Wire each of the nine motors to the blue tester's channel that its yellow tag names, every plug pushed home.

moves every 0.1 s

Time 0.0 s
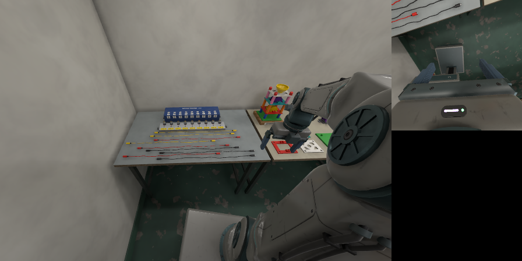C544 R586612335499600500599501485110e546521264

hold
B502500504
B507500514
B514500529
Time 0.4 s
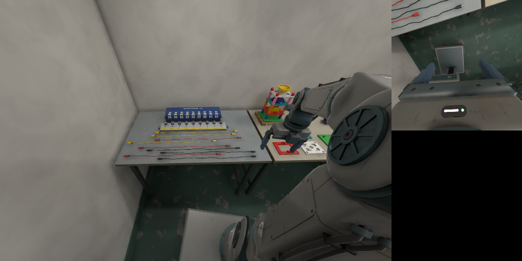C544 R586612335499600500599501485110e546521263

B522501545
R499500501 B528501557
B533502566
R499500501 B536502572
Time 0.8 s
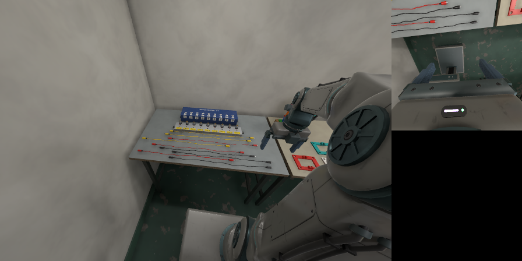C544 R586612335499600500599501485110e546521262

B538503577
B538503578
B538503576
B536503570
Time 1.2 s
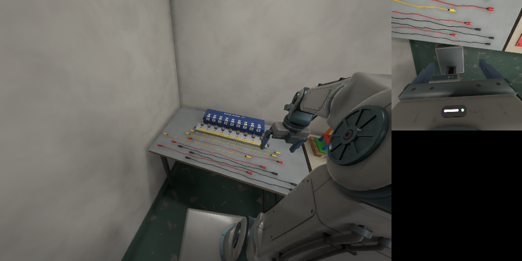C544 R586612335499600500599501485110e546521262

B532502563
B526502553
B520501540
B514501526
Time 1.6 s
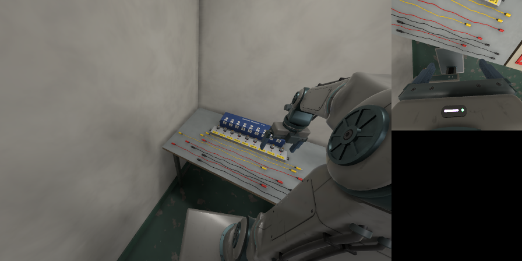C544 R586612335499600500599501485110e546521263

R501500499 B507501512
hold
hold
hold
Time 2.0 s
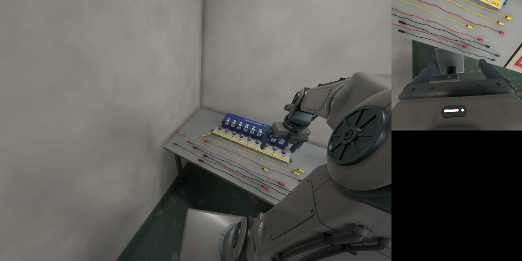C544 R586612335499600500599501485110e546521264

hold
hold
B500500500
R500503500e500503500
R500511500e500511500
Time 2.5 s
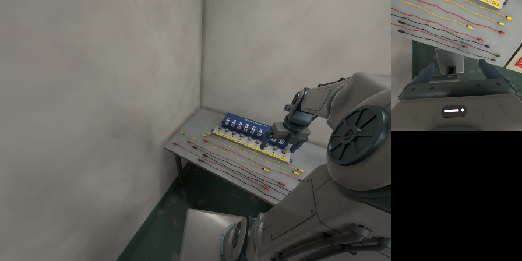C544 R586612335499600500599501485110e546521264

R500519500e500519500
R500525500e500523501
R500527500e501523501
R500526500e501522501
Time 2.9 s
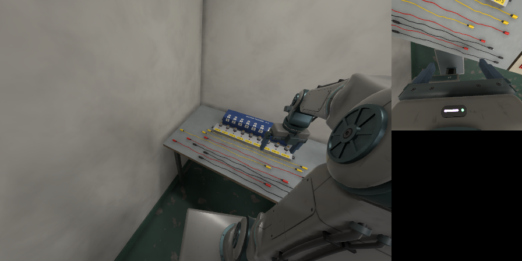C544 R586614334499600500599501485110e546520264

R500522500e500521500
R500520500e500521500
R500518500e499521499
R500514501e499520498
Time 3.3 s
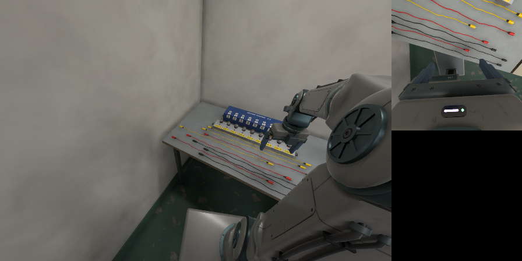C544 R586613334499600500599501485110e546520264

Re499512498
hold
hold
hold
hold
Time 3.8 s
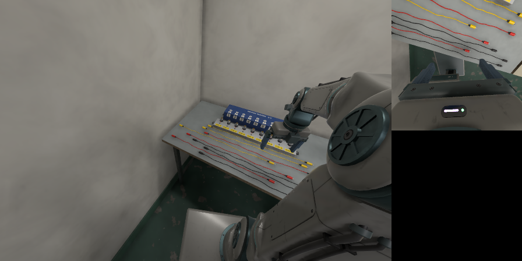C544 R586612335499600500599501485110e546521264

R513502504497496498500
R526503508493491497489
R537505512490487496500
R540505513490486495484
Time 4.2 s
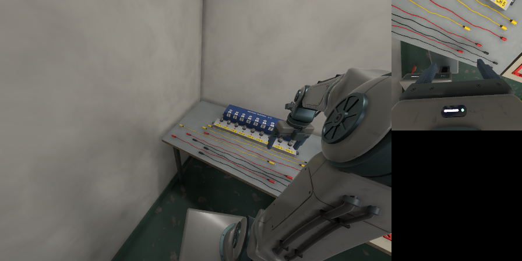C544 R595613337503600492600497497099e551522272

R541504513490485494500
R541504514490485494484
R541505514489486494500
R541505513489486494484
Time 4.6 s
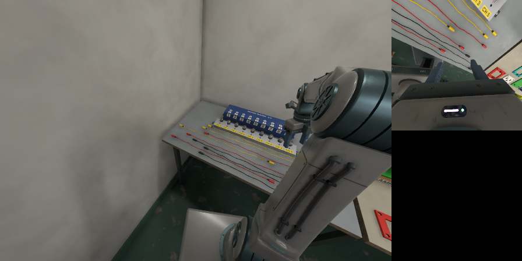C544 R612615343514597479598490519067e559527287

R541504513490485494500
R541503513490485495484
R541503513490486495500
R541504514489486494487
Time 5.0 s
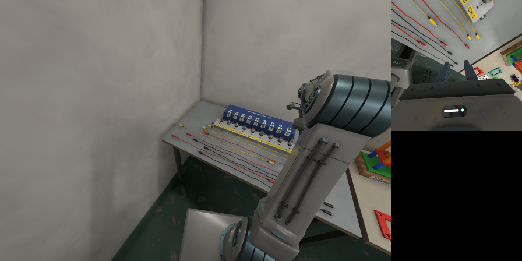C544 R630616348526591469591488541035e567534299

R537511513490485494500
R533520511490485494500
R527530509490485494500
R521536508489485494500
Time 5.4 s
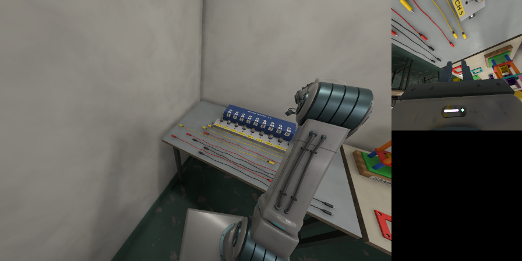C544 R644624353540584463579489561022e572542309

R516539506489485494500
R514540504490485495500
R513540503490485495500
R513540501490486495500
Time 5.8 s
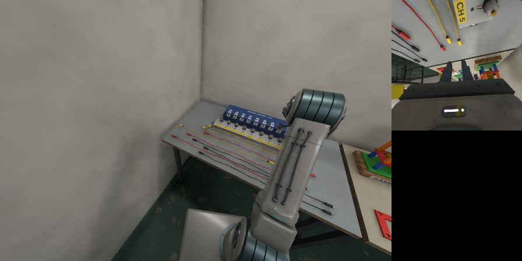C544 R650641355554574461563495577022e574550319

R513537499492488495500
R511531498494490496500
R509524497496494498500
R507519497498497499500
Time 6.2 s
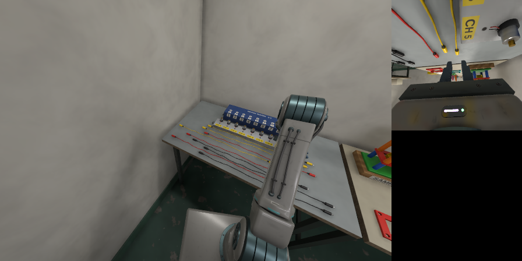C544 R655654354563567462551500586022e576557325

R505512498
R502505499
hold
R500500499
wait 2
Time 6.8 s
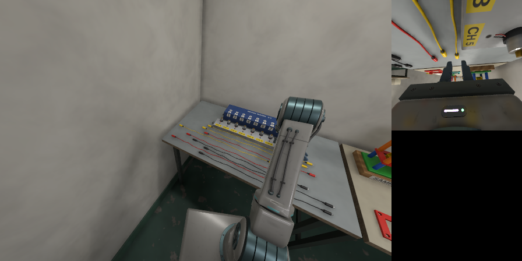C544 R656657353564567462551500586022e576559326

R509506495
R517512491
R518516490
R513516493
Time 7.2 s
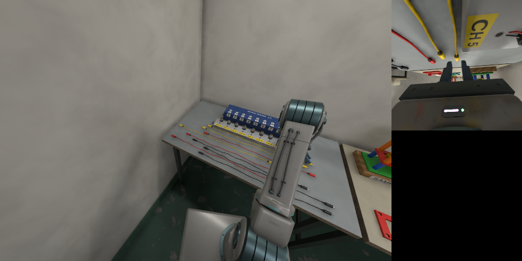C544 R661661350564567462551500586022e579562327

R507514496
R504511498500501500500
R501506499
hold
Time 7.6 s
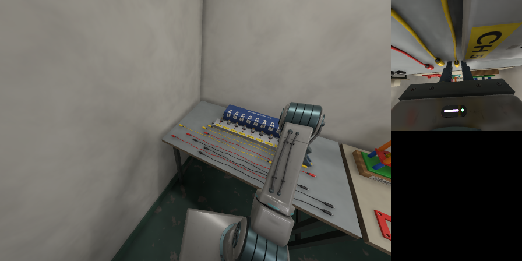C544 R664666349564567461552500586022e582565328

hold
R500502500500500500478
hold
hold
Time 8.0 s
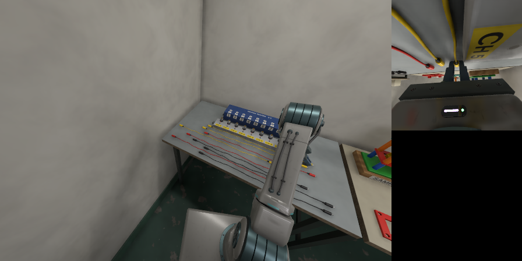C544 R664665349564566461552500586012e581565329

hold
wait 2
R494490504503501503500
R486477508507503505500
R480469511511505507500
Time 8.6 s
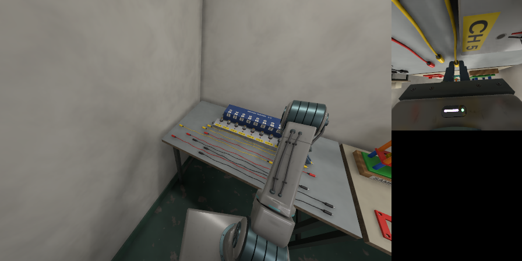C544 R661661351561570463553498585012e580561325

R477471512513506510500
R476474514514507511500
R474476514514507511500
R470480515514507511500
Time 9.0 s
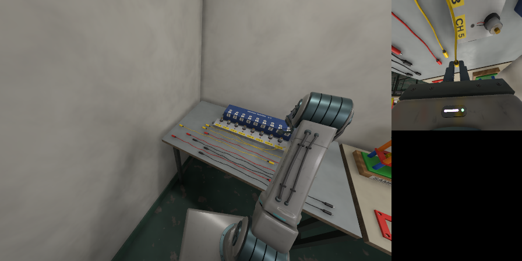C544 R651650357547584473562490578012e580550316

R469484516515507511500
R468488516515507511500
R467491517515507511500
R467492517514507511500
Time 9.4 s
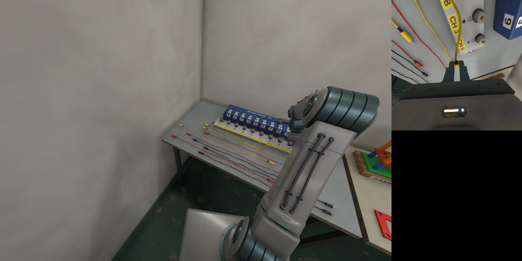C544 R637645363532594489571484568012e578543308

R466493517514506511500
R466494517515506511500
R466494517515507511500
R467494517515507512500
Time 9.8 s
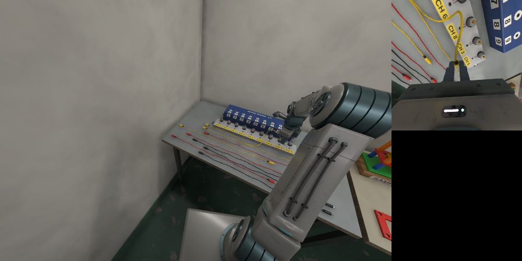C544 R623642371517598507580483557012e576538302

R467494519515506511500
R468495521515506511500
R468496522514507511500
R470498525514507511500
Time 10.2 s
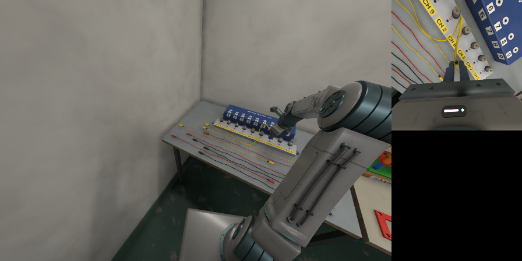C544 R610640379503596526588485545012e576536297

R473500527515507511500
R477503530515506511500
R481505532515506511500
R484509533515506511500
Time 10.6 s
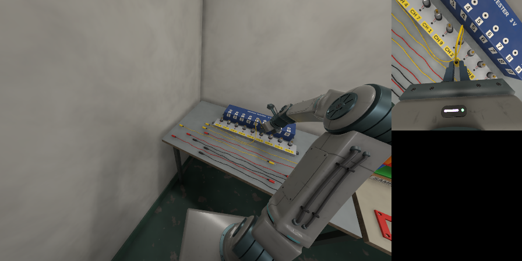C544 R600640392492588546594490534012e581538297

R487514532515507511500
R491519526513506510500
R495521518511505508500
R497521510508503505500
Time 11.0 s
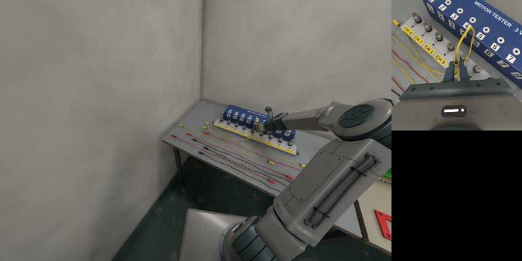C544 R596647402486577562597498524012e595547298

R499519504504502503500
R499513501
R499506500
hold
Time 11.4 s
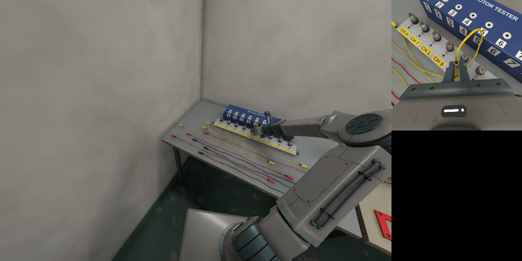C544 R595653404485574565597500522012e601553298

hold
hold
hold
hold
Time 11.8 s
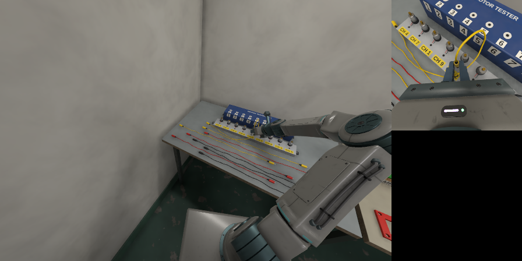C544 R595653404485574565597500523012e601553298

hold
hold
R501505499501500501500
R501509499502500501500
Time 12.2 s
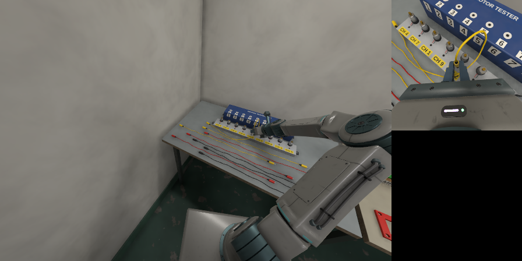C544 R596653404485574565597500523012e602553298

R502510499
R500509499
R500509500
R500512501499500500500
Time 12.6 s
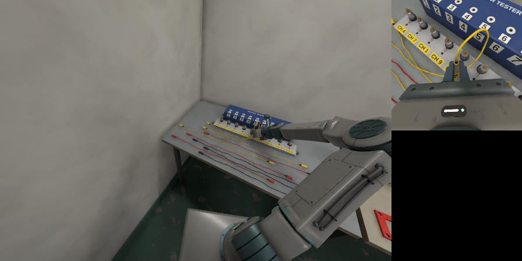C544 R596657404485573567597500523012e606557298

R500515501498500500500
R500517502
hold
hold
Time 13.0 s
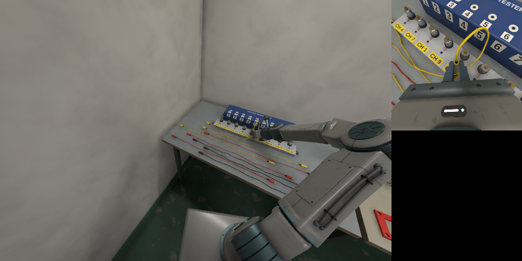C544 R596658404485572567597500523012e607559299

R500507500
R500502499498500500500
R500500499
R500498499499500500500
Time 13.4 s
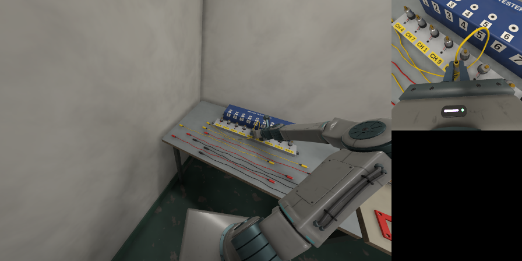C544 R596658403485573567597500523012e606558298

hold
hold
R500498499500500500510
hold
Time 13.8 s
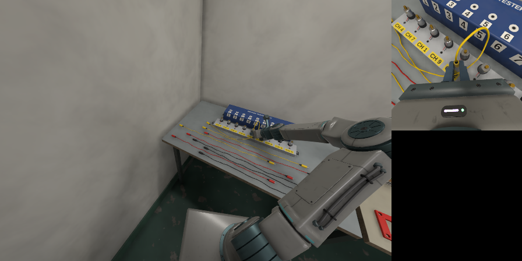C544 R596658403485573566597500523012e606558298

hold
hold
R500498498500500501500
R503486489499501502500
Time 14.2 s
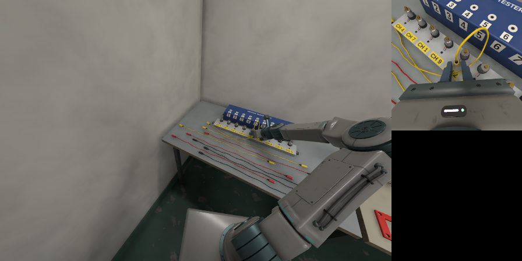C544 R596657403484573566597500523022e606557297

R505473480498504504500
R506467476497508507500
R505470477495511511500
R504472480494513513500
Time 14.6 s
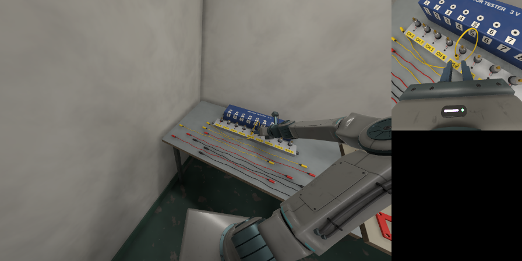C544 R598646394484574565599511512022e600547288

R503471481494514514500
R502470483494514514500
R500470485494513514500
R495469491494513513500
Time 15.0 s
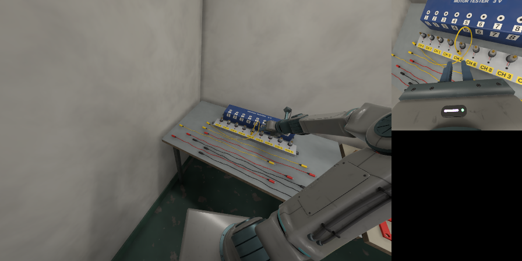C544 R599633387482576562595531491022e589537282

R491470496494513513500
R484475505494514513500
R478481513494514513500
R474488518494513514500
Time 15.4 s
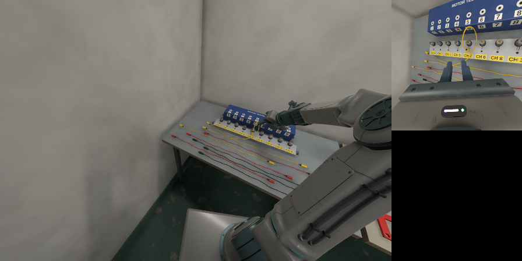C544 R593623388479578559583546469022e578532283

R472492519494513514500
R472496520494514513500
R471497520494514513500
R471499519494514513500
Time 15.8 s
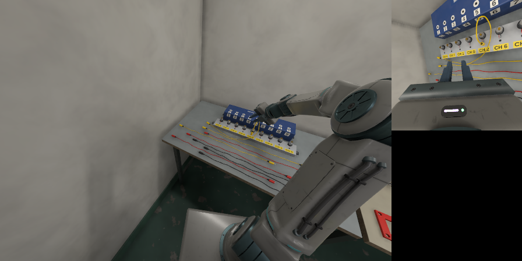C544 R581620397475578557565557450022e574532289

R472499519494514514500
R472499520494514514500
R472500520494513513500
R472500519494513513500
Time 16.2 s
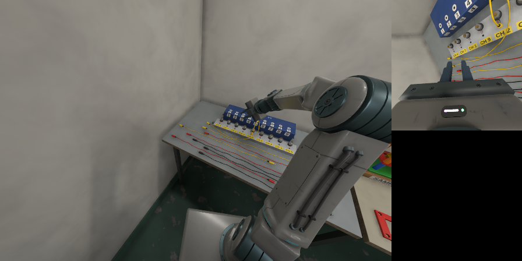C544 R569620405471578555542562434022e570533296

R471500519495514513500
R471500520495514513500
R472499520494514513500
R471500519494514514500
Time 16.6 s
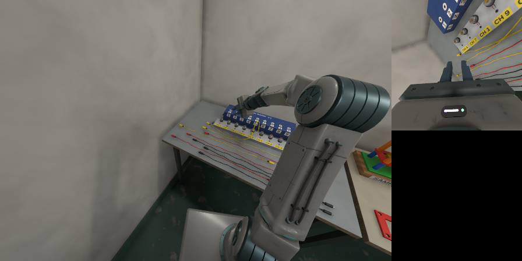C544 R557620413468577555515562423022e566535303

R471500519495514514500
R472500520495514513500
R472501520494514513500
R471502519494513513500
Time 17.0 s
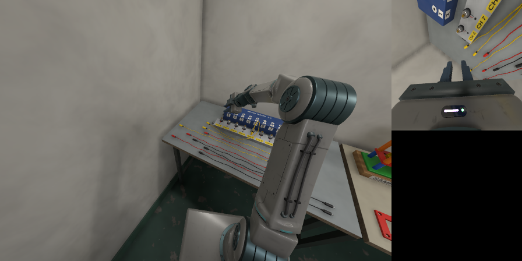C544 R546620421464575556487555418022e561538310

R472505519494513514500
R473508519495514514500
R475512518495514513500
R478518515494514513500
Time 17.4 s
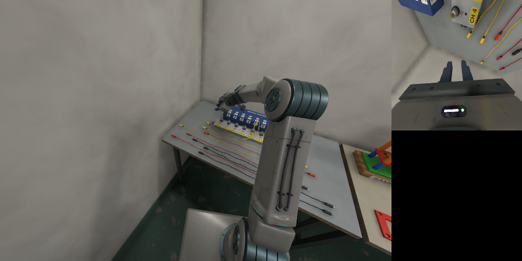C544 R534624429461572557461543419022e557543317

R482524512494514513500
R488530509494514513500
R492531506495514514500
R495533504495513514500
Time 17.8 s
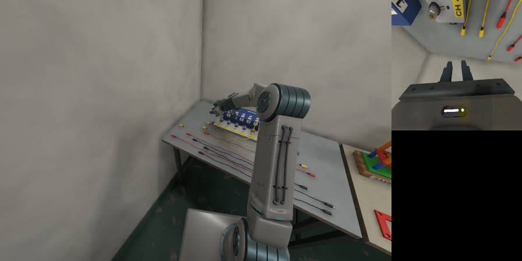C544 R528635433459570559438526426022e558549324

R498533502495513513500
R499531501495512512500
R499529501496510510500
R500525501497507506500
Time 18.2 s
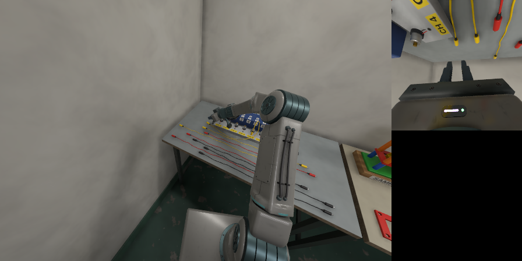C544 R528648434458567561423510436022e565557329

R500521500499503503500
R500513500
R501507500500500500500
hold
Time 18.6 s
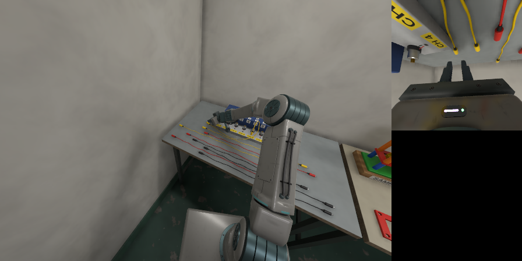C544 R527655434458566562421507439022e569561331

hold
hold
R498509505
R495518510
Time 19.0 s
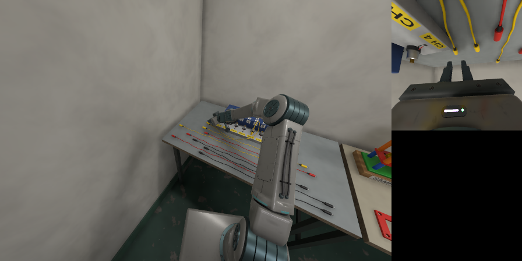C544 R527656435458566562421507439022e569562332

R495522511
R496519508
R498515505
R498511503
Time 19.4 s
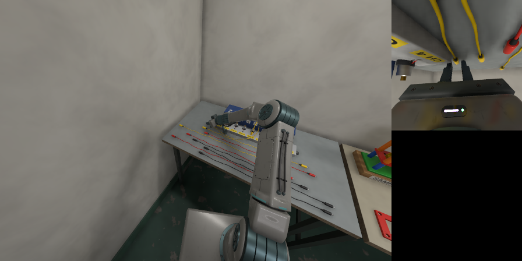C544 R525664438458567561422507438022e570570337

R499505501
hold
hold
R500501500500501500478
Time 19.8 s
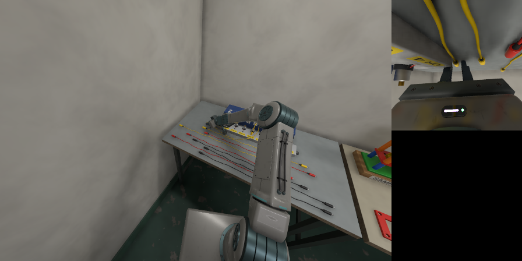C544 R525665439458566562421507439022e570571337

hold
R500501500500500500500
hold
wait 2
R503484497500499499500
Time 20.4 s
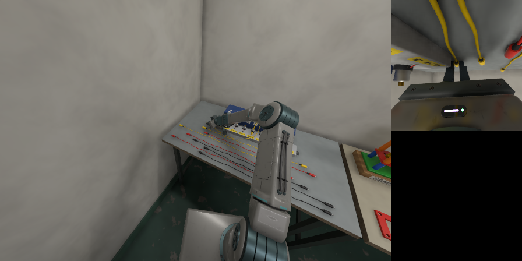C544 R525665439458566562421507439012e571571337

R505468493499498497500
R506459491498495492500
R506463492496492487500
R507467493495491484500
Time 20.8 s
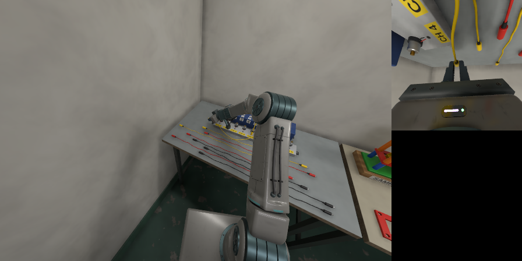C544 R528651436461572557427513433012e557557332

R509470493495491483500
R510473493496490483500
R511474494496490484500
R512475494496490484500
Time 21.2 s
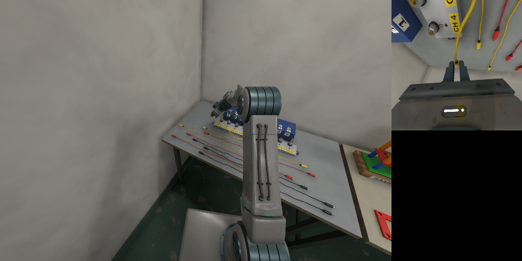C544 R532639433471583548441524423012e543550327

R514475494495491484500
R516477494495491483500
R518478494496490483500
R520480495496490484500
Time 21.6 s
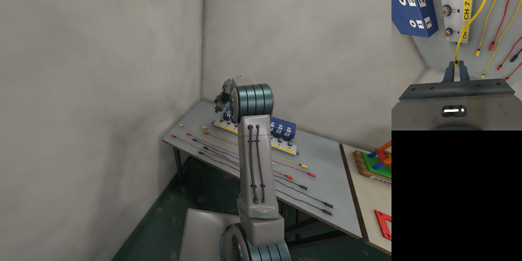C544 R538630430486591539459531414012e537548325

R522482498496491484500
R524486502495491484500
R525489505495490484500
R527492508496490484500
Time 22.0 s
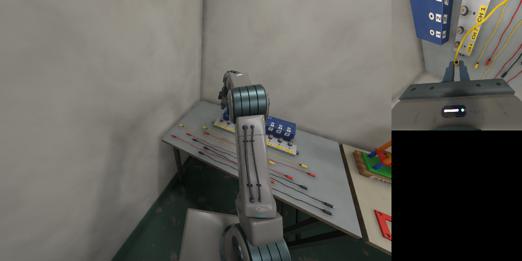C544 R548623431502595532479532407012e535550327

R527495510496490484500
R526497512496491484500
R525500513496491484500
R525501514496490484500
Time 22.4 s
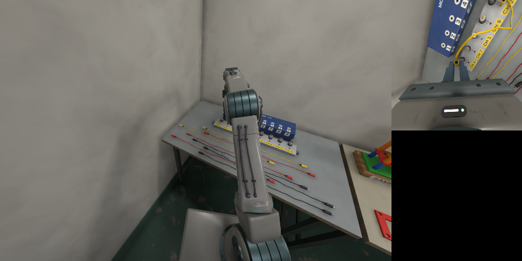C544 R559622435520594528499528404012e535557332

R524503515496490484500
R524505515496490484500
R523507515496490483500
R522510515496490483500
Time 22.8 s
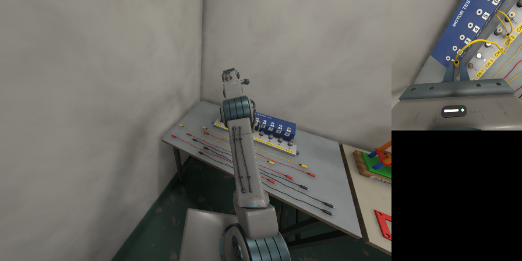C544 R569624441537589526520520404012e535567339

R521513515496491484500
R518516513496491484500
R516519511496490484500
R511520509497491486500
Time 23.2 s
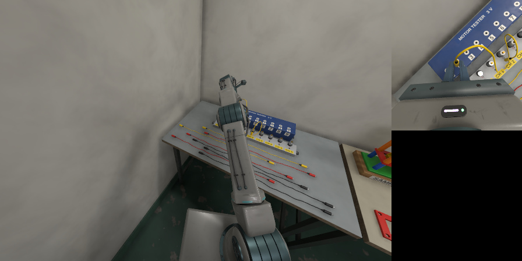C544 R577630447553580527536507407012e534576344

R508520507498493488500
R505519505498495492500
R502518504499497496500
R502512502
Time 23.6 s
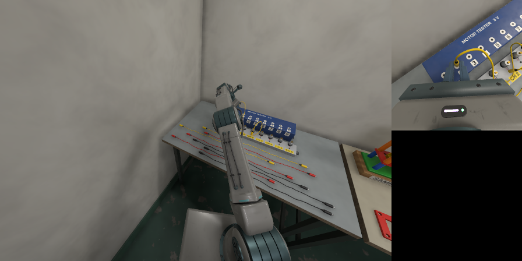C544 R580638449560574529544500410012e531582346

R501506501
R500501500500500500500
hold
hold
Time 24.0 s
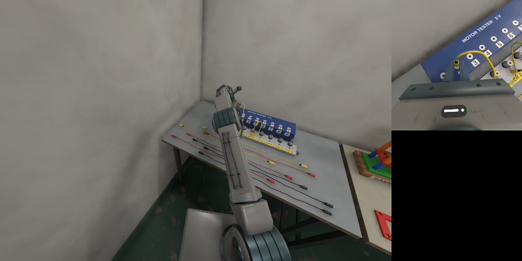C544 R580640450561574529544500410012e531582346

R500500500
hold
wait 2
R501502500
R501505501
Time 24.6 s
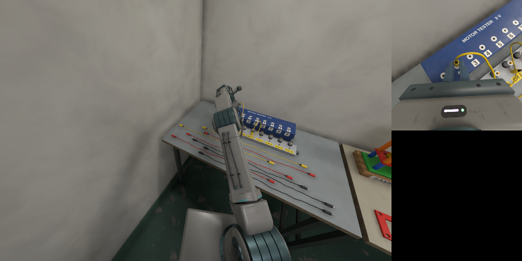C544 R580640450561574529544500410012e531583347

R501507501
R500507501499500499500
R500507500
R500508500
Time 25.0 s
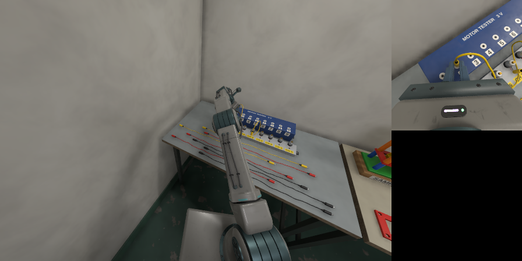C544 R580643450561574529544498410012e531585347

R500509500500500501500
R500512500
R501514500
R501516500499500502500
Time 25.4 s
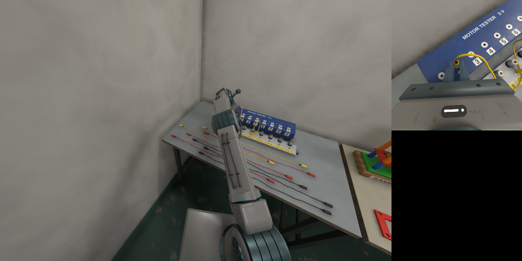C544 R580645450561573529544499410012e531586348

R501513500
R501512500
R500507500498500501500
R500503500
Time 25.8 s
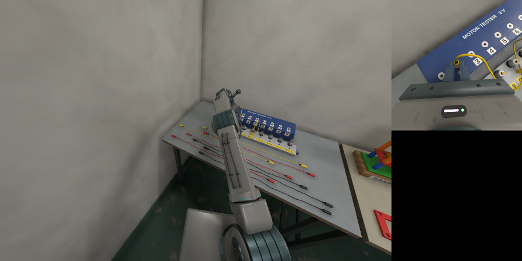C544 R580646451561573529544499410012e531586348

R500501500499500500500
R499499499
hold
hold
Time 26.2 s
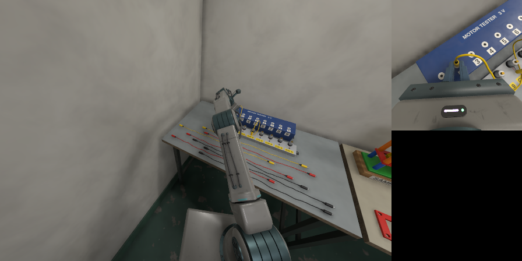C544 R580645450561574529544499410012e531586348

R500499499500500500510
hold
hold
R500500500
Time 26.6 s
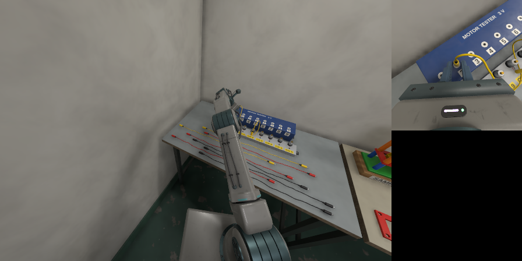C544 R580645450561574529544499410022e531585348

R498498500
R491486496500501502500
R482473491500502505500
R478467488501505510500
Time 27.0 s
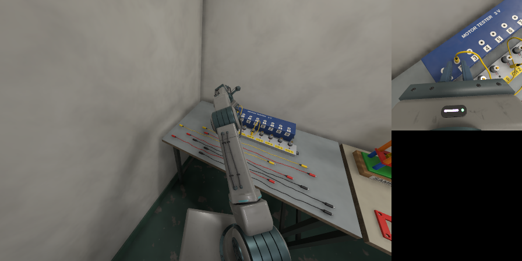C544 R575638448558576528542501409022e530581346

R479470489501507514500
R482473490500508517500
R482474490500508518500
R481474490500508518500
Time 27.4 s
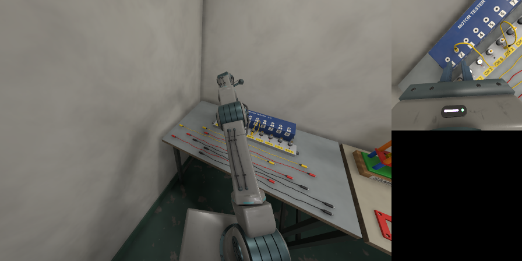C544 R567627444541588523530511405022e533573343

R480475489501508517500
R479477488501509517500
R476481486500509518500
R474488484500508518500
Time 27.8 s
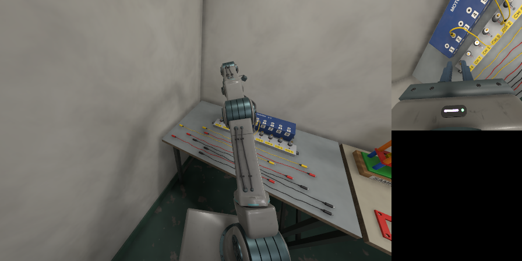C544 R557618438521596520514517403022e537567340

R473494482501508517500
R472497480501508517500
R472499481500508518500
R472501481500508518500
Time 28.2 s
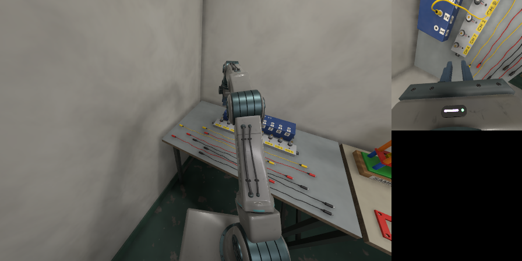C544 R545617431499598520498520402022e537557332

R472502481501508518500
R473507481501508517500
R475513483500508517500
R479521486500508518500
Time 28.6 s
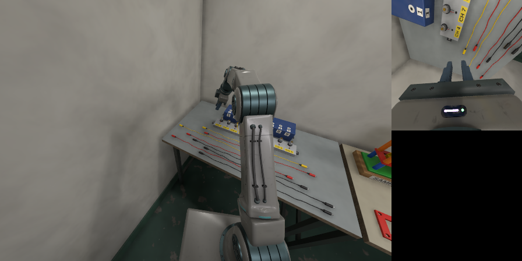C544 R534620423477595523481519404022e539548325

R484525489501507518500
R489530492501507518500
R492532495501508518500
R494534498500508517500
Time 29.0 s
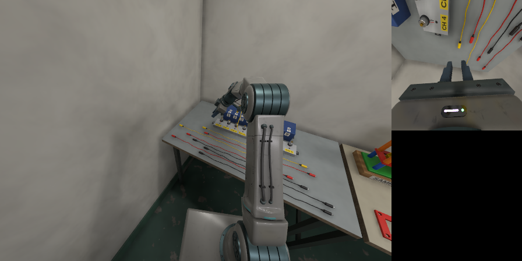C544 R530633420457586528466513407022e545547324

R495533499500508517500
R494533500501508518500
R494533501501508517500
R493530502501507515500
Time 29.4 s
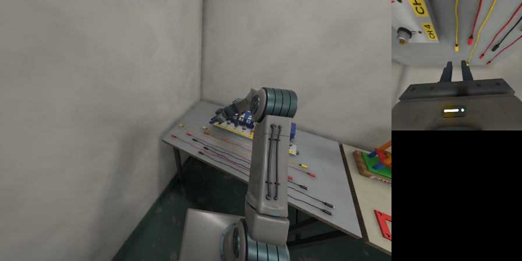C544 R527647420441573535453504412022e555552328

R492527503501506513500
R493523503501503508500
R494519503500501504500
R495511502
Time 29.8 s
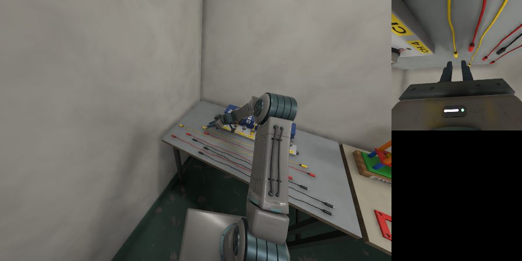C544 R524656422436567538449500414022e561559332

R498505501
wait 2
R500500500
hold
R499501501
R492506505
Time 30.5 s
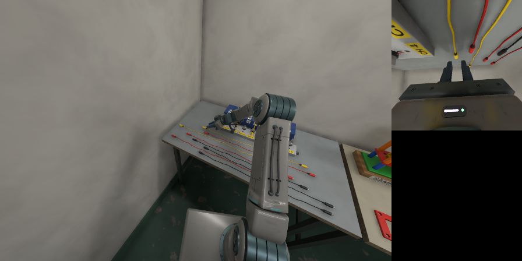C544 R524657422436567538449500414022e561561333

R485512510500501500500
R484516510
R488516508
R493514505
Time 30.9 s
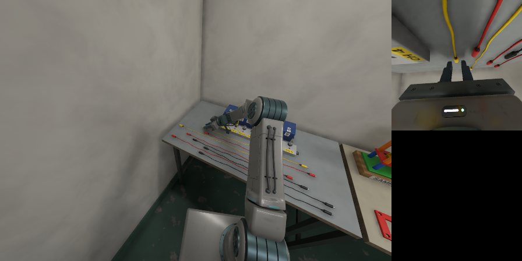C544 R518663426436567538449500414022e559566337

R496511503
R499506501
R500502500
hold
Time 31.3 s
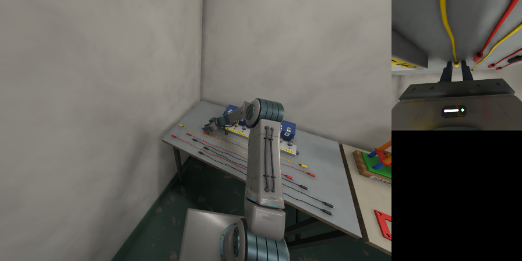C544 R517665427436567538449500414022e559568339

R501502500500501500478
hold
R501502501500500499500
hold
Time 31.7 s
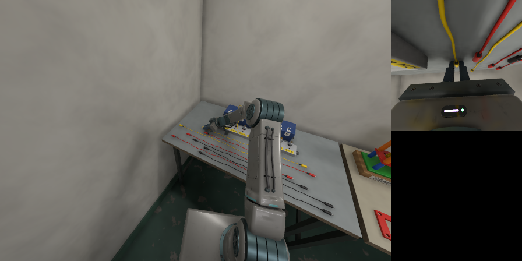C544 R517665426436567538449500414012e559568339

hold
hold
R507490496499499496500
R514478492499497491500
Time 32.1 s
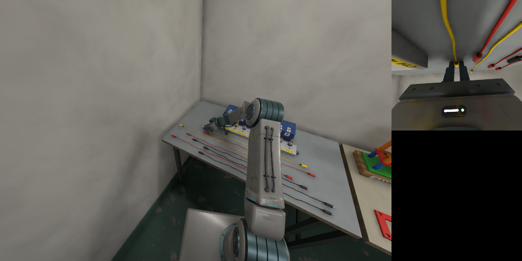C544 R518664426437568537449500414012e558566338

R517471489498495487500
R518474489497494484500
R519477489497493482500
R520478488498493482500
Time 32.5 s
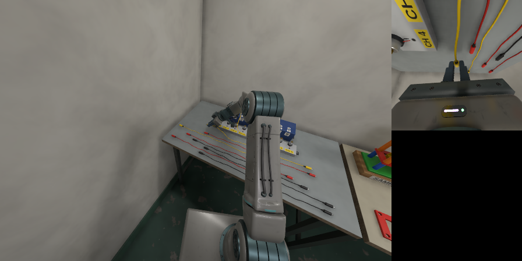C544 R526653421450581531457508410012e550556331

R522481487498493482500
R524484486497493482500
R524486485497493482500
R525487485497493482500
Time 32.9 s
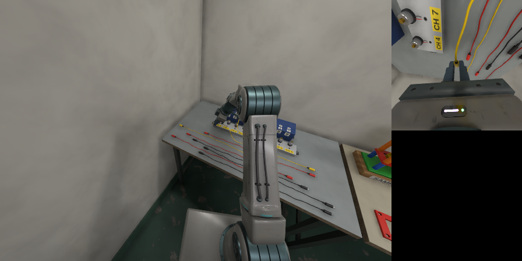C544 R535646415470592524470514406012e542549326

R526489485497493481500
R527491485497493481500
R527492485497493482500
R527493486497493482500
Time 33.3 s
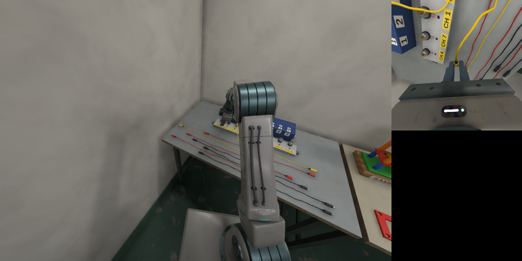C544 R546642409493598518484516403012e536545321

R528494487498493482500
R529495489498493482500
R531496491497493482500
R531497495497493482500
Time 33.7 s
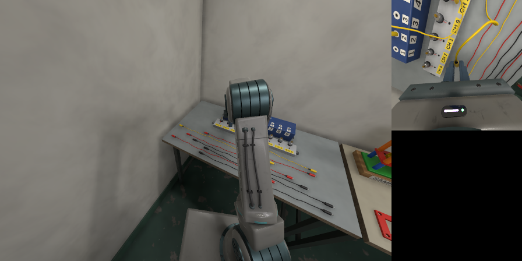C544 R558640404516598515498515401012e531544319

R531499499498493482500
R531501503498494482500
R530504508498494482500
R528506512497493482500
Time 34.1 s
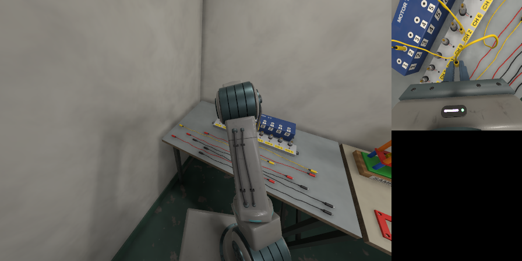C544 R571640405539591514511510401012e526547322

R527509513498493482500
R524513512498493482500
R519516510498493484500
R513518508498494487500
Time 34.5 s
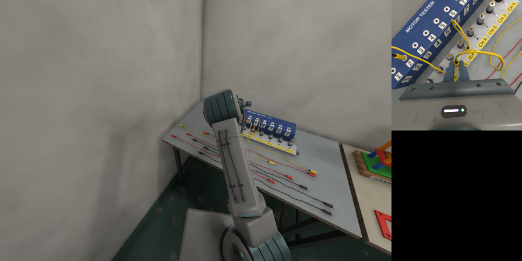C544 R582645410559579515523502403012e520557329

R507519504499497491500
R503519501500499495500
R501513500500499498500
R501506500
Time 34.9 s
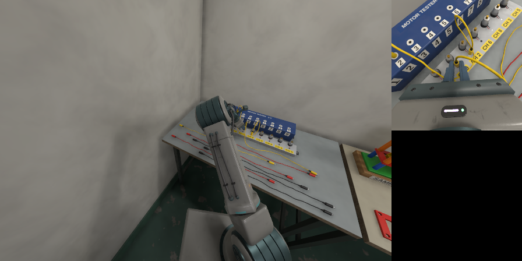C544 R584652411565574517526499403012e515563332

hold
hold
hold
hold
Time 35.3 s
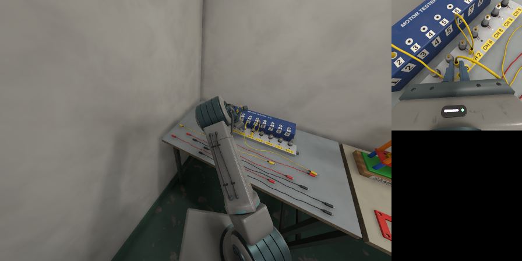C544 R584653411565574517526499403012e515564333

hold
R501502499
R501505498500500499500
R501507498
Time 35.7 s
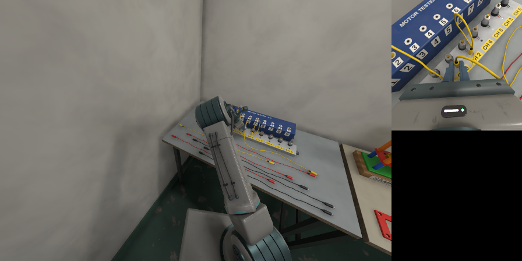C544 R584654411565574517526499403012e514564333

R500507499501500499500
R500507500501500499500
R500508500
R500509500
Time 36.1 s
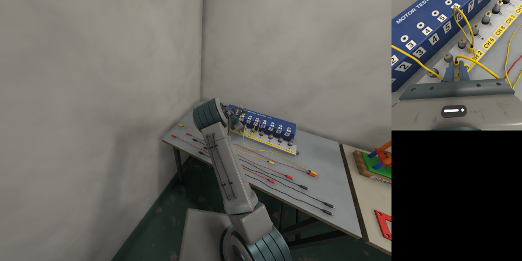C544 R584657411566573518526500403012e513566334

R501511500499500501500
R501514500
R501516500
R501513500
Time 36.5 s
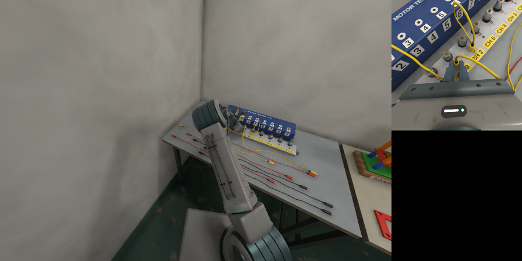C544 R584658411567572518526499403012e513568335

R501511500499500502500
R500507500
R500502499499500501500
R500500499
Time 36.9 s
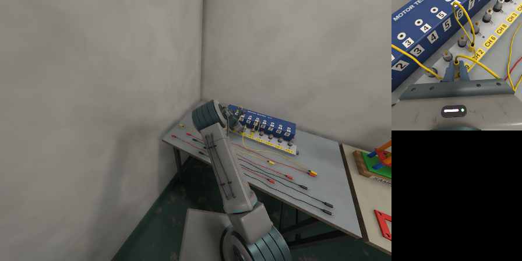C544 R584658411567572518526499404011e512568335

R500499499
hold
hold
R500498499500500500511
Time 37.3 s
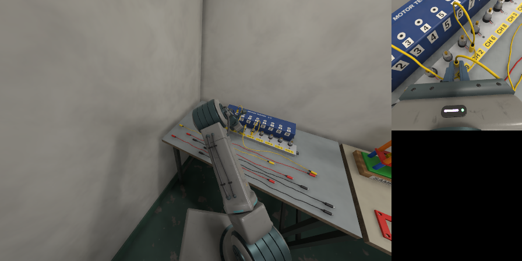C544 R584658411566573517526499404011e513567334

hold
R499499500
hold
R494493499499500500500
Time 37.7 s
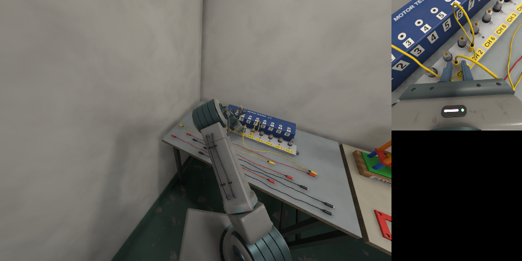C544 R584658410566573517526499404022e513567334

R484479496498499501500e500482488
R476468493495495501500e502472481
R475464492490491502500e507469479
R476464492486489503500
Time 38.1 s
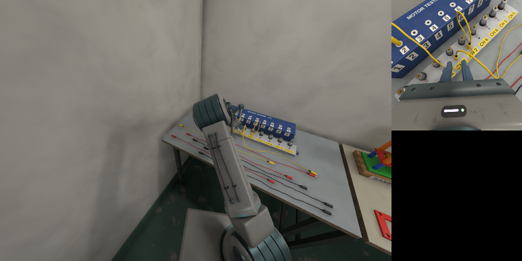C544 R575647408564575516533492406022e513558328

R477463492485488504500
R482462490485488504500
R488461489485488503500
R500464486485487503500
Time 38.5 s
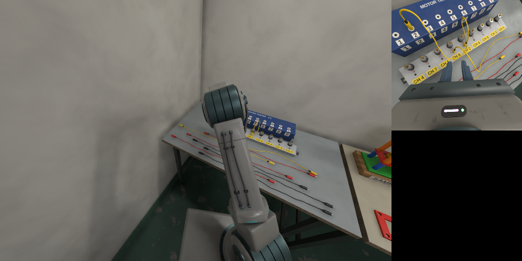C544 R567631404557581510550475417022e520547320

R514470483485487504500
R527478479485488504500
R534486477485488503500
R535493476485487503500
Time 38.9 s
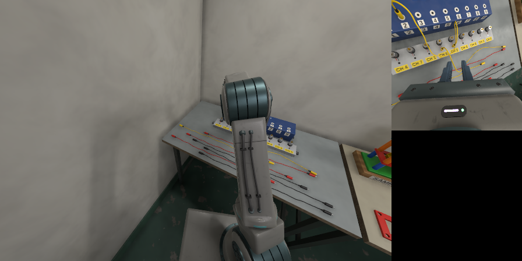C544 R576622396552586503566462435022e529540314

R536496475485487504500
R537499475485488504500
R537499475485488503500
R536500475485487503500
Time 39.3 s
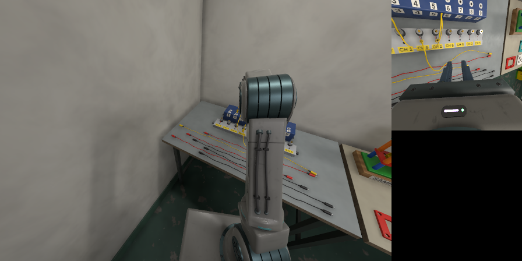C544 R591620386547588493578455457022e539537312

R536500475485487503500
R536500475485488504500
R536500475485488504500
R536500475485487503500
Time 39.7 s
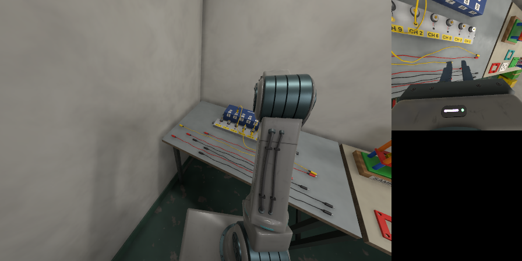C544 R606620375544588483587453482022e547537311

R536500475485487503500
R535500475485487503500
R536500475485487503500
R536500475485487503500
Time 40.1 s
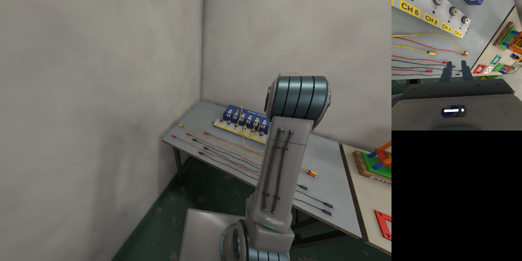C544 R621621365544586473590457509022e553537311

R536501475485488504500
R536504475485488503500
R535509476485487503500
R532516478485487503500
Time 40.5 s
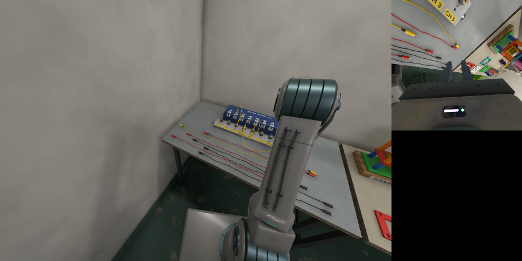C544 R636622354546581464588466534022e560540312

R530522479485487503500
R525529482485487503500
R520534486486488503500
R516538490486488504500
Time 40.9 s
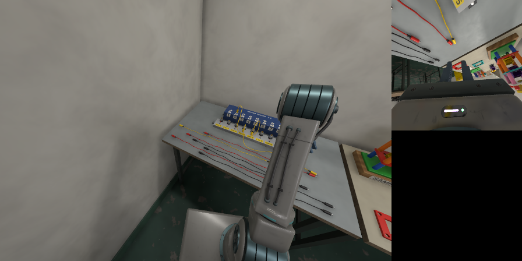C544 R646634347549575456581480556022e566545317

R514540490486487504500
R513538491486488503500
R512534491488489502500
R510529492492492502500
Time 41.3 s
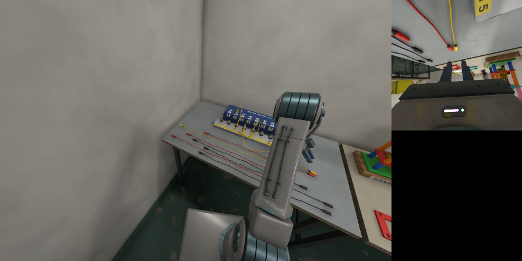C544 R652650343554568450570497571022e571554325

R508523493496496501500
R505515496
R502508498
R501503499
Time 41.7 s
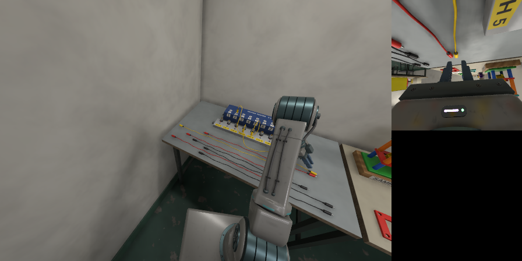C544 R654657340555567450568500574022e573558327

hold
hold
hold
R501508499500500500492
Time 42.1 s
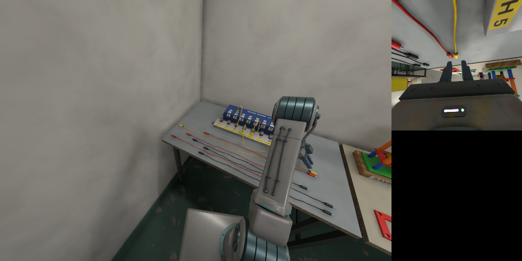C544 R654657340555567450568500574022e573559328

R502516498
R503519497
R503515497
R502512498
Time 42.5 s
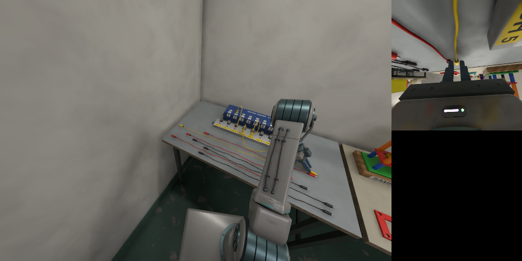C544 R655663339555567450568500574014e575562330

R501510499
hold
hold
R500502499500500500486
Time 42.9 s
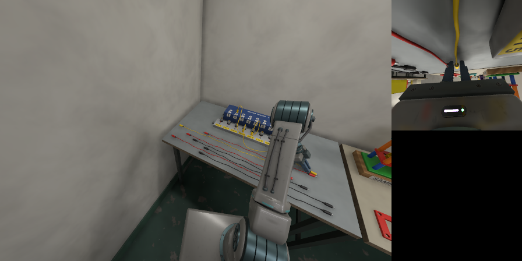C544 R656666339555567450568500574014e575564331

hold
hold
hold
R503501503
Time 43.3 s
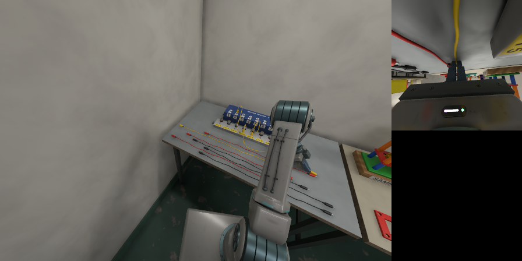C544 R656666339555567450568500574003e575564331

R506500507
R508500509
R508500508
R506500506500500500520
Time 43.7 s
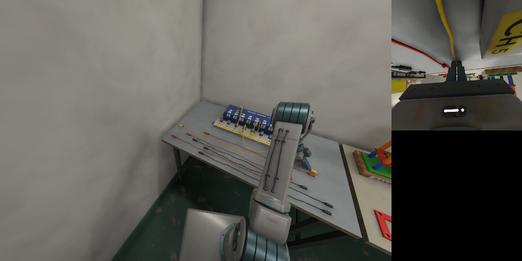C544 R658666342555567450568500573003e577566331

hold
hold
R500500500
hold
R500499500
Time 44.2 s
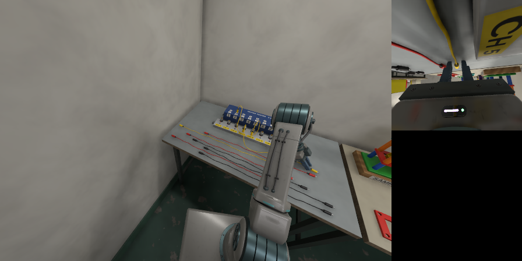C544 R659666343555567449568500573023e577567332

R500498500
hold
hold
hold
R506499494
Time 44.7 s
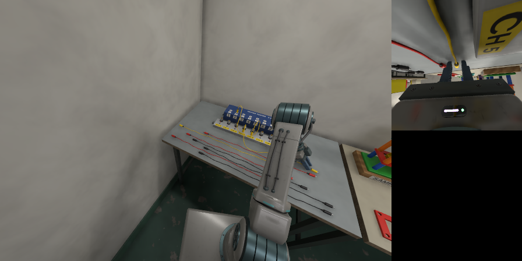C544 R659665343555567449568500573023e577566331

R511499489
R512501488
R508503492
R504503496500501500500
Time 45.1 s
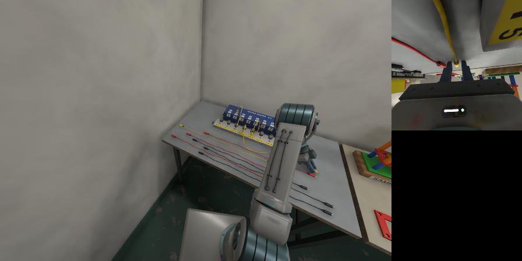C544 R663666339555567449568500573023e580566330

hold
hold
R501501499500500500478
hold
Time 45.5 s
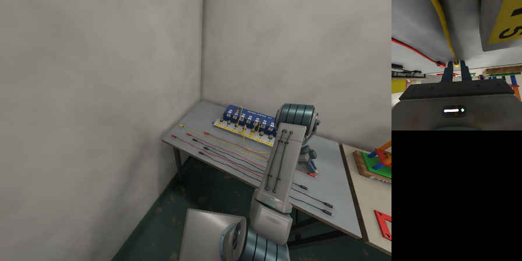C544 R663666338554567449569500573012e580567330

hold
hold
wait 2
R495487505504501502500
R489473511508502504500
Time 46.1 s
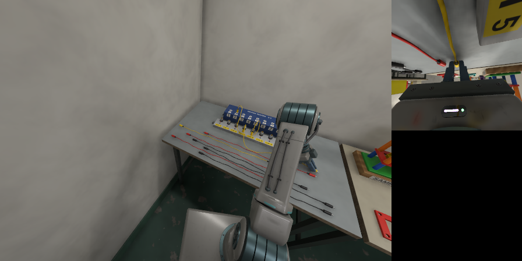C544 R662662340553569451569499572012e580565329

R486464514512504507500
R487466515515505509500
R490466516516505510500
R491465516517506510500
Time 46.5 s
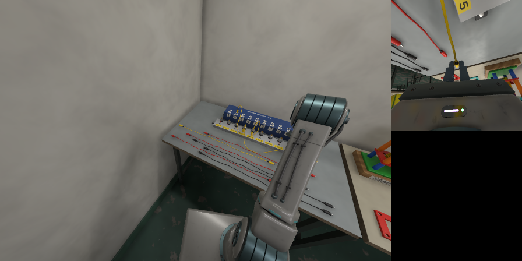C544 R657648347540584464574493566012e580552318

R492465517517506510500
R494466518517506510500
R496466519517505510500
R497468521517505510500
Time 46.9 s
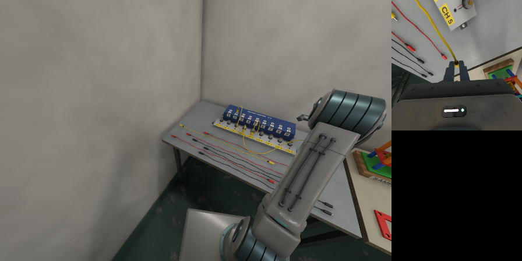C544 R655634354525595484581488558012e582545308

R498471525517505510500
R499475529517505510500
R499480532516506510500
R498486535516506510500
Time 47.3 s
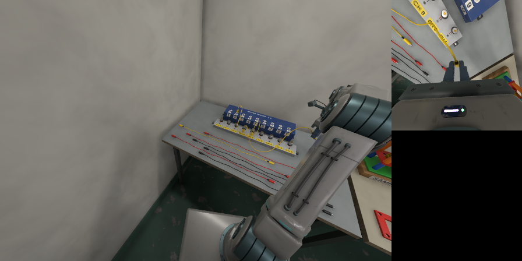C544 R654624367511599505587488548012e587545303

R498492538517505510500
R499496539517505510500
R499500539517505510500
R499504539517506510500
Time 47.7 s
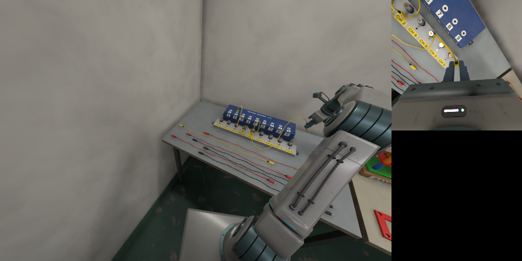C544 R654622383498596529592490538012e594550304

R499507538518506510500
R500511537518505510500
R501517535517505509500
R501522531516505509500
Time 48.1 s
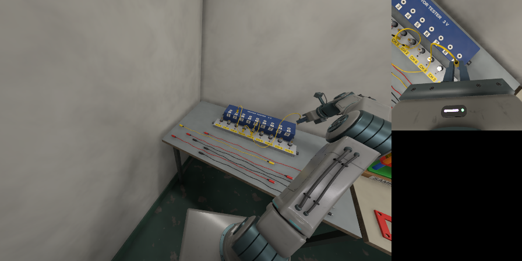C544 R654628398489585551596495529012e601558305

R501525523515505509500
R502526516513504508500
R502524510509503505500
R502521506505502502500
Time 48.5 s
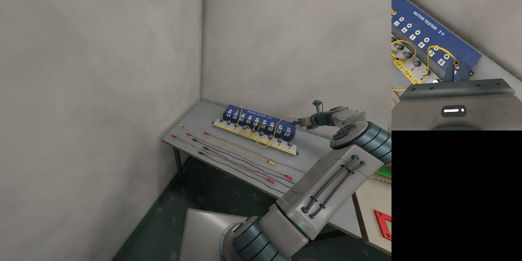C544 R654638405484575565597500523012e609565304

R500513502
R501507500
R500502500
hold
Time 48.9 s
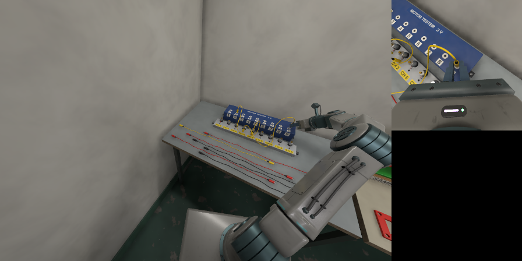C544 R655640405485574566597500522012e610567304

hold
hold
R500504501501500501500
R500508502501500502500
R500510501501500502500
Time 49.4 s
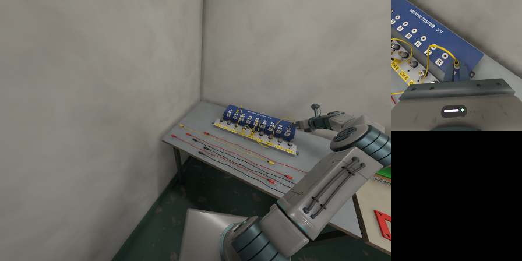C544 R655642406484573566597501522012e611569304

R499508501
R499509500
R499513501
R499515501498500500500
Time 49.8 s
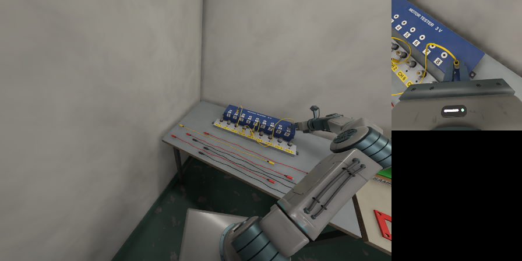C544 R655644406484572567597501522012e613570304

R499517502
R499517502
R499513501
R499507500
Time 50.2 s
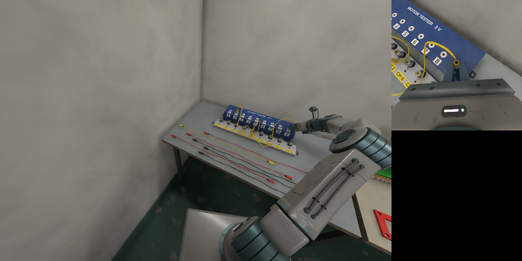C544 R655645406484572567597501522012e613571304

R500502500499500500500
R500500499
R500499499
hold
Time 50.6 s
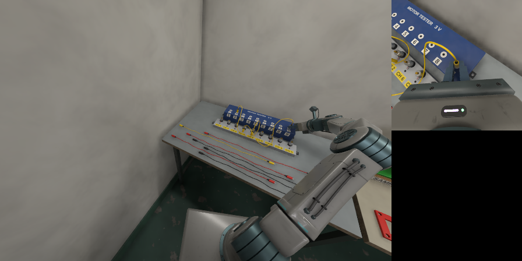C544 R655645406484573567598501522012e612570303

R499498500
hold
hold
R499498500500499500510
hold
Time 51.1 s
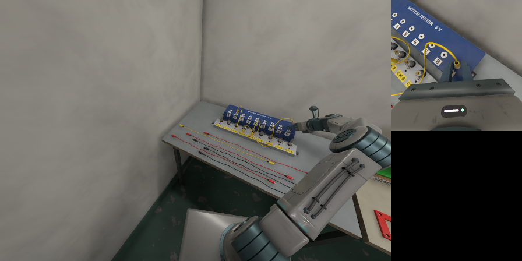C544 R655645406484573567597501523022e612570304

R500499498500500501500
R503490491500501501500
R505476481499502502500
R506465473496506505500
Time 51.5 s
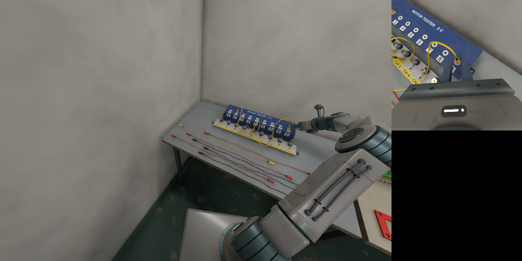C544 R656638401484573566598504520022e612566301

R507463471493510509500
R505462472491513511500
R503463473491513512500
R491467479491513512500
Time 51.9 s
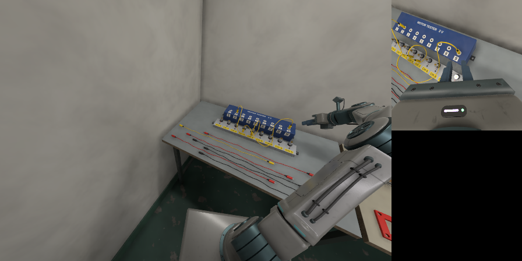C544 R658623389483578560598521501022e606556296

R479474487491513512500
R465483497491513512500
R458492503491513512500
R454498507491513512500
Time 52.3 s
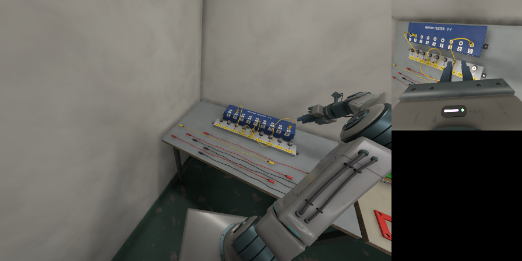C544 R643617388480582554591536479022e596547296

R453500508491513512500
R453500508491512512500
R454500507491512511500
R454500507491513511500
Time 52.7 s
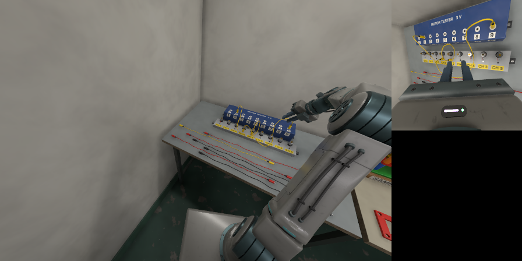C544 R623617391475585547578546458022e586542298

R454500507491513512500
R454500507491513512500
R454500508491513512500
R453499507491513512500
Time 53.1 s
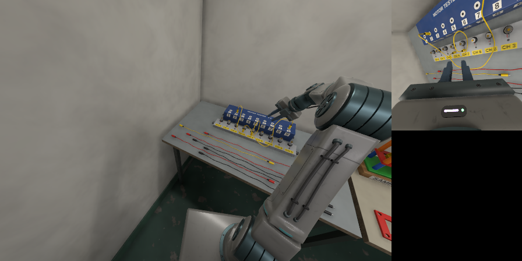C544 R604617394469586541560551438022e578538300

R454500507491513512500
R454500507491513512500
R453500507491513512500
R453500507491513512500
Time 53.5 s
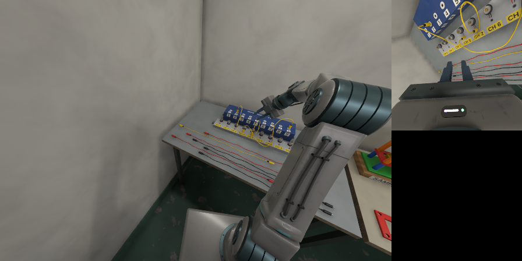C544 R585617397462585537537551422022e571537302

R454500507492513512500
R454500507492513512500
R454499507491513512500
R453501508491513512500
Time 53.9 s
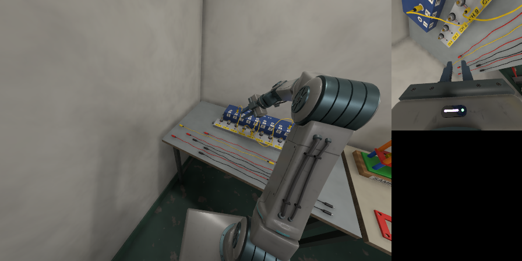C544 R565617400454582534513544411022e565536304

R454503508491513512500
R455508507492513511500
R456513506491513511500
R460521506491513512500
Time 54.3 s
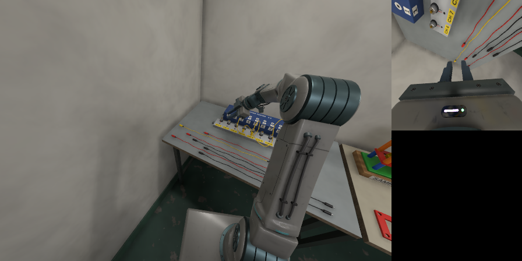C544 R547621403447578533489532406022e560536307

R465528506492513512500
R472535505492513512500
R477539504491513512500
R480542504491513512500
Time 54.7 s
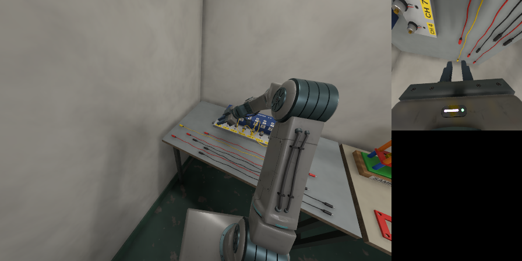C544 R535636405440573534466516407022e560541314

R482542504492513512500
R483539504493511511500
R486535505494510509500
R489528505496506505500
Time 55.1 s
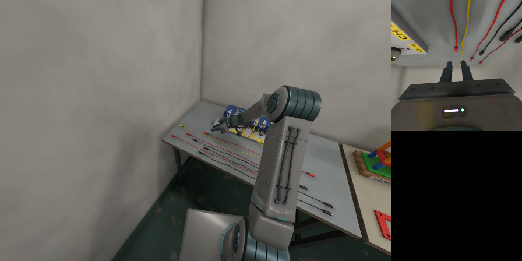C544 R529652407436567537451501413022e564549323

R492521504498503502500
R494513503
R497507502
hold
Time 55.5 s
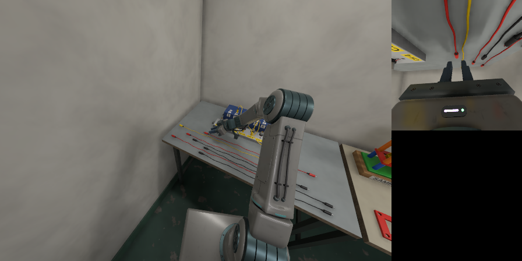C544 R527657409436567537450500413022e564553326

hold
R492506504
R484513509500501500500
R483518510
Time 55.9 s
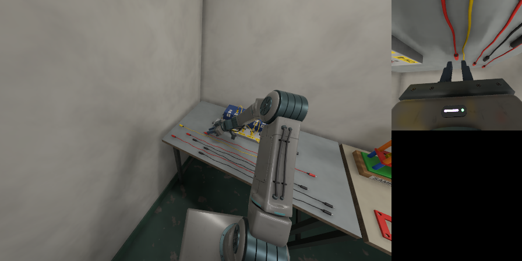C544 R523660411436567537449500414022e564556329

R488517507
R493515504
R496511503
R498506501
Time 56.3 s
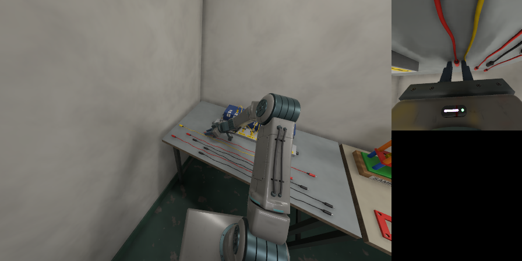C544 R520665413436567538449500414022e563560333

R499504500500501500478
hold
hold
hold
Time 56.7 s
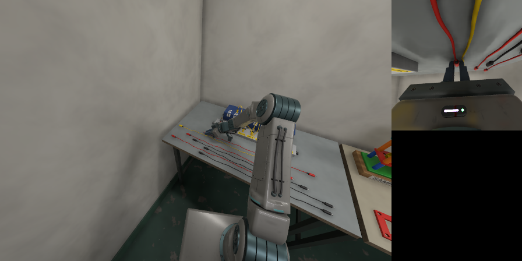C544 R520665413436567538449499414012e563560333

hold
hold
R507493497500498495500
R512482493499497491500
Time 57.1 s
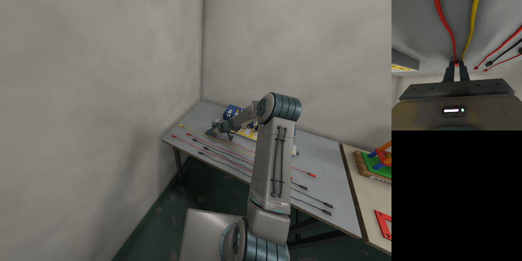C544 R522663411438569537450501413012e563559331

R514475491498495487500
R514475491498494484500
R515477492497493482500
R516478491497493481500
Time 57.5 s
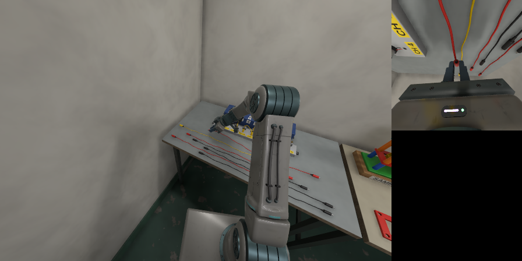C544 R527653408452583529459509409012e552549325

R517479490497493481500
R517481489498493482500
R518483489498493482500
R520484488497493482500
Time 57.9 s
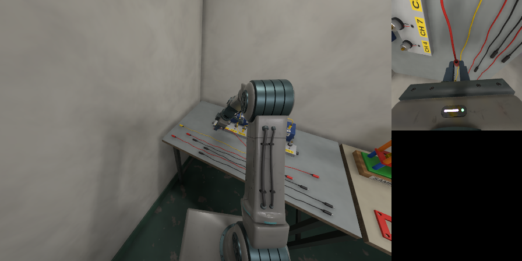C544 R535646403473593523472515405012e543542318

R521486489497494482500
R522488489498494482500
R524490492498493482500
R526492496497493482500
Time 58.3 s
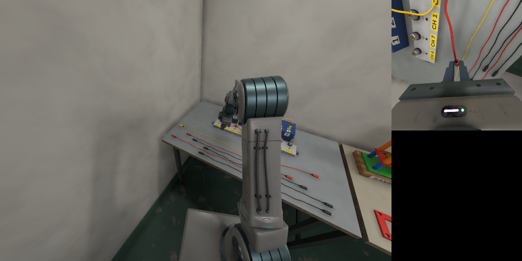C544 R544641399495598518485517403012e536539314

R526494502497493482500
R526497507498493481500
R525500511498493481500
R523502515498494482500
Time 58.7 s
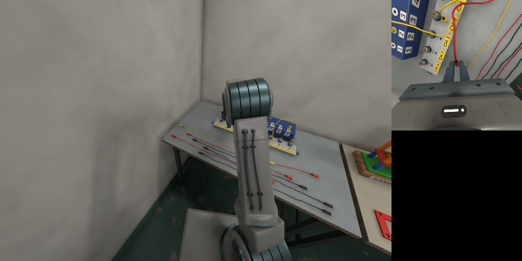C544 R555640403519597515500515401012e530542316

R521503518498494482500
R520503519498493482500
R519505519498493482500
R518507519498493482500
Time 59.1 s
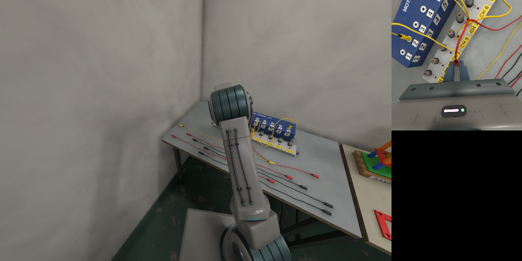C544 R564642410542590514513510401012e523550324

R517510518498493482500
R516512517498493483500
R513514514498494484500
R510516510498495486500
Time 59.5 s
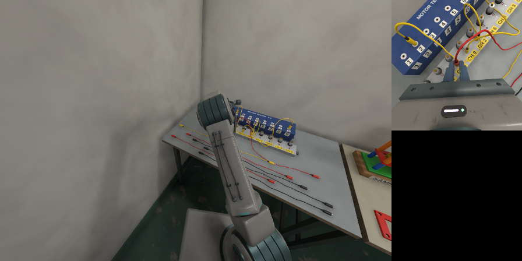C544 R570647417561578516523502403012e516560330

R505518506499496491500
R503518503500498495500
R502512501
R500506500
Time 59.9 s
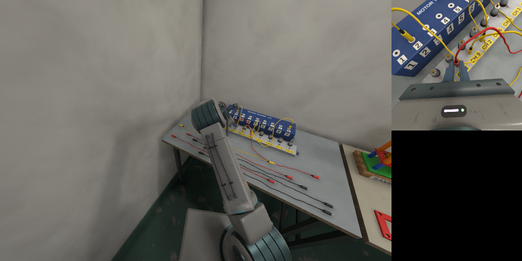C544 R571653418565574517526500403012e512567334

hold
hold
hold
R500503500
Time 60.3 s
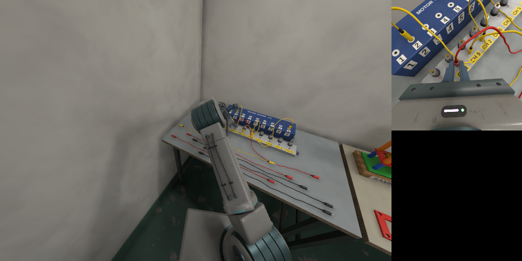C544 R571653418565574517526500403012e512567334

R501505500
R501506500
R500506499499500500500
R500507499
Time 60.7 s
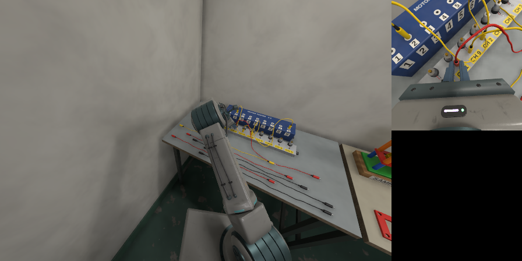C544 R571656418565574517526499403012e511568335

R500508500
R500509500
R501511500
R501514500499500501500
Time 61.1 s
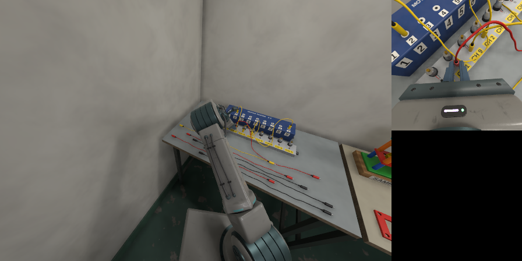C544 R571659418566573517526500403012e511570336

R501514500499500502500
R501512499
hold
R500507499499500501500
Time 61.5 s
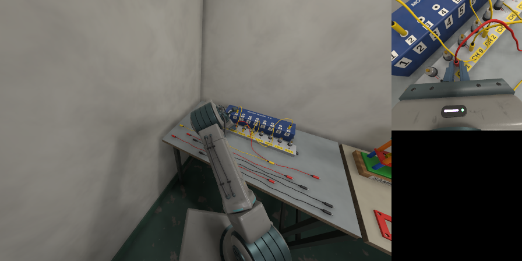C544 R571659419566573518526500403012e511571336

R500502499
R499500499499500501500
R499499499
R500498499
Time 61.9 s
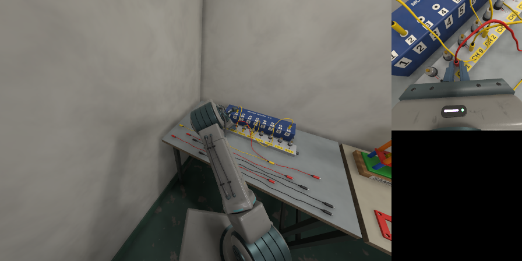C544 R571659418565574518526500403012e511570335

hold
hold
R500498499500500499510
hold
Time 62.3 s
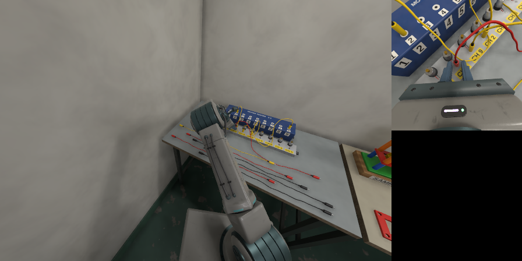C544 R571658418566573518526500404022e511570335

R498498499
R491489498499500500500
R482475495497498501500
R475464493493494501500
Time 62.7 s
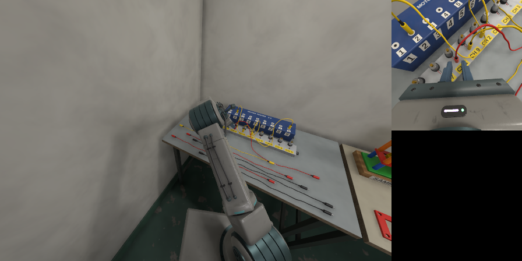C544 R566652417565574517528497404022e510567333

R474462492489490501500
R476462492486487501500
R478462491485487502500
R485461489485487502500
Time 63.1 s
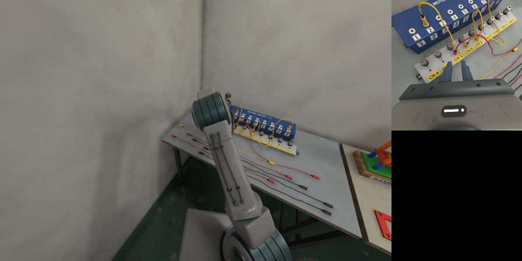C544 R556636413560579513546480413022e512556326

R492460487485487502500
R506465483485487501500
R521473479485487501500
R532483476485487502500
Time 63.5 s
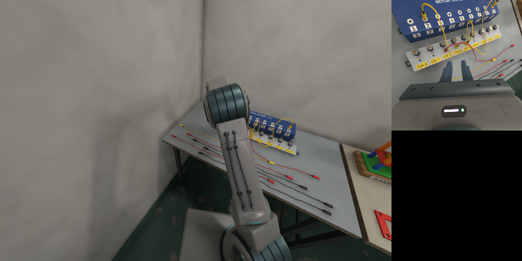C544 R560622406556582508562464430022e519547319

R535490474485487502500
R536495472485487501500
R535498472485487501500
R536499472485487502500
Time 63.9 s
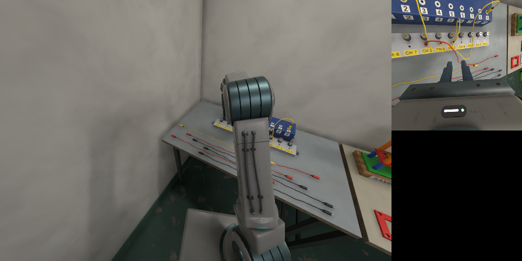C544 R575620394553585500574453452022e529540314

R536500473485487502500
R536500472485487502500
R536500472485487501500
R536500472485487501500
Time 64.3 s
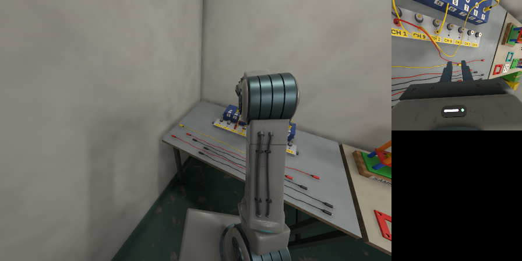C544 R590620382552585492583448478022e537536309

R535500472485487501500
R535500472485487502500
R536499472485487502500
R536500472485487502500
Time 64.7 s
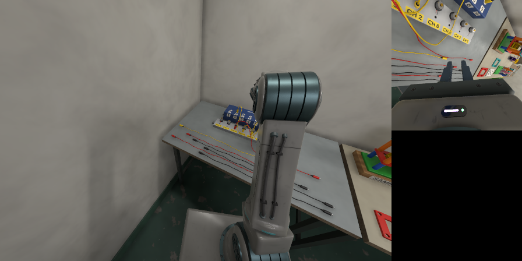C544 R604620370551584484586449506022e543534306

R535500472485487501500
R536500472485487501500
R536500472485487501500
R536502472485486502500
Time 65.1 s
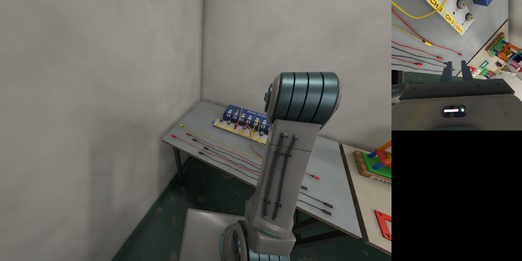C544 R619621358553581477583455533022e549533304

R535504473486486502500
R534509473486487501500
R533513474485487501500
R531519476485487501500
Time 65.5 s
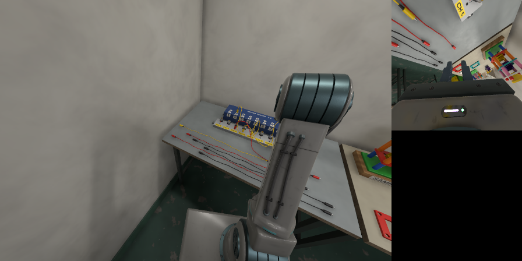C544 R633625347556577471575467557022e554534304

R530525478485487502500
R526530480485487502500
R523534483485486501500
R520536485486486501500
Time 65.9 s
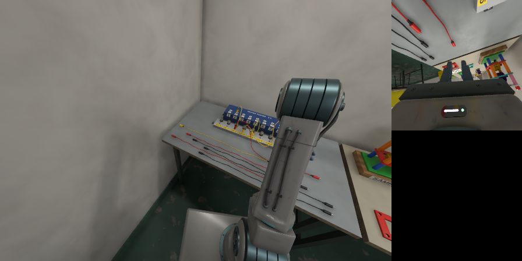C544 R644638339561572466563483576022e560538310

R519537486486487502500
R518535487487488502500
R515533490489490501500
R512527493493493500500
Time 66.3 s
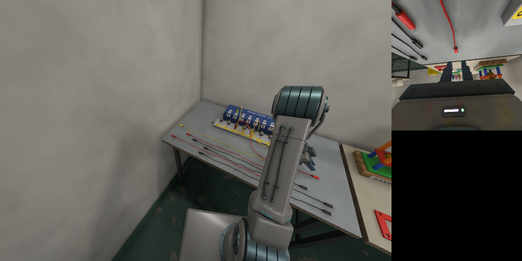C544 R651652334564567464550499587022e565547319

R509521495
R505513497499499500500
R502507498
R501502500
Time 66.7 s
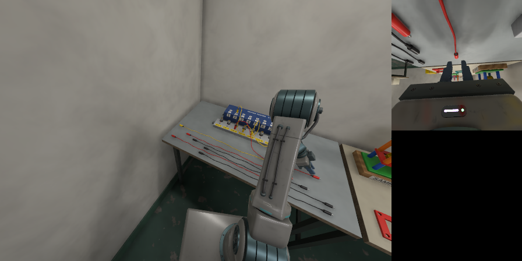C544 R653657333565567464548500588022e567551323

hold
hold
R508506495
R516512491
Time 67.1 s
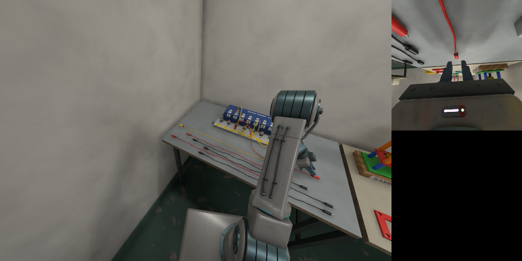C544 R655659332565567464548500588022e568552324

R517516490500501500500
R512516493
R507515496
R504512498
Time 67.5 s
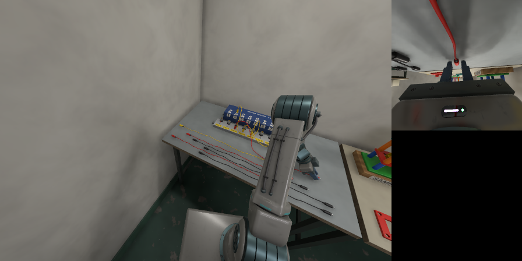C544 R659665329565567463549500587022e571557327

hold
R500502500
R500502500500500500478
hold
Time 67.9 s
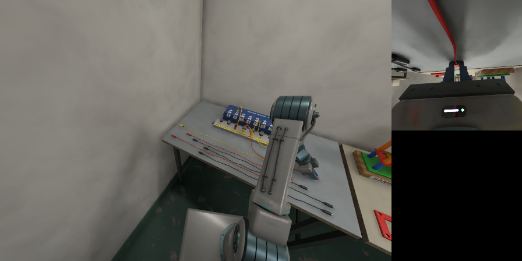C544 R660666329565566463549500587012e572558328

hold
hold
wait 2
R493487505503501502500
R485472511505502504500
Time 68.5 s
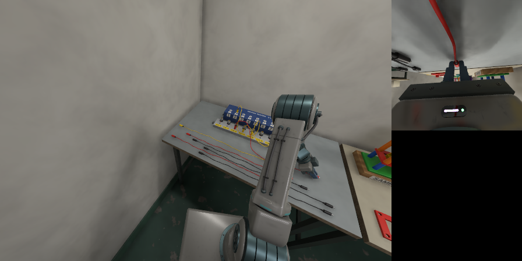C544 R657662330564568464550499587012e571556326

R477460516508504506500
R473460521510506508500
R472462528512507510500
R471465533512506510500
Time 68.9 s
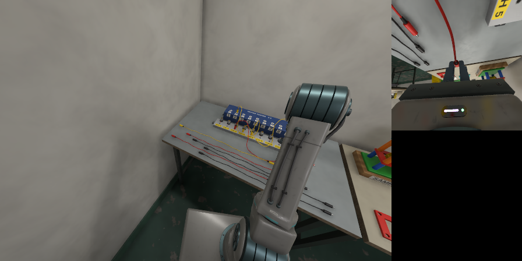C544 R647646340552580471557492582012e569543313

R470469538512506510500
R470473541512506510500
R470475543513507510500
R470476544513507510500
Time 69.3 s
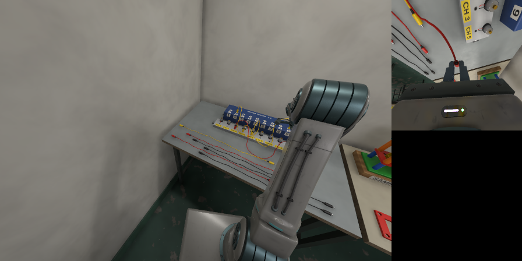C544 R634635358539591482566487574012e567538307

R470477544513506510500
R470478544512506510500
R470479545512506510500
R469481546513506510500
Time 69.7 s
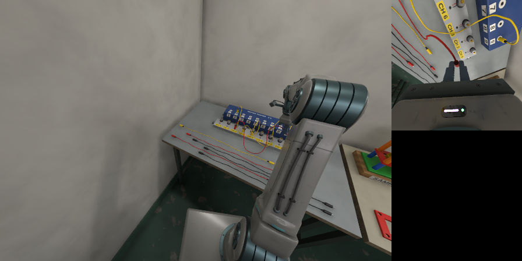C544 R622626377524597496574484565012e567538307

R468485547513507510500
R467489547513507509500
R466494548513506509500
R465498549513506510500
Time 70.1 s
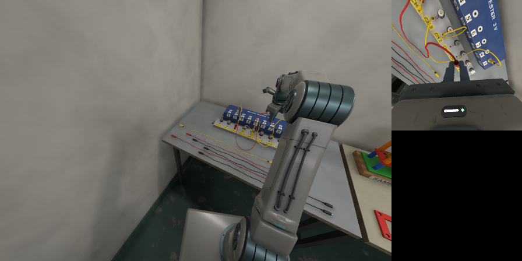C544 R608621397512599512582484555012e567541311

R465501549513506510500
R465502549513506510500
R465502548514506510500
R465503548514506510500
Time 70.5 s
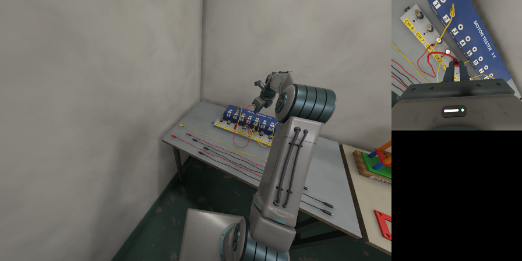C544 R593622417500595530589487544012e567546318

R466503548513506510500
R466503549513506510500
R466503549513507509500
R466505548513507509500
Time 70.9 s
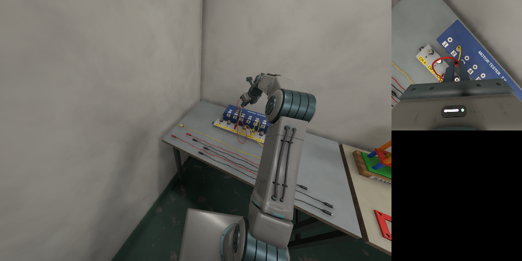C544 R579623438491588547594492533012e565553326

R468511546513506510500
R473519543513506509500
R482526534512505508500
R490530524509504507500
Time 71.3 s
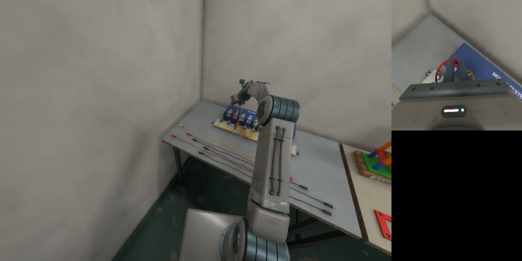C544 R569632454485577562597500525012e565562333

R498528513506503504500
R501522506
R501512502501500500500
R501506500
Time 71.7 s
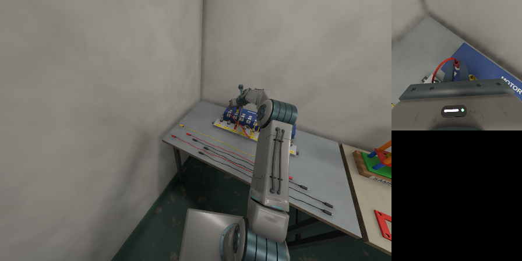C544 R569640457484574565597501523012e567567336

hold
hold
hold
hold
R500502500501500501500
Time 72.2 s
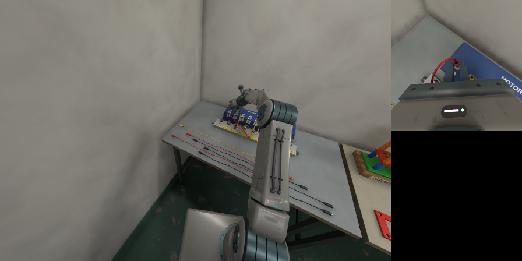C544 R569640457484574565597501523012e568568336

R500505500
R501507500502500501500
R501506500
R500507499
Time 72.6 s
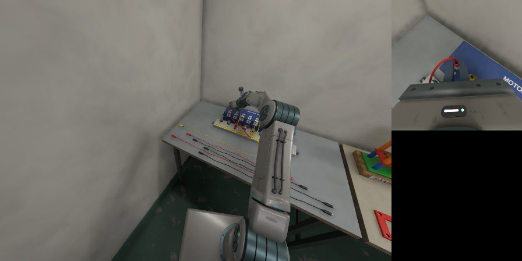C544 R569642457483573566597502523012e570568336

R500508500
R500510500
R500511501
R499514501499500500500
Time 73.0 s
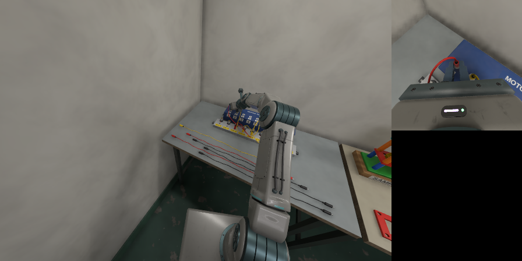C544 R569644457483572567597502523012e570569337

R499516502498500500500
R499516502
R499513502
R500506500
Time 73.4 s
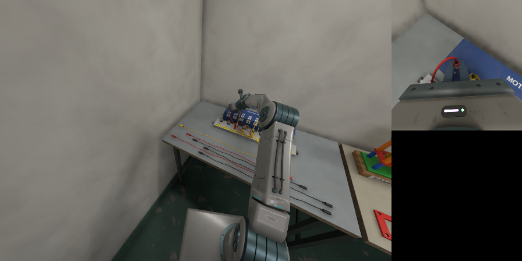C544 R569646457483572567597502523012e571570337

R500502500499500500500
R500500499
R500498499
hold
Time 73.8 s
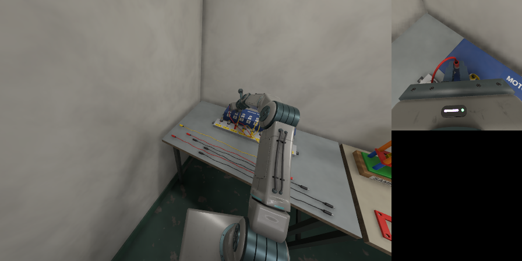C544 R569646456483573567597502523012e570570336

hold
R499498499500500501510
hold
hold
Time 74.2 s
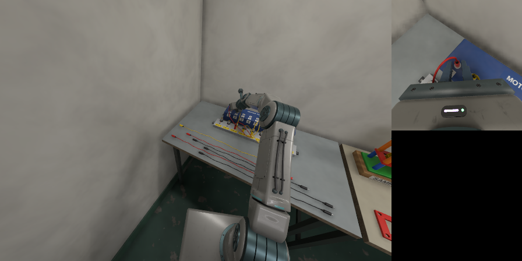C544 R569645456483572567597502523022e571569336

hold
R502492494499500499500
R505478484498499498500
R507465474495497496500
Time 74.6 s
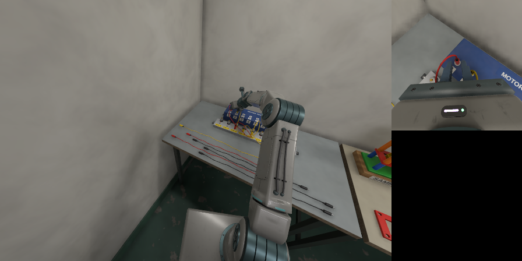C544 R570639452483574565597501524022e570565334

R509460469490495492500
R508460467486494489500
R508460466484493488500
R511465462484493488500
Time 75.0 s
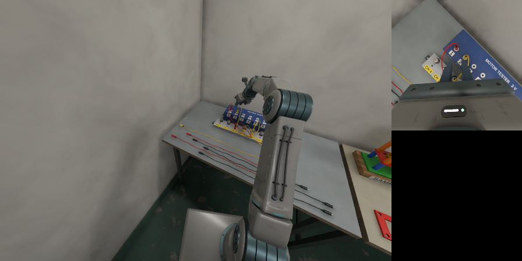C544 R574623438490587549594493533022e564553327

R513474458484493488500
R515484453484493488500
R516492451484492488500
R516497449484492489500
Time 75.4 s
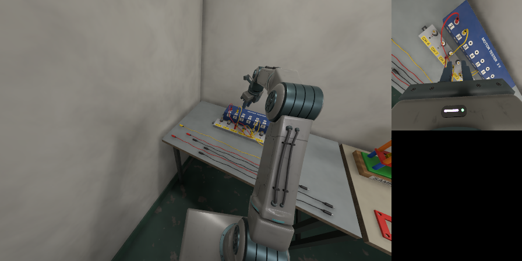C544 R580617419501596528588486545022e560545319

R516500449484493489500
R516501449484493488500
R516501449484493488500
R516500449483492488500
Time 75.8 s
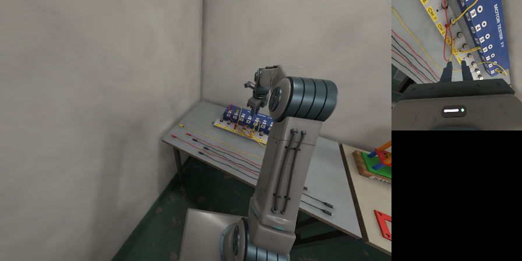C544 R586617398515599508580484557022e557539312

R517500449483492488500
R517502449484493488500
R516504449484493488500
R515511451484492488500
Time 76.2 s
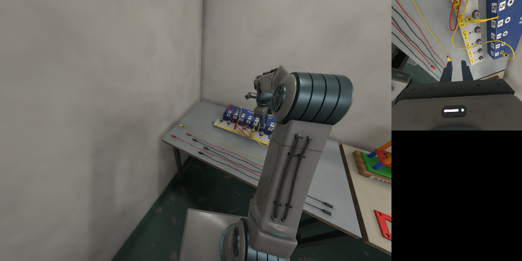C544 R593618377531594488571485569022e553534305

R514520455484492488500
R513531462484493488500
R509540472485493488500
R507547480485493488500
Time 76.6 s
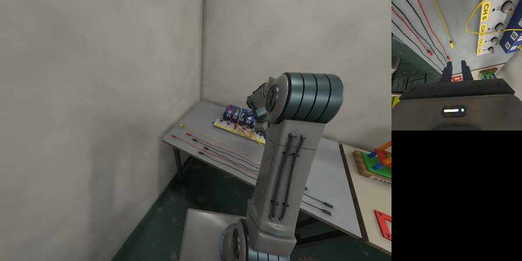C544 R598632362548583473560491579022e551534306

R507549485485493489500
R508547488486493490500
R509543490488494491500
R508535492491495493500
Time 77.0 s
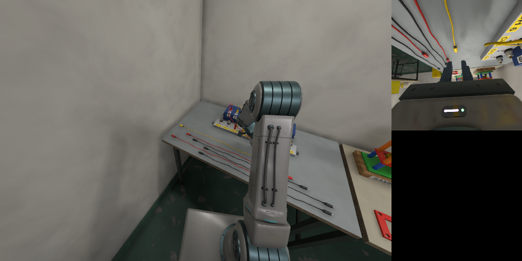C544 R601651357562569463552499585022e549544320

R508526494
R506517496499499499500
R504508497
R501503499
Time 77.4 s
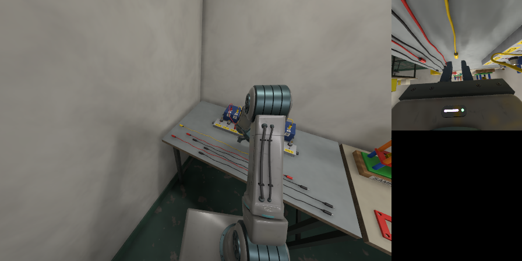C544 R603657355564567463551500586022e548549325

hold
R500500500
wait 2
R508506495500501500500
R516513490
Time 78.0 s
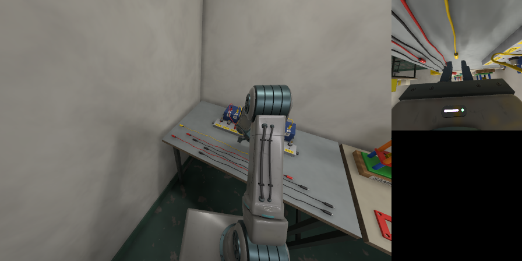C544 R604658355564567462551500586022e549549325

R518517489
R513516493
R507514496
R504512498500501500500e498508507
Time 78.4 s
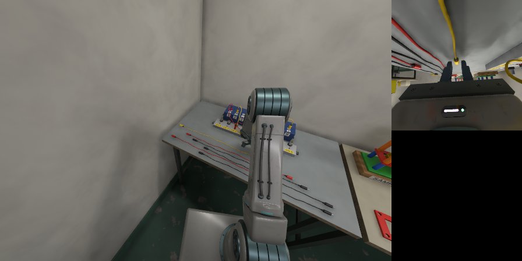C544 R610664351564567462552500586022e552552328

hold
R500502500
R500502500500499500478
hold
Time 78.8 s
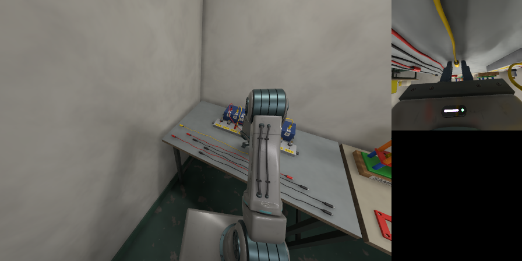C544 R610665351564567461552500585015e551554330

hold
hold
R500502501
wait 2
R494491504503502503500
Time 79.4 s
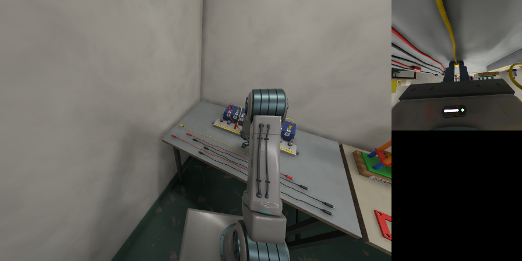C544 R610665351563567461552500585012e551553330

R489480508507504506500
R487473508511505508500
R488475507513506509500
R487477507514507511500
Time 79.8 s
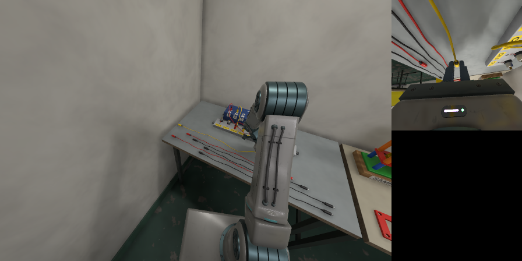C544 R604655354552579469559493581012e552544320

R488478507514507511500
R487478507514507511500
R487479508515507511500
R486480508515507511500
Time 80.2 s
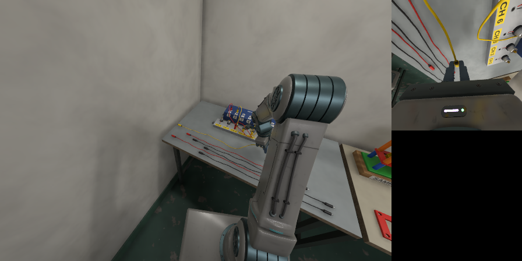C544 R599646358536592483568486572012e555535307

R486481509514507511500
R488484514514506511500
R492488518514507511500
R499493522514507511500
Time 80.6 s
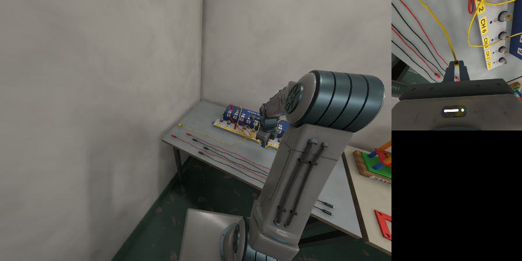C544 R595640364521598499578484561012e557531299

R504496524514507511500
R507499525515506511500
R508501525515506511500
R510502524515507511500
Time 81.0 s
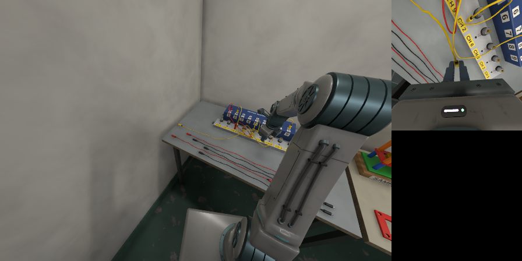C544 R598640374506598519585485550012e563532298

R511503523514507511500
R511503523515507511500
R511503523515507511500
R511505523515507511500
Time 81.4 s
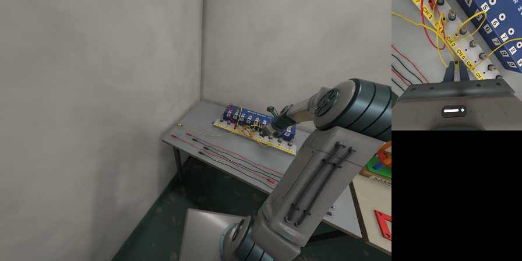C544 R602641384495592539592490538012e573535298

R510507523515506511500
R510509522515506510500
R510511520514507510500
R508513516513506510500
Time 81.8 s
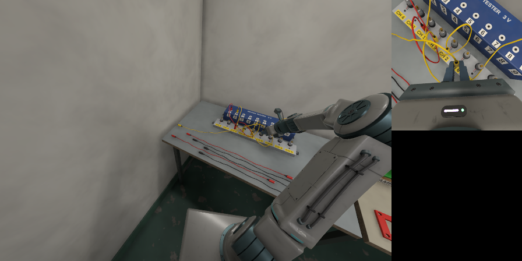C544 R607645393487581557596497527012e588542296

R506515513511505508500
R504516508508504506500
R501516504504502503500
R500512501502501501500
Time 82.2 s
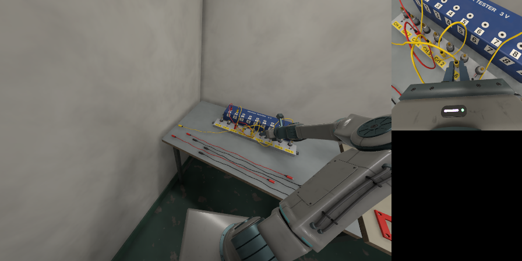C544 R608652396484574565597501523012e602551293

R500506500
hold
hold
hold
R499502500
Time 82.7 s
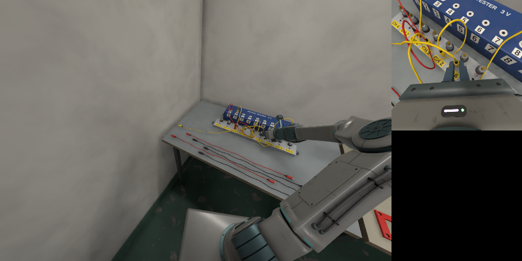C544 R608653396484574566598501522012e604552292

R500505501
R500507501500500501500
R500507500
R500507499
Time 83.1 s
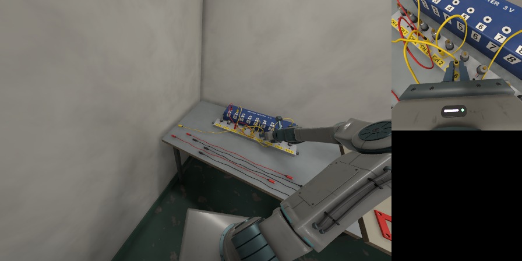C544 R608655396484574566597502522012e606554293

R500508500
R500509500
R500511501
R500514501
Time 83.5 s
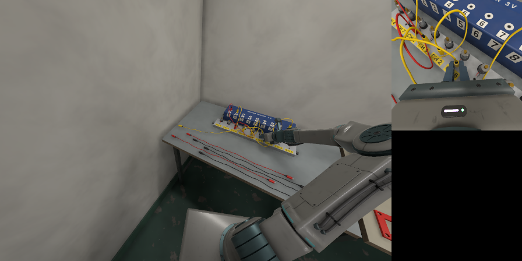C544 R608658396484573566597502522012e608556293

R500515502498500500500
R500513501
R500512501
R500507500498500500500
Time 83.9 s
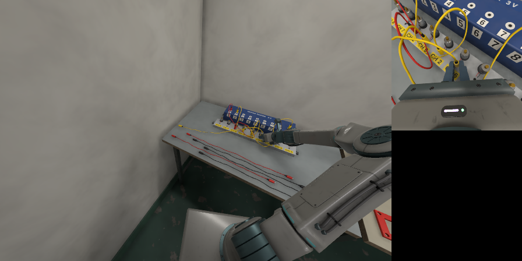C544 R608658397483573567597502522012e609557293

R500503500
R500500500499500500500
R500499500
hold
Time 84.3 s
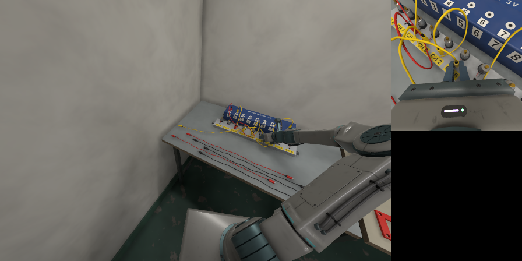C544 R608658396483573566597502522012e608557292

hold
hold
R500499500500500500511
hold
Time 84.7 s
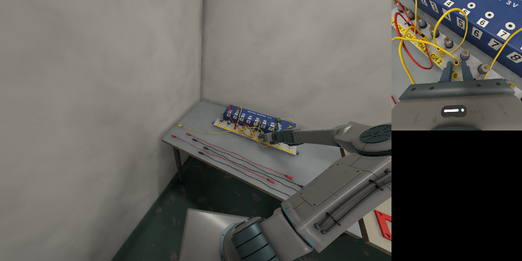C544 R608658396484573566597502522023e608556293

hold
hold
R501498498
R503485489499501501500
R505471479498503502500
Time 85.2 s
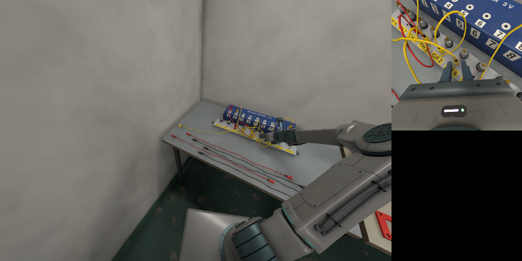C544 R609654393484574566598503521023e607554291

R506462472495507506500
R506460470492510510500
R504459472490513512500
R501457475490513512500
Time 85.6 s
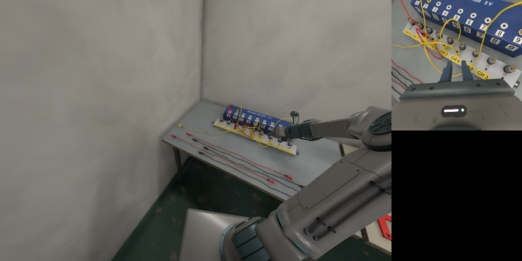C544 R611637382483578560598518505023e592539285

R493457484490513512500
R483459493489514512500
R469469505489514512500
R460480514490513512500
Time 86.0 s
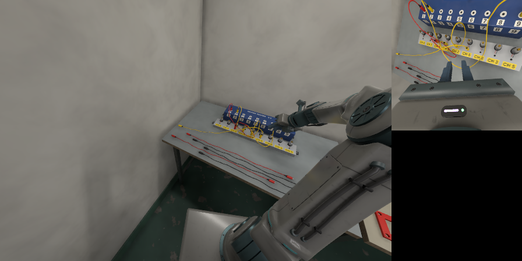C544 R602622380480583552593533482023e576531284

R455491518490513512500
R454495518490513512500
R452498518490514511500
R453499518490514511500
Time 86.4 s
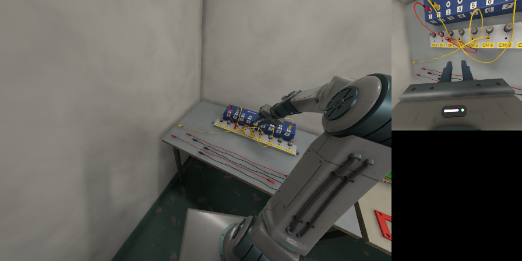C544 R583620388475586544581543460023e568530289

R453500518490514512500
R453500518491513512500
R453501518491513512500
R453500518491514512500
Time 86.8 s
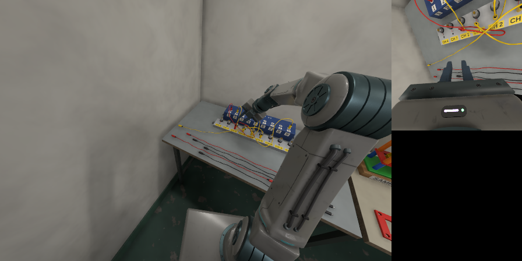C544 R563620395468587537563549439023e564531296

R453500518490514512500
R453500518490514512500
R453501518490513512500
R453500518491513512500
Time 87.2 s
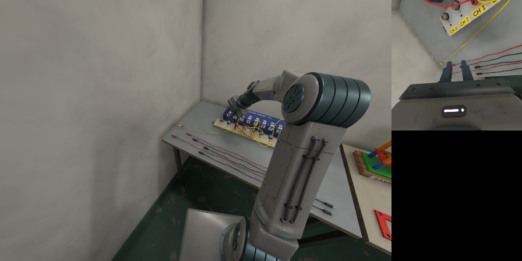C544 R544620403460586532541548422023e559534303

R453502518491514512500
R453505518491514512500
R454508518491513512500
R455512517491513512500
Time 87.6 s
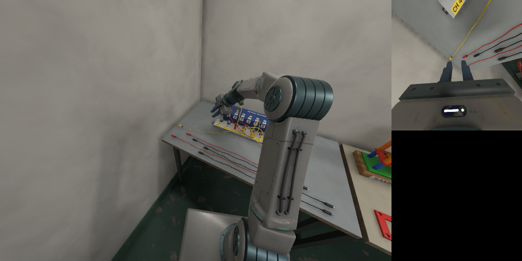C544 R524623411452583529517541410023e554539312

R455515516490513512500
R456518516490514512500
R458522516491514512500
R459524516491513512500
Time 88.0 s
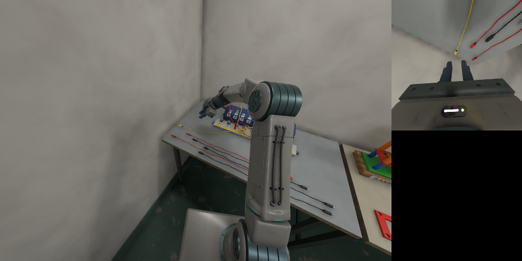C544 R506631417444578528492528404023e550546322

R460525516491513512500
R461527515491513512500
R462529514491514512500
R465530514491513511500
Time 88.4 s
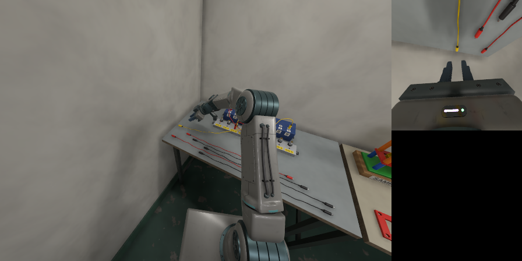C544 R490643424436571529470512405023e545556332

R469530512492512510500
R476529510493510509500
R483525507496506506500
R489519505
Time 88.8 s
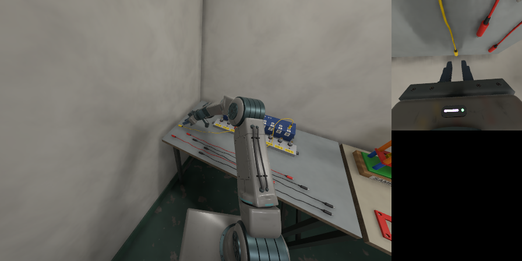C544 R481654428432567531459500409023e543566339

R495511503
R499505501
R500501500
hold
hold
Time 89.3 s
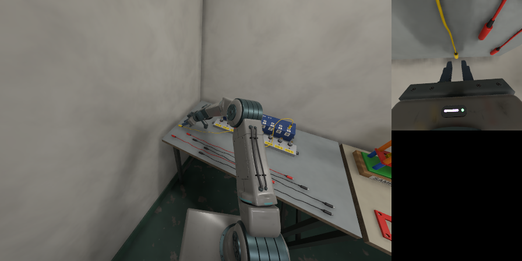C544 R480656428433567531459500409023e542569341

hold
R492506504500501500500
R483513508
R481518508
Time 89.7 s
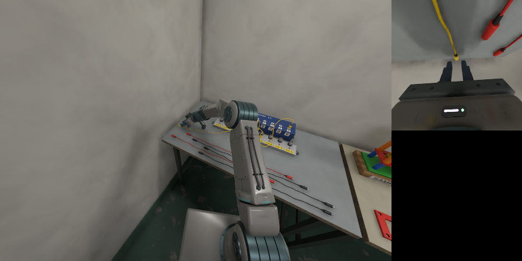C544 R475660430433567531458500409023e540571342

R487516506
R493513504
R496511502
R499507500
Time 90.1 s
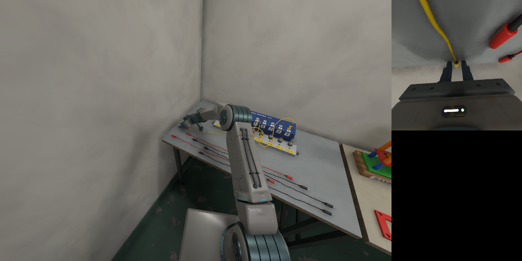C544 R472665432433567531458500409023e537577345

R500502500
hold
R500501500500500500478
hold
hold
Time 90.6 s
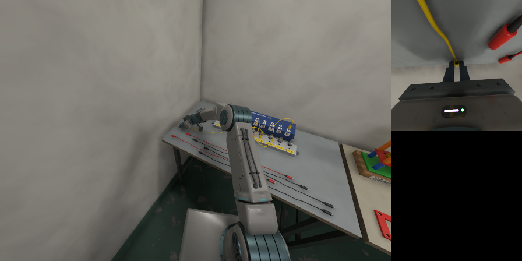C544 R472665432433567531458500409012e538577345

hold
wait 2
R510486497499499497500
R520471493499498493500
R529459490499496489500
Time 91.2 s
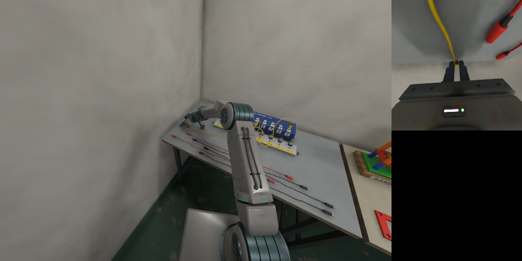C544 R476660430435570530459501409012e537572342

R535459490499495486500
R542462493498495484500
R548465494498495483500
R552470496498494482500
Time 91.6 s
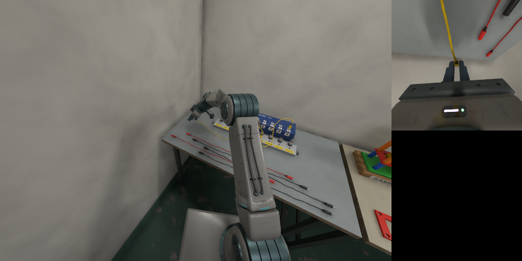C544 R493644427449583525467507406012e535559334

R554474498498494482500
R556476499498494483500
R557477499499494483500
R558476499499494483500
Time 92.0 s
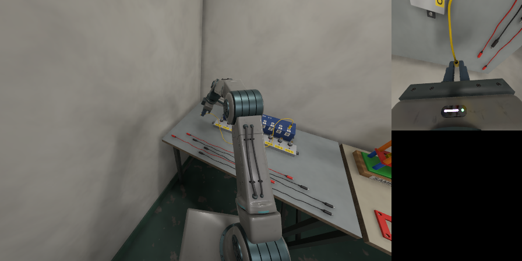C544 R516634426469593519477512403012e536555331

R557477499498495482500
R558479499498495482500
R558482499499495483500
R560485499499494483500
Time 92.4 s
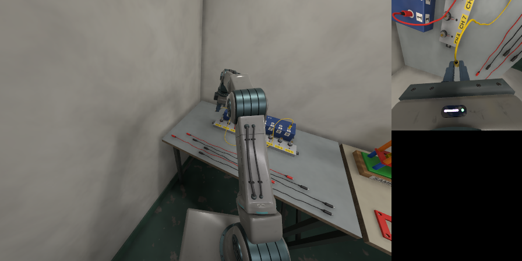C544 R540625426491598516489515402012e538554330

R561488498498494482500
R561493498498494482500
R561497498499494483500
R562501497499495483500
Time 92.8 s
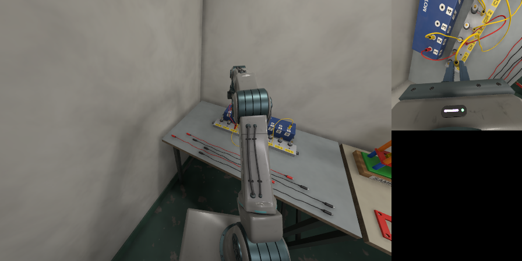C544 R565621425514598514501514401012e541555331

R562502497499495483500
R561503497498494482500
R561503497498494482500
R561503497499495483500
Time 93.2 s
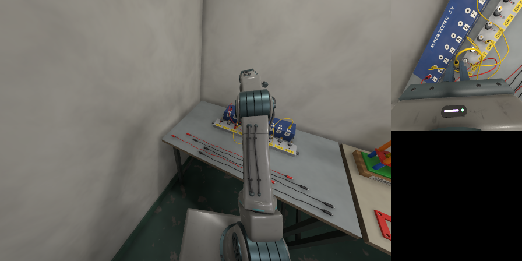C544 R591623423537592513512509401012e544556332

R560504498499495483500
R558511499499494483500
R553519501499494483500
R540527502499495485500
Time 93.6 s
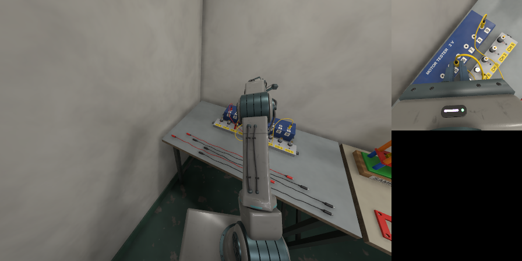C544 R615627423557581516522504402012e547560335

R526531504499496488500
R513528505500497492500
R505523504
R501513502
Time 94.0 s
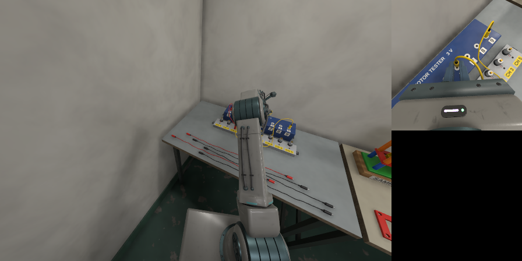C544 R623639424565574518526500403012e546567340

R500506501500500500500
hold
hold
hold
R500502500
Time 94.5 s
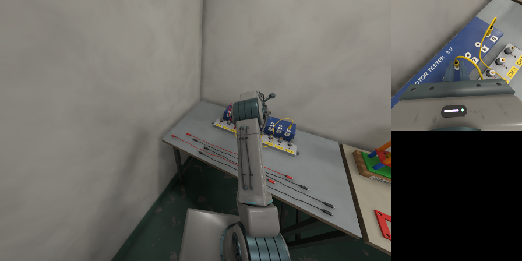C544 R623640424565574518526500403012e546568341

R500505500
R500507500
R499507500
R499507500
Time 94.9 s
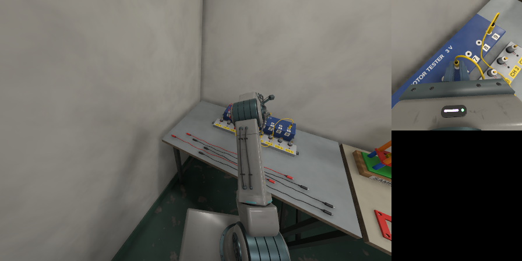C544 R623643424565574518526500403012e546570341

R500508500
R501509500499500500500
R501511500
R501514500499500501500
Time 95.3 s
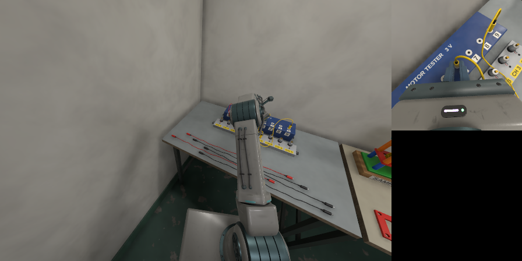C544 R623645425566573517526499403012e546571342

R502515500
R501512500500500502500
hold
R500507500499500501500
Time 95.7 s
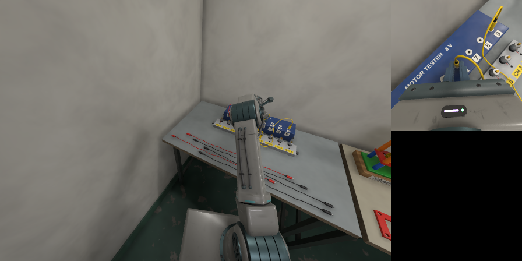C544 R623646425566573518526500403012e546571343

R500502500
R500500500
R500499499
R500498499500500500500
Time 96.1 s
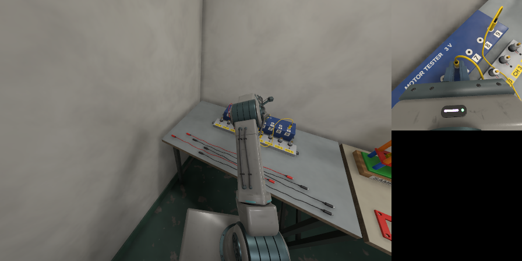C544 R623646424565574517526500403012e545571342

hold
hold
R500498500500500499511
hold
hold
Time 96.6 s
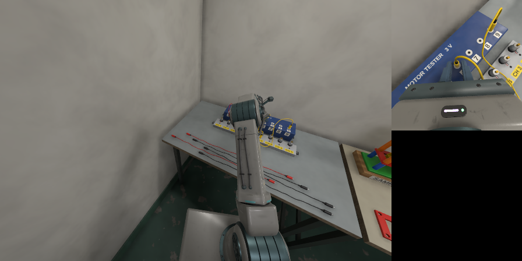C544 R623645425566573518526500403023e545571342

hold
R494493498500501501500
R484479495500501502500
R474465492501502506500
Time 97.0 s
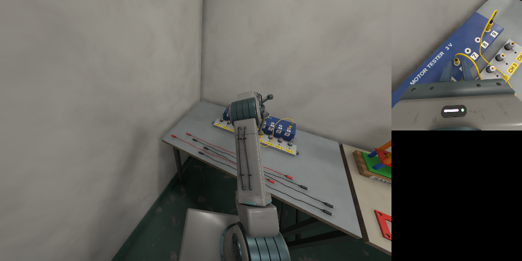C544 R619640423565575517525500403023e544568340

R468457491502505512500
R466455490502507517500
R464456490502507519500
R457464490502507519500
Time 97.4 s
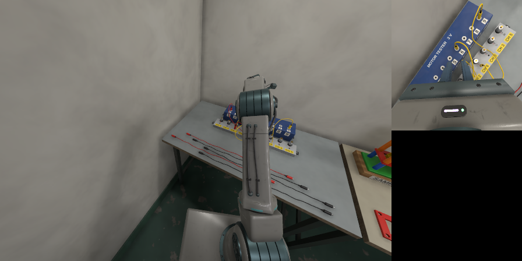C544 R604622420547587515515509402023e544555331

R450476490502507519500
R445487491502507520500
R443495490502508520500
R442499490502508519500
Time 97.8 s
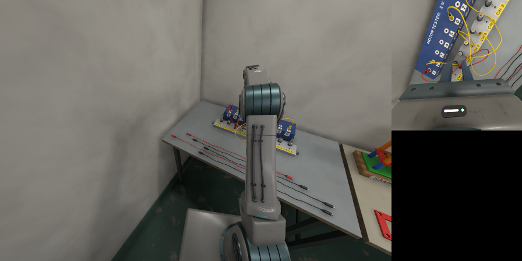C544 R581617416523596514501514401023e543548325

R441501491502507519500
R441500491502507520500e499487485
R442500490502507520500e500487484
R442501490503507519500
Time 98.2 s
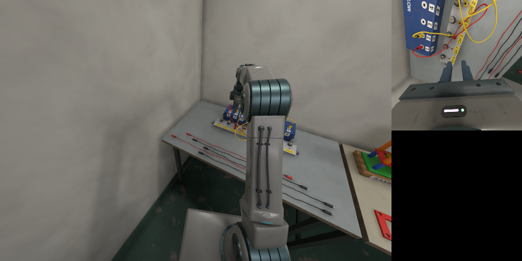C544 R556616412498599517487516402023e542542318

R441503491503507519500
R442507491502507519500
R444512491502507519500
R445519492502507519500
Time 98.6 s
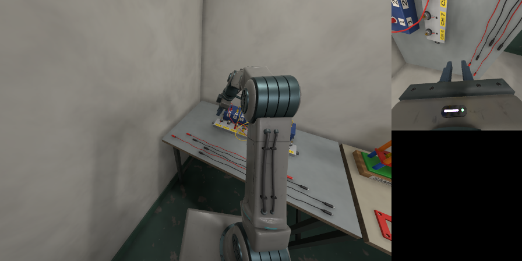C544 R532620408474594522473514405023e540538313

R447526492502507520500
R451532493503507520500
R455536493503507519500
R458539494503507519500
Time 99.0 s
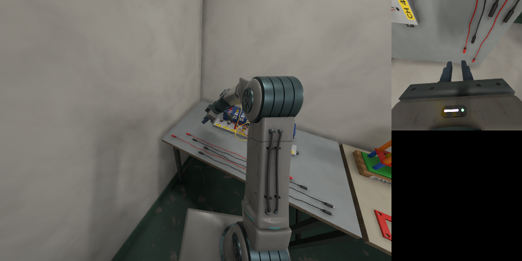C544 R512634405452583529460509409023e541538313

R460541496503507519500
R466540499502506517500
R472538501502505515500
R480533503502504511500
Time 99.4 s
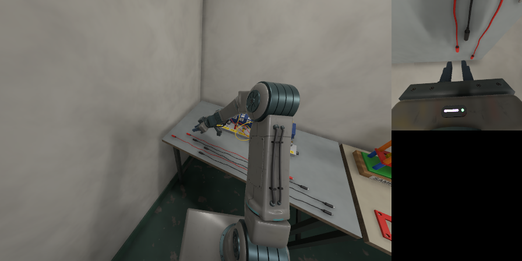C544 R498650405438569536451501413023e549546322

R487525504501502506500
R492516503
R496508501
R499503500
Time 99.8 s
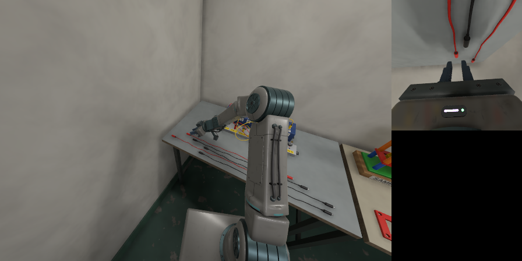C544 R495656406436567537450500413023e552552328

hold
hold
hold
R492506505
R485513510500501500500
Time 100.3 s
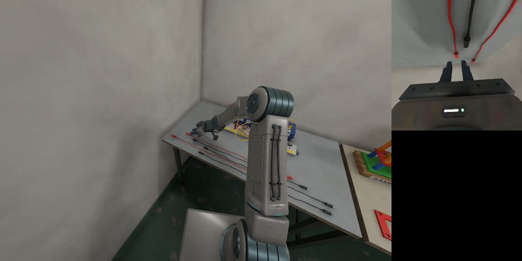C544 R494657407436567537450500413023e551553329

R483518510
R488517507
R493514505
R496511502
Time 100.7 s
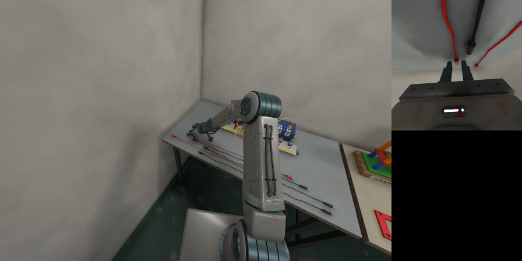C544 R489664410436567537449500414023e550559334

R499506501501501500500
hold
R501501500500500500500
R500502500500500500477
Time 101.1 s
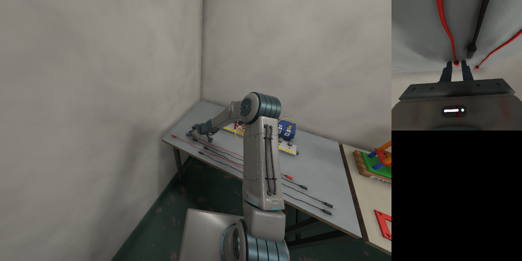C544 R489665410436567538449500414023e551560335

hold
hold
hold
hold
hold
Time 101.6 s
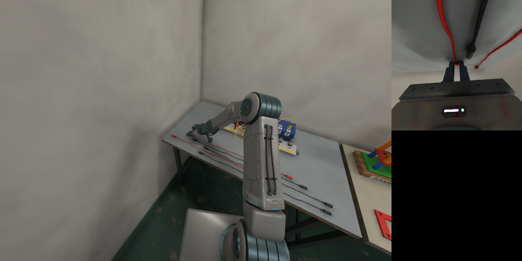C544 R488665410436567538449500414012e551560335

R508489497499499496500
R515477493498497491500
R518468488498495487500
R519471487498493484500
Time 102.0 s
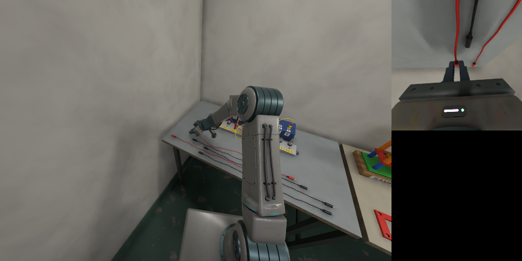C544 R494656406444575534453505412012e545551328

R522474487497493482500
R524475486497493481500
R527477484497493481500
R529480483497493481500
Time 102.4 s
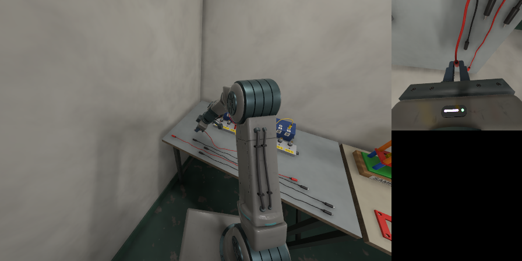C544 R505646400462589526465512407012e534542317

R530484483497493481500
R531487483497493481500
R533490486497493481500
R535492491497493482500
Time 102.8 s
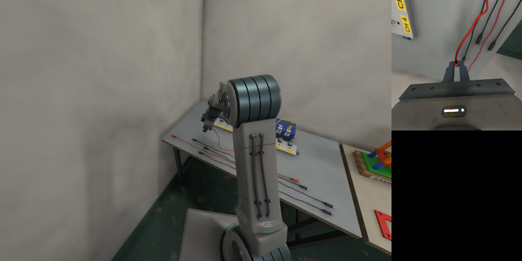C544 R517641394484597520479516404012e528537309

R536494499498493482500
R536496506498493482500
R534498514497493481500
R532500520497493481500
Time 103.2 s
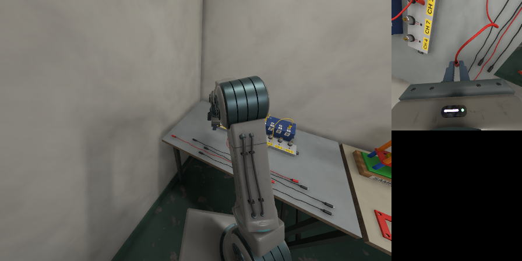C544 R532639398508599515493516401012e524539311

R528502523498493482500
R526503525498493482500
R526503527498493482500
R525504528498493482500
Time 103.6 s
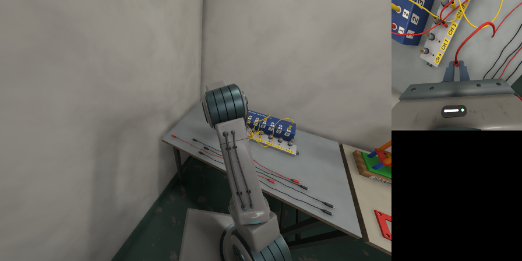C544 R543641408531594514507512401012e519547319

R525504527498493482500
R524505526498493482500
R523508526498493482500
R522511525499493482500
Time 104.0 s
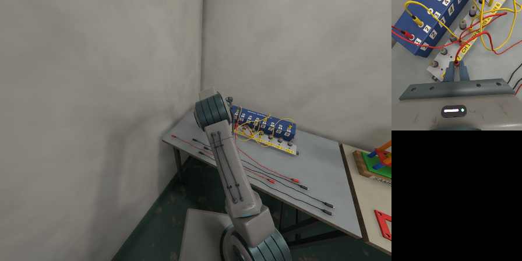C544 R554643419553584515519505402012e514559329

R519515521499494484500
R514517516499495487500
R509518510499497491500
R505518505500498495500
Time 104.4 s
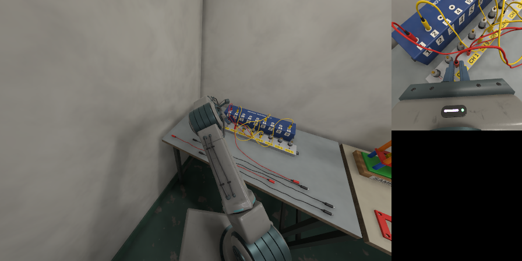C544 R559651425565574517525500403012e509571335

R502512502
R501506500
hold
hold
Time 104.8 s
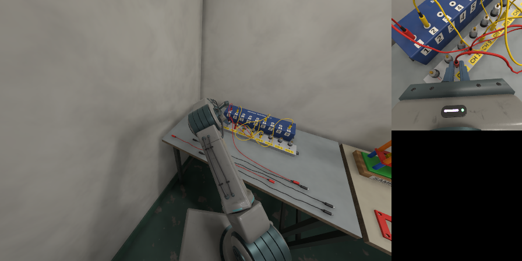C544 R559653425565574517526500403012e509573336

hold
hold
hold
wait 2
R500502500499500500500
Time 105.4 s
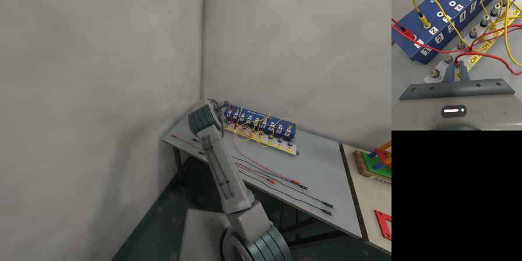C544 R559653425565574517526500403012e509573336

R500505501499500501500
R500507501
R500506501
R500506500
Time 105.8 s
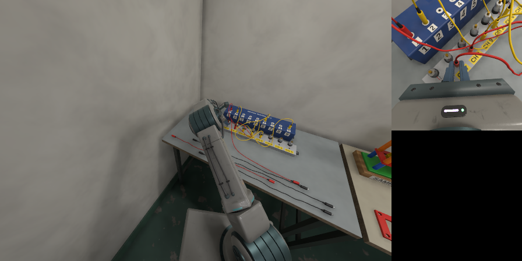C544 R559655426565575517526499403012e509574337

R500508500
R500510500500500501500
R501511500
R501514500499500502500
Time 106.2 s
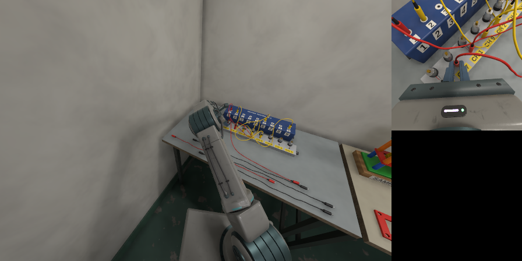C544 R559658426564575517526500403012e509576338

R501515500
R501513500
R501512500
R501508500499500501500
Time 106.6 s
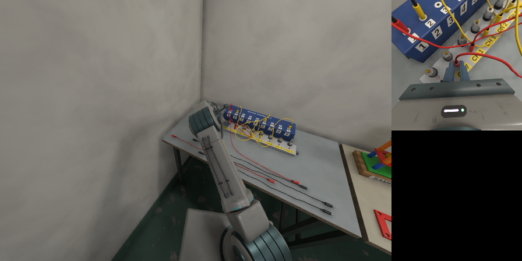C544 R559659426564575517526500403012e509577339

R500503500
R500501499
R500499499
R500499499500500500500
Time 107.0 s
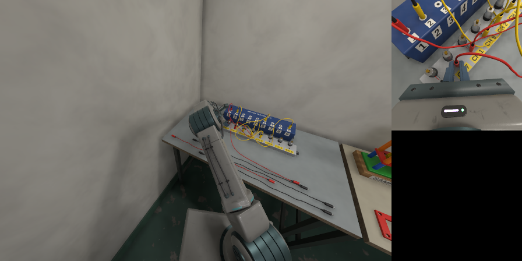C544 R559658426564575517526499404012e509576338

hold
hold
R500499500499500500510
hold
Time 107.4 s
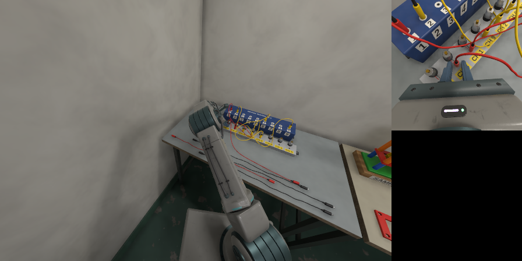C544 R559658426564575517526499404022e509576338

hold
hold
R498497499
R490485497499499500500
R480472494497497500500
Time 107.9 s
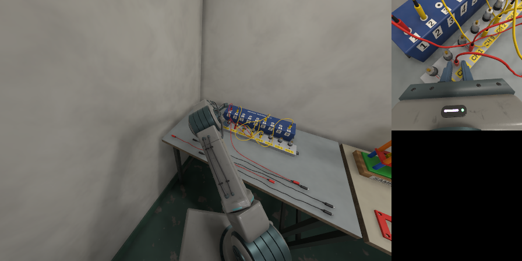C544 R557656425564575516527498404022e509574337

R475464493492493501500
R476464493488489501500
R478464493486487501500
R480464491485486501500
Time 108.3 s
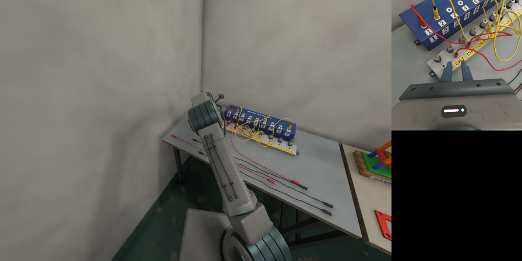C544 R547641422561578514540485410022e509565332

R483463489485486501500
R490464487485487501500
R502467482485487501500
R514473478485487501500
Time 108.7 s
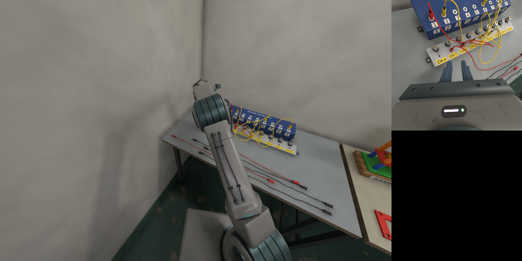C544 R543626417557582509558468425022e513557327

R523481473485487502500
R526488470485487502500
R527494468485487501500
R527497468486486501500
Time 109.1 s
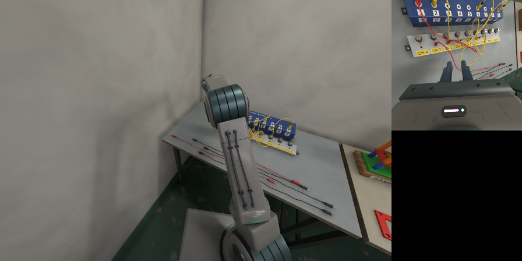C544 R553621405554584502572456446022e521546319

R528499468486486501500
R528499468485487501500
R527501468485487501500
R527502468485487501500
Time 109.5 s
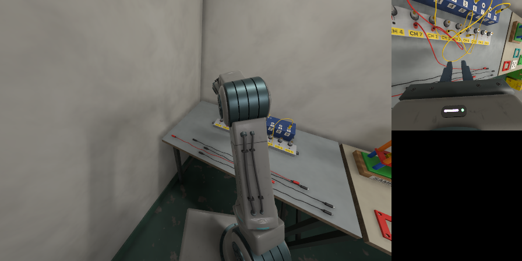C544 R564620391553585495581448472022e528539312

R528503468485487501500
R527505469485487501500
R527507469485487501500
R527508468485487501500
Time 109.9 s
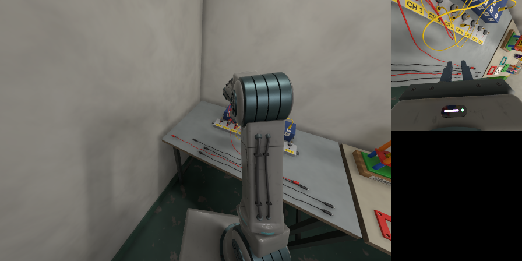C544 R575622378553584488585447499022e533535307

R527510469485486501500
R526512470485486502500
R526513469485487502500
R526514470485487501500
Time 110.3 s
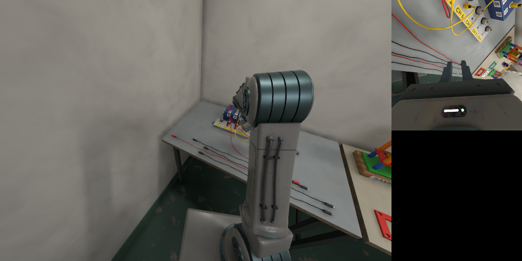C544 R586627365554582480583452528022e538533304

R526514470486487501500
R526515470486486501500
R526514470485486501500
R525515470485486501500
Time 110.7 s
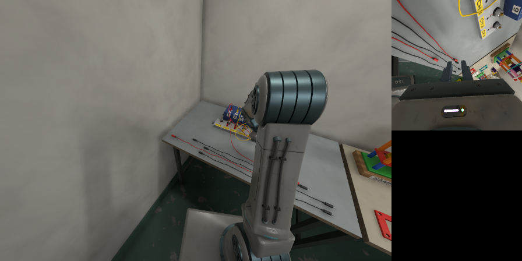C544 R597633352557578475576462553022e541532303

R525515471485487501500
R526515470485487501500
R526516471485486501500
R525517471486486501500
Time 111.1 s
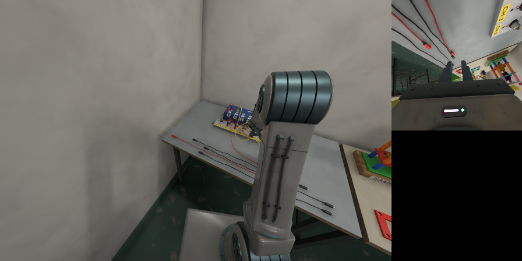C544 R608640340561574470564477574022e545532304

R525519473486487501500
R524521475486487501500
R522523479487488501500
R518523484489490501500
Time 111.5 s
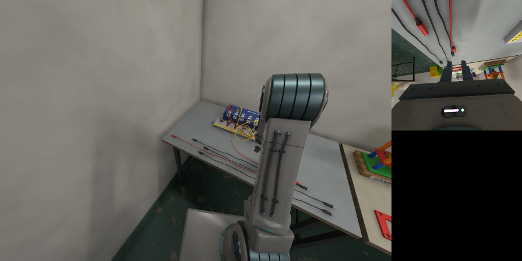C544 R617649329565569468549494587022e548536309

R513522489493494500500
R509519493497497500500
R505512497
R503505499
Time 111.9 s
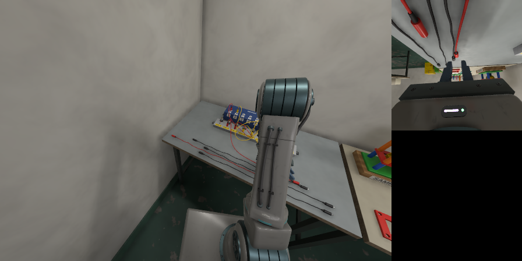C544 R622656325567567467544500590022e550541316

hold
R500500500
hold
hold
R508506496
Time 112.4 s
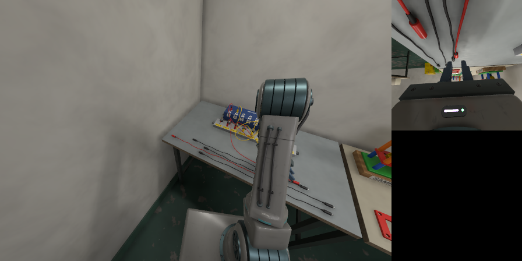C544 R622657325567567468544500590022e550541316

R516513492
R517517491
R513517494
R507515496
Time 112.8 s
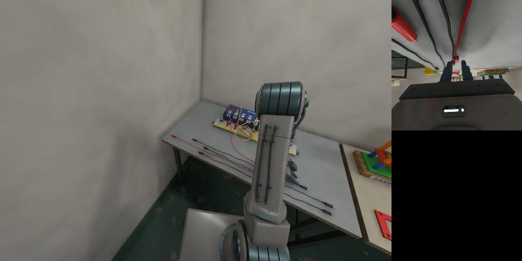C544 R628663322567567467544500590022e553546321

R504512498500499500500
R501506499
hold
hold
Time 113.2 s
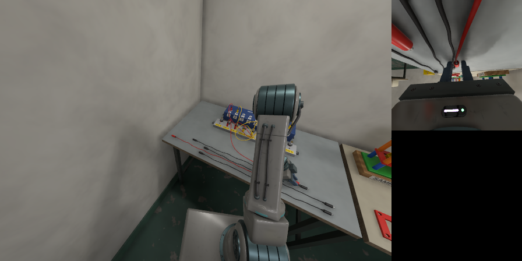C544 R629665322567567468543500590022e553548324

R500502499500500500478
hold
R501502501
R501503499
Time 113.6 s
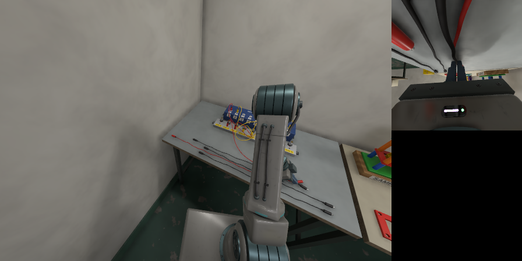C544 R629665322568566468543500590003e553548324

R501502498500501501511
hold
hold
R500500500500500500500
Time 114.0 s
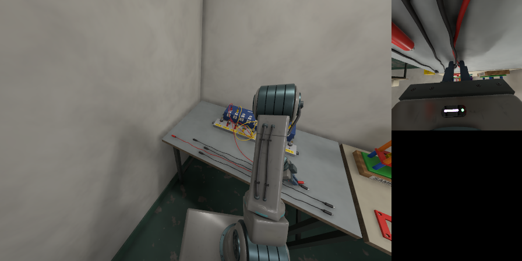C544 R629665322567567467543500590014e553548324

hold
hold
hold
hold
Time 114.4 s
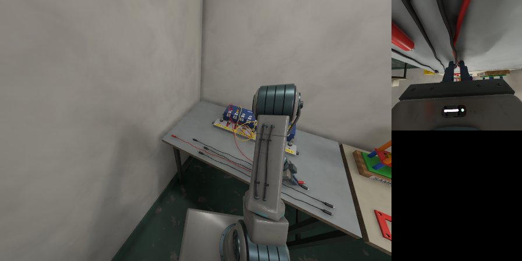C544 R629665322567567467543500590014e553548324

R501492500500495500504
R502484501500489500500
R502482502500486500500
R502485502500485500500
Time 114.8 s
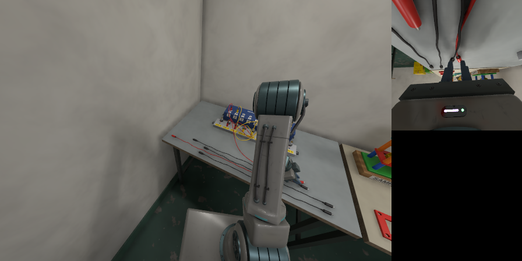C544 R629660322571567478529500596018e551543319

R503489502500487500500
R502491501500490500500
R501495501500493500500
R500497501500496500500
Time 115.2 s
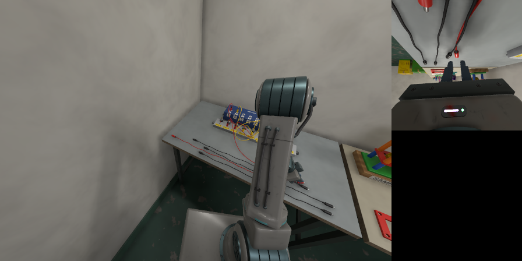C544 R630657322573567488516500599018e549540314

hold
hold
hold
R509506499
R518512499
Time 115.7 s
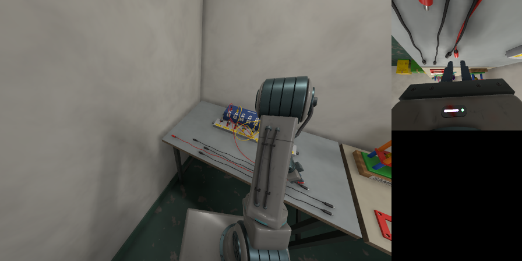C544 R631657323573567488515500599018e550540315

R519516499
R514515499
R508513500
R504511500501499500482
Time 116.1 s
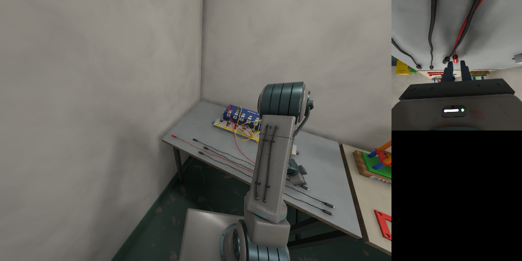C544 R637663322574567488516500599018e555546321

R501507498
R500502498500500500500
R501500501499503500500
R503499505500505500500
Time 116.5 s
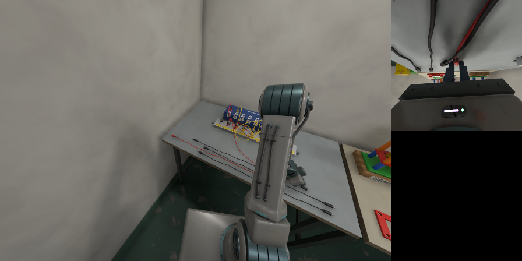C544 R638665322573567488517500599012e556547322

R504499507500506500500
R504499507500507500500e493508509
R504500508500507500500
R504501508500506500500
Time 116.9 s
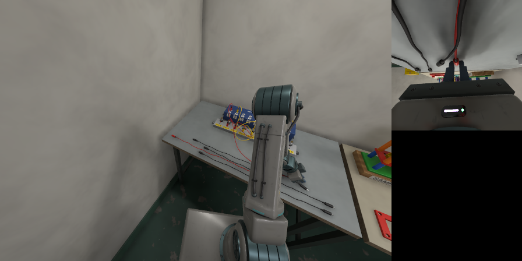C544 R640664325572567481526500597012e554550325

R504501506500506500500
R502501505500505500510
hold
hold
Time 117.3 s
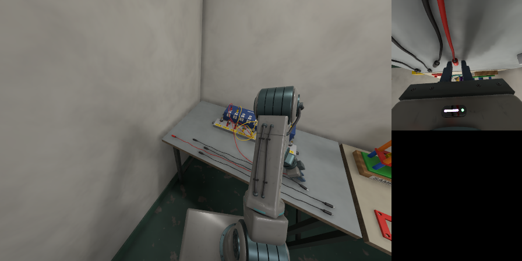C544 R640665327571567476532500595022e556551326

hold
hold
R500499500
R500498500
hold
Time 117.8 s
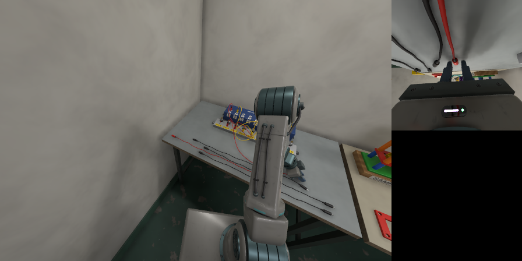C544 R641664327571567476532500595022e556550326

hold
hold
R496499501500499500500
R491499502500497500500
R492501501500496500500
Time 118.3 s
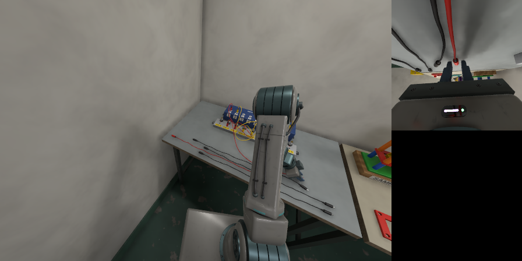C544 R638664328571567478529500596022e555550325

R496504501500497500500
hold
R500501500
hold
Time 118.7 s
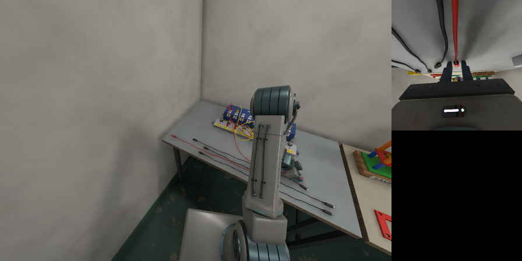C544 R638665328572567479528500596022e553550326

R501500500500499500478
hold
R500500500500500500500
hold
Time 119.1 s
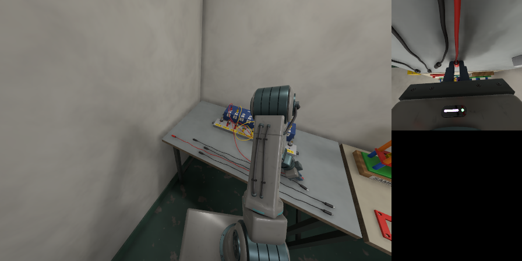C544 R638665328572567480527500596012e553550326

hold
hold
R492486503503502503500
R485472506506504506500
R482463509509507509500
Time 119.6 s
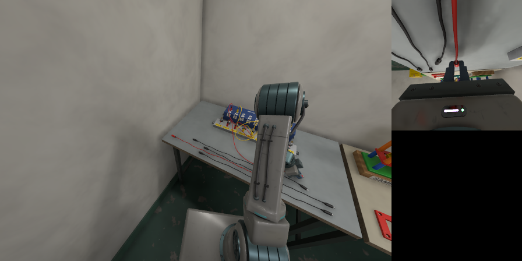C544 R635660329568570481530497595012e554544319

R484464514511509511500
R487465521513509513500
R490466525514509513500
R494469530513509513500
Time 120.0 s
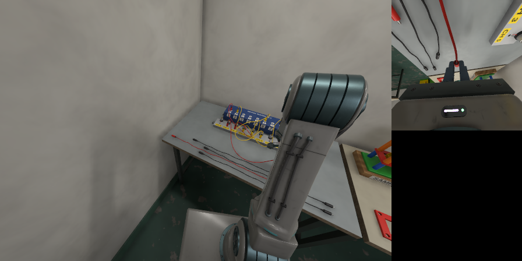C544 R629645337554583487543487589012e557532301

R497473534513509513500
R499476536513509513500
R501478536513509513500
R502479537513509513500
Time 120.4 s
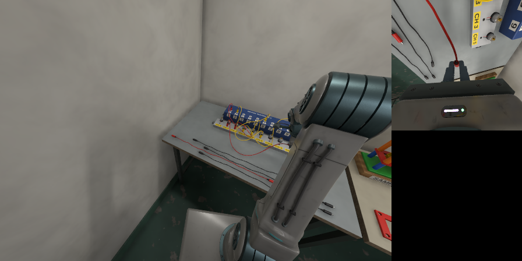C544 R629634352536593497557480580012e563531296

R503479538514509513500
R503480539514509513500
R502482539513509513500
R502486540513509512500
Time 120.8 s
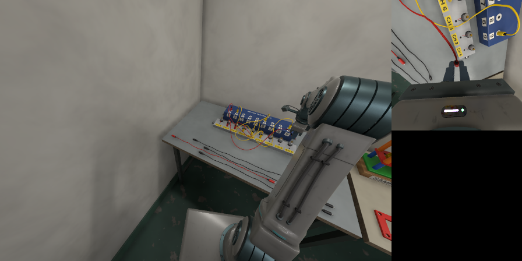C544 R630626368519597512571478567012e569534298

R502489541514509512500
R502492543514509512500
R502495543513509513500
R501498544513509513500
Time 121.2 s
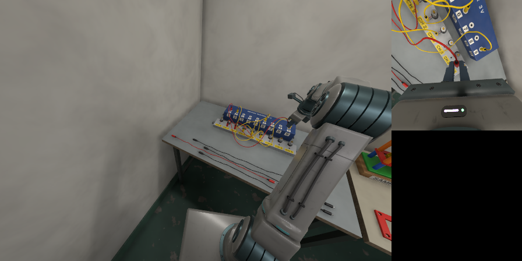C544 R631622386505596529583480553012e577540303

R501501543514509513500
R501505543514509512500
R502509542514509512500
R502515541514509512500
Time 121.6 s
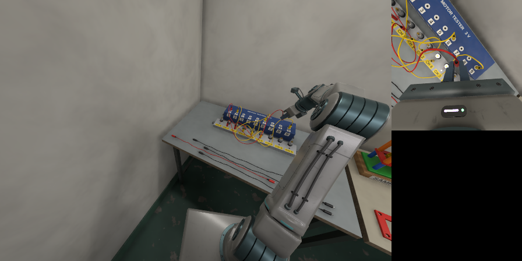C544 R631624404493588547592487538012e586548308

R503521536513509512500
R503526528512508511500
R504527519511507510500
R503525511507505507500
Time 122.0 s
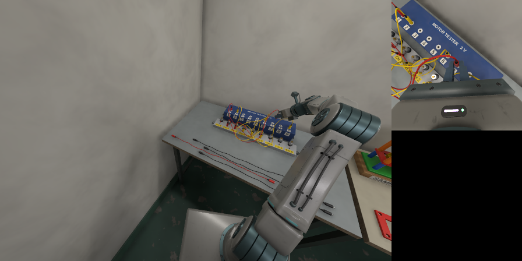C544 R633633417486577562597497525012e595558312

R502522506504503503500
R500514503
R500506500
hold
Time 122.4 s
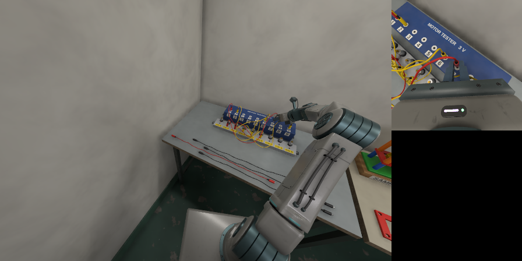C544 R633640418486574566597499522012e598561312

R500501500
hold
hold
R500502500500500501500
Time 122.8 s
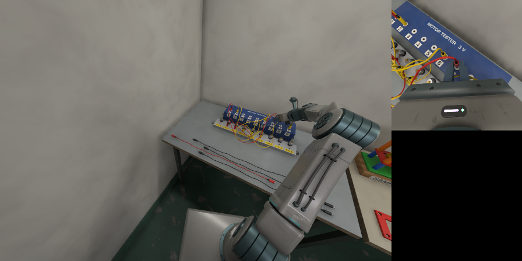C544 R633640418486574565597499523012e599561312

R500505499
R501507499500500501500
R500506499500500501500
R500507500
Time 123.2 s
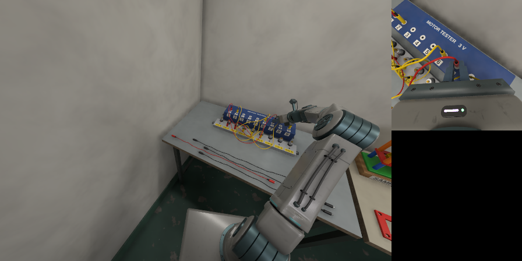C544 R633642418485574565597500523012e600563312

R500508500
R500509500
R499511501
R499514501498500500500
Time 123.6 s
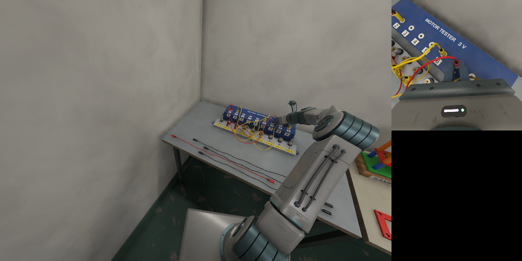C544 R634645419485574566597500522012e601564313

R499516502
hold
hold
R500508501
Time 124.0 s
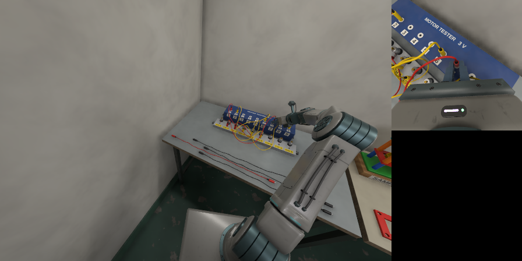C544 R634645419485574566597500522012e601565313

R500503500499499500500
R500501500
R500499500
hold
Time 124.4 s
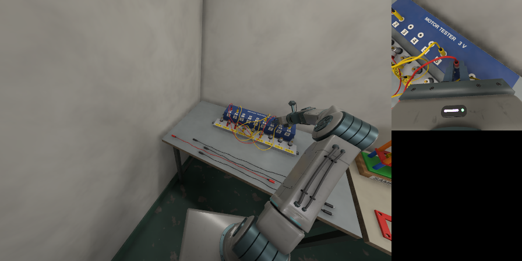C544 R634645418484574565597501523012e601564313

hold
hold
R500499500500500500510
hold
R500497498
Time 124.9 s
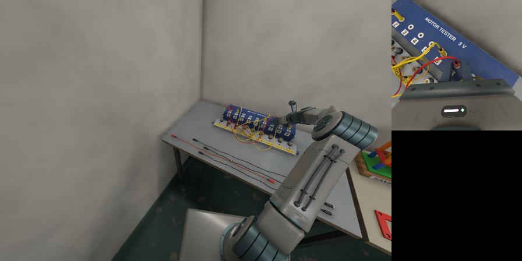C544 R634645418484574565597500523022e601564313

R502487490499500500500
R505473480497500499500
R507464473492498496500
R507462471487496493500
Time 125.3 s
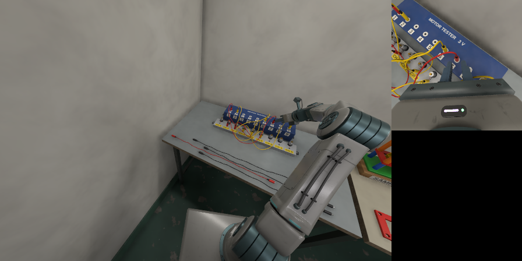C544 R635636411485578561597499524022e597557309

R506463471484496491500
R505464469483496491500
R504468466483496491500
R502474462482496491500
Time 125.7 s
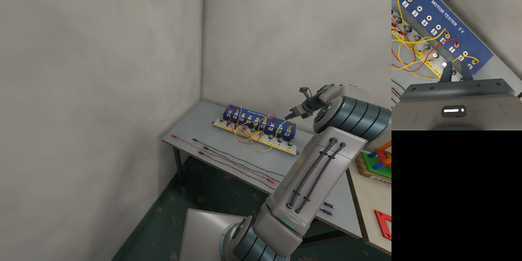C544 R637621398492591541595494531022e588549308

R498484458482495491500
R494492455483495492500
R493498453483495492500
R492499452482496491500
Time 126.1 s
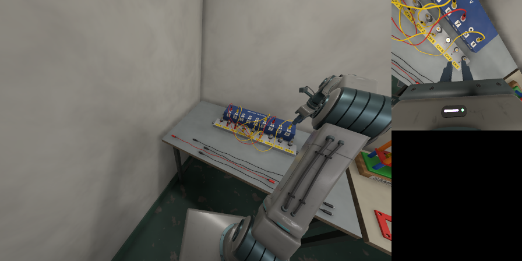C544 R636616380502598518592491539022e579541304

R492501453482496491500
R492502453483496491500
R493505453483495491500
R493508454483495491500
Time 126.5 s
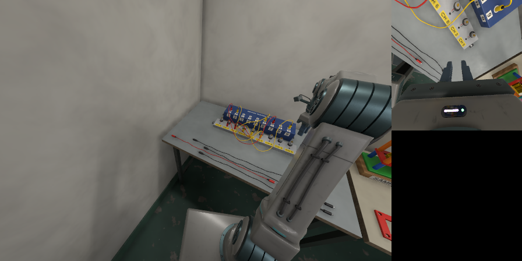C544 R632617361514599495588490547022e570535299

R493514456482495491500
R493520458482496491500
R494526461483496492500
R495531465483495492500
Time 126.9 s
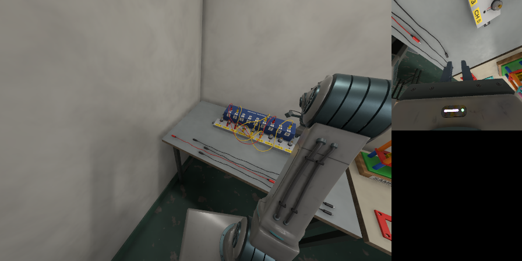C544 R629625343527592473583492555022e565532297

R496535469483495491500e492506518
R496537472483496491500e493511524
R498538474484496491500e496515529
R500539476484496492500
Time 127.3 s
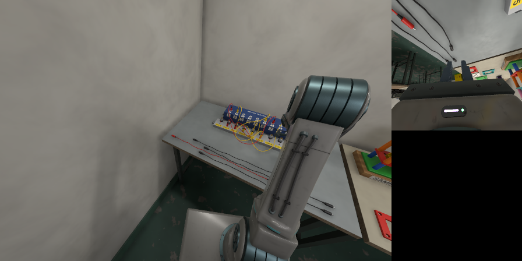C544 R628640330540579454579496562022e562536306

R502536480486496493500
R503532485489497494500
R504525489494498496500
R504520492497499499500
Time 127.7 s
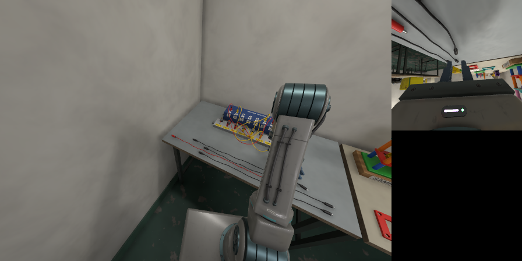C544 R629654323549567444576500565022e563545318

R503511496
R502505498
hold
hold
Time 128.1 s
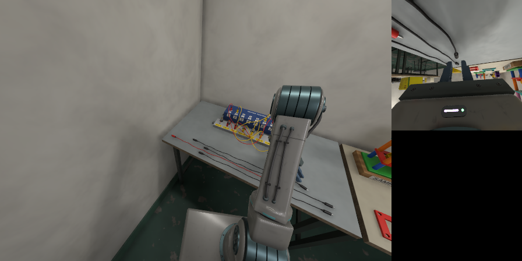C544 R630657322549567444576500566022e564547320

R500500500
hold
R501501499
R506506493
R512512486500501500500
R512516485
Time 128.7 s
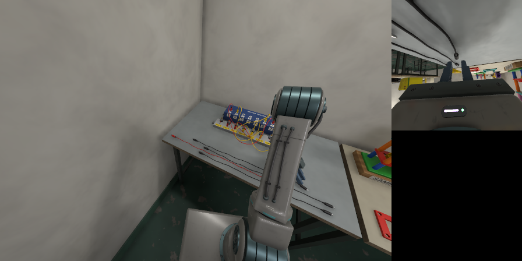C544 R632659319548567443576500565022e565548321

R509517489500501500500
R505515494
R503512497
R501506499
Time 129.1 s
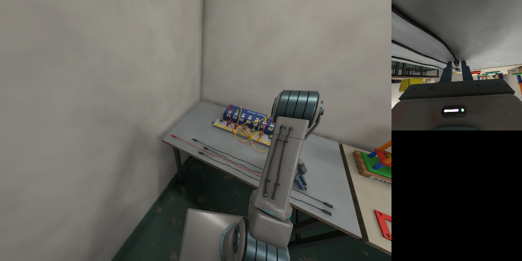C544 R635665316548567443577500564022e568552324

hold
R500502500500500500478
hold
hold
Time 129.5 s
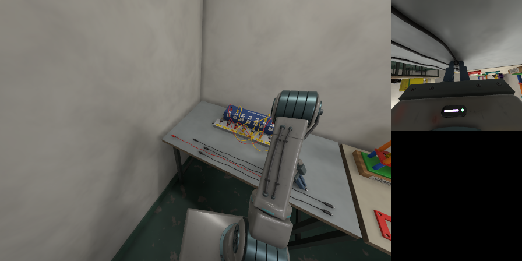C544 R635665316548566442577500564012e568552324

hold
hold
hold
R496489507504501502500
R490476513508502504500
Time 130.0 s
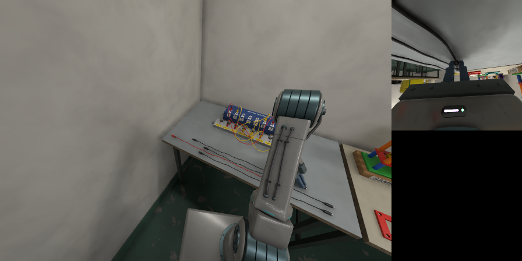C544 R634663317546569444577499563011e568551322

R484467515513503506500
R481468516515504508500
R479470518517505509500
R476473519517505509500
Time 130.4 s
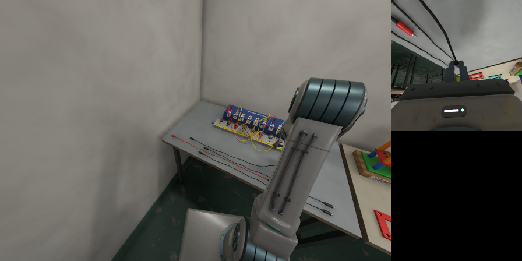C544 R626650325535585460581494558011e565537307

R473477519517505509500
R471480520517504510500
R470484521517504510500
R470487523517505509500
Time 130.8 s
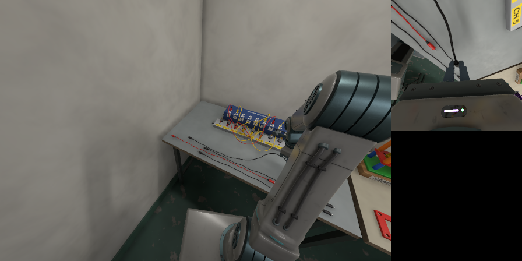C544 R614642334521596480586492551011e561530293

R475491529517505509500
R482493534517504509500
R491496538517504509500
R499498540518504509500
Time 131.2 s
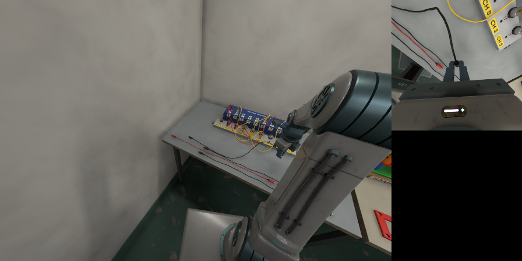C544 R607639348509600503590491543011e561528289

R506501540518504510500
R510503539517504510500
R513504538517505509500
R513504538518505509500
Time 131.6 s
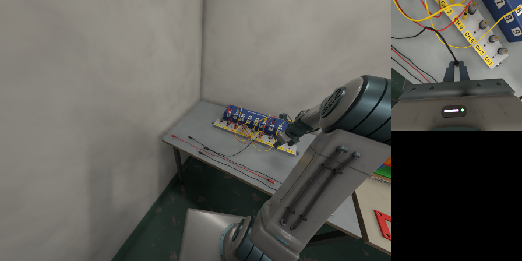C544 R612640364497596527594493535012e570531291

R514504538518504509500
R514506538518504509500
R513509537518504509500
R513511535517505509500
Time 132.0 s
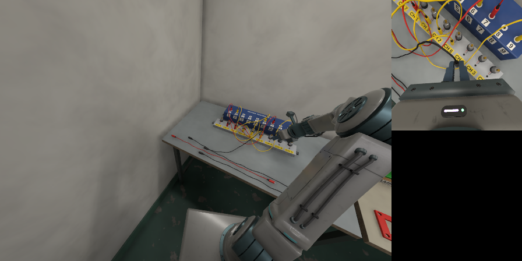C544 R617643380488585551596498528012e584538293

R512515530516504508500
R509518523513504507500
R506520513509503504500
R502519506505501502500
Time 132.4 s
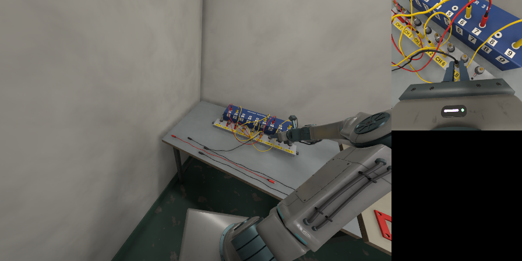C544 R621650388484575564597501523012e599547292

R500513502
R500507500
hold
hold
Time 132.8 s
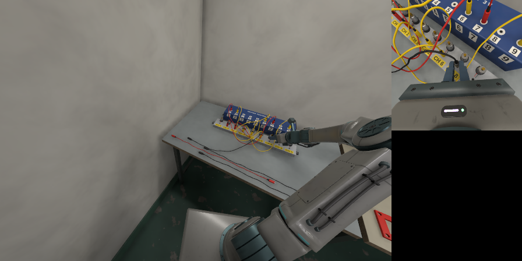C544 R621653389484574565597501523011e602550292

hold
R499502500
R499505500
R500507500500500501500
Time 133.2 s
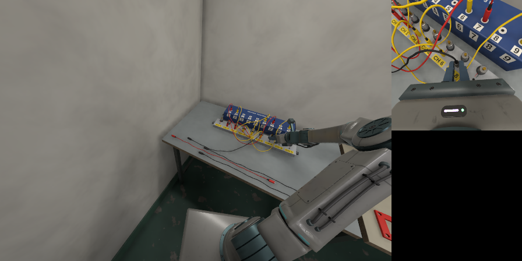C544 R620654389484574565597502523011e603551292

R500507500
R500507500
R500508500499500500500
R499509500
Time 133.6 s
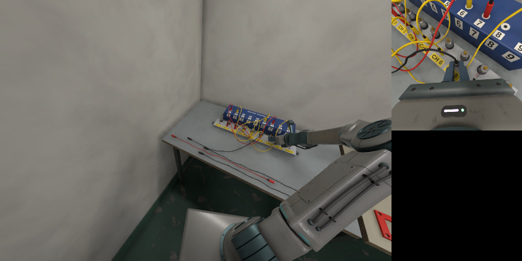C544 R620657389483574565597502523012e605553293

R499512500
R499514501499500500500
R499516501498500500500
hold
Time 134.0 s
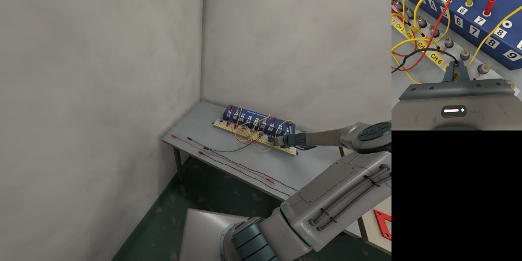C544 R621658390484574565597501523012e607554293

hold
R499508500
R499503500498500500500
R499501500
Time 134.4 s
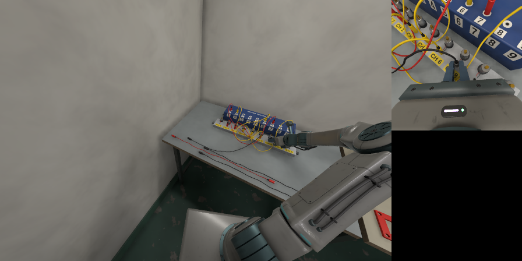C544 R621658389484574565597502523012e606554292

R499500500499500501500
R499499500
hold
hold
R499499500500500500511
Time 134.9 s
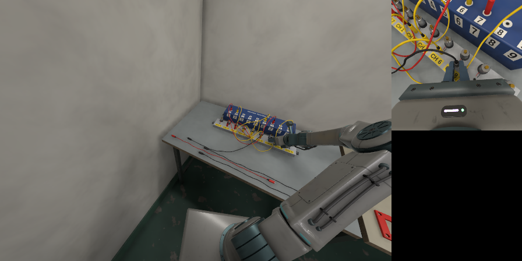C544 R620658389483575564597502523012e605554293

hold
hold
hold
R502493494499501501500
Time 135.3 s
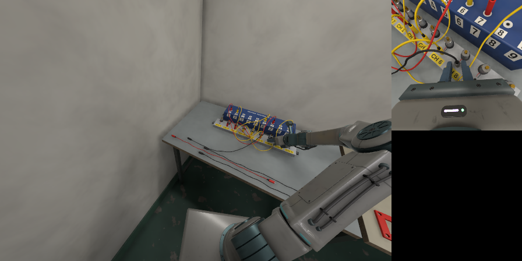C544 R620658389483575565597502523023e605553293

R504479484499502502500
R506467476497505504500
R507463473494509508500
R505464475492512511500
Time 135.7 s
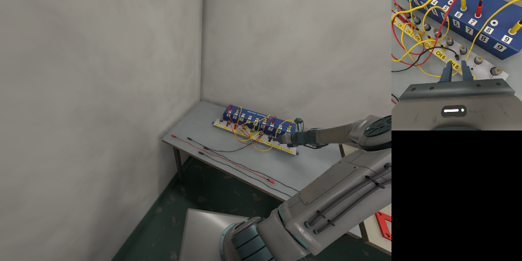C544 R622647380483576562598509515023e597544288

R504464476491513512500
R501463478491514512500
R497462482491514512500
R487465489492514512500
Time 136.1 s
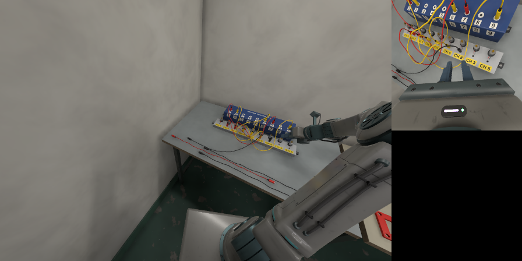C544 R623631371481580556596527493023e585535285

R476471497492513512500
R466479504491513513500
R461487507491514513500
R459493508492514512500
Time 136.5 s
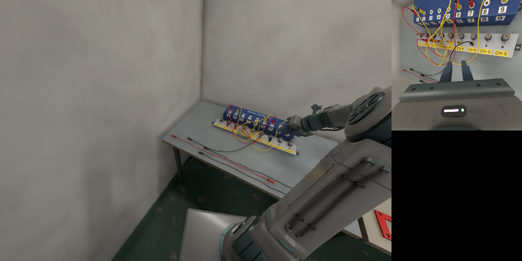C544 R610622372477583551586541471023e574530284

R457496508492514512500
R457499508492513512500
R458500508492513512500
R457502507492514512500
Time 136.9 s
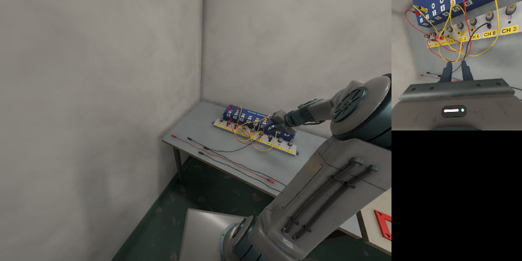C544 R593621375472584546570550450023e567528284

R457503507492514512500
R457504508492514513500
R458506508492513513500
R458508508491513512500
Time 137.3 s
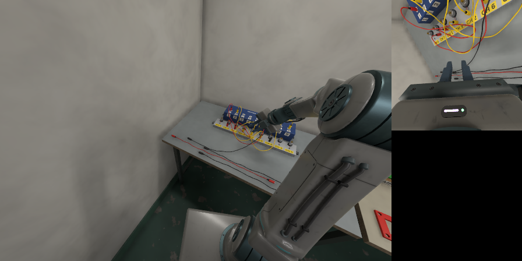C544 R575622378466584542549554432023e562527286

R458509507491513512500
R458510507492514512500
R459511507492514513500
R459513507492514513500
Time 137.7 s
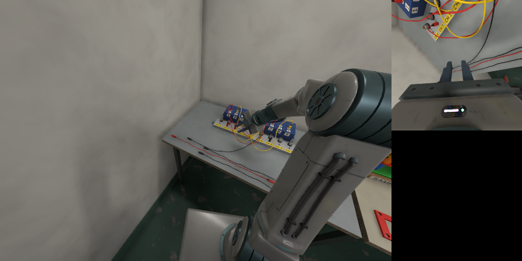C544 R557627381459583539524551418023e560528290

R459514508492513512500
R459513508492513512500
R459513507492513512500
R460513507492514512500
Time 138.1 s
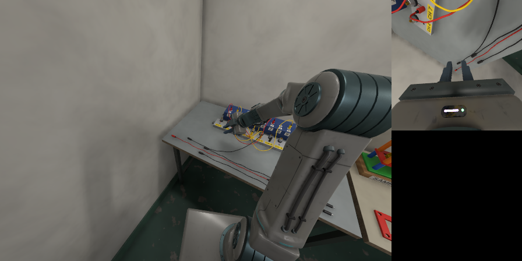C544 R540632385453579538499543410023e558530295

R460513507492514512500
R459513507492514512500
R459513507492513512500
R459513507492513512500
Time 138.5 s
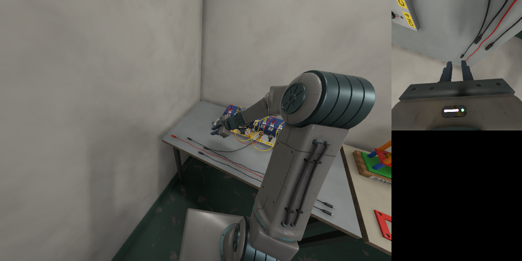C544 R523638388447575539474529408023e556533302

R460514507492514513500
R462517508492514513500
R463519509493514512500
R467521509493512511500
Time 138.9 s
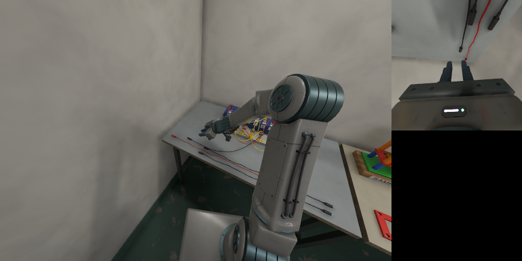C544 R507645391442570542452512413023e556538311

R472523508494511510500
R480522508495508507500
R487520506497504504500
R493514504500502502500
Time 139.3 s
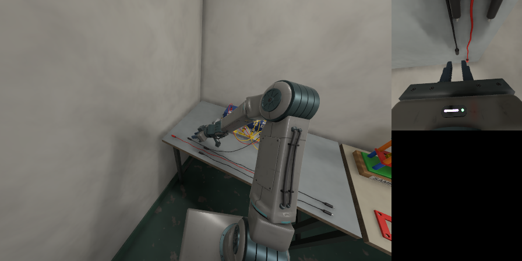C544 R498654394440567543442500419023e557546320

R497508502
R499503501
hold
R500500500
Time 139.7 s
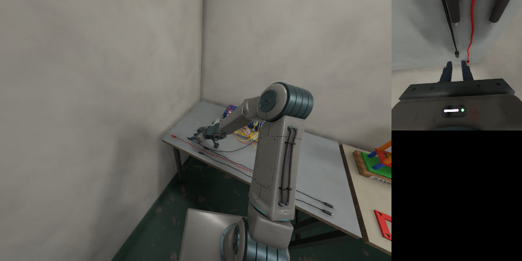C544 R497657395440567544441500419023e557547322

hold
hold
R493507505
R486514509
R484518510
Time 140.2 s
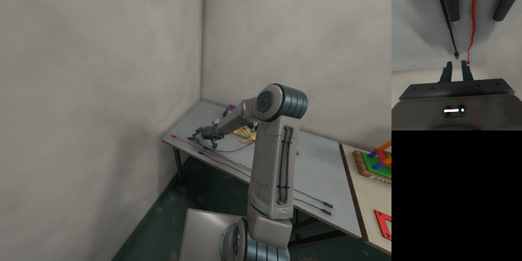C544 R494659396440567544441500419023e556550325

R489517507500501500500
R494514504
R497511502
R499506501
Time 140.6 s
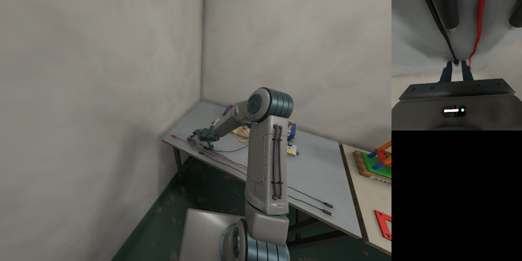C544 R491666398440567544441500420023e553554330

R500502500
R500502500500500499478
hold
hold
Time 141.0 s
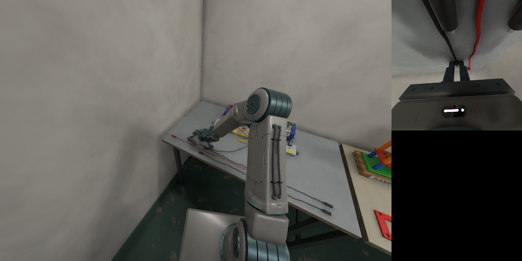C544 R491666398440567544441501419012e553554330

hold
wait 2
R508487496499499497500
R516473492498498495500
R522465489499497492500e500470469
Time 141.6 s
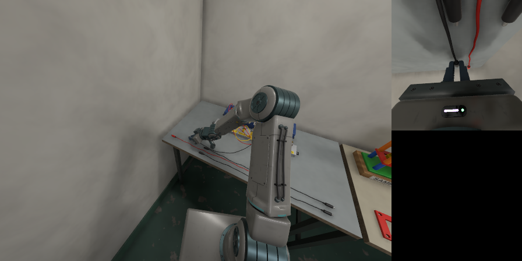C544 R494660397442569543442502419012e556550325

R524469490498495490500e482469468
R527471493497494488500
R538471496497494486500
R547472498497494485500
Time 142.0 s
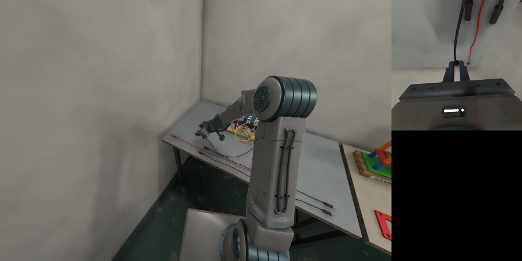C544 R506647394451579537449508414012e547538312

R552476501496493484500
R554480505496493484500
R555483508496493484500
R555484508497493484500
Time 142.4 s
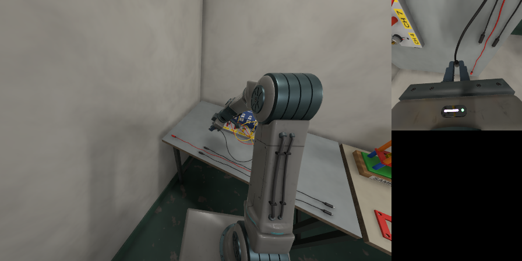C544 R528638395466590529460514409012e544535307

R556483507497493484500
R556483507497493484500
R556483508497493483500
R555484508497493483500
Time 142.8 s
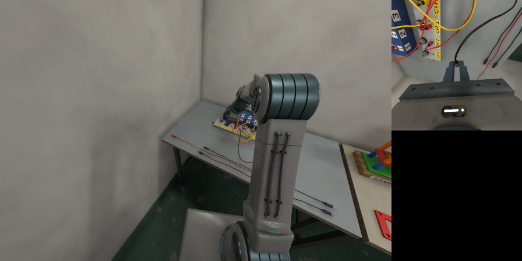C544 R551631398485596522473517405012e544535309

R555483508497494484500
R556484508497494484500
R557485508497493484500
R557488507497493484500
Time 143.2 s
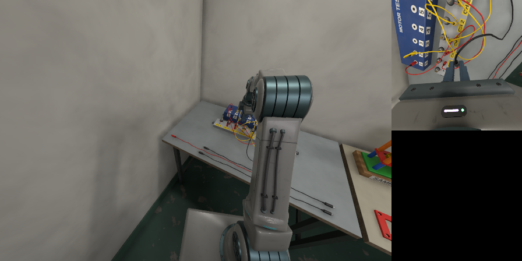C544 R575624402505598517487518402012e546538313

R557490507497493484500
R558494507497493484500
R558497507497493484500
R558500506497493484500
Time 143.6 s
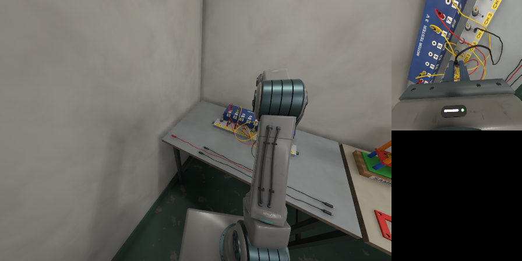C544 R599622404526596514501514401012e550543318

R558502506497493484500
R558504506497493484500
R558505506498493484500
R556508507498493484500
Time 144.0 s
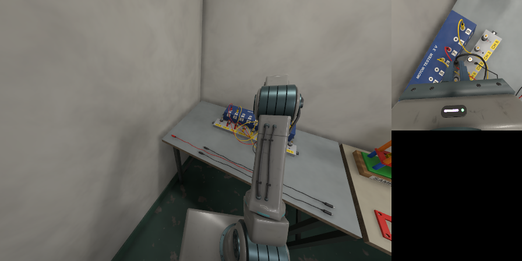C544 R623623407545588513514508401012e555549325

R552515508497493484500
R545523508497493485500
R532529508498494487500
R518530506499495490500
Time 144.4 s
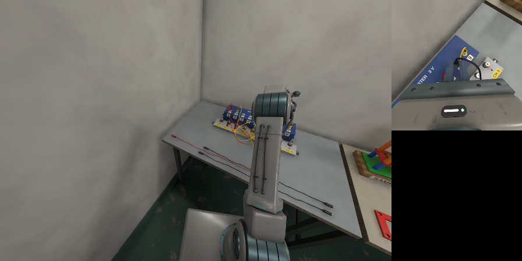C544 R642632410561578515524500403012e558559333

R507527505499497494500
R503519504500499497500
R501510502
R500504500
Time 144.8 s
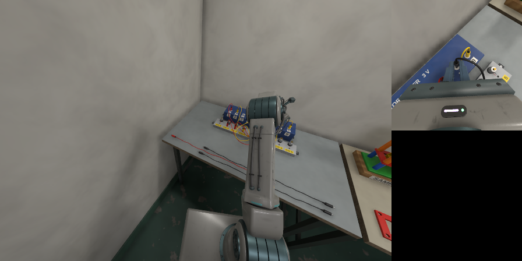C544 R644640411565574516526498404012e557564337

hold
R500500500
hold
hold
R500505501500500502500
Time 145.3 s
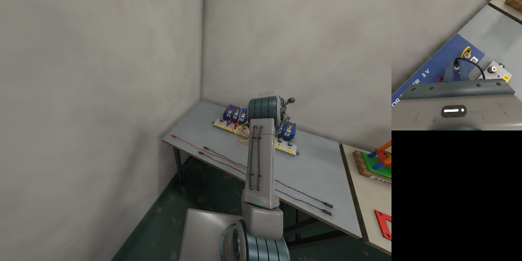C544 R644640411565574516526498404012e557564337

R499509501
R500510501500500502500
R499509500
R501510500
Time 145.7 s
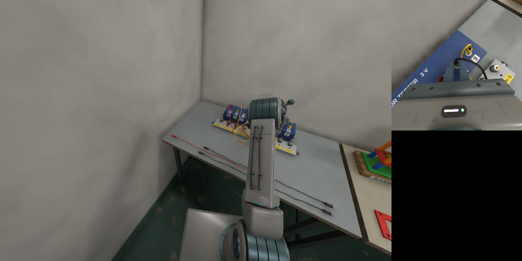C544 R644644412563576516526499404012e558566338

R501513501
R501514501
R502517501499500502500
hold
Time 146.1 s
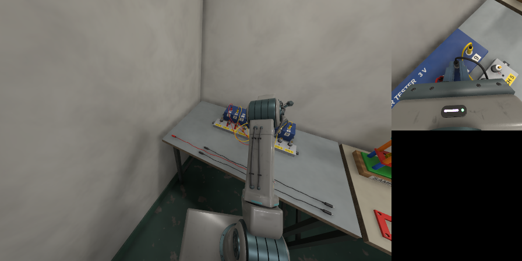C544 R645646412564575517526499403012e559567339

hold
R500507500499500501500
R500503500
R499500500
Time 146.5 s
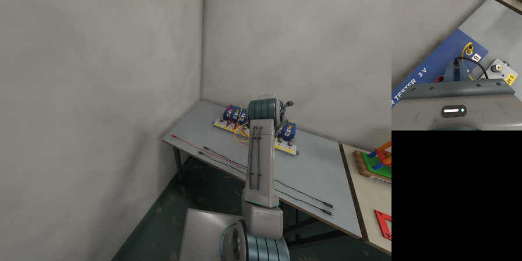C544 R644645412563576516526499404012e558567338

R499499500500500500500
R499499500500500500500
hold
hold
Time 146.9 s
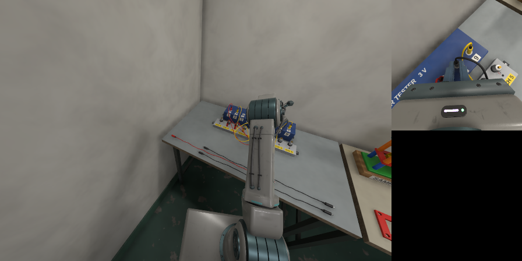C544 R644645412563576516526499403012e558567338

R500499500500500500510
hold
hold
hold
R499499499
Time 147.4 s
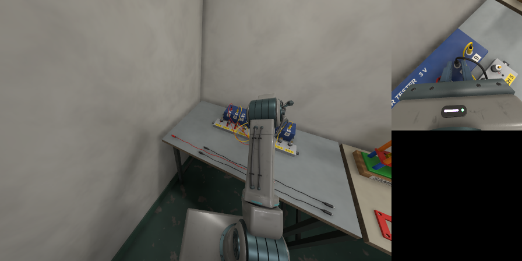C544 R644645412563576516526499404022e558566338

R492488497499499500500
R482475495497497500500
R477467494493494501500
R477466494489490502500
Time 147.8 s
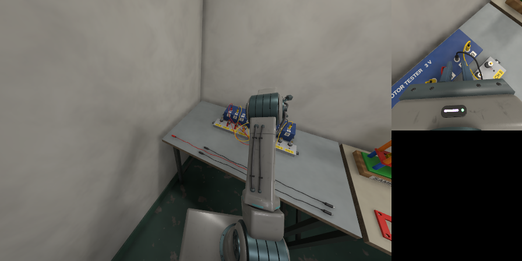C544 R637635410562577515533492406022e555560334

R479468493486488502500
R479469491486487502500
R480470490486487502500
R483471486485487502500
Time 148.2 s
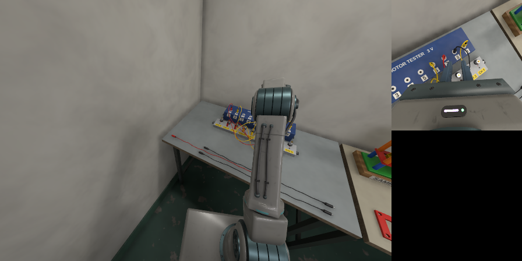C544 R628622406557582510550476417022e554551327

R489478479485487502500
R496486471486487502500
R503493464486487502500
R506497462486487502500
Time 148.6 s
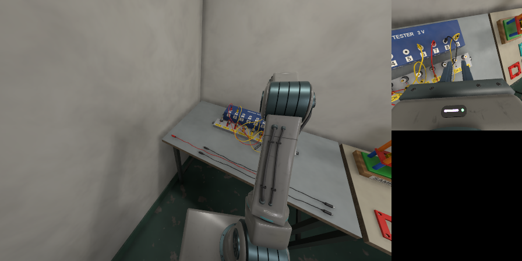C544 R627617394553585504566462435022e555544319

R506500462485487502500
R506500463485488502500
R506500463485488503500
R506500463486487503500
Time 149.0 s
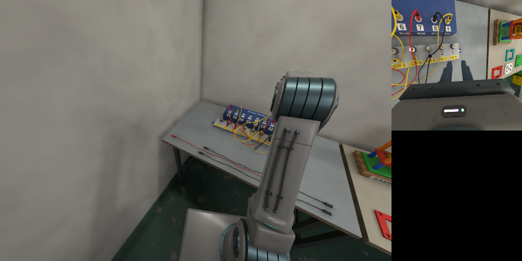C544 R629617378550587496578453458022e557538310

R507500462486487502500
R506500462486487502500
R506500463485487502500
R507501462485487502500
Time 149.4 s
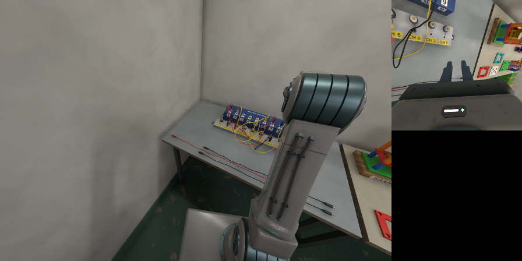C544 R632617362549586488585450484022e557533303

R506503462485487502500
R506504463486487502500
R506507464486488502500
R506509464486488502500
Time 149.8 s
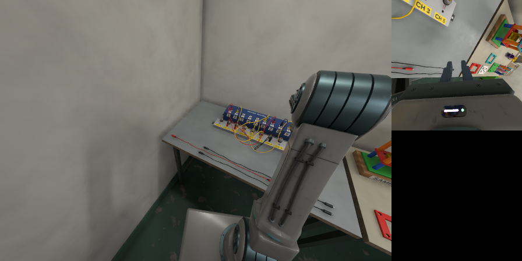C544 R634619347549585480587452510022e558530297

R506512464485487502500
R506513465485487502500
R505516467486487502500
R505518468486487502500
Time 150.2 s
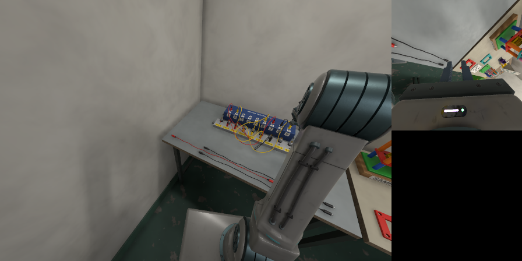C544 R636625332551581473584459536022e558529293

R505519468486487502500
R505521469485487502500
R505521469485487502500
R505522470486487502500
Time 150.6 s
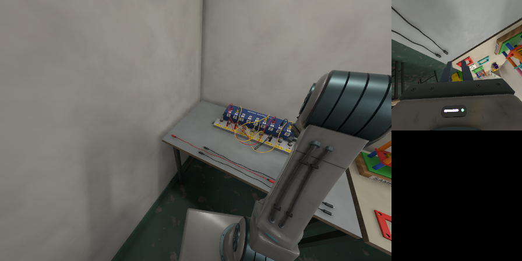C544 R638634319555576466576472559022e560529293

R506522470486487502500
R506523471486487502500
R507524473486487501500e510507510
R507526474486487502500
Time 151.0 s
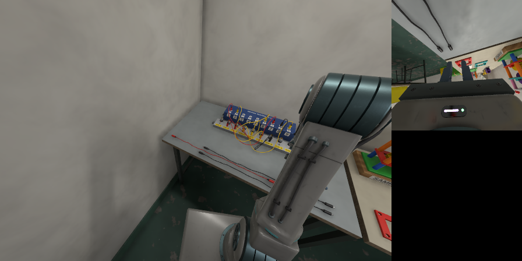C544 R641644307560571462563488577022e563531297

R508527479487488502500
R509526483489490501500
R508523489493493501500
R507519492
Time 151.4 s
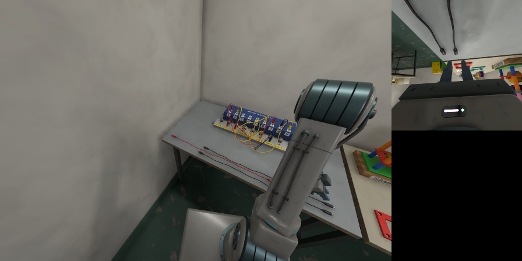C544 R644654300563567461553500585022e568537305

R504513496499499500500
R502507499
hold
hold
hold
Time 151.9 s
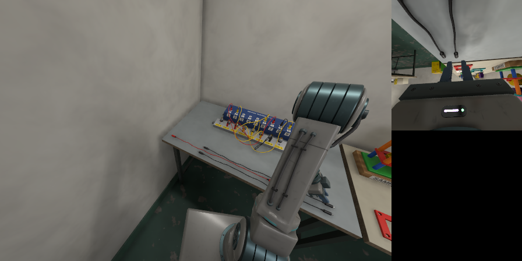C544 R645657300563567461553500585022e569540308

R508506494
R515513490
R517518489
R512517493
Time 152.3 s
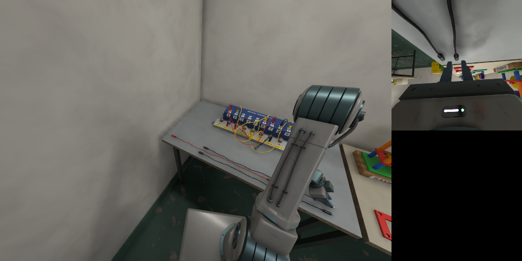C544 R650661297563567461553500585022e573543311

R507515496
R504511497500501500500
R501506498
R500502500
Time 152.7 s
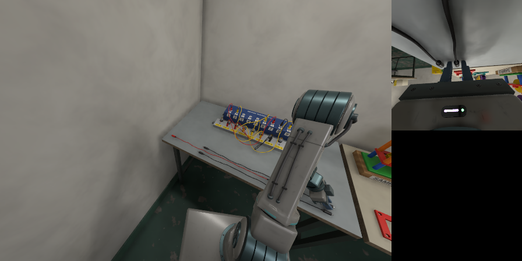C544 R652665295563567460553500585022e577547314

hold
R500502500500500500478
hold
hold
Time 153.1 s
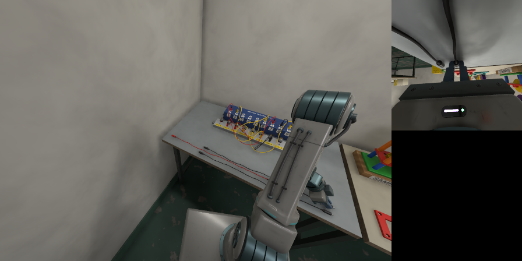C544 R652665295563566460554500584012e577547315

hold
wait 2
R494489505504501503500
R486475510507502505500
R478466512510505507500
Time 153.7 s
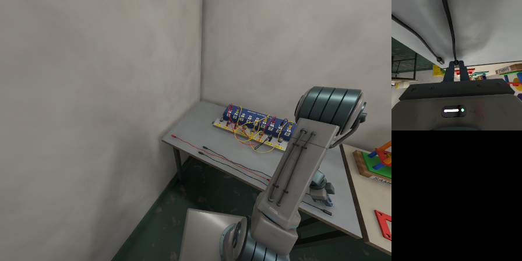C544 R649661297560570462555498584012e573542309

R474467514513506510500
R472470517514507511500
R469473518515507511500
R466478520515507511500
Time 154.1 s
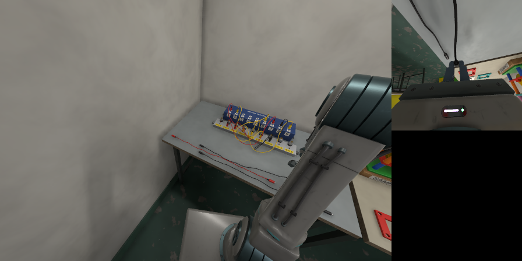C544 R637648304547584473563490577012e566529290

R465482521515507511500
R464486522514507512500
R464489525514506512500
R469491531515506511500
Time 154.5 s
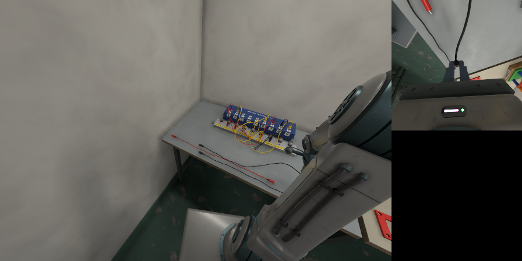C544 R623641314531594488572485568012e559525278

R475493536515507511500
R484496540515507511500
R493498543515507511500
R502500544515507511500
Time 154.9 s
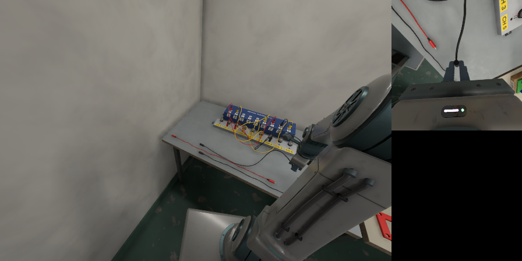C544 R616639330516598506581483557012e560525278

R509502544515506511500
R513503543515506511500
R515504542516507511500
R515504542516507511500
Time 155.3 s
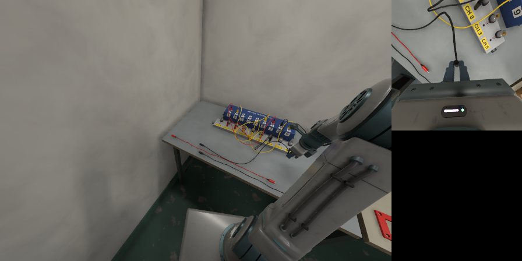C544 R621640348502597526588486545012e571529284

R516504542515507511500
R515504542515507510500
R515505541515507510500
R515507540515506510500
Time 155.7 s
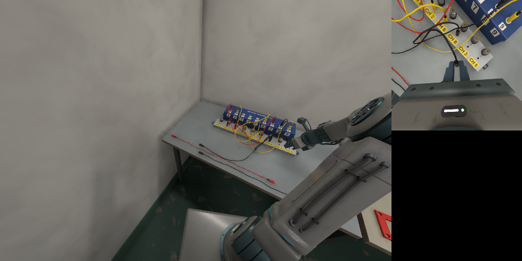C544 R627642365492588546594491533012e584536287

R515510539515506511500
R512515534514506510500
R509519525512505508500
R505521515507504505500
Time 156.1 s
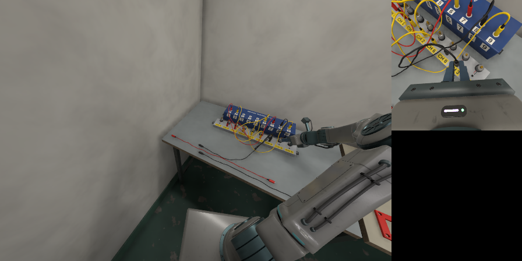C544 R632647380486576563597498525012e600546289

R502520507503502502500
R500513502
R500506500501500500500
hold
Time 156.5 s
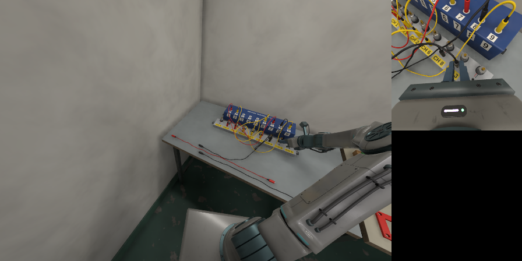C544 R633653381485574566597499523012e605551289

hold
hold
R500503500499500501500
R500505500
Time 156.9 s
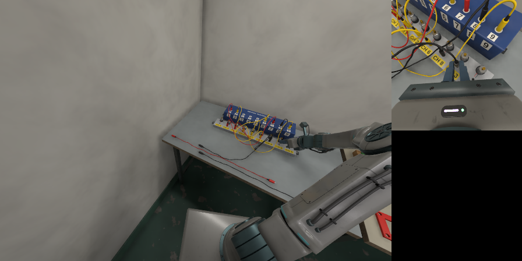C544 R633654381485574565597500523012e605551289

R500507500
R500506500500500501500
R500507500
R500508500
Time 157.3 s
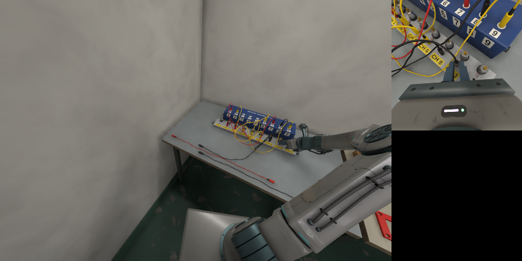C544 R633656381484574565597501523012e606553290

R500510500
R500512500499500500500
R499514501498500500500
R499514501
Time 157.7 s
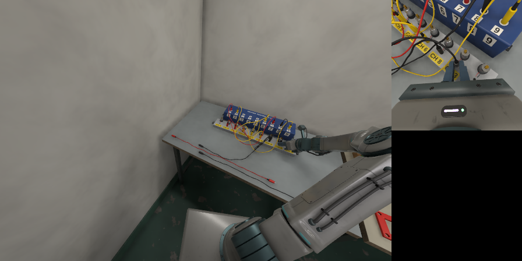C544 R633658382484574566597501523012e609555290

R499513501
hold
R499508500
R500504500498500500500
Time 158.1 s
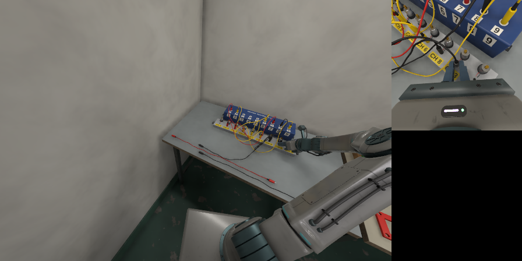C544 R633658382484574566597501523012e609555289

R500501500
R500500499
hold
hold
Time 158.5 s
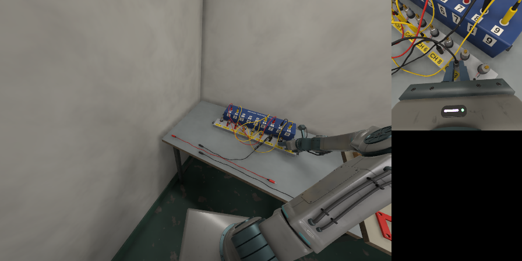C544 R633658381484574565597501523012e608554289

R499500500500500500510
hold
hold
hold
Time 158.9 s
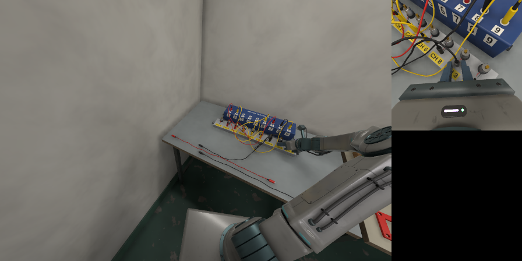C544 R633658381484574565597501523022e608554289

R502492494499501501500
R504478484499502502500
R505467476497505505500
R506464474494509509500
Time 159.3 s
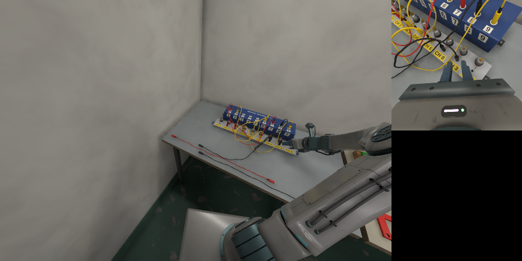C544 R635649374484575564598506517022e603548286

R505466476492512511500
R504466477491514512500
R501465478491514512500
R498464481492514512500
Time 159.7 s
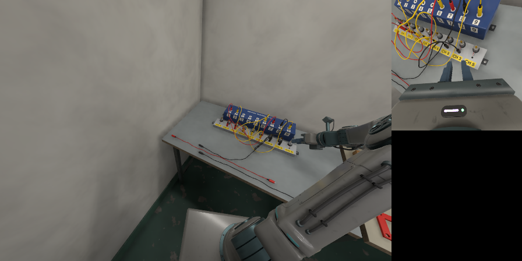C544 R636634365483580558597524496022e592539284

R490466486492513512500
R481469494491513512500
R471475501491514513500
R464483504492514513500
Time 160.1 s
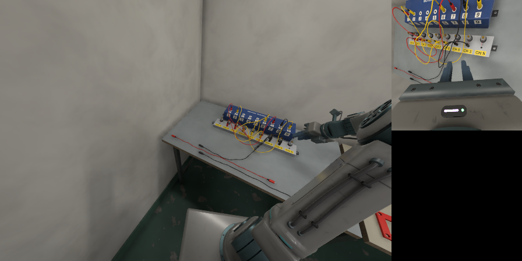C544 R627622363479583552588539473022e581533283

R461491504492514512500
R459496505492513512500
R459499505492513512500
R459501505492514513500
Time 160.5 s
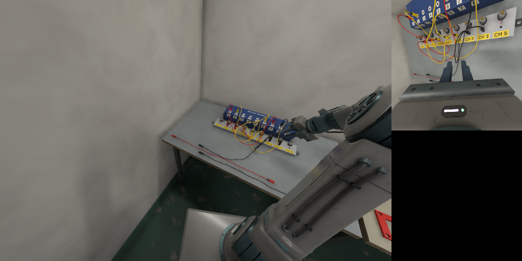C544 R610621365474584547573549453022e572529282

R459502505491514513500
R459504505491513512500
R460506505492513512500
R460508505492514512500
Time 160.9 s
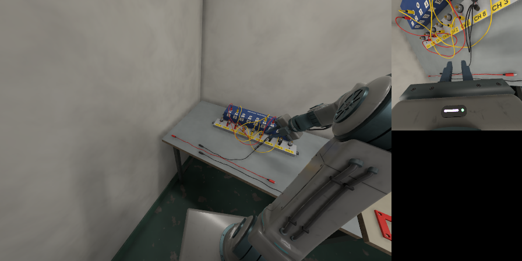C544 R593622367468585542552553434022e566527283

R460509504492514513500
R460511504492514512500
R461511505492513512500
R460512505492513512500
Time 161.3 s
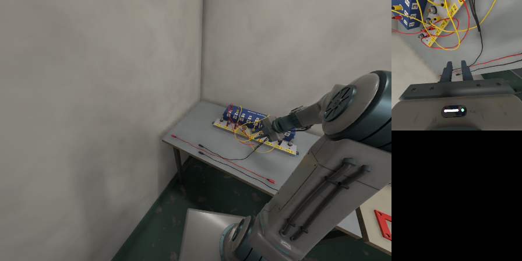C544 R576627369461583539528551419022e563527284

R461513505492514513500
R461512504492514513500
R461512505492513512500
R460513505492513512500
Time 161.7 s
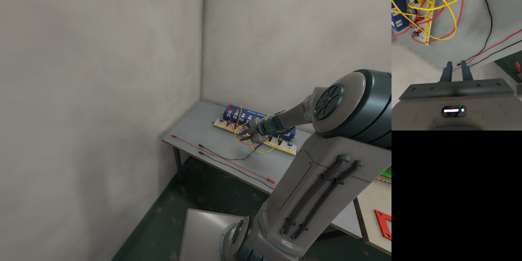C544 R560632371454580538503544410022e561527287

R461513505492514512500
R461512504492514512500
R461512504492513512500
R461512505492513513500
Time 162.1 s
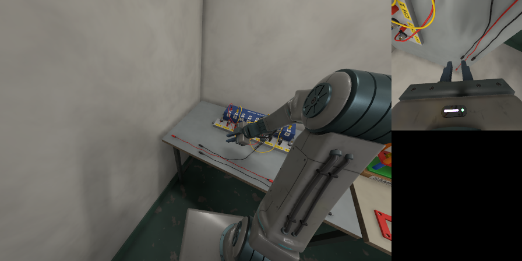C544 R544638373448576538478531408022e560529291

R461513505492514513500
R461514505492514512500
R463516505492513512500
R464518506493513512500
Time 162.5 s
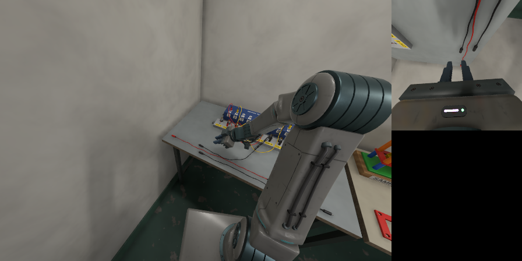C544 R528644375443571541455514412022e560531298

R468521507493513512500
R473523507493511510500
R481522507495508508500
R487520506498505504500
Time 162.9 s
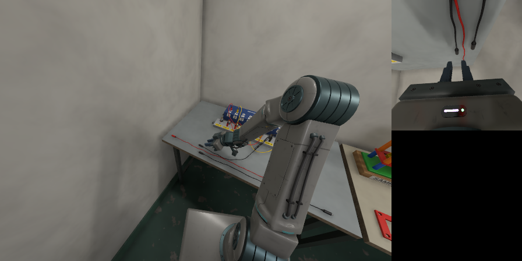C544 R518653378440567543442500419022e562537308

R492515504
R496508502
hold
hold
hold
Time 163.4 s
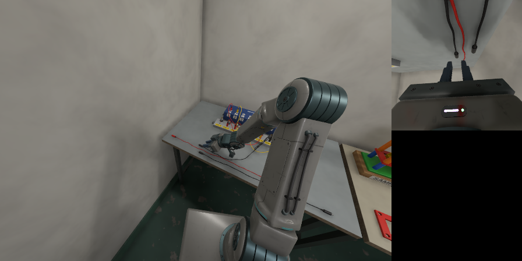C544 R516656379440567544441500419022e562540312

hold
R493507505
R486514510
R484518511
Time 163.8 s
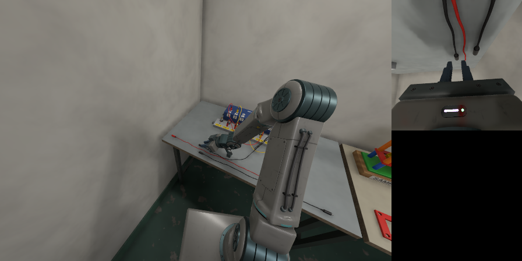C544 R512660381440567544441500419022e562543315

R489516508
R494514505
R497511503
R499506501
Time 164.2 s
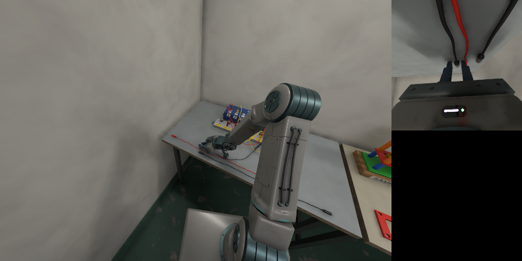C544 R510665383440567544441500419022e561547321

R499502500
hold
R499502500500500500478
hold
hold
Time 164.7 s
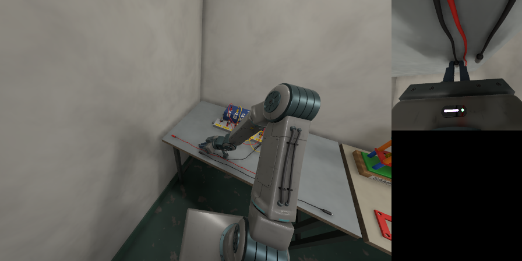C544 R510665383440567544441500419012e561548322

hold
hold
hold
R508488497499498496500
R516473493498496492500
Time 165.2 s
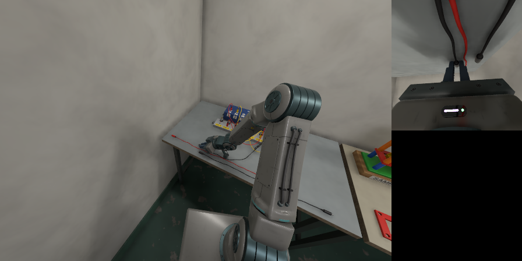C544 R511664382440568543442501418012e561546319

R522462493498494488500
R525462497497493484500
R529464506496493482500
R531466512496493481500
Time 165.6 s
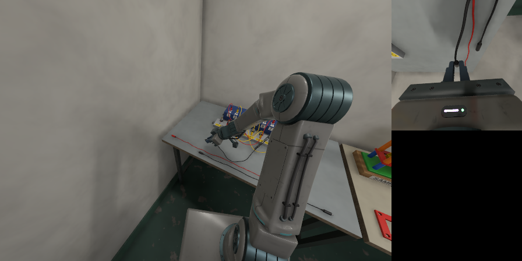C544 R521648382452580535451509413012e554534305

R533471519496492481500
R534476524497492481500
R534479527497492481500
R533480529497493481500
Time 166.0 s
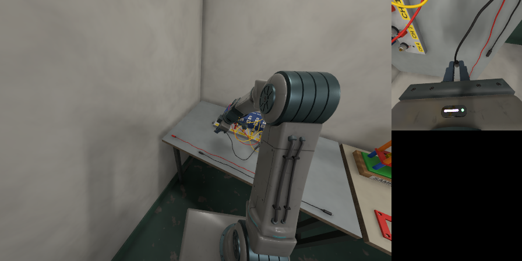C544 R535637391471592526465515408012e546533304

R532480530496493481500
R532481530497492482500
R533481530497492482500
R533482530497493482500
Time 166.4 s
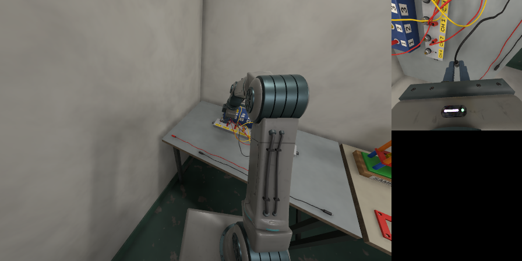C544 R548629404493598520480518404012e542538312

R532484530497493482500
R533486531497492482500
R534488531497492482500
R535492532497492482500
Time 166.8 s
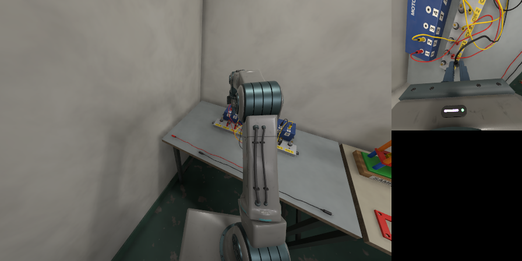C544 R562623417517597515495516401012e539546323

R534496532497492482500
R535499532497492481500
R535503532498492481500
R534508531498493482500
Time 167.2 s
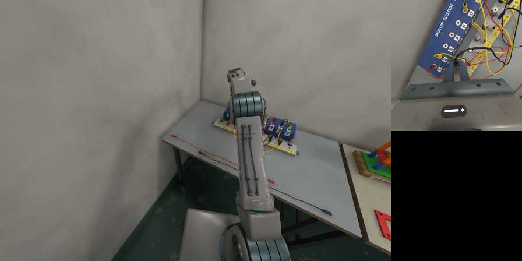C544 R577622430540591514510511401012e539561335

R532515529497493482500
R528522527497492482500
R521527522497493484500
R514529515498494487500
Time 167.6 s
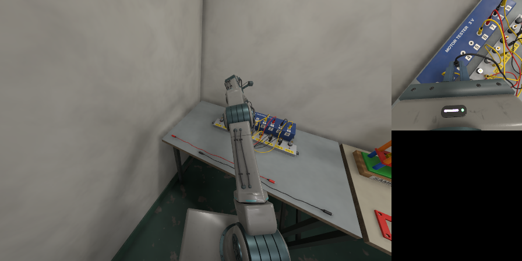C544 R589631441559579515522502402012e540578345

R508526509499496491500
R503521505
R501512502500499499500
R501506501
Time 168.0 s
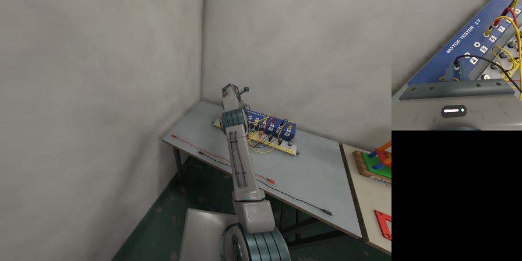C544 R591640444565574516526499403012e539584348

hold
R500501500
hold
hold
R499505500500500501500
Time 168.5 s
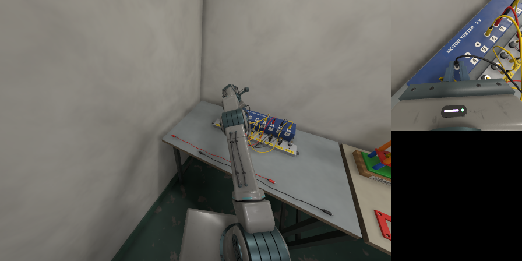C544 R591640444565574517526499403012e539584348

R499510501
R500511501500500501500
R500510501
R500509500
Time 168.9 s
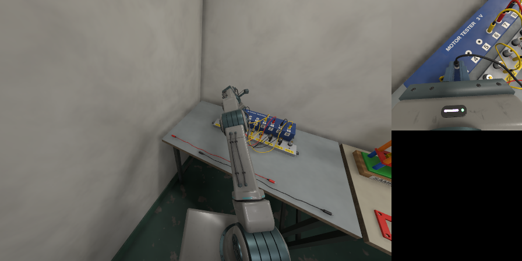C544 R591644444564575517526499403012e539586349

R500512500499500501500
R501515501
R501517501499500502500
hold
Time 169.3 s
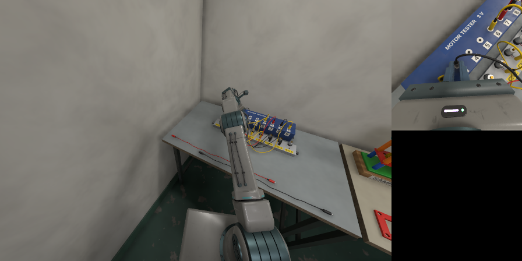C544 R591645445564575517526499403012e539587350

hold
R500508500
R500503500499500501500
R499501500
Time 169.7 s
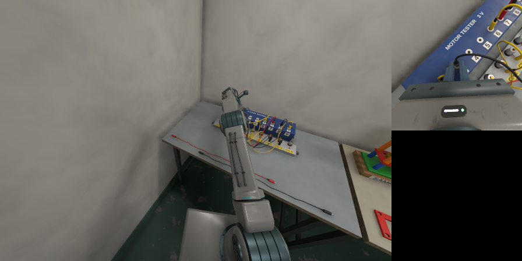C544 R591645444564575517526500403012e539587349

R499500500
R499499500
hold
hold
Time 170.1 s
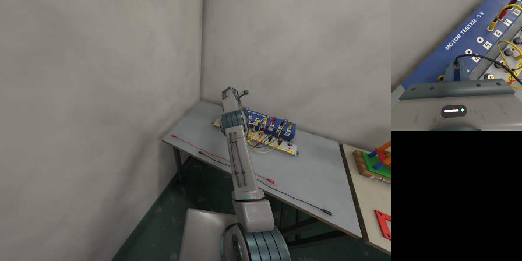C544 R591645444564575516526499403012e539587349

R499499500500500500510
hold
hold
hold
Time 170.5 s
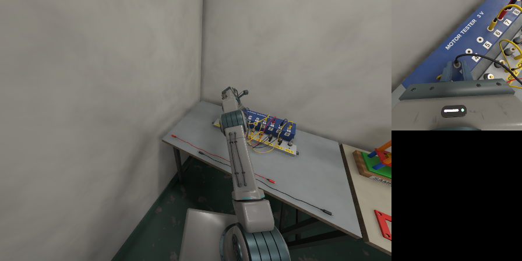C544 R591645444564575516526499403022e539587349

R500499500
R492488497500500501500
R481473495500501502500
R472461492501503507500
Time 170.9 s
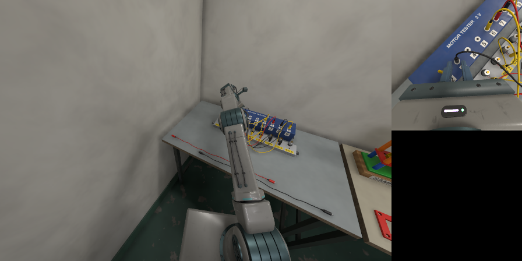C544 R586638443562577516525500403022e537583347

R469457491502506513500
R468457490502508516500
R465459489502508517500
R459469485502508518500
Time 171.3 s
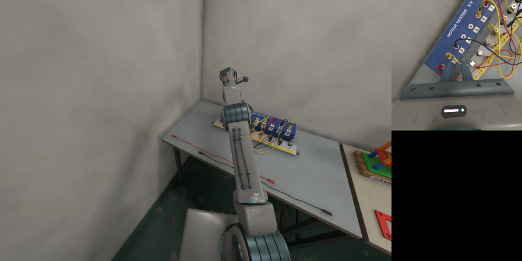C544 R571621439545588513514508401022e538575344

R454479481503508518500
R449490478502508518500
R447497478502508518500
R447500477502508518500
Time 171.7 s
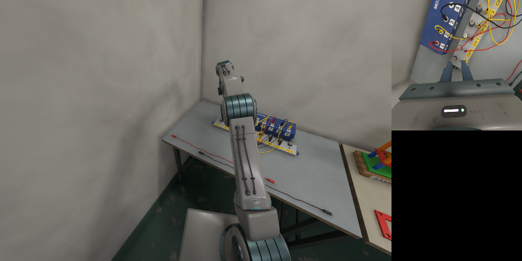C544 R550617430522597513499513401022e534561336

R446502477503508518500
R446505477503508518500
R447509478502508518500
R448513478502508518500
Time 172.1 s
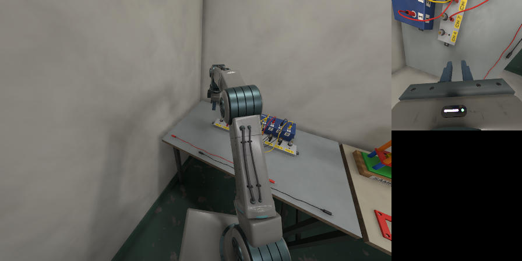C544 R527619420499599516484515403022e531550325

R448517478502507518500
R450521478503507517500
R452524480503508517500
R452525480502508518500
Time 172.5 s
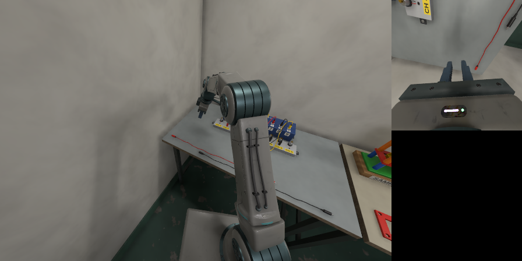C544 R506629412477595521469513406022e530543318

R452525480502507518500
R452525480503507518500
R453526481503507518500
R454528483502508518500
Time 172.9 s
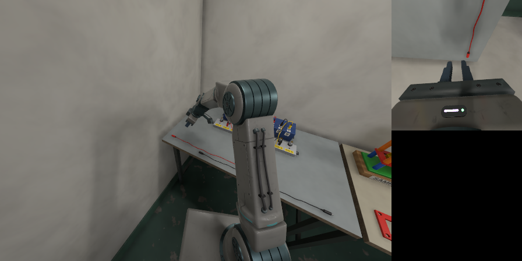C544 R486639404457586528456508410022e531541316

R457530486502507517500
R464531491502506515500
R472530496502505512500
R482526501501503508500
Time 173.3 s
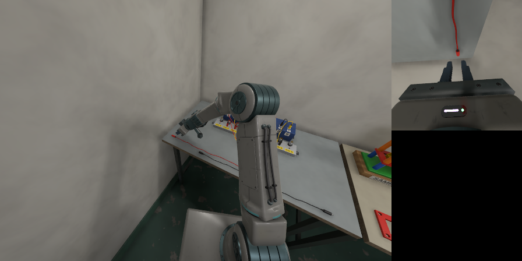C544 R472652400444575535448501415022e538547324

R489520503
R494511503
R497505501
hold
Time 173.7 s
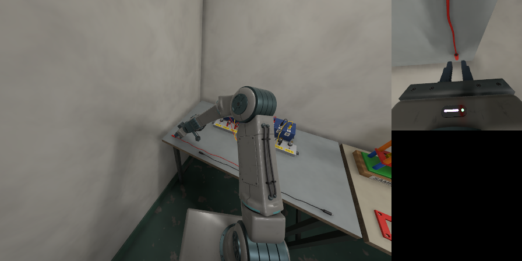C544 R470657401443575535448500415022e541553329

R501500500500501500500
hold
hold
R492506505
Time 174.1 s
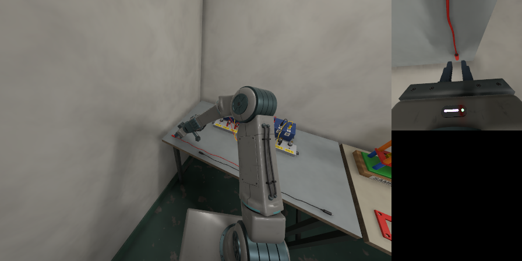C544 R470657401444575535447500415022e541552329

R484513509500499500500
R483518510
R488517508
R494514504
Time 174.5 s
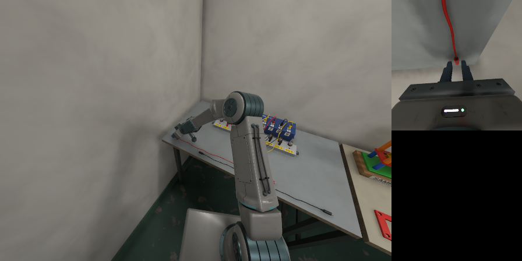C544 R464663405443575535448500415022e537559334

R496511502
R499506501
hold
hold
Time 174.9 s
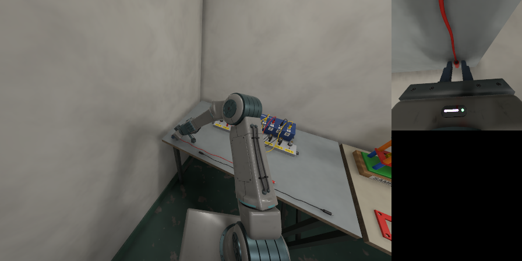C544 R463665405443575535448500415022e537561336

R500502500500500500478
hold
hold
hold
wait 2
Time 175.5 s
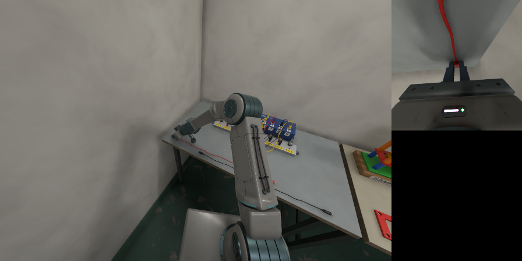C544 R463665405443574535448500415012e538561336

R507488497500498496500
R515475492499496492500
R521465486499495488500
R525466483498494484500
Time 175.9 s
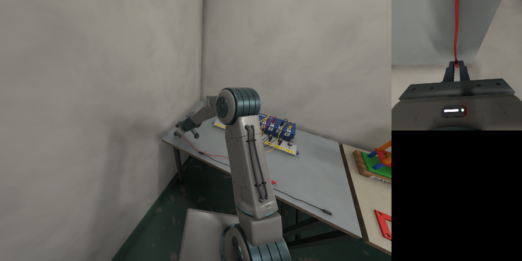C544 R470656401450581531453505412012e529551327

R529468483497493481500
R532471481497493480500
R536477480497494481500
R537481479497493481500
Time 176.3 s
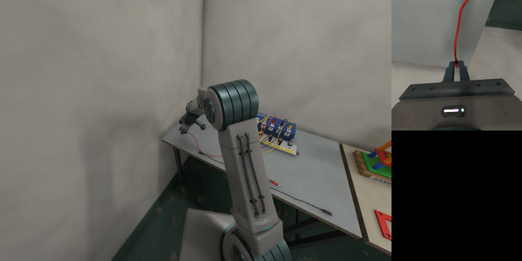C544 R483645393471593523464512407012e519541311

R539485481497493481500
R541488484498493481500
R543491492497493481500
R544493501497493481500
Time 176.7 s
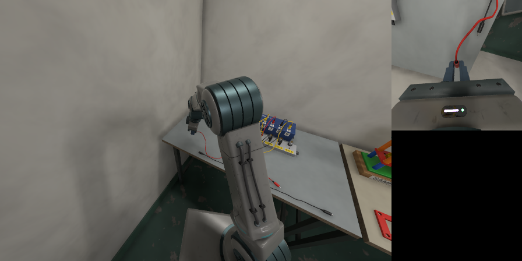C544 R500640388494598518478516404012e517536304

R542496512497493481500
R539498521498493481500
R535500528498493482500
R532502532498493482500
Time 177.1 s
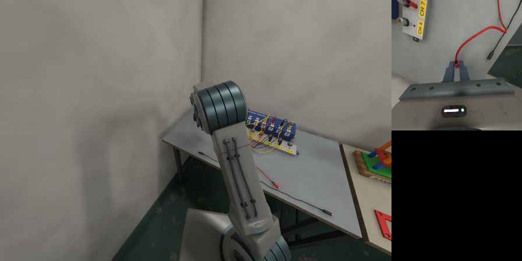C544 R516639397517597515493516402012e514541309

R531503534498493482500
R529503534498493481500
R529503534498493481500
R528503534498493482500
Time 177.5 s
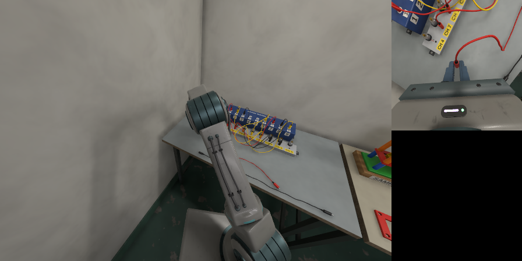C544 R528640411541590514507512401012e508553320

R529503534498493482500
R529504534498493482500
R528506533498493482500
R527510532498493483500
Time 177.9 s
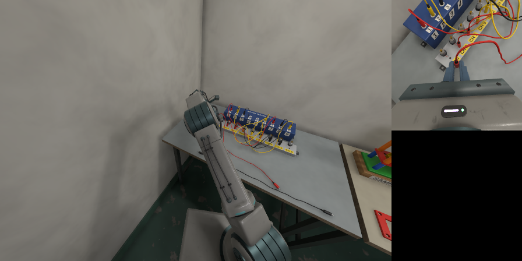C544 R540643425561578516519505402012e506567331

R523515527498494484500
R517519521499495487500
R510519513500496491500
R505517506500498495500
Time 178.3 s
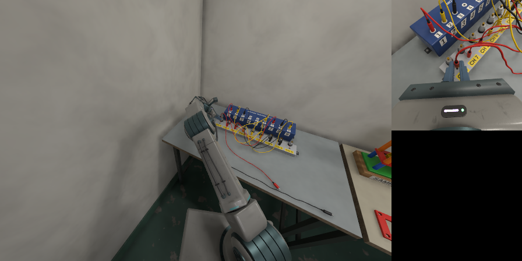C544 R547650433572567519526500403012e505581338

R501512502
R500506500
hold
hold
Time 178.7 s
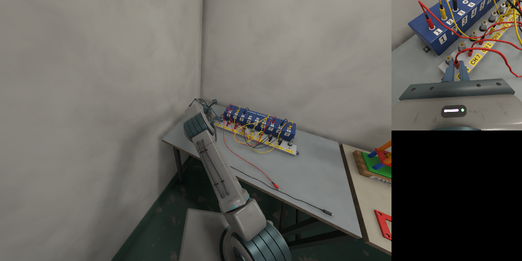C544 R547652433572566519526500403012e504584339

hold
hold
hold
R501503500
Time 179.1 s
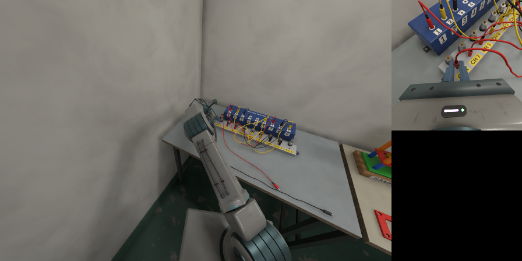C544 R547653433572566519526500403012e504584339

R501505500
R501507500
R500506500
R500507500
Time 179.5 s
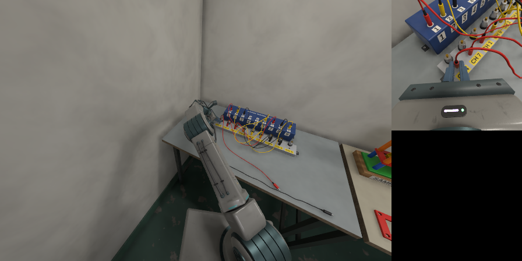C544 R547655433572566519526499403012e504585340

R500508500
R500509500
R501512500499500501500
R501514500
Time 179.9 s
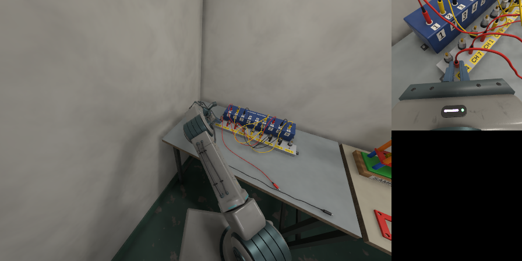C544 R547657434573566519526500403012e504587341

R502516500
R502516500
hold
R500507500
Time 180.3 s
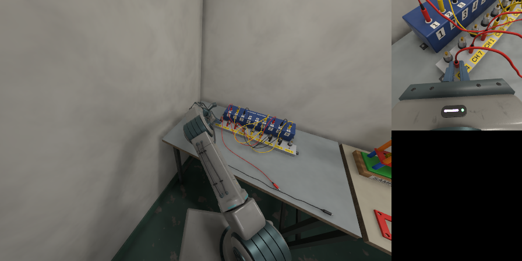C544 R547658434573565519526500403012e504588341

R500503499
R500500499499500501500
R500499499
hold
hold
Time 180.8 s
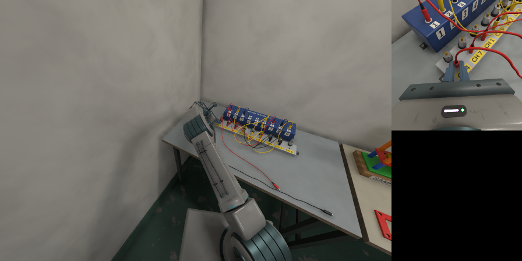C544 R547658433573566519526499403012e504587340

R500499499500500500510
hold
hold
hold
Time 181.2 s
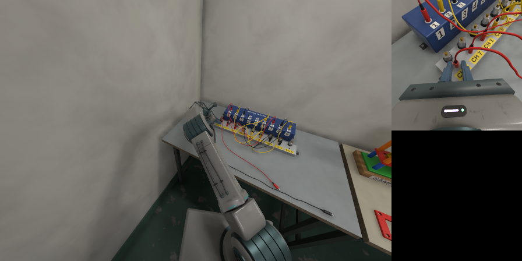C544 R547658433573566519526499403022e504587340

R493493499499499500500
R483480496498499501500
R473469493495496502500
R469464491490492504500
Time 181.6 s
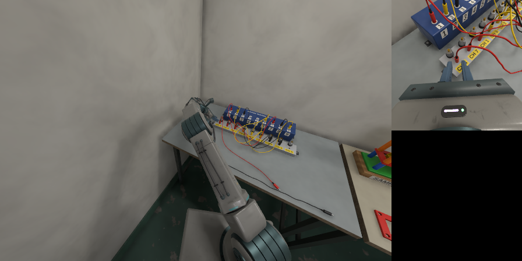C544 R539649431570569519530495405022e502582338

R470464490486490506500
R473462489485490507500
R479461487485489506500
R487459484485489506500
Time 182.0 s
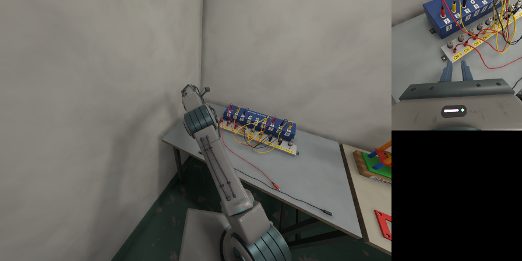C544 R528633426561578514546479414022e505572334

R499462479485489506500
R513469474485489507500
R523478468485489507500
R527487464484490506500e527465481
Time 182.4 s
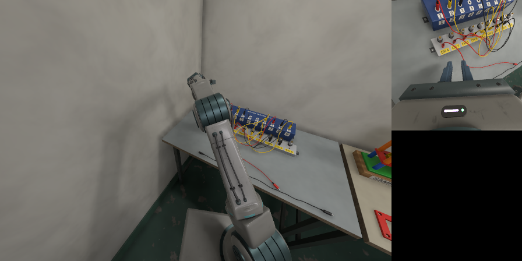C544 R534621415551586505562467429022e513557327

R528495462484490506500
R528501462485489506500
R528504461485489506500
R528506461485489506500
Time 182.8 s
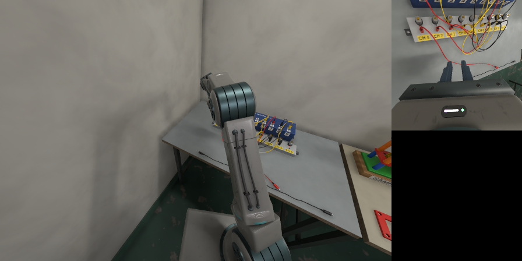C544 R545622398544590494575460448022e523545319

R528508463484489507500
R528510463484489507500
R528512463485490506500
R528513462485490506500
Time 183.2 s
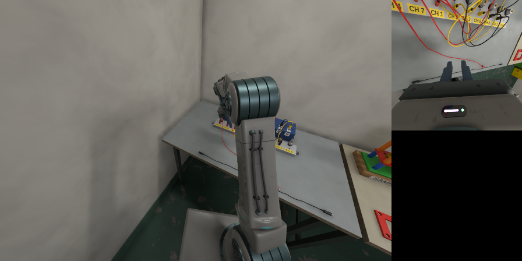C544 R557626383537591481586459470022e531539314

R527513462485489506500
R527513463485489506500
R527513463484489506500
R528513463484489506500
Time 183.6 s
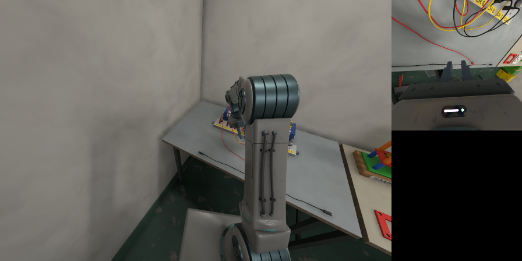C544 R568632367533588467593463493022e538537311

R527514463485489506500
R527514463485489506500
R527513463485489506500
R527513463485489506500
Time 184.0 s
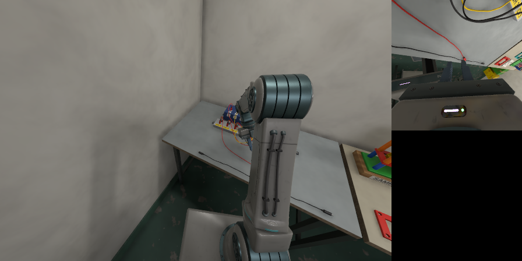C544 R579637351531583454595473516022e543536310

R527513463485489506500
R527515464485489506500
R527517465485489506500
R526520465485489506500
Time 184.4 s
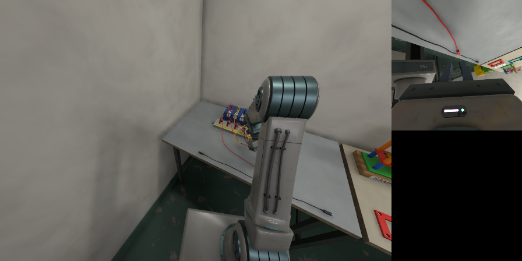C544 R590644336533575442593487535022e548538312

R522522469486490506500
R518524474488491505500
R513523481491493503500
R508520487
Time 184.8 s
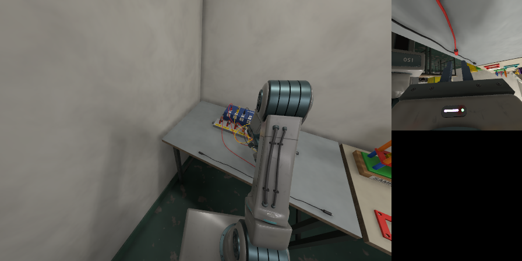C544 R597654326535567435588500547022e552542318

R504515492499499501500
R502508496
R501503499500500500500
hold
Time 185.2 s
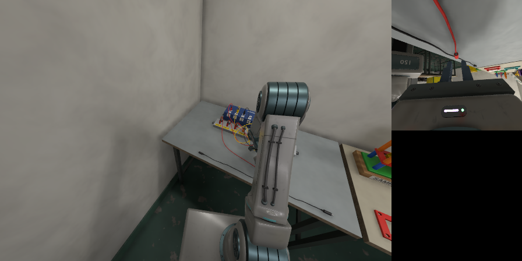C544 R598657324535567435588500547022e553544320

hold
hold
R504506492
R508513484500501500500
R509516483
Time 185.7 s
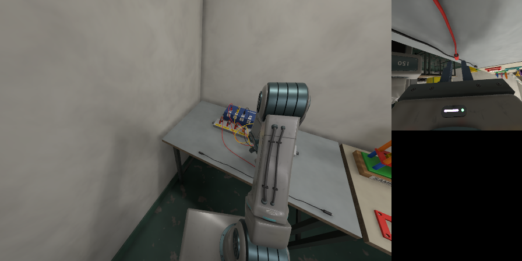C544 R599659321535567434588500547022e554545321

R507516488500501500500
R504514493500501500500
R502511496
R501506498
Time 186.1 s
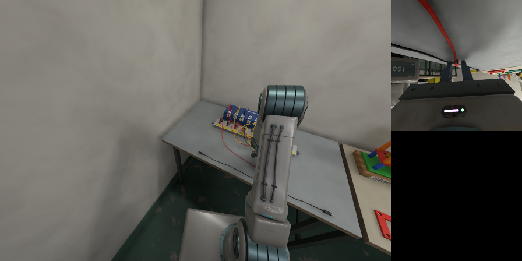C544 R601665317534567434589500546022e556548323

hold
R500502499500500500478
hold
hold
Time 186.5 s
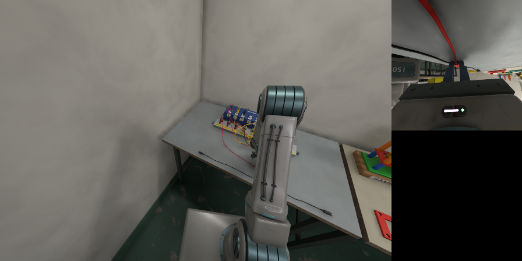C544 R601665317534567433589500545012e557548324

hold
hold
hold
R498487509504500501500
R494472519508501502500
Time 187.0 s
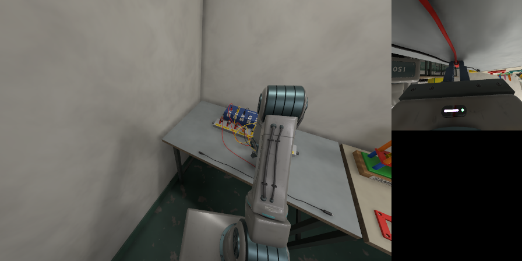C544 R601664318533568435589500545012e556547322

R491460527512502504500
R491459534515502506500
R493461541517502507500
R495465545518503507500
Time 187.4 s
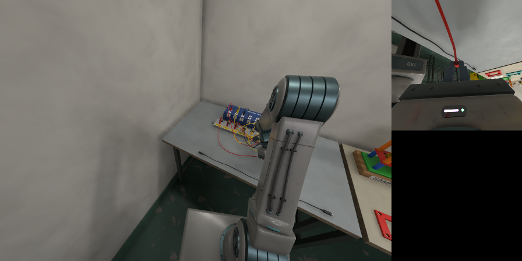C544 R597647332526582449590497543012e555536308

R498471550518503507500
R501476552518502507500
R502478554519502507500
R502479554519502507500
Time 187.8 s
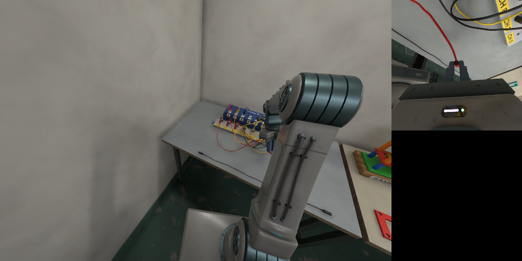C544 R597636354516595472592496538012e557533303

R503479554519502507500
R503480555519502507500
R502480555519503507500
R502481555519502507500
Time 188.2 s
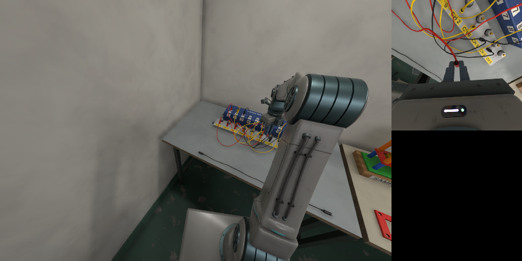C544 R598627377506600498594495534012e561535305

R502485556519502507500
R502489557519502507500
R501493558519502507500
R501497558519503507500
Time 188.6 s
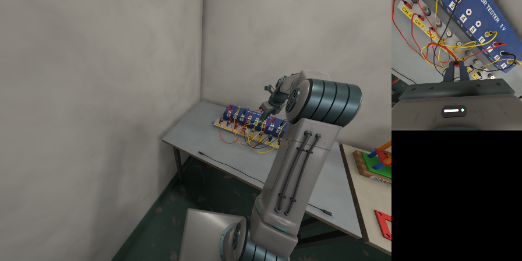C544 R599622401496597524595496530012e567540310

R501502558519503507500
R501507557519502508500
R501515555519502507500
R502522551518502507500
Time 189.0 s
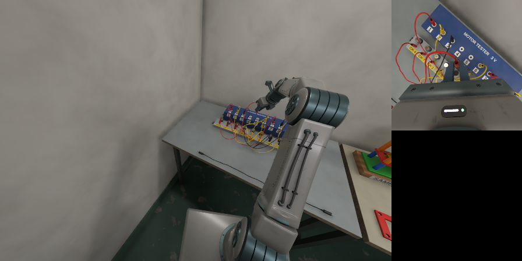C544 R600624424488586549597499526012e575549318

R502529539516502506500
R503533526514502505500
R503530514509502503500
R502524507504501502500
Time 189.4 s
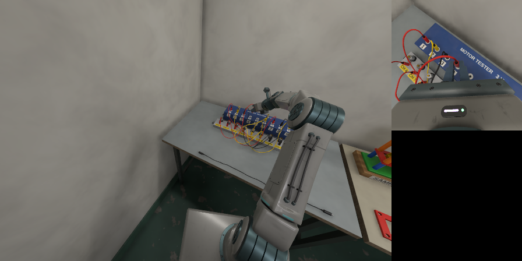C544 R601636437485575565597500523012e584559322

R500514503
R500507500
hold
hold
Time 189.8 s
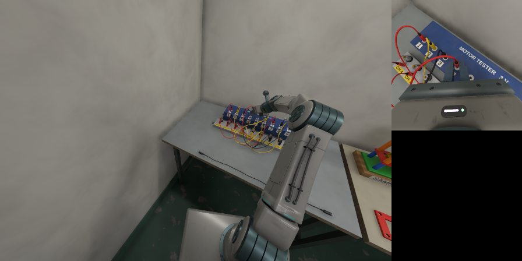C544 R601640438484574565597501523012e586561323

R500501500
hold
R500501500501500500500
R499502500
R500504499501500501500
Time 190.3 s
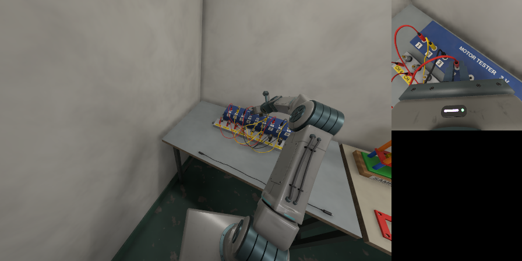C544 R601640438484573566597501523012e586561322

R499506499501500501500
R500507499501500501500
R500507500501500501500
R500508500
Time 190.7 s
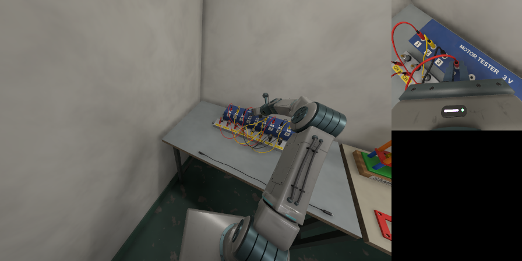C544 R601643437483572567597502523012e589563322

R499509500
R499512501499500500500
R499515501498500500500
R499517502
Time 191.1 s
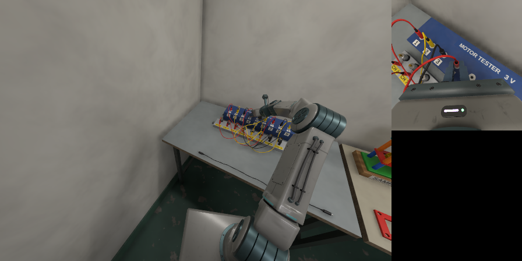C544 R601645438483572567597502522012e590564323

R499513501498500500500
hold
R499508500
R499504500498500500500
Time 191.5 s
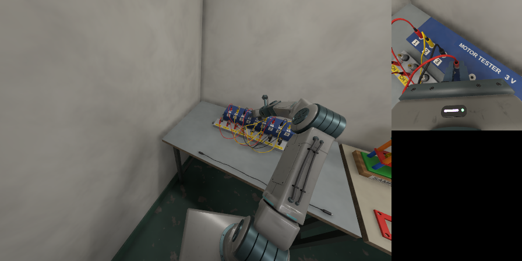C544 R601645438483572568597502522012e590564323

R499501500
R499500500499500501500
hold
hold
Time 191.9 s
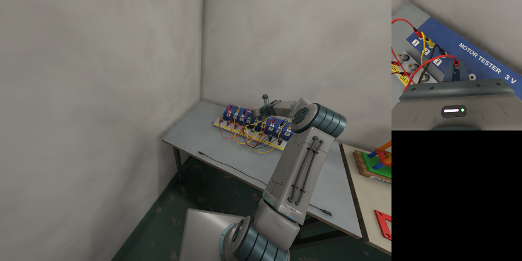C544 R601645437483572567597502522012e589564322

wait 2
R500500499500499500510
hold
R500500500500500500500
hold
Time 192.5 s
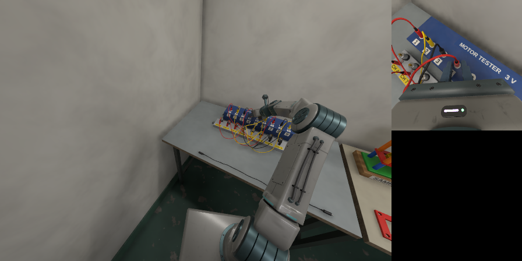C544 R601645437483572567597502523022e589564322

R501492494
R505478483499499499500
R508465473495498496500
R508458467490496493500
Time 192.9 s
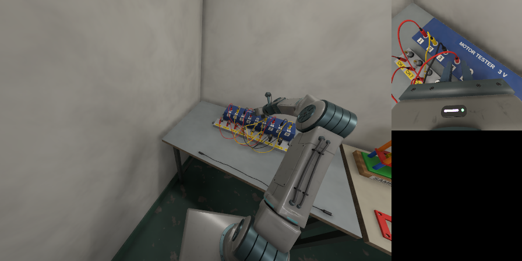C544 R603637431483574565597501524022e587557318

R508456465487494491500
R510457461486493490500
R512464456486493489500
R513476449485493489500e479476481
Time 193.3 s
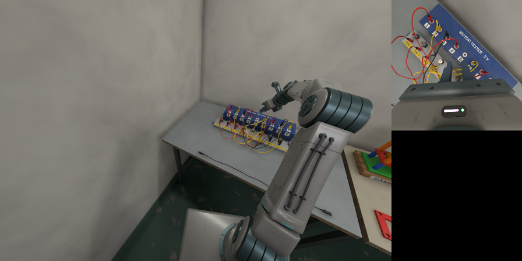C544 R607620415489586549594493533022e578545310

R514487443485493489500
R514495441485493488500
R514498439485493488500
R514500439484493489500
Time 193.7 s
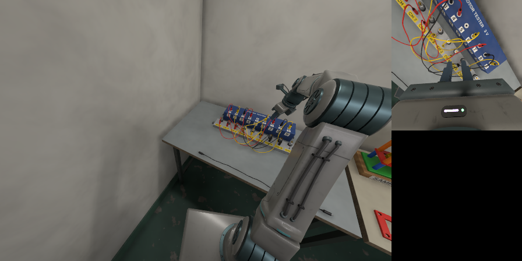C544 R612617391500595530588486545022e570536301

R515501438484493489500
R515502438484493489500
R514503439485493488500
R514507440485493488500
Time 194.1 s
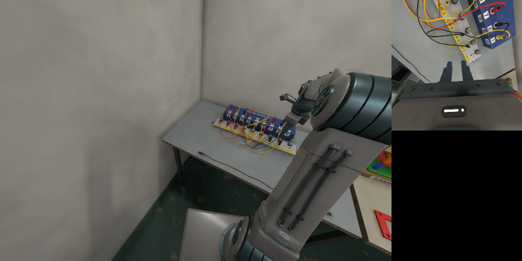C544 R618618366513599510581483556022e565530291

R513512441485493489500
R514516441484493489500
R513519443484493489500
R513522445485493489500
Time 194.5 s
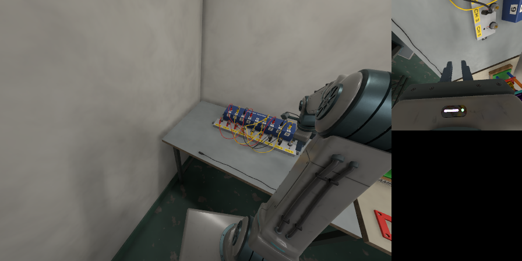C544 R623624342529595491572485568022e560526285

R513524446486493489500
R512525447486493489500
R512525448485493489500
R512525448485493489500
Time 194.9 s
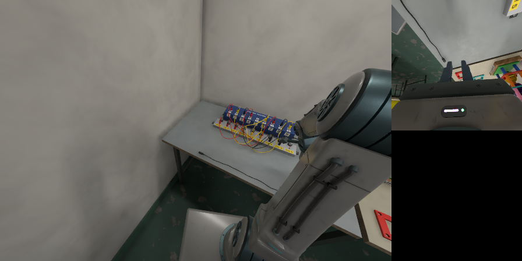C544 R628634319545586476562489577022e559526283

R513526450486493489500
R514528452487494489500
R514531459487494490500
R514532468489494492500
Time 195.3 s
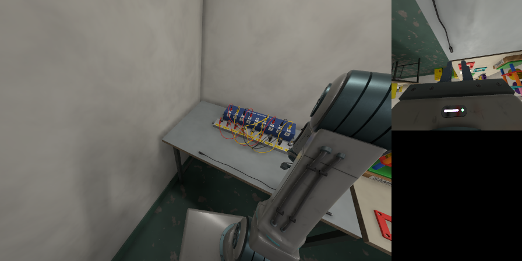C544 R633646299559573465554496584022e562529291

R512529479492496494500
R510523488496498497500
R506516494
R504508497
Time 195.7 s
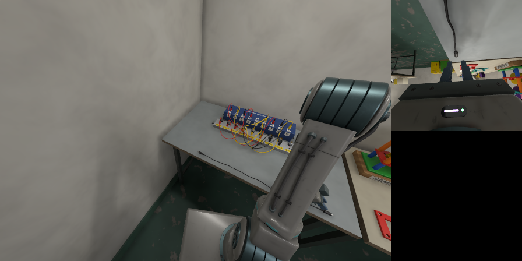C544 R637656292564567462551500586022e568536302

hold
hold
hold
R508507495
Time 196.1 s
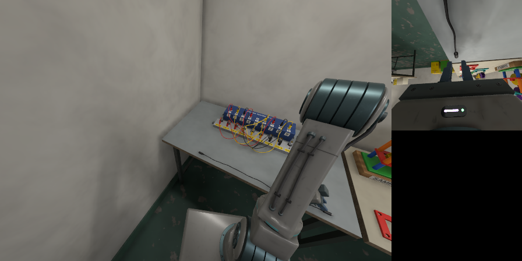C544 R638657292564567463551500586022e569536303

R516514491500501500500
R517518490
R513517493500501500500
R507514495
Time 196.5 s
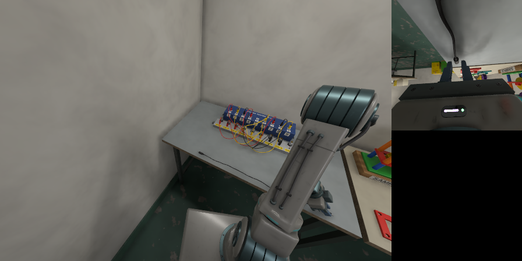C544 R644664288563567461552500585022e575542307

R504512497
R501507499
hold
R500503500500501500479
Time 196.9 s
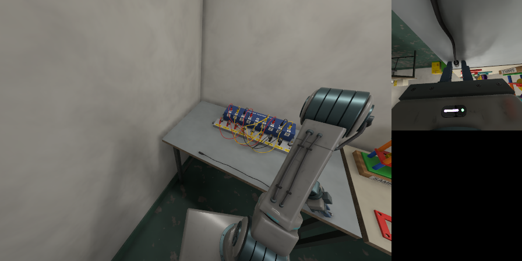C544 R645665288564567461552500585021e577544309

hold
hold
hold
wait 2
R494489506504501503500
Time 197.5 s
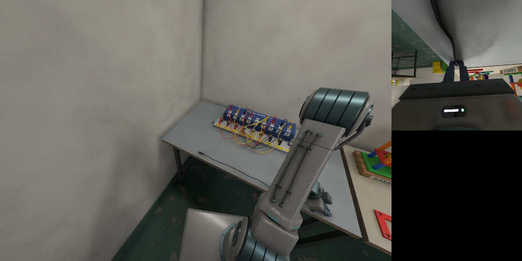C544 R644665288563566460553500585012e577544310

R487476510507502505500
R480465511510504507500
R476465513513506510500
R474467515514507511500
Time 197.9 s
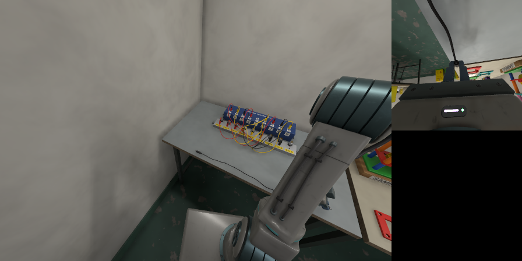C544 R637654292554577467558494581012e567531293

R471471517515507511500
R468475519515507511500
R468479521514507512500
R472484528514507512500
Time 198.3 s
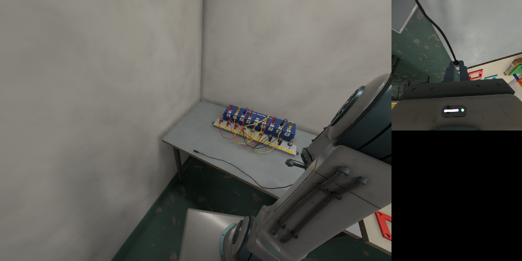C544 R625643300539590480567487573012e557524276

R479489535515507512500
R490494541515507511500
R501497543515507511500
R510500543515507511500
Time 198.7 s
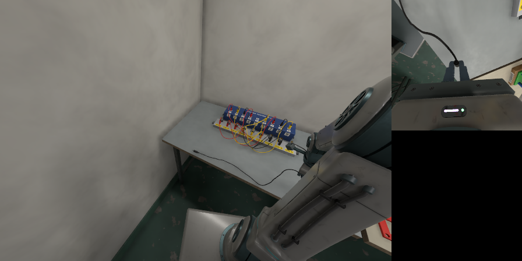C544 R620639316523597497576484563012e558524275

R515502541515507511500
R517503540515507511500
R518503541515507511500
R518503541515506511500
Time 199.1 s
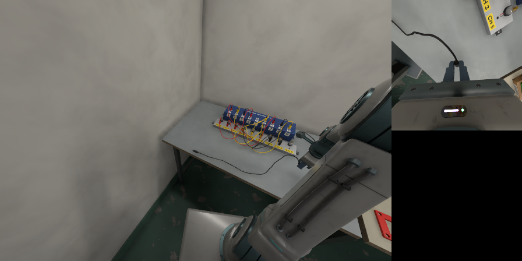C544 R627640334509598516585484551012e568528281

R518503540515506511500
R518503540515507511500
R517503540515507511500
R518503540515507510500
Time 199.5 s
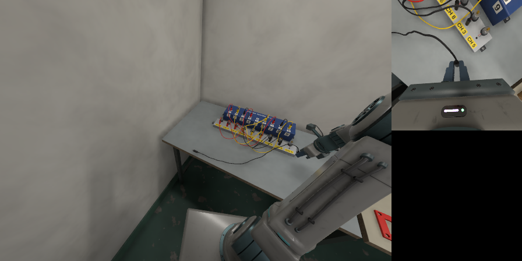C544 R634641351496593536591489540012e582534285

R518504540515507511500
R517507539515507511500
R517510537515507510500
R514515531513507509500
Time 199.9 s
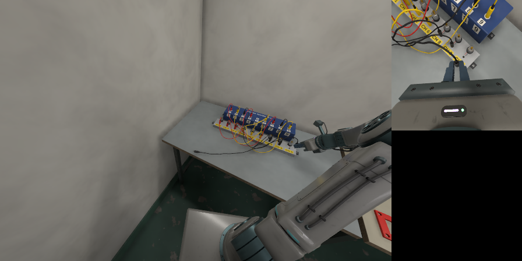C544 R642644367488582555596495529012e596543288

R510518524511506508500
R506520515507503505500
R503519507504501503500
R500513502
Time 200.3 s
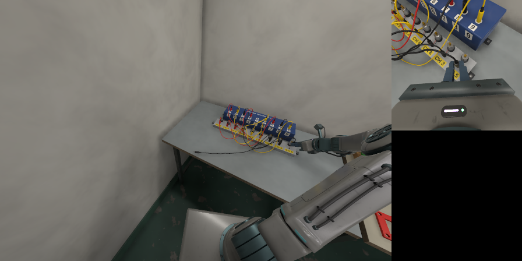C544 R645652374484575565597500523012e606552288

R500506500
hold
hold
R500502500
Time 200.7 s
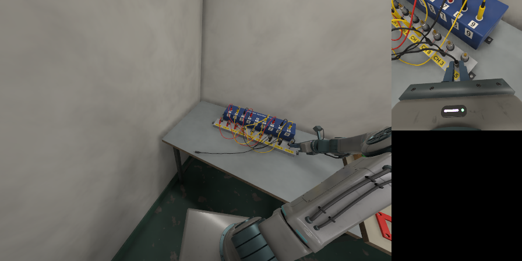C544 R645653374484574565597501523012e607553288

R500505500
R500507500499501501500
R500506500
R500507500500500501500
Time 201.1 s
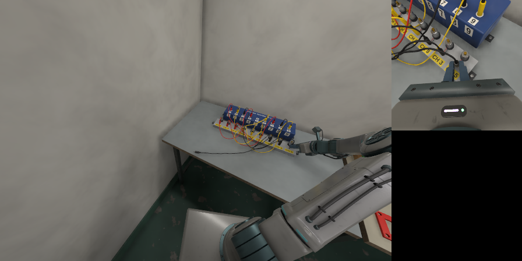C544 R645655374484575564597502522012e608554289

R500508500
R499510500
R499512501499500500500
R499515501498500500500
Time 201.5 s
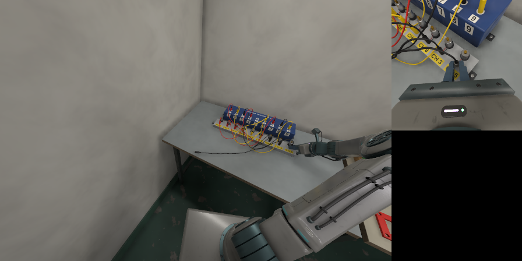C544 R646657374484574565597502522012e610556289

R499517502497500500500
R499515501
R499513501
R499509500498500500500
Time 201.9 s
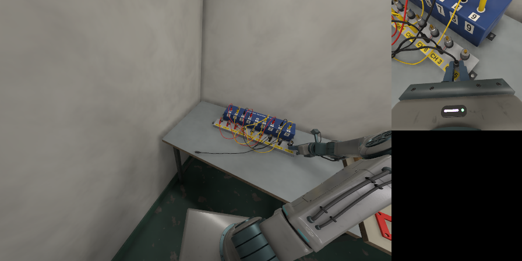C544 R646658375484574565597502523012e611557289

R499504500
R499502500
R499500500499500500500
hold
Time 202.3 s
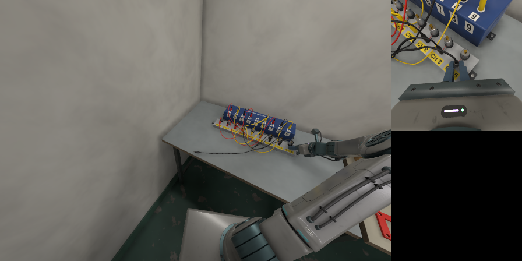C544 R645658374484574565597502522012e610556289

hold
R499500500500500501511
hold
R501498498499500500500
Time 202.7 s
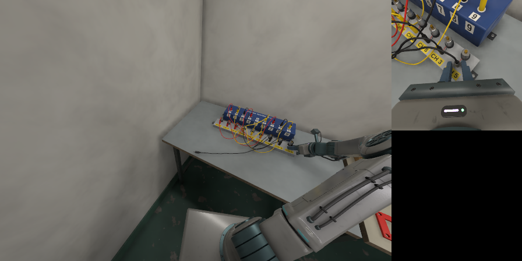C544 R645658374483574565597503522023e610556289

R503486489499501500500
R505472480498502502500
R507461472494506505500
R507459471490510508500
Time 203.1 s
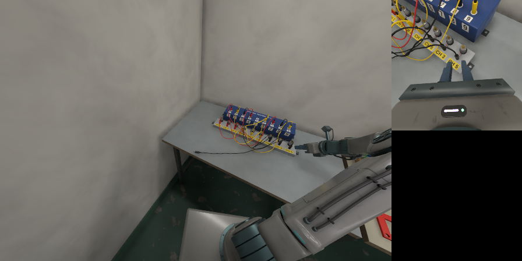C544 R647646365484577561598508516023e604549286

R504457472488512510500
R501457474488513511500
R492457480488513510500
R481459488488513510500
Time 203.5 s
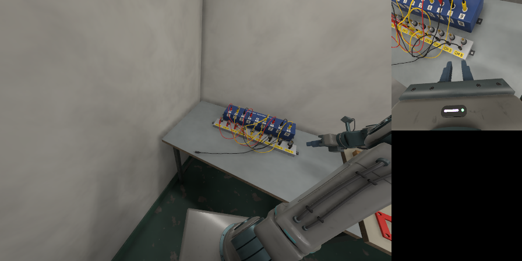C544 R646628356482584551597524495023e592539284

R467469497488512510500
R457481503488512511500
R451491505488512511500
R449496505488513510500
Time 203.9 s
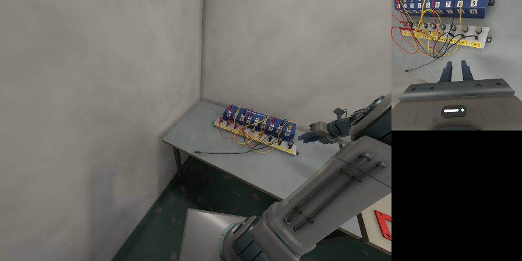C544 R628621357477589540590535473023e580533285

R449500505489513510500
R449503506489513510500
R449506506488512510500
R449508506488512511500
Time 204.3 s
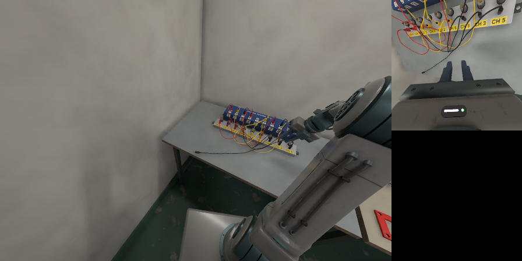C544 R607623359471591530577541451023e570529286

R450510505489513511500
R450511505489513510500
R450511505489512510500
R450512506488512511500
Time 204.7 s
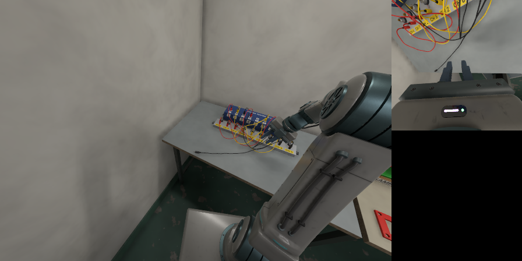C544 R586627361462590521560542432023e565528288

R451513505488513511500
R451514505489513510500
R450513505489513510500
R450513505489512510500
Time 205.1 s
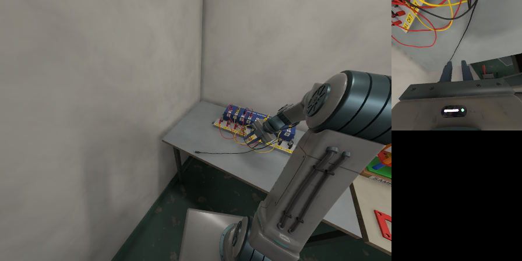C544 R565633363452586514540536416023e562529292

R450513505489512511500
R451513505489512511500
R451513505489513510500
R450513505488513510500
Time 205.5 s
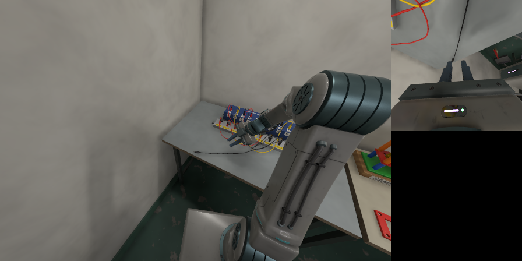C544 R544638365442581510519525405023e560531297

R450513505488512511500
R452514505489512511500
R452517505489513510500
R455520505490512510500
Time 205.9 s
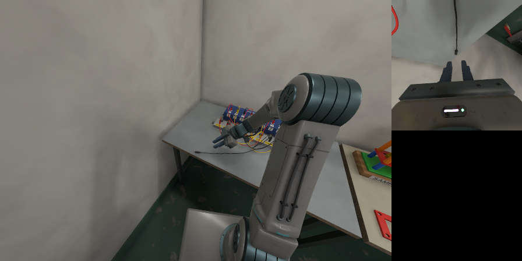C544 R524645368432573509498510401023e558535305

R461523504491511509500
R470525503492509507500
R480522502495506505500
R488519502
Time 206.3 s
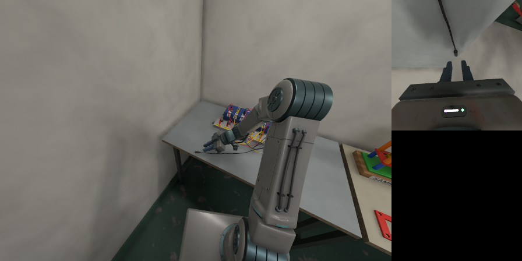C544 R513655369426567510487500401023e558541314

R494511501
R497505500
hold
hold
hold
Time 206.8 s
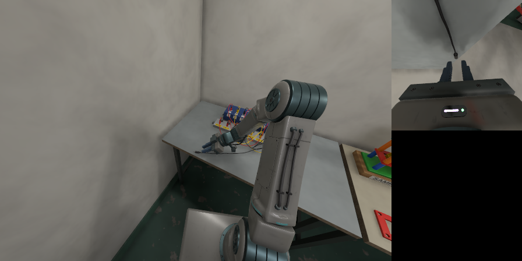C544 R512657369426567510487500401023e559543317

R490506502
R481512504500501500500
R479516504
R485516503500502500500
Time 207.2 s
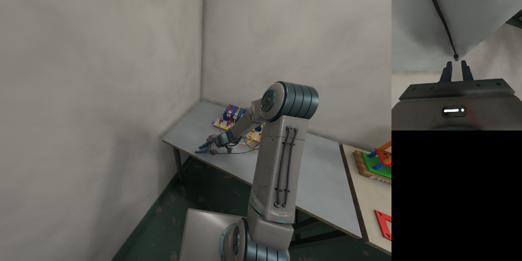C544 R506661370426567510486500401023e557546321

R492515501
R496512501
R499506500
R499502500
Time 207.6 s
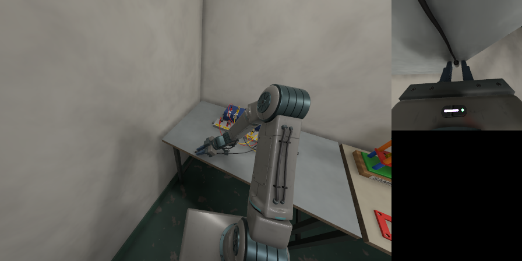C544 R503665371426567511485500401023e557549324

hold
R500502500500500500478
hold
hold
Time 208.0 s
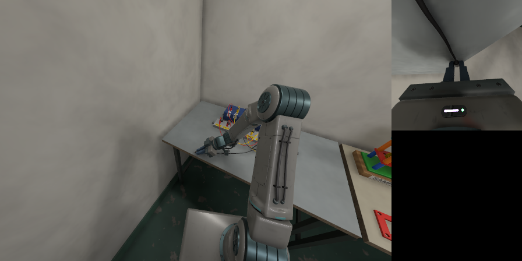C544 R503665370426566511485499401012e558549324

hold
hold
hold
R509487501501500496500
R520472501501499492500
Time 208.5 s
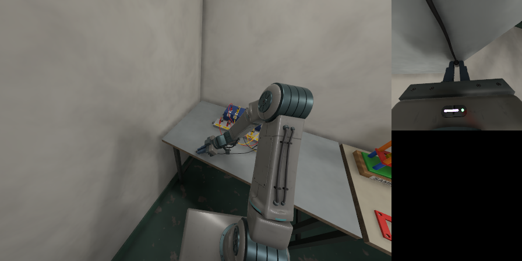C544 R506662370428569511485501401012e557547322

R529460502501497487500
R536459506501496483500
R541462513501496481500
R545466518500496480500
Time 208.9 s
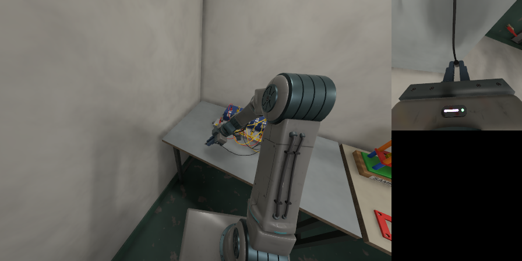C544 R521646374446584509491505401012e550535308

R547472525500496480500
R548476529501496480500
R549479531501496480500
R549480531501496480500
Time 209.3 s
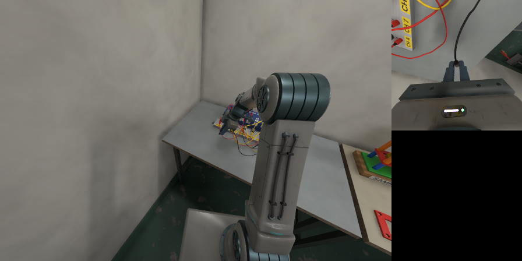C544 R541636386471595507499507400012e547534307

R548480531502496479500
R548480531502496479500
R548480531501496480500
R549481532501496480500
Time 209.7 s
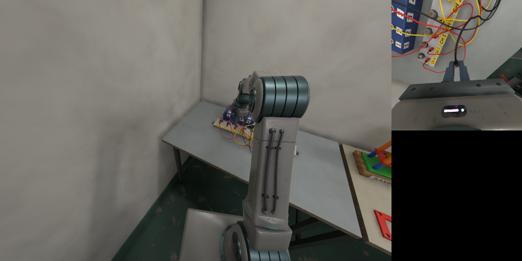C544 R561627399498600508507508401012e545538313

R550484532502496480500
R550487531502496480500
R550491531501496480500
R550495532501496480500
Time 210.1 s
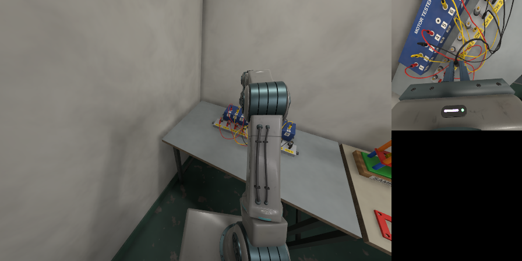C544 R583622412526596510515506401012e544545322

R551501532502496480500
R551506532502496480500
R549514531501495480500
R544522529501495481500
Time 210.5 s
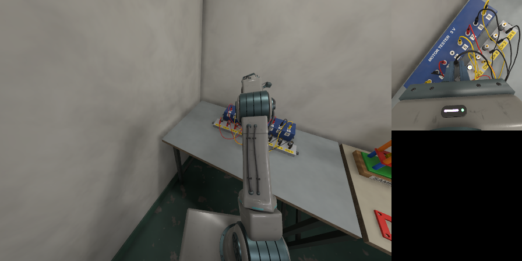C544 R603626425551585513522502402012e545558333

R533530523501496483500
R522533517501497486500
R511530510501497491500
R505524505501498495500
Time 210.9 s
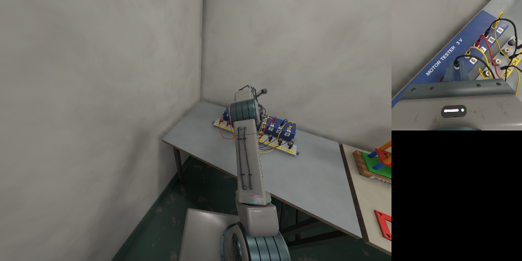C544 R612638431564575517526499403012e544570341

R502514502
R500507501500500500500
hold
R500500499
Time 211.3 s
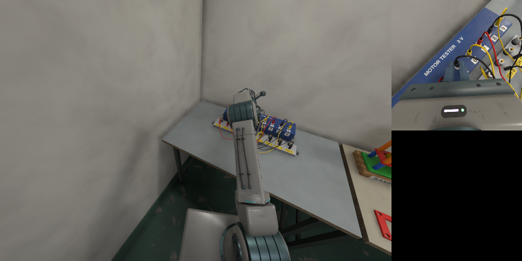C544 R612640431565574517526499403012e543572343

hold
hold
R501502499
R501505499
R501507499500500501500
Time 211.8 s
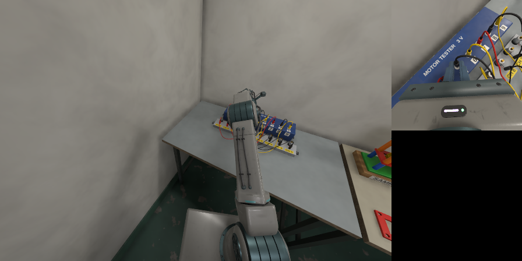C544 R612641431565574517526499403012e543572343

R500506499
R500506500
R500508500
R500510500
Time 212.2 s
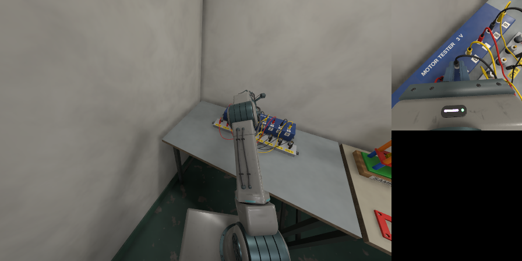C544 R612644431564575517526500403012e543573343

R500512500499500501500
R501515500
R501517500
R501514500499500502500
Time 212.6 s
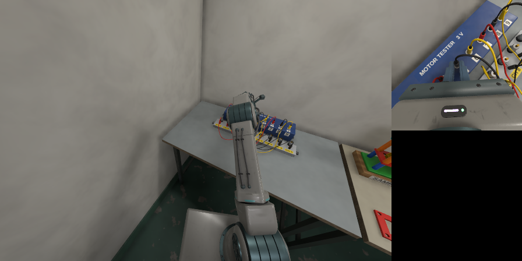C544 R613646431565574517526500403012e543575344

hold
R500508500
R500503499499500501500
R500501499
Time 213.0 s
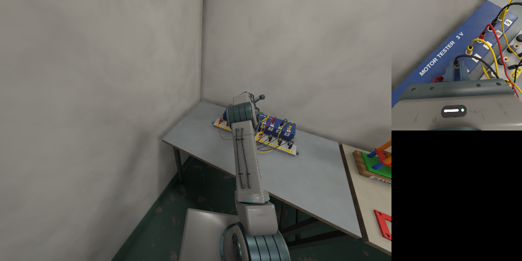C544 R612646431564575517526500403012e543574344

R500499499
hold
hold
R500499499500500500510
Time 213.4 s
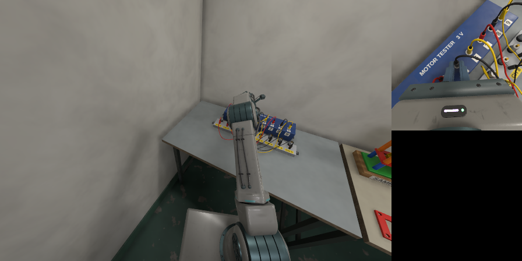C544 R612646431564575517526500404012e543574343

hold
hold
hold
R495494499
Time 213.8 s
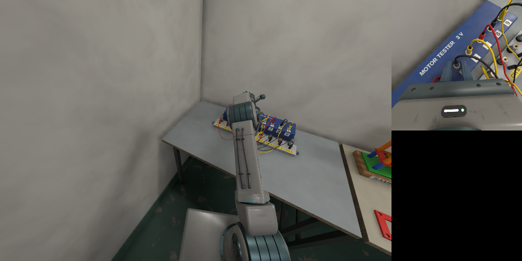C544 R612645431564575517526500404022e543574343

R486482496
R478469494
R474462493
R473461492499501500506
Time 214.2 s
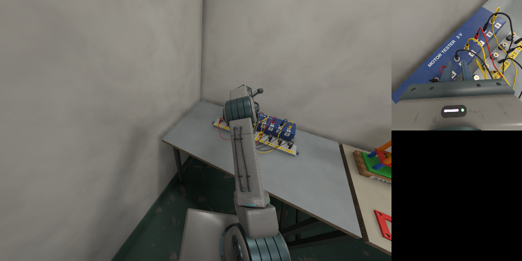C544 R603633428564575517526500404025e538566339

R473460490
R475461488500500500540
R477464486500500500540
R480469485500500500540
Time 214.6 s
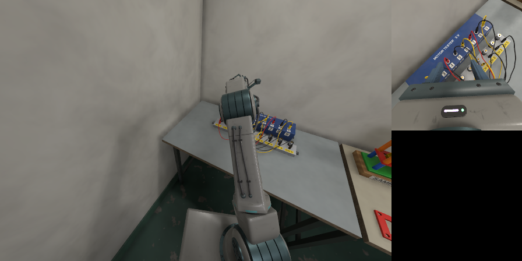C544 R593617423564575517526499404073e532556332

R485475486
R490481487500501500522
R494487490
R496493494
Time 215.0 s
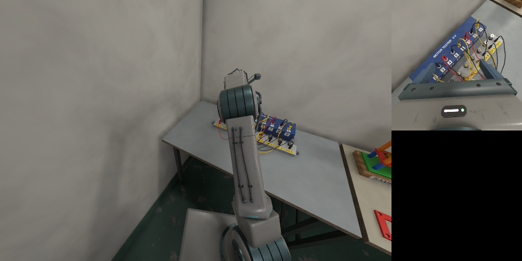C544 R589610418564575517526499403110e530550325

hold
hold
hold
hold
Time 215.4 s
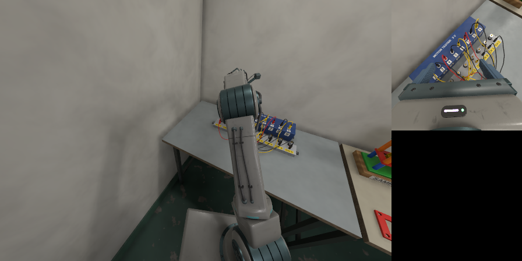C544 R588610418564575516526499403110e529549325

hold
hold
hold
hold
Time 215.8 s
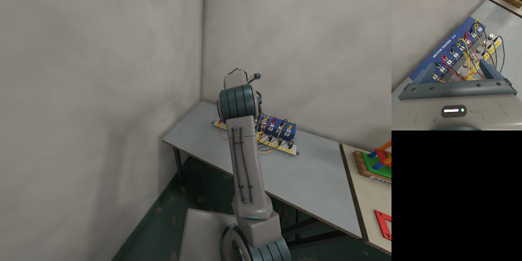C544 R588610418564575516526499403110e529549325

hold
hold
hold
hold
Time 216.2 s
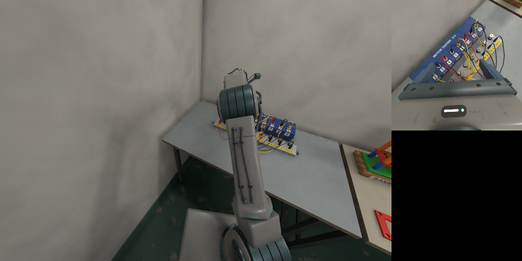C544 R588610418564575516526499403110e529549325

done
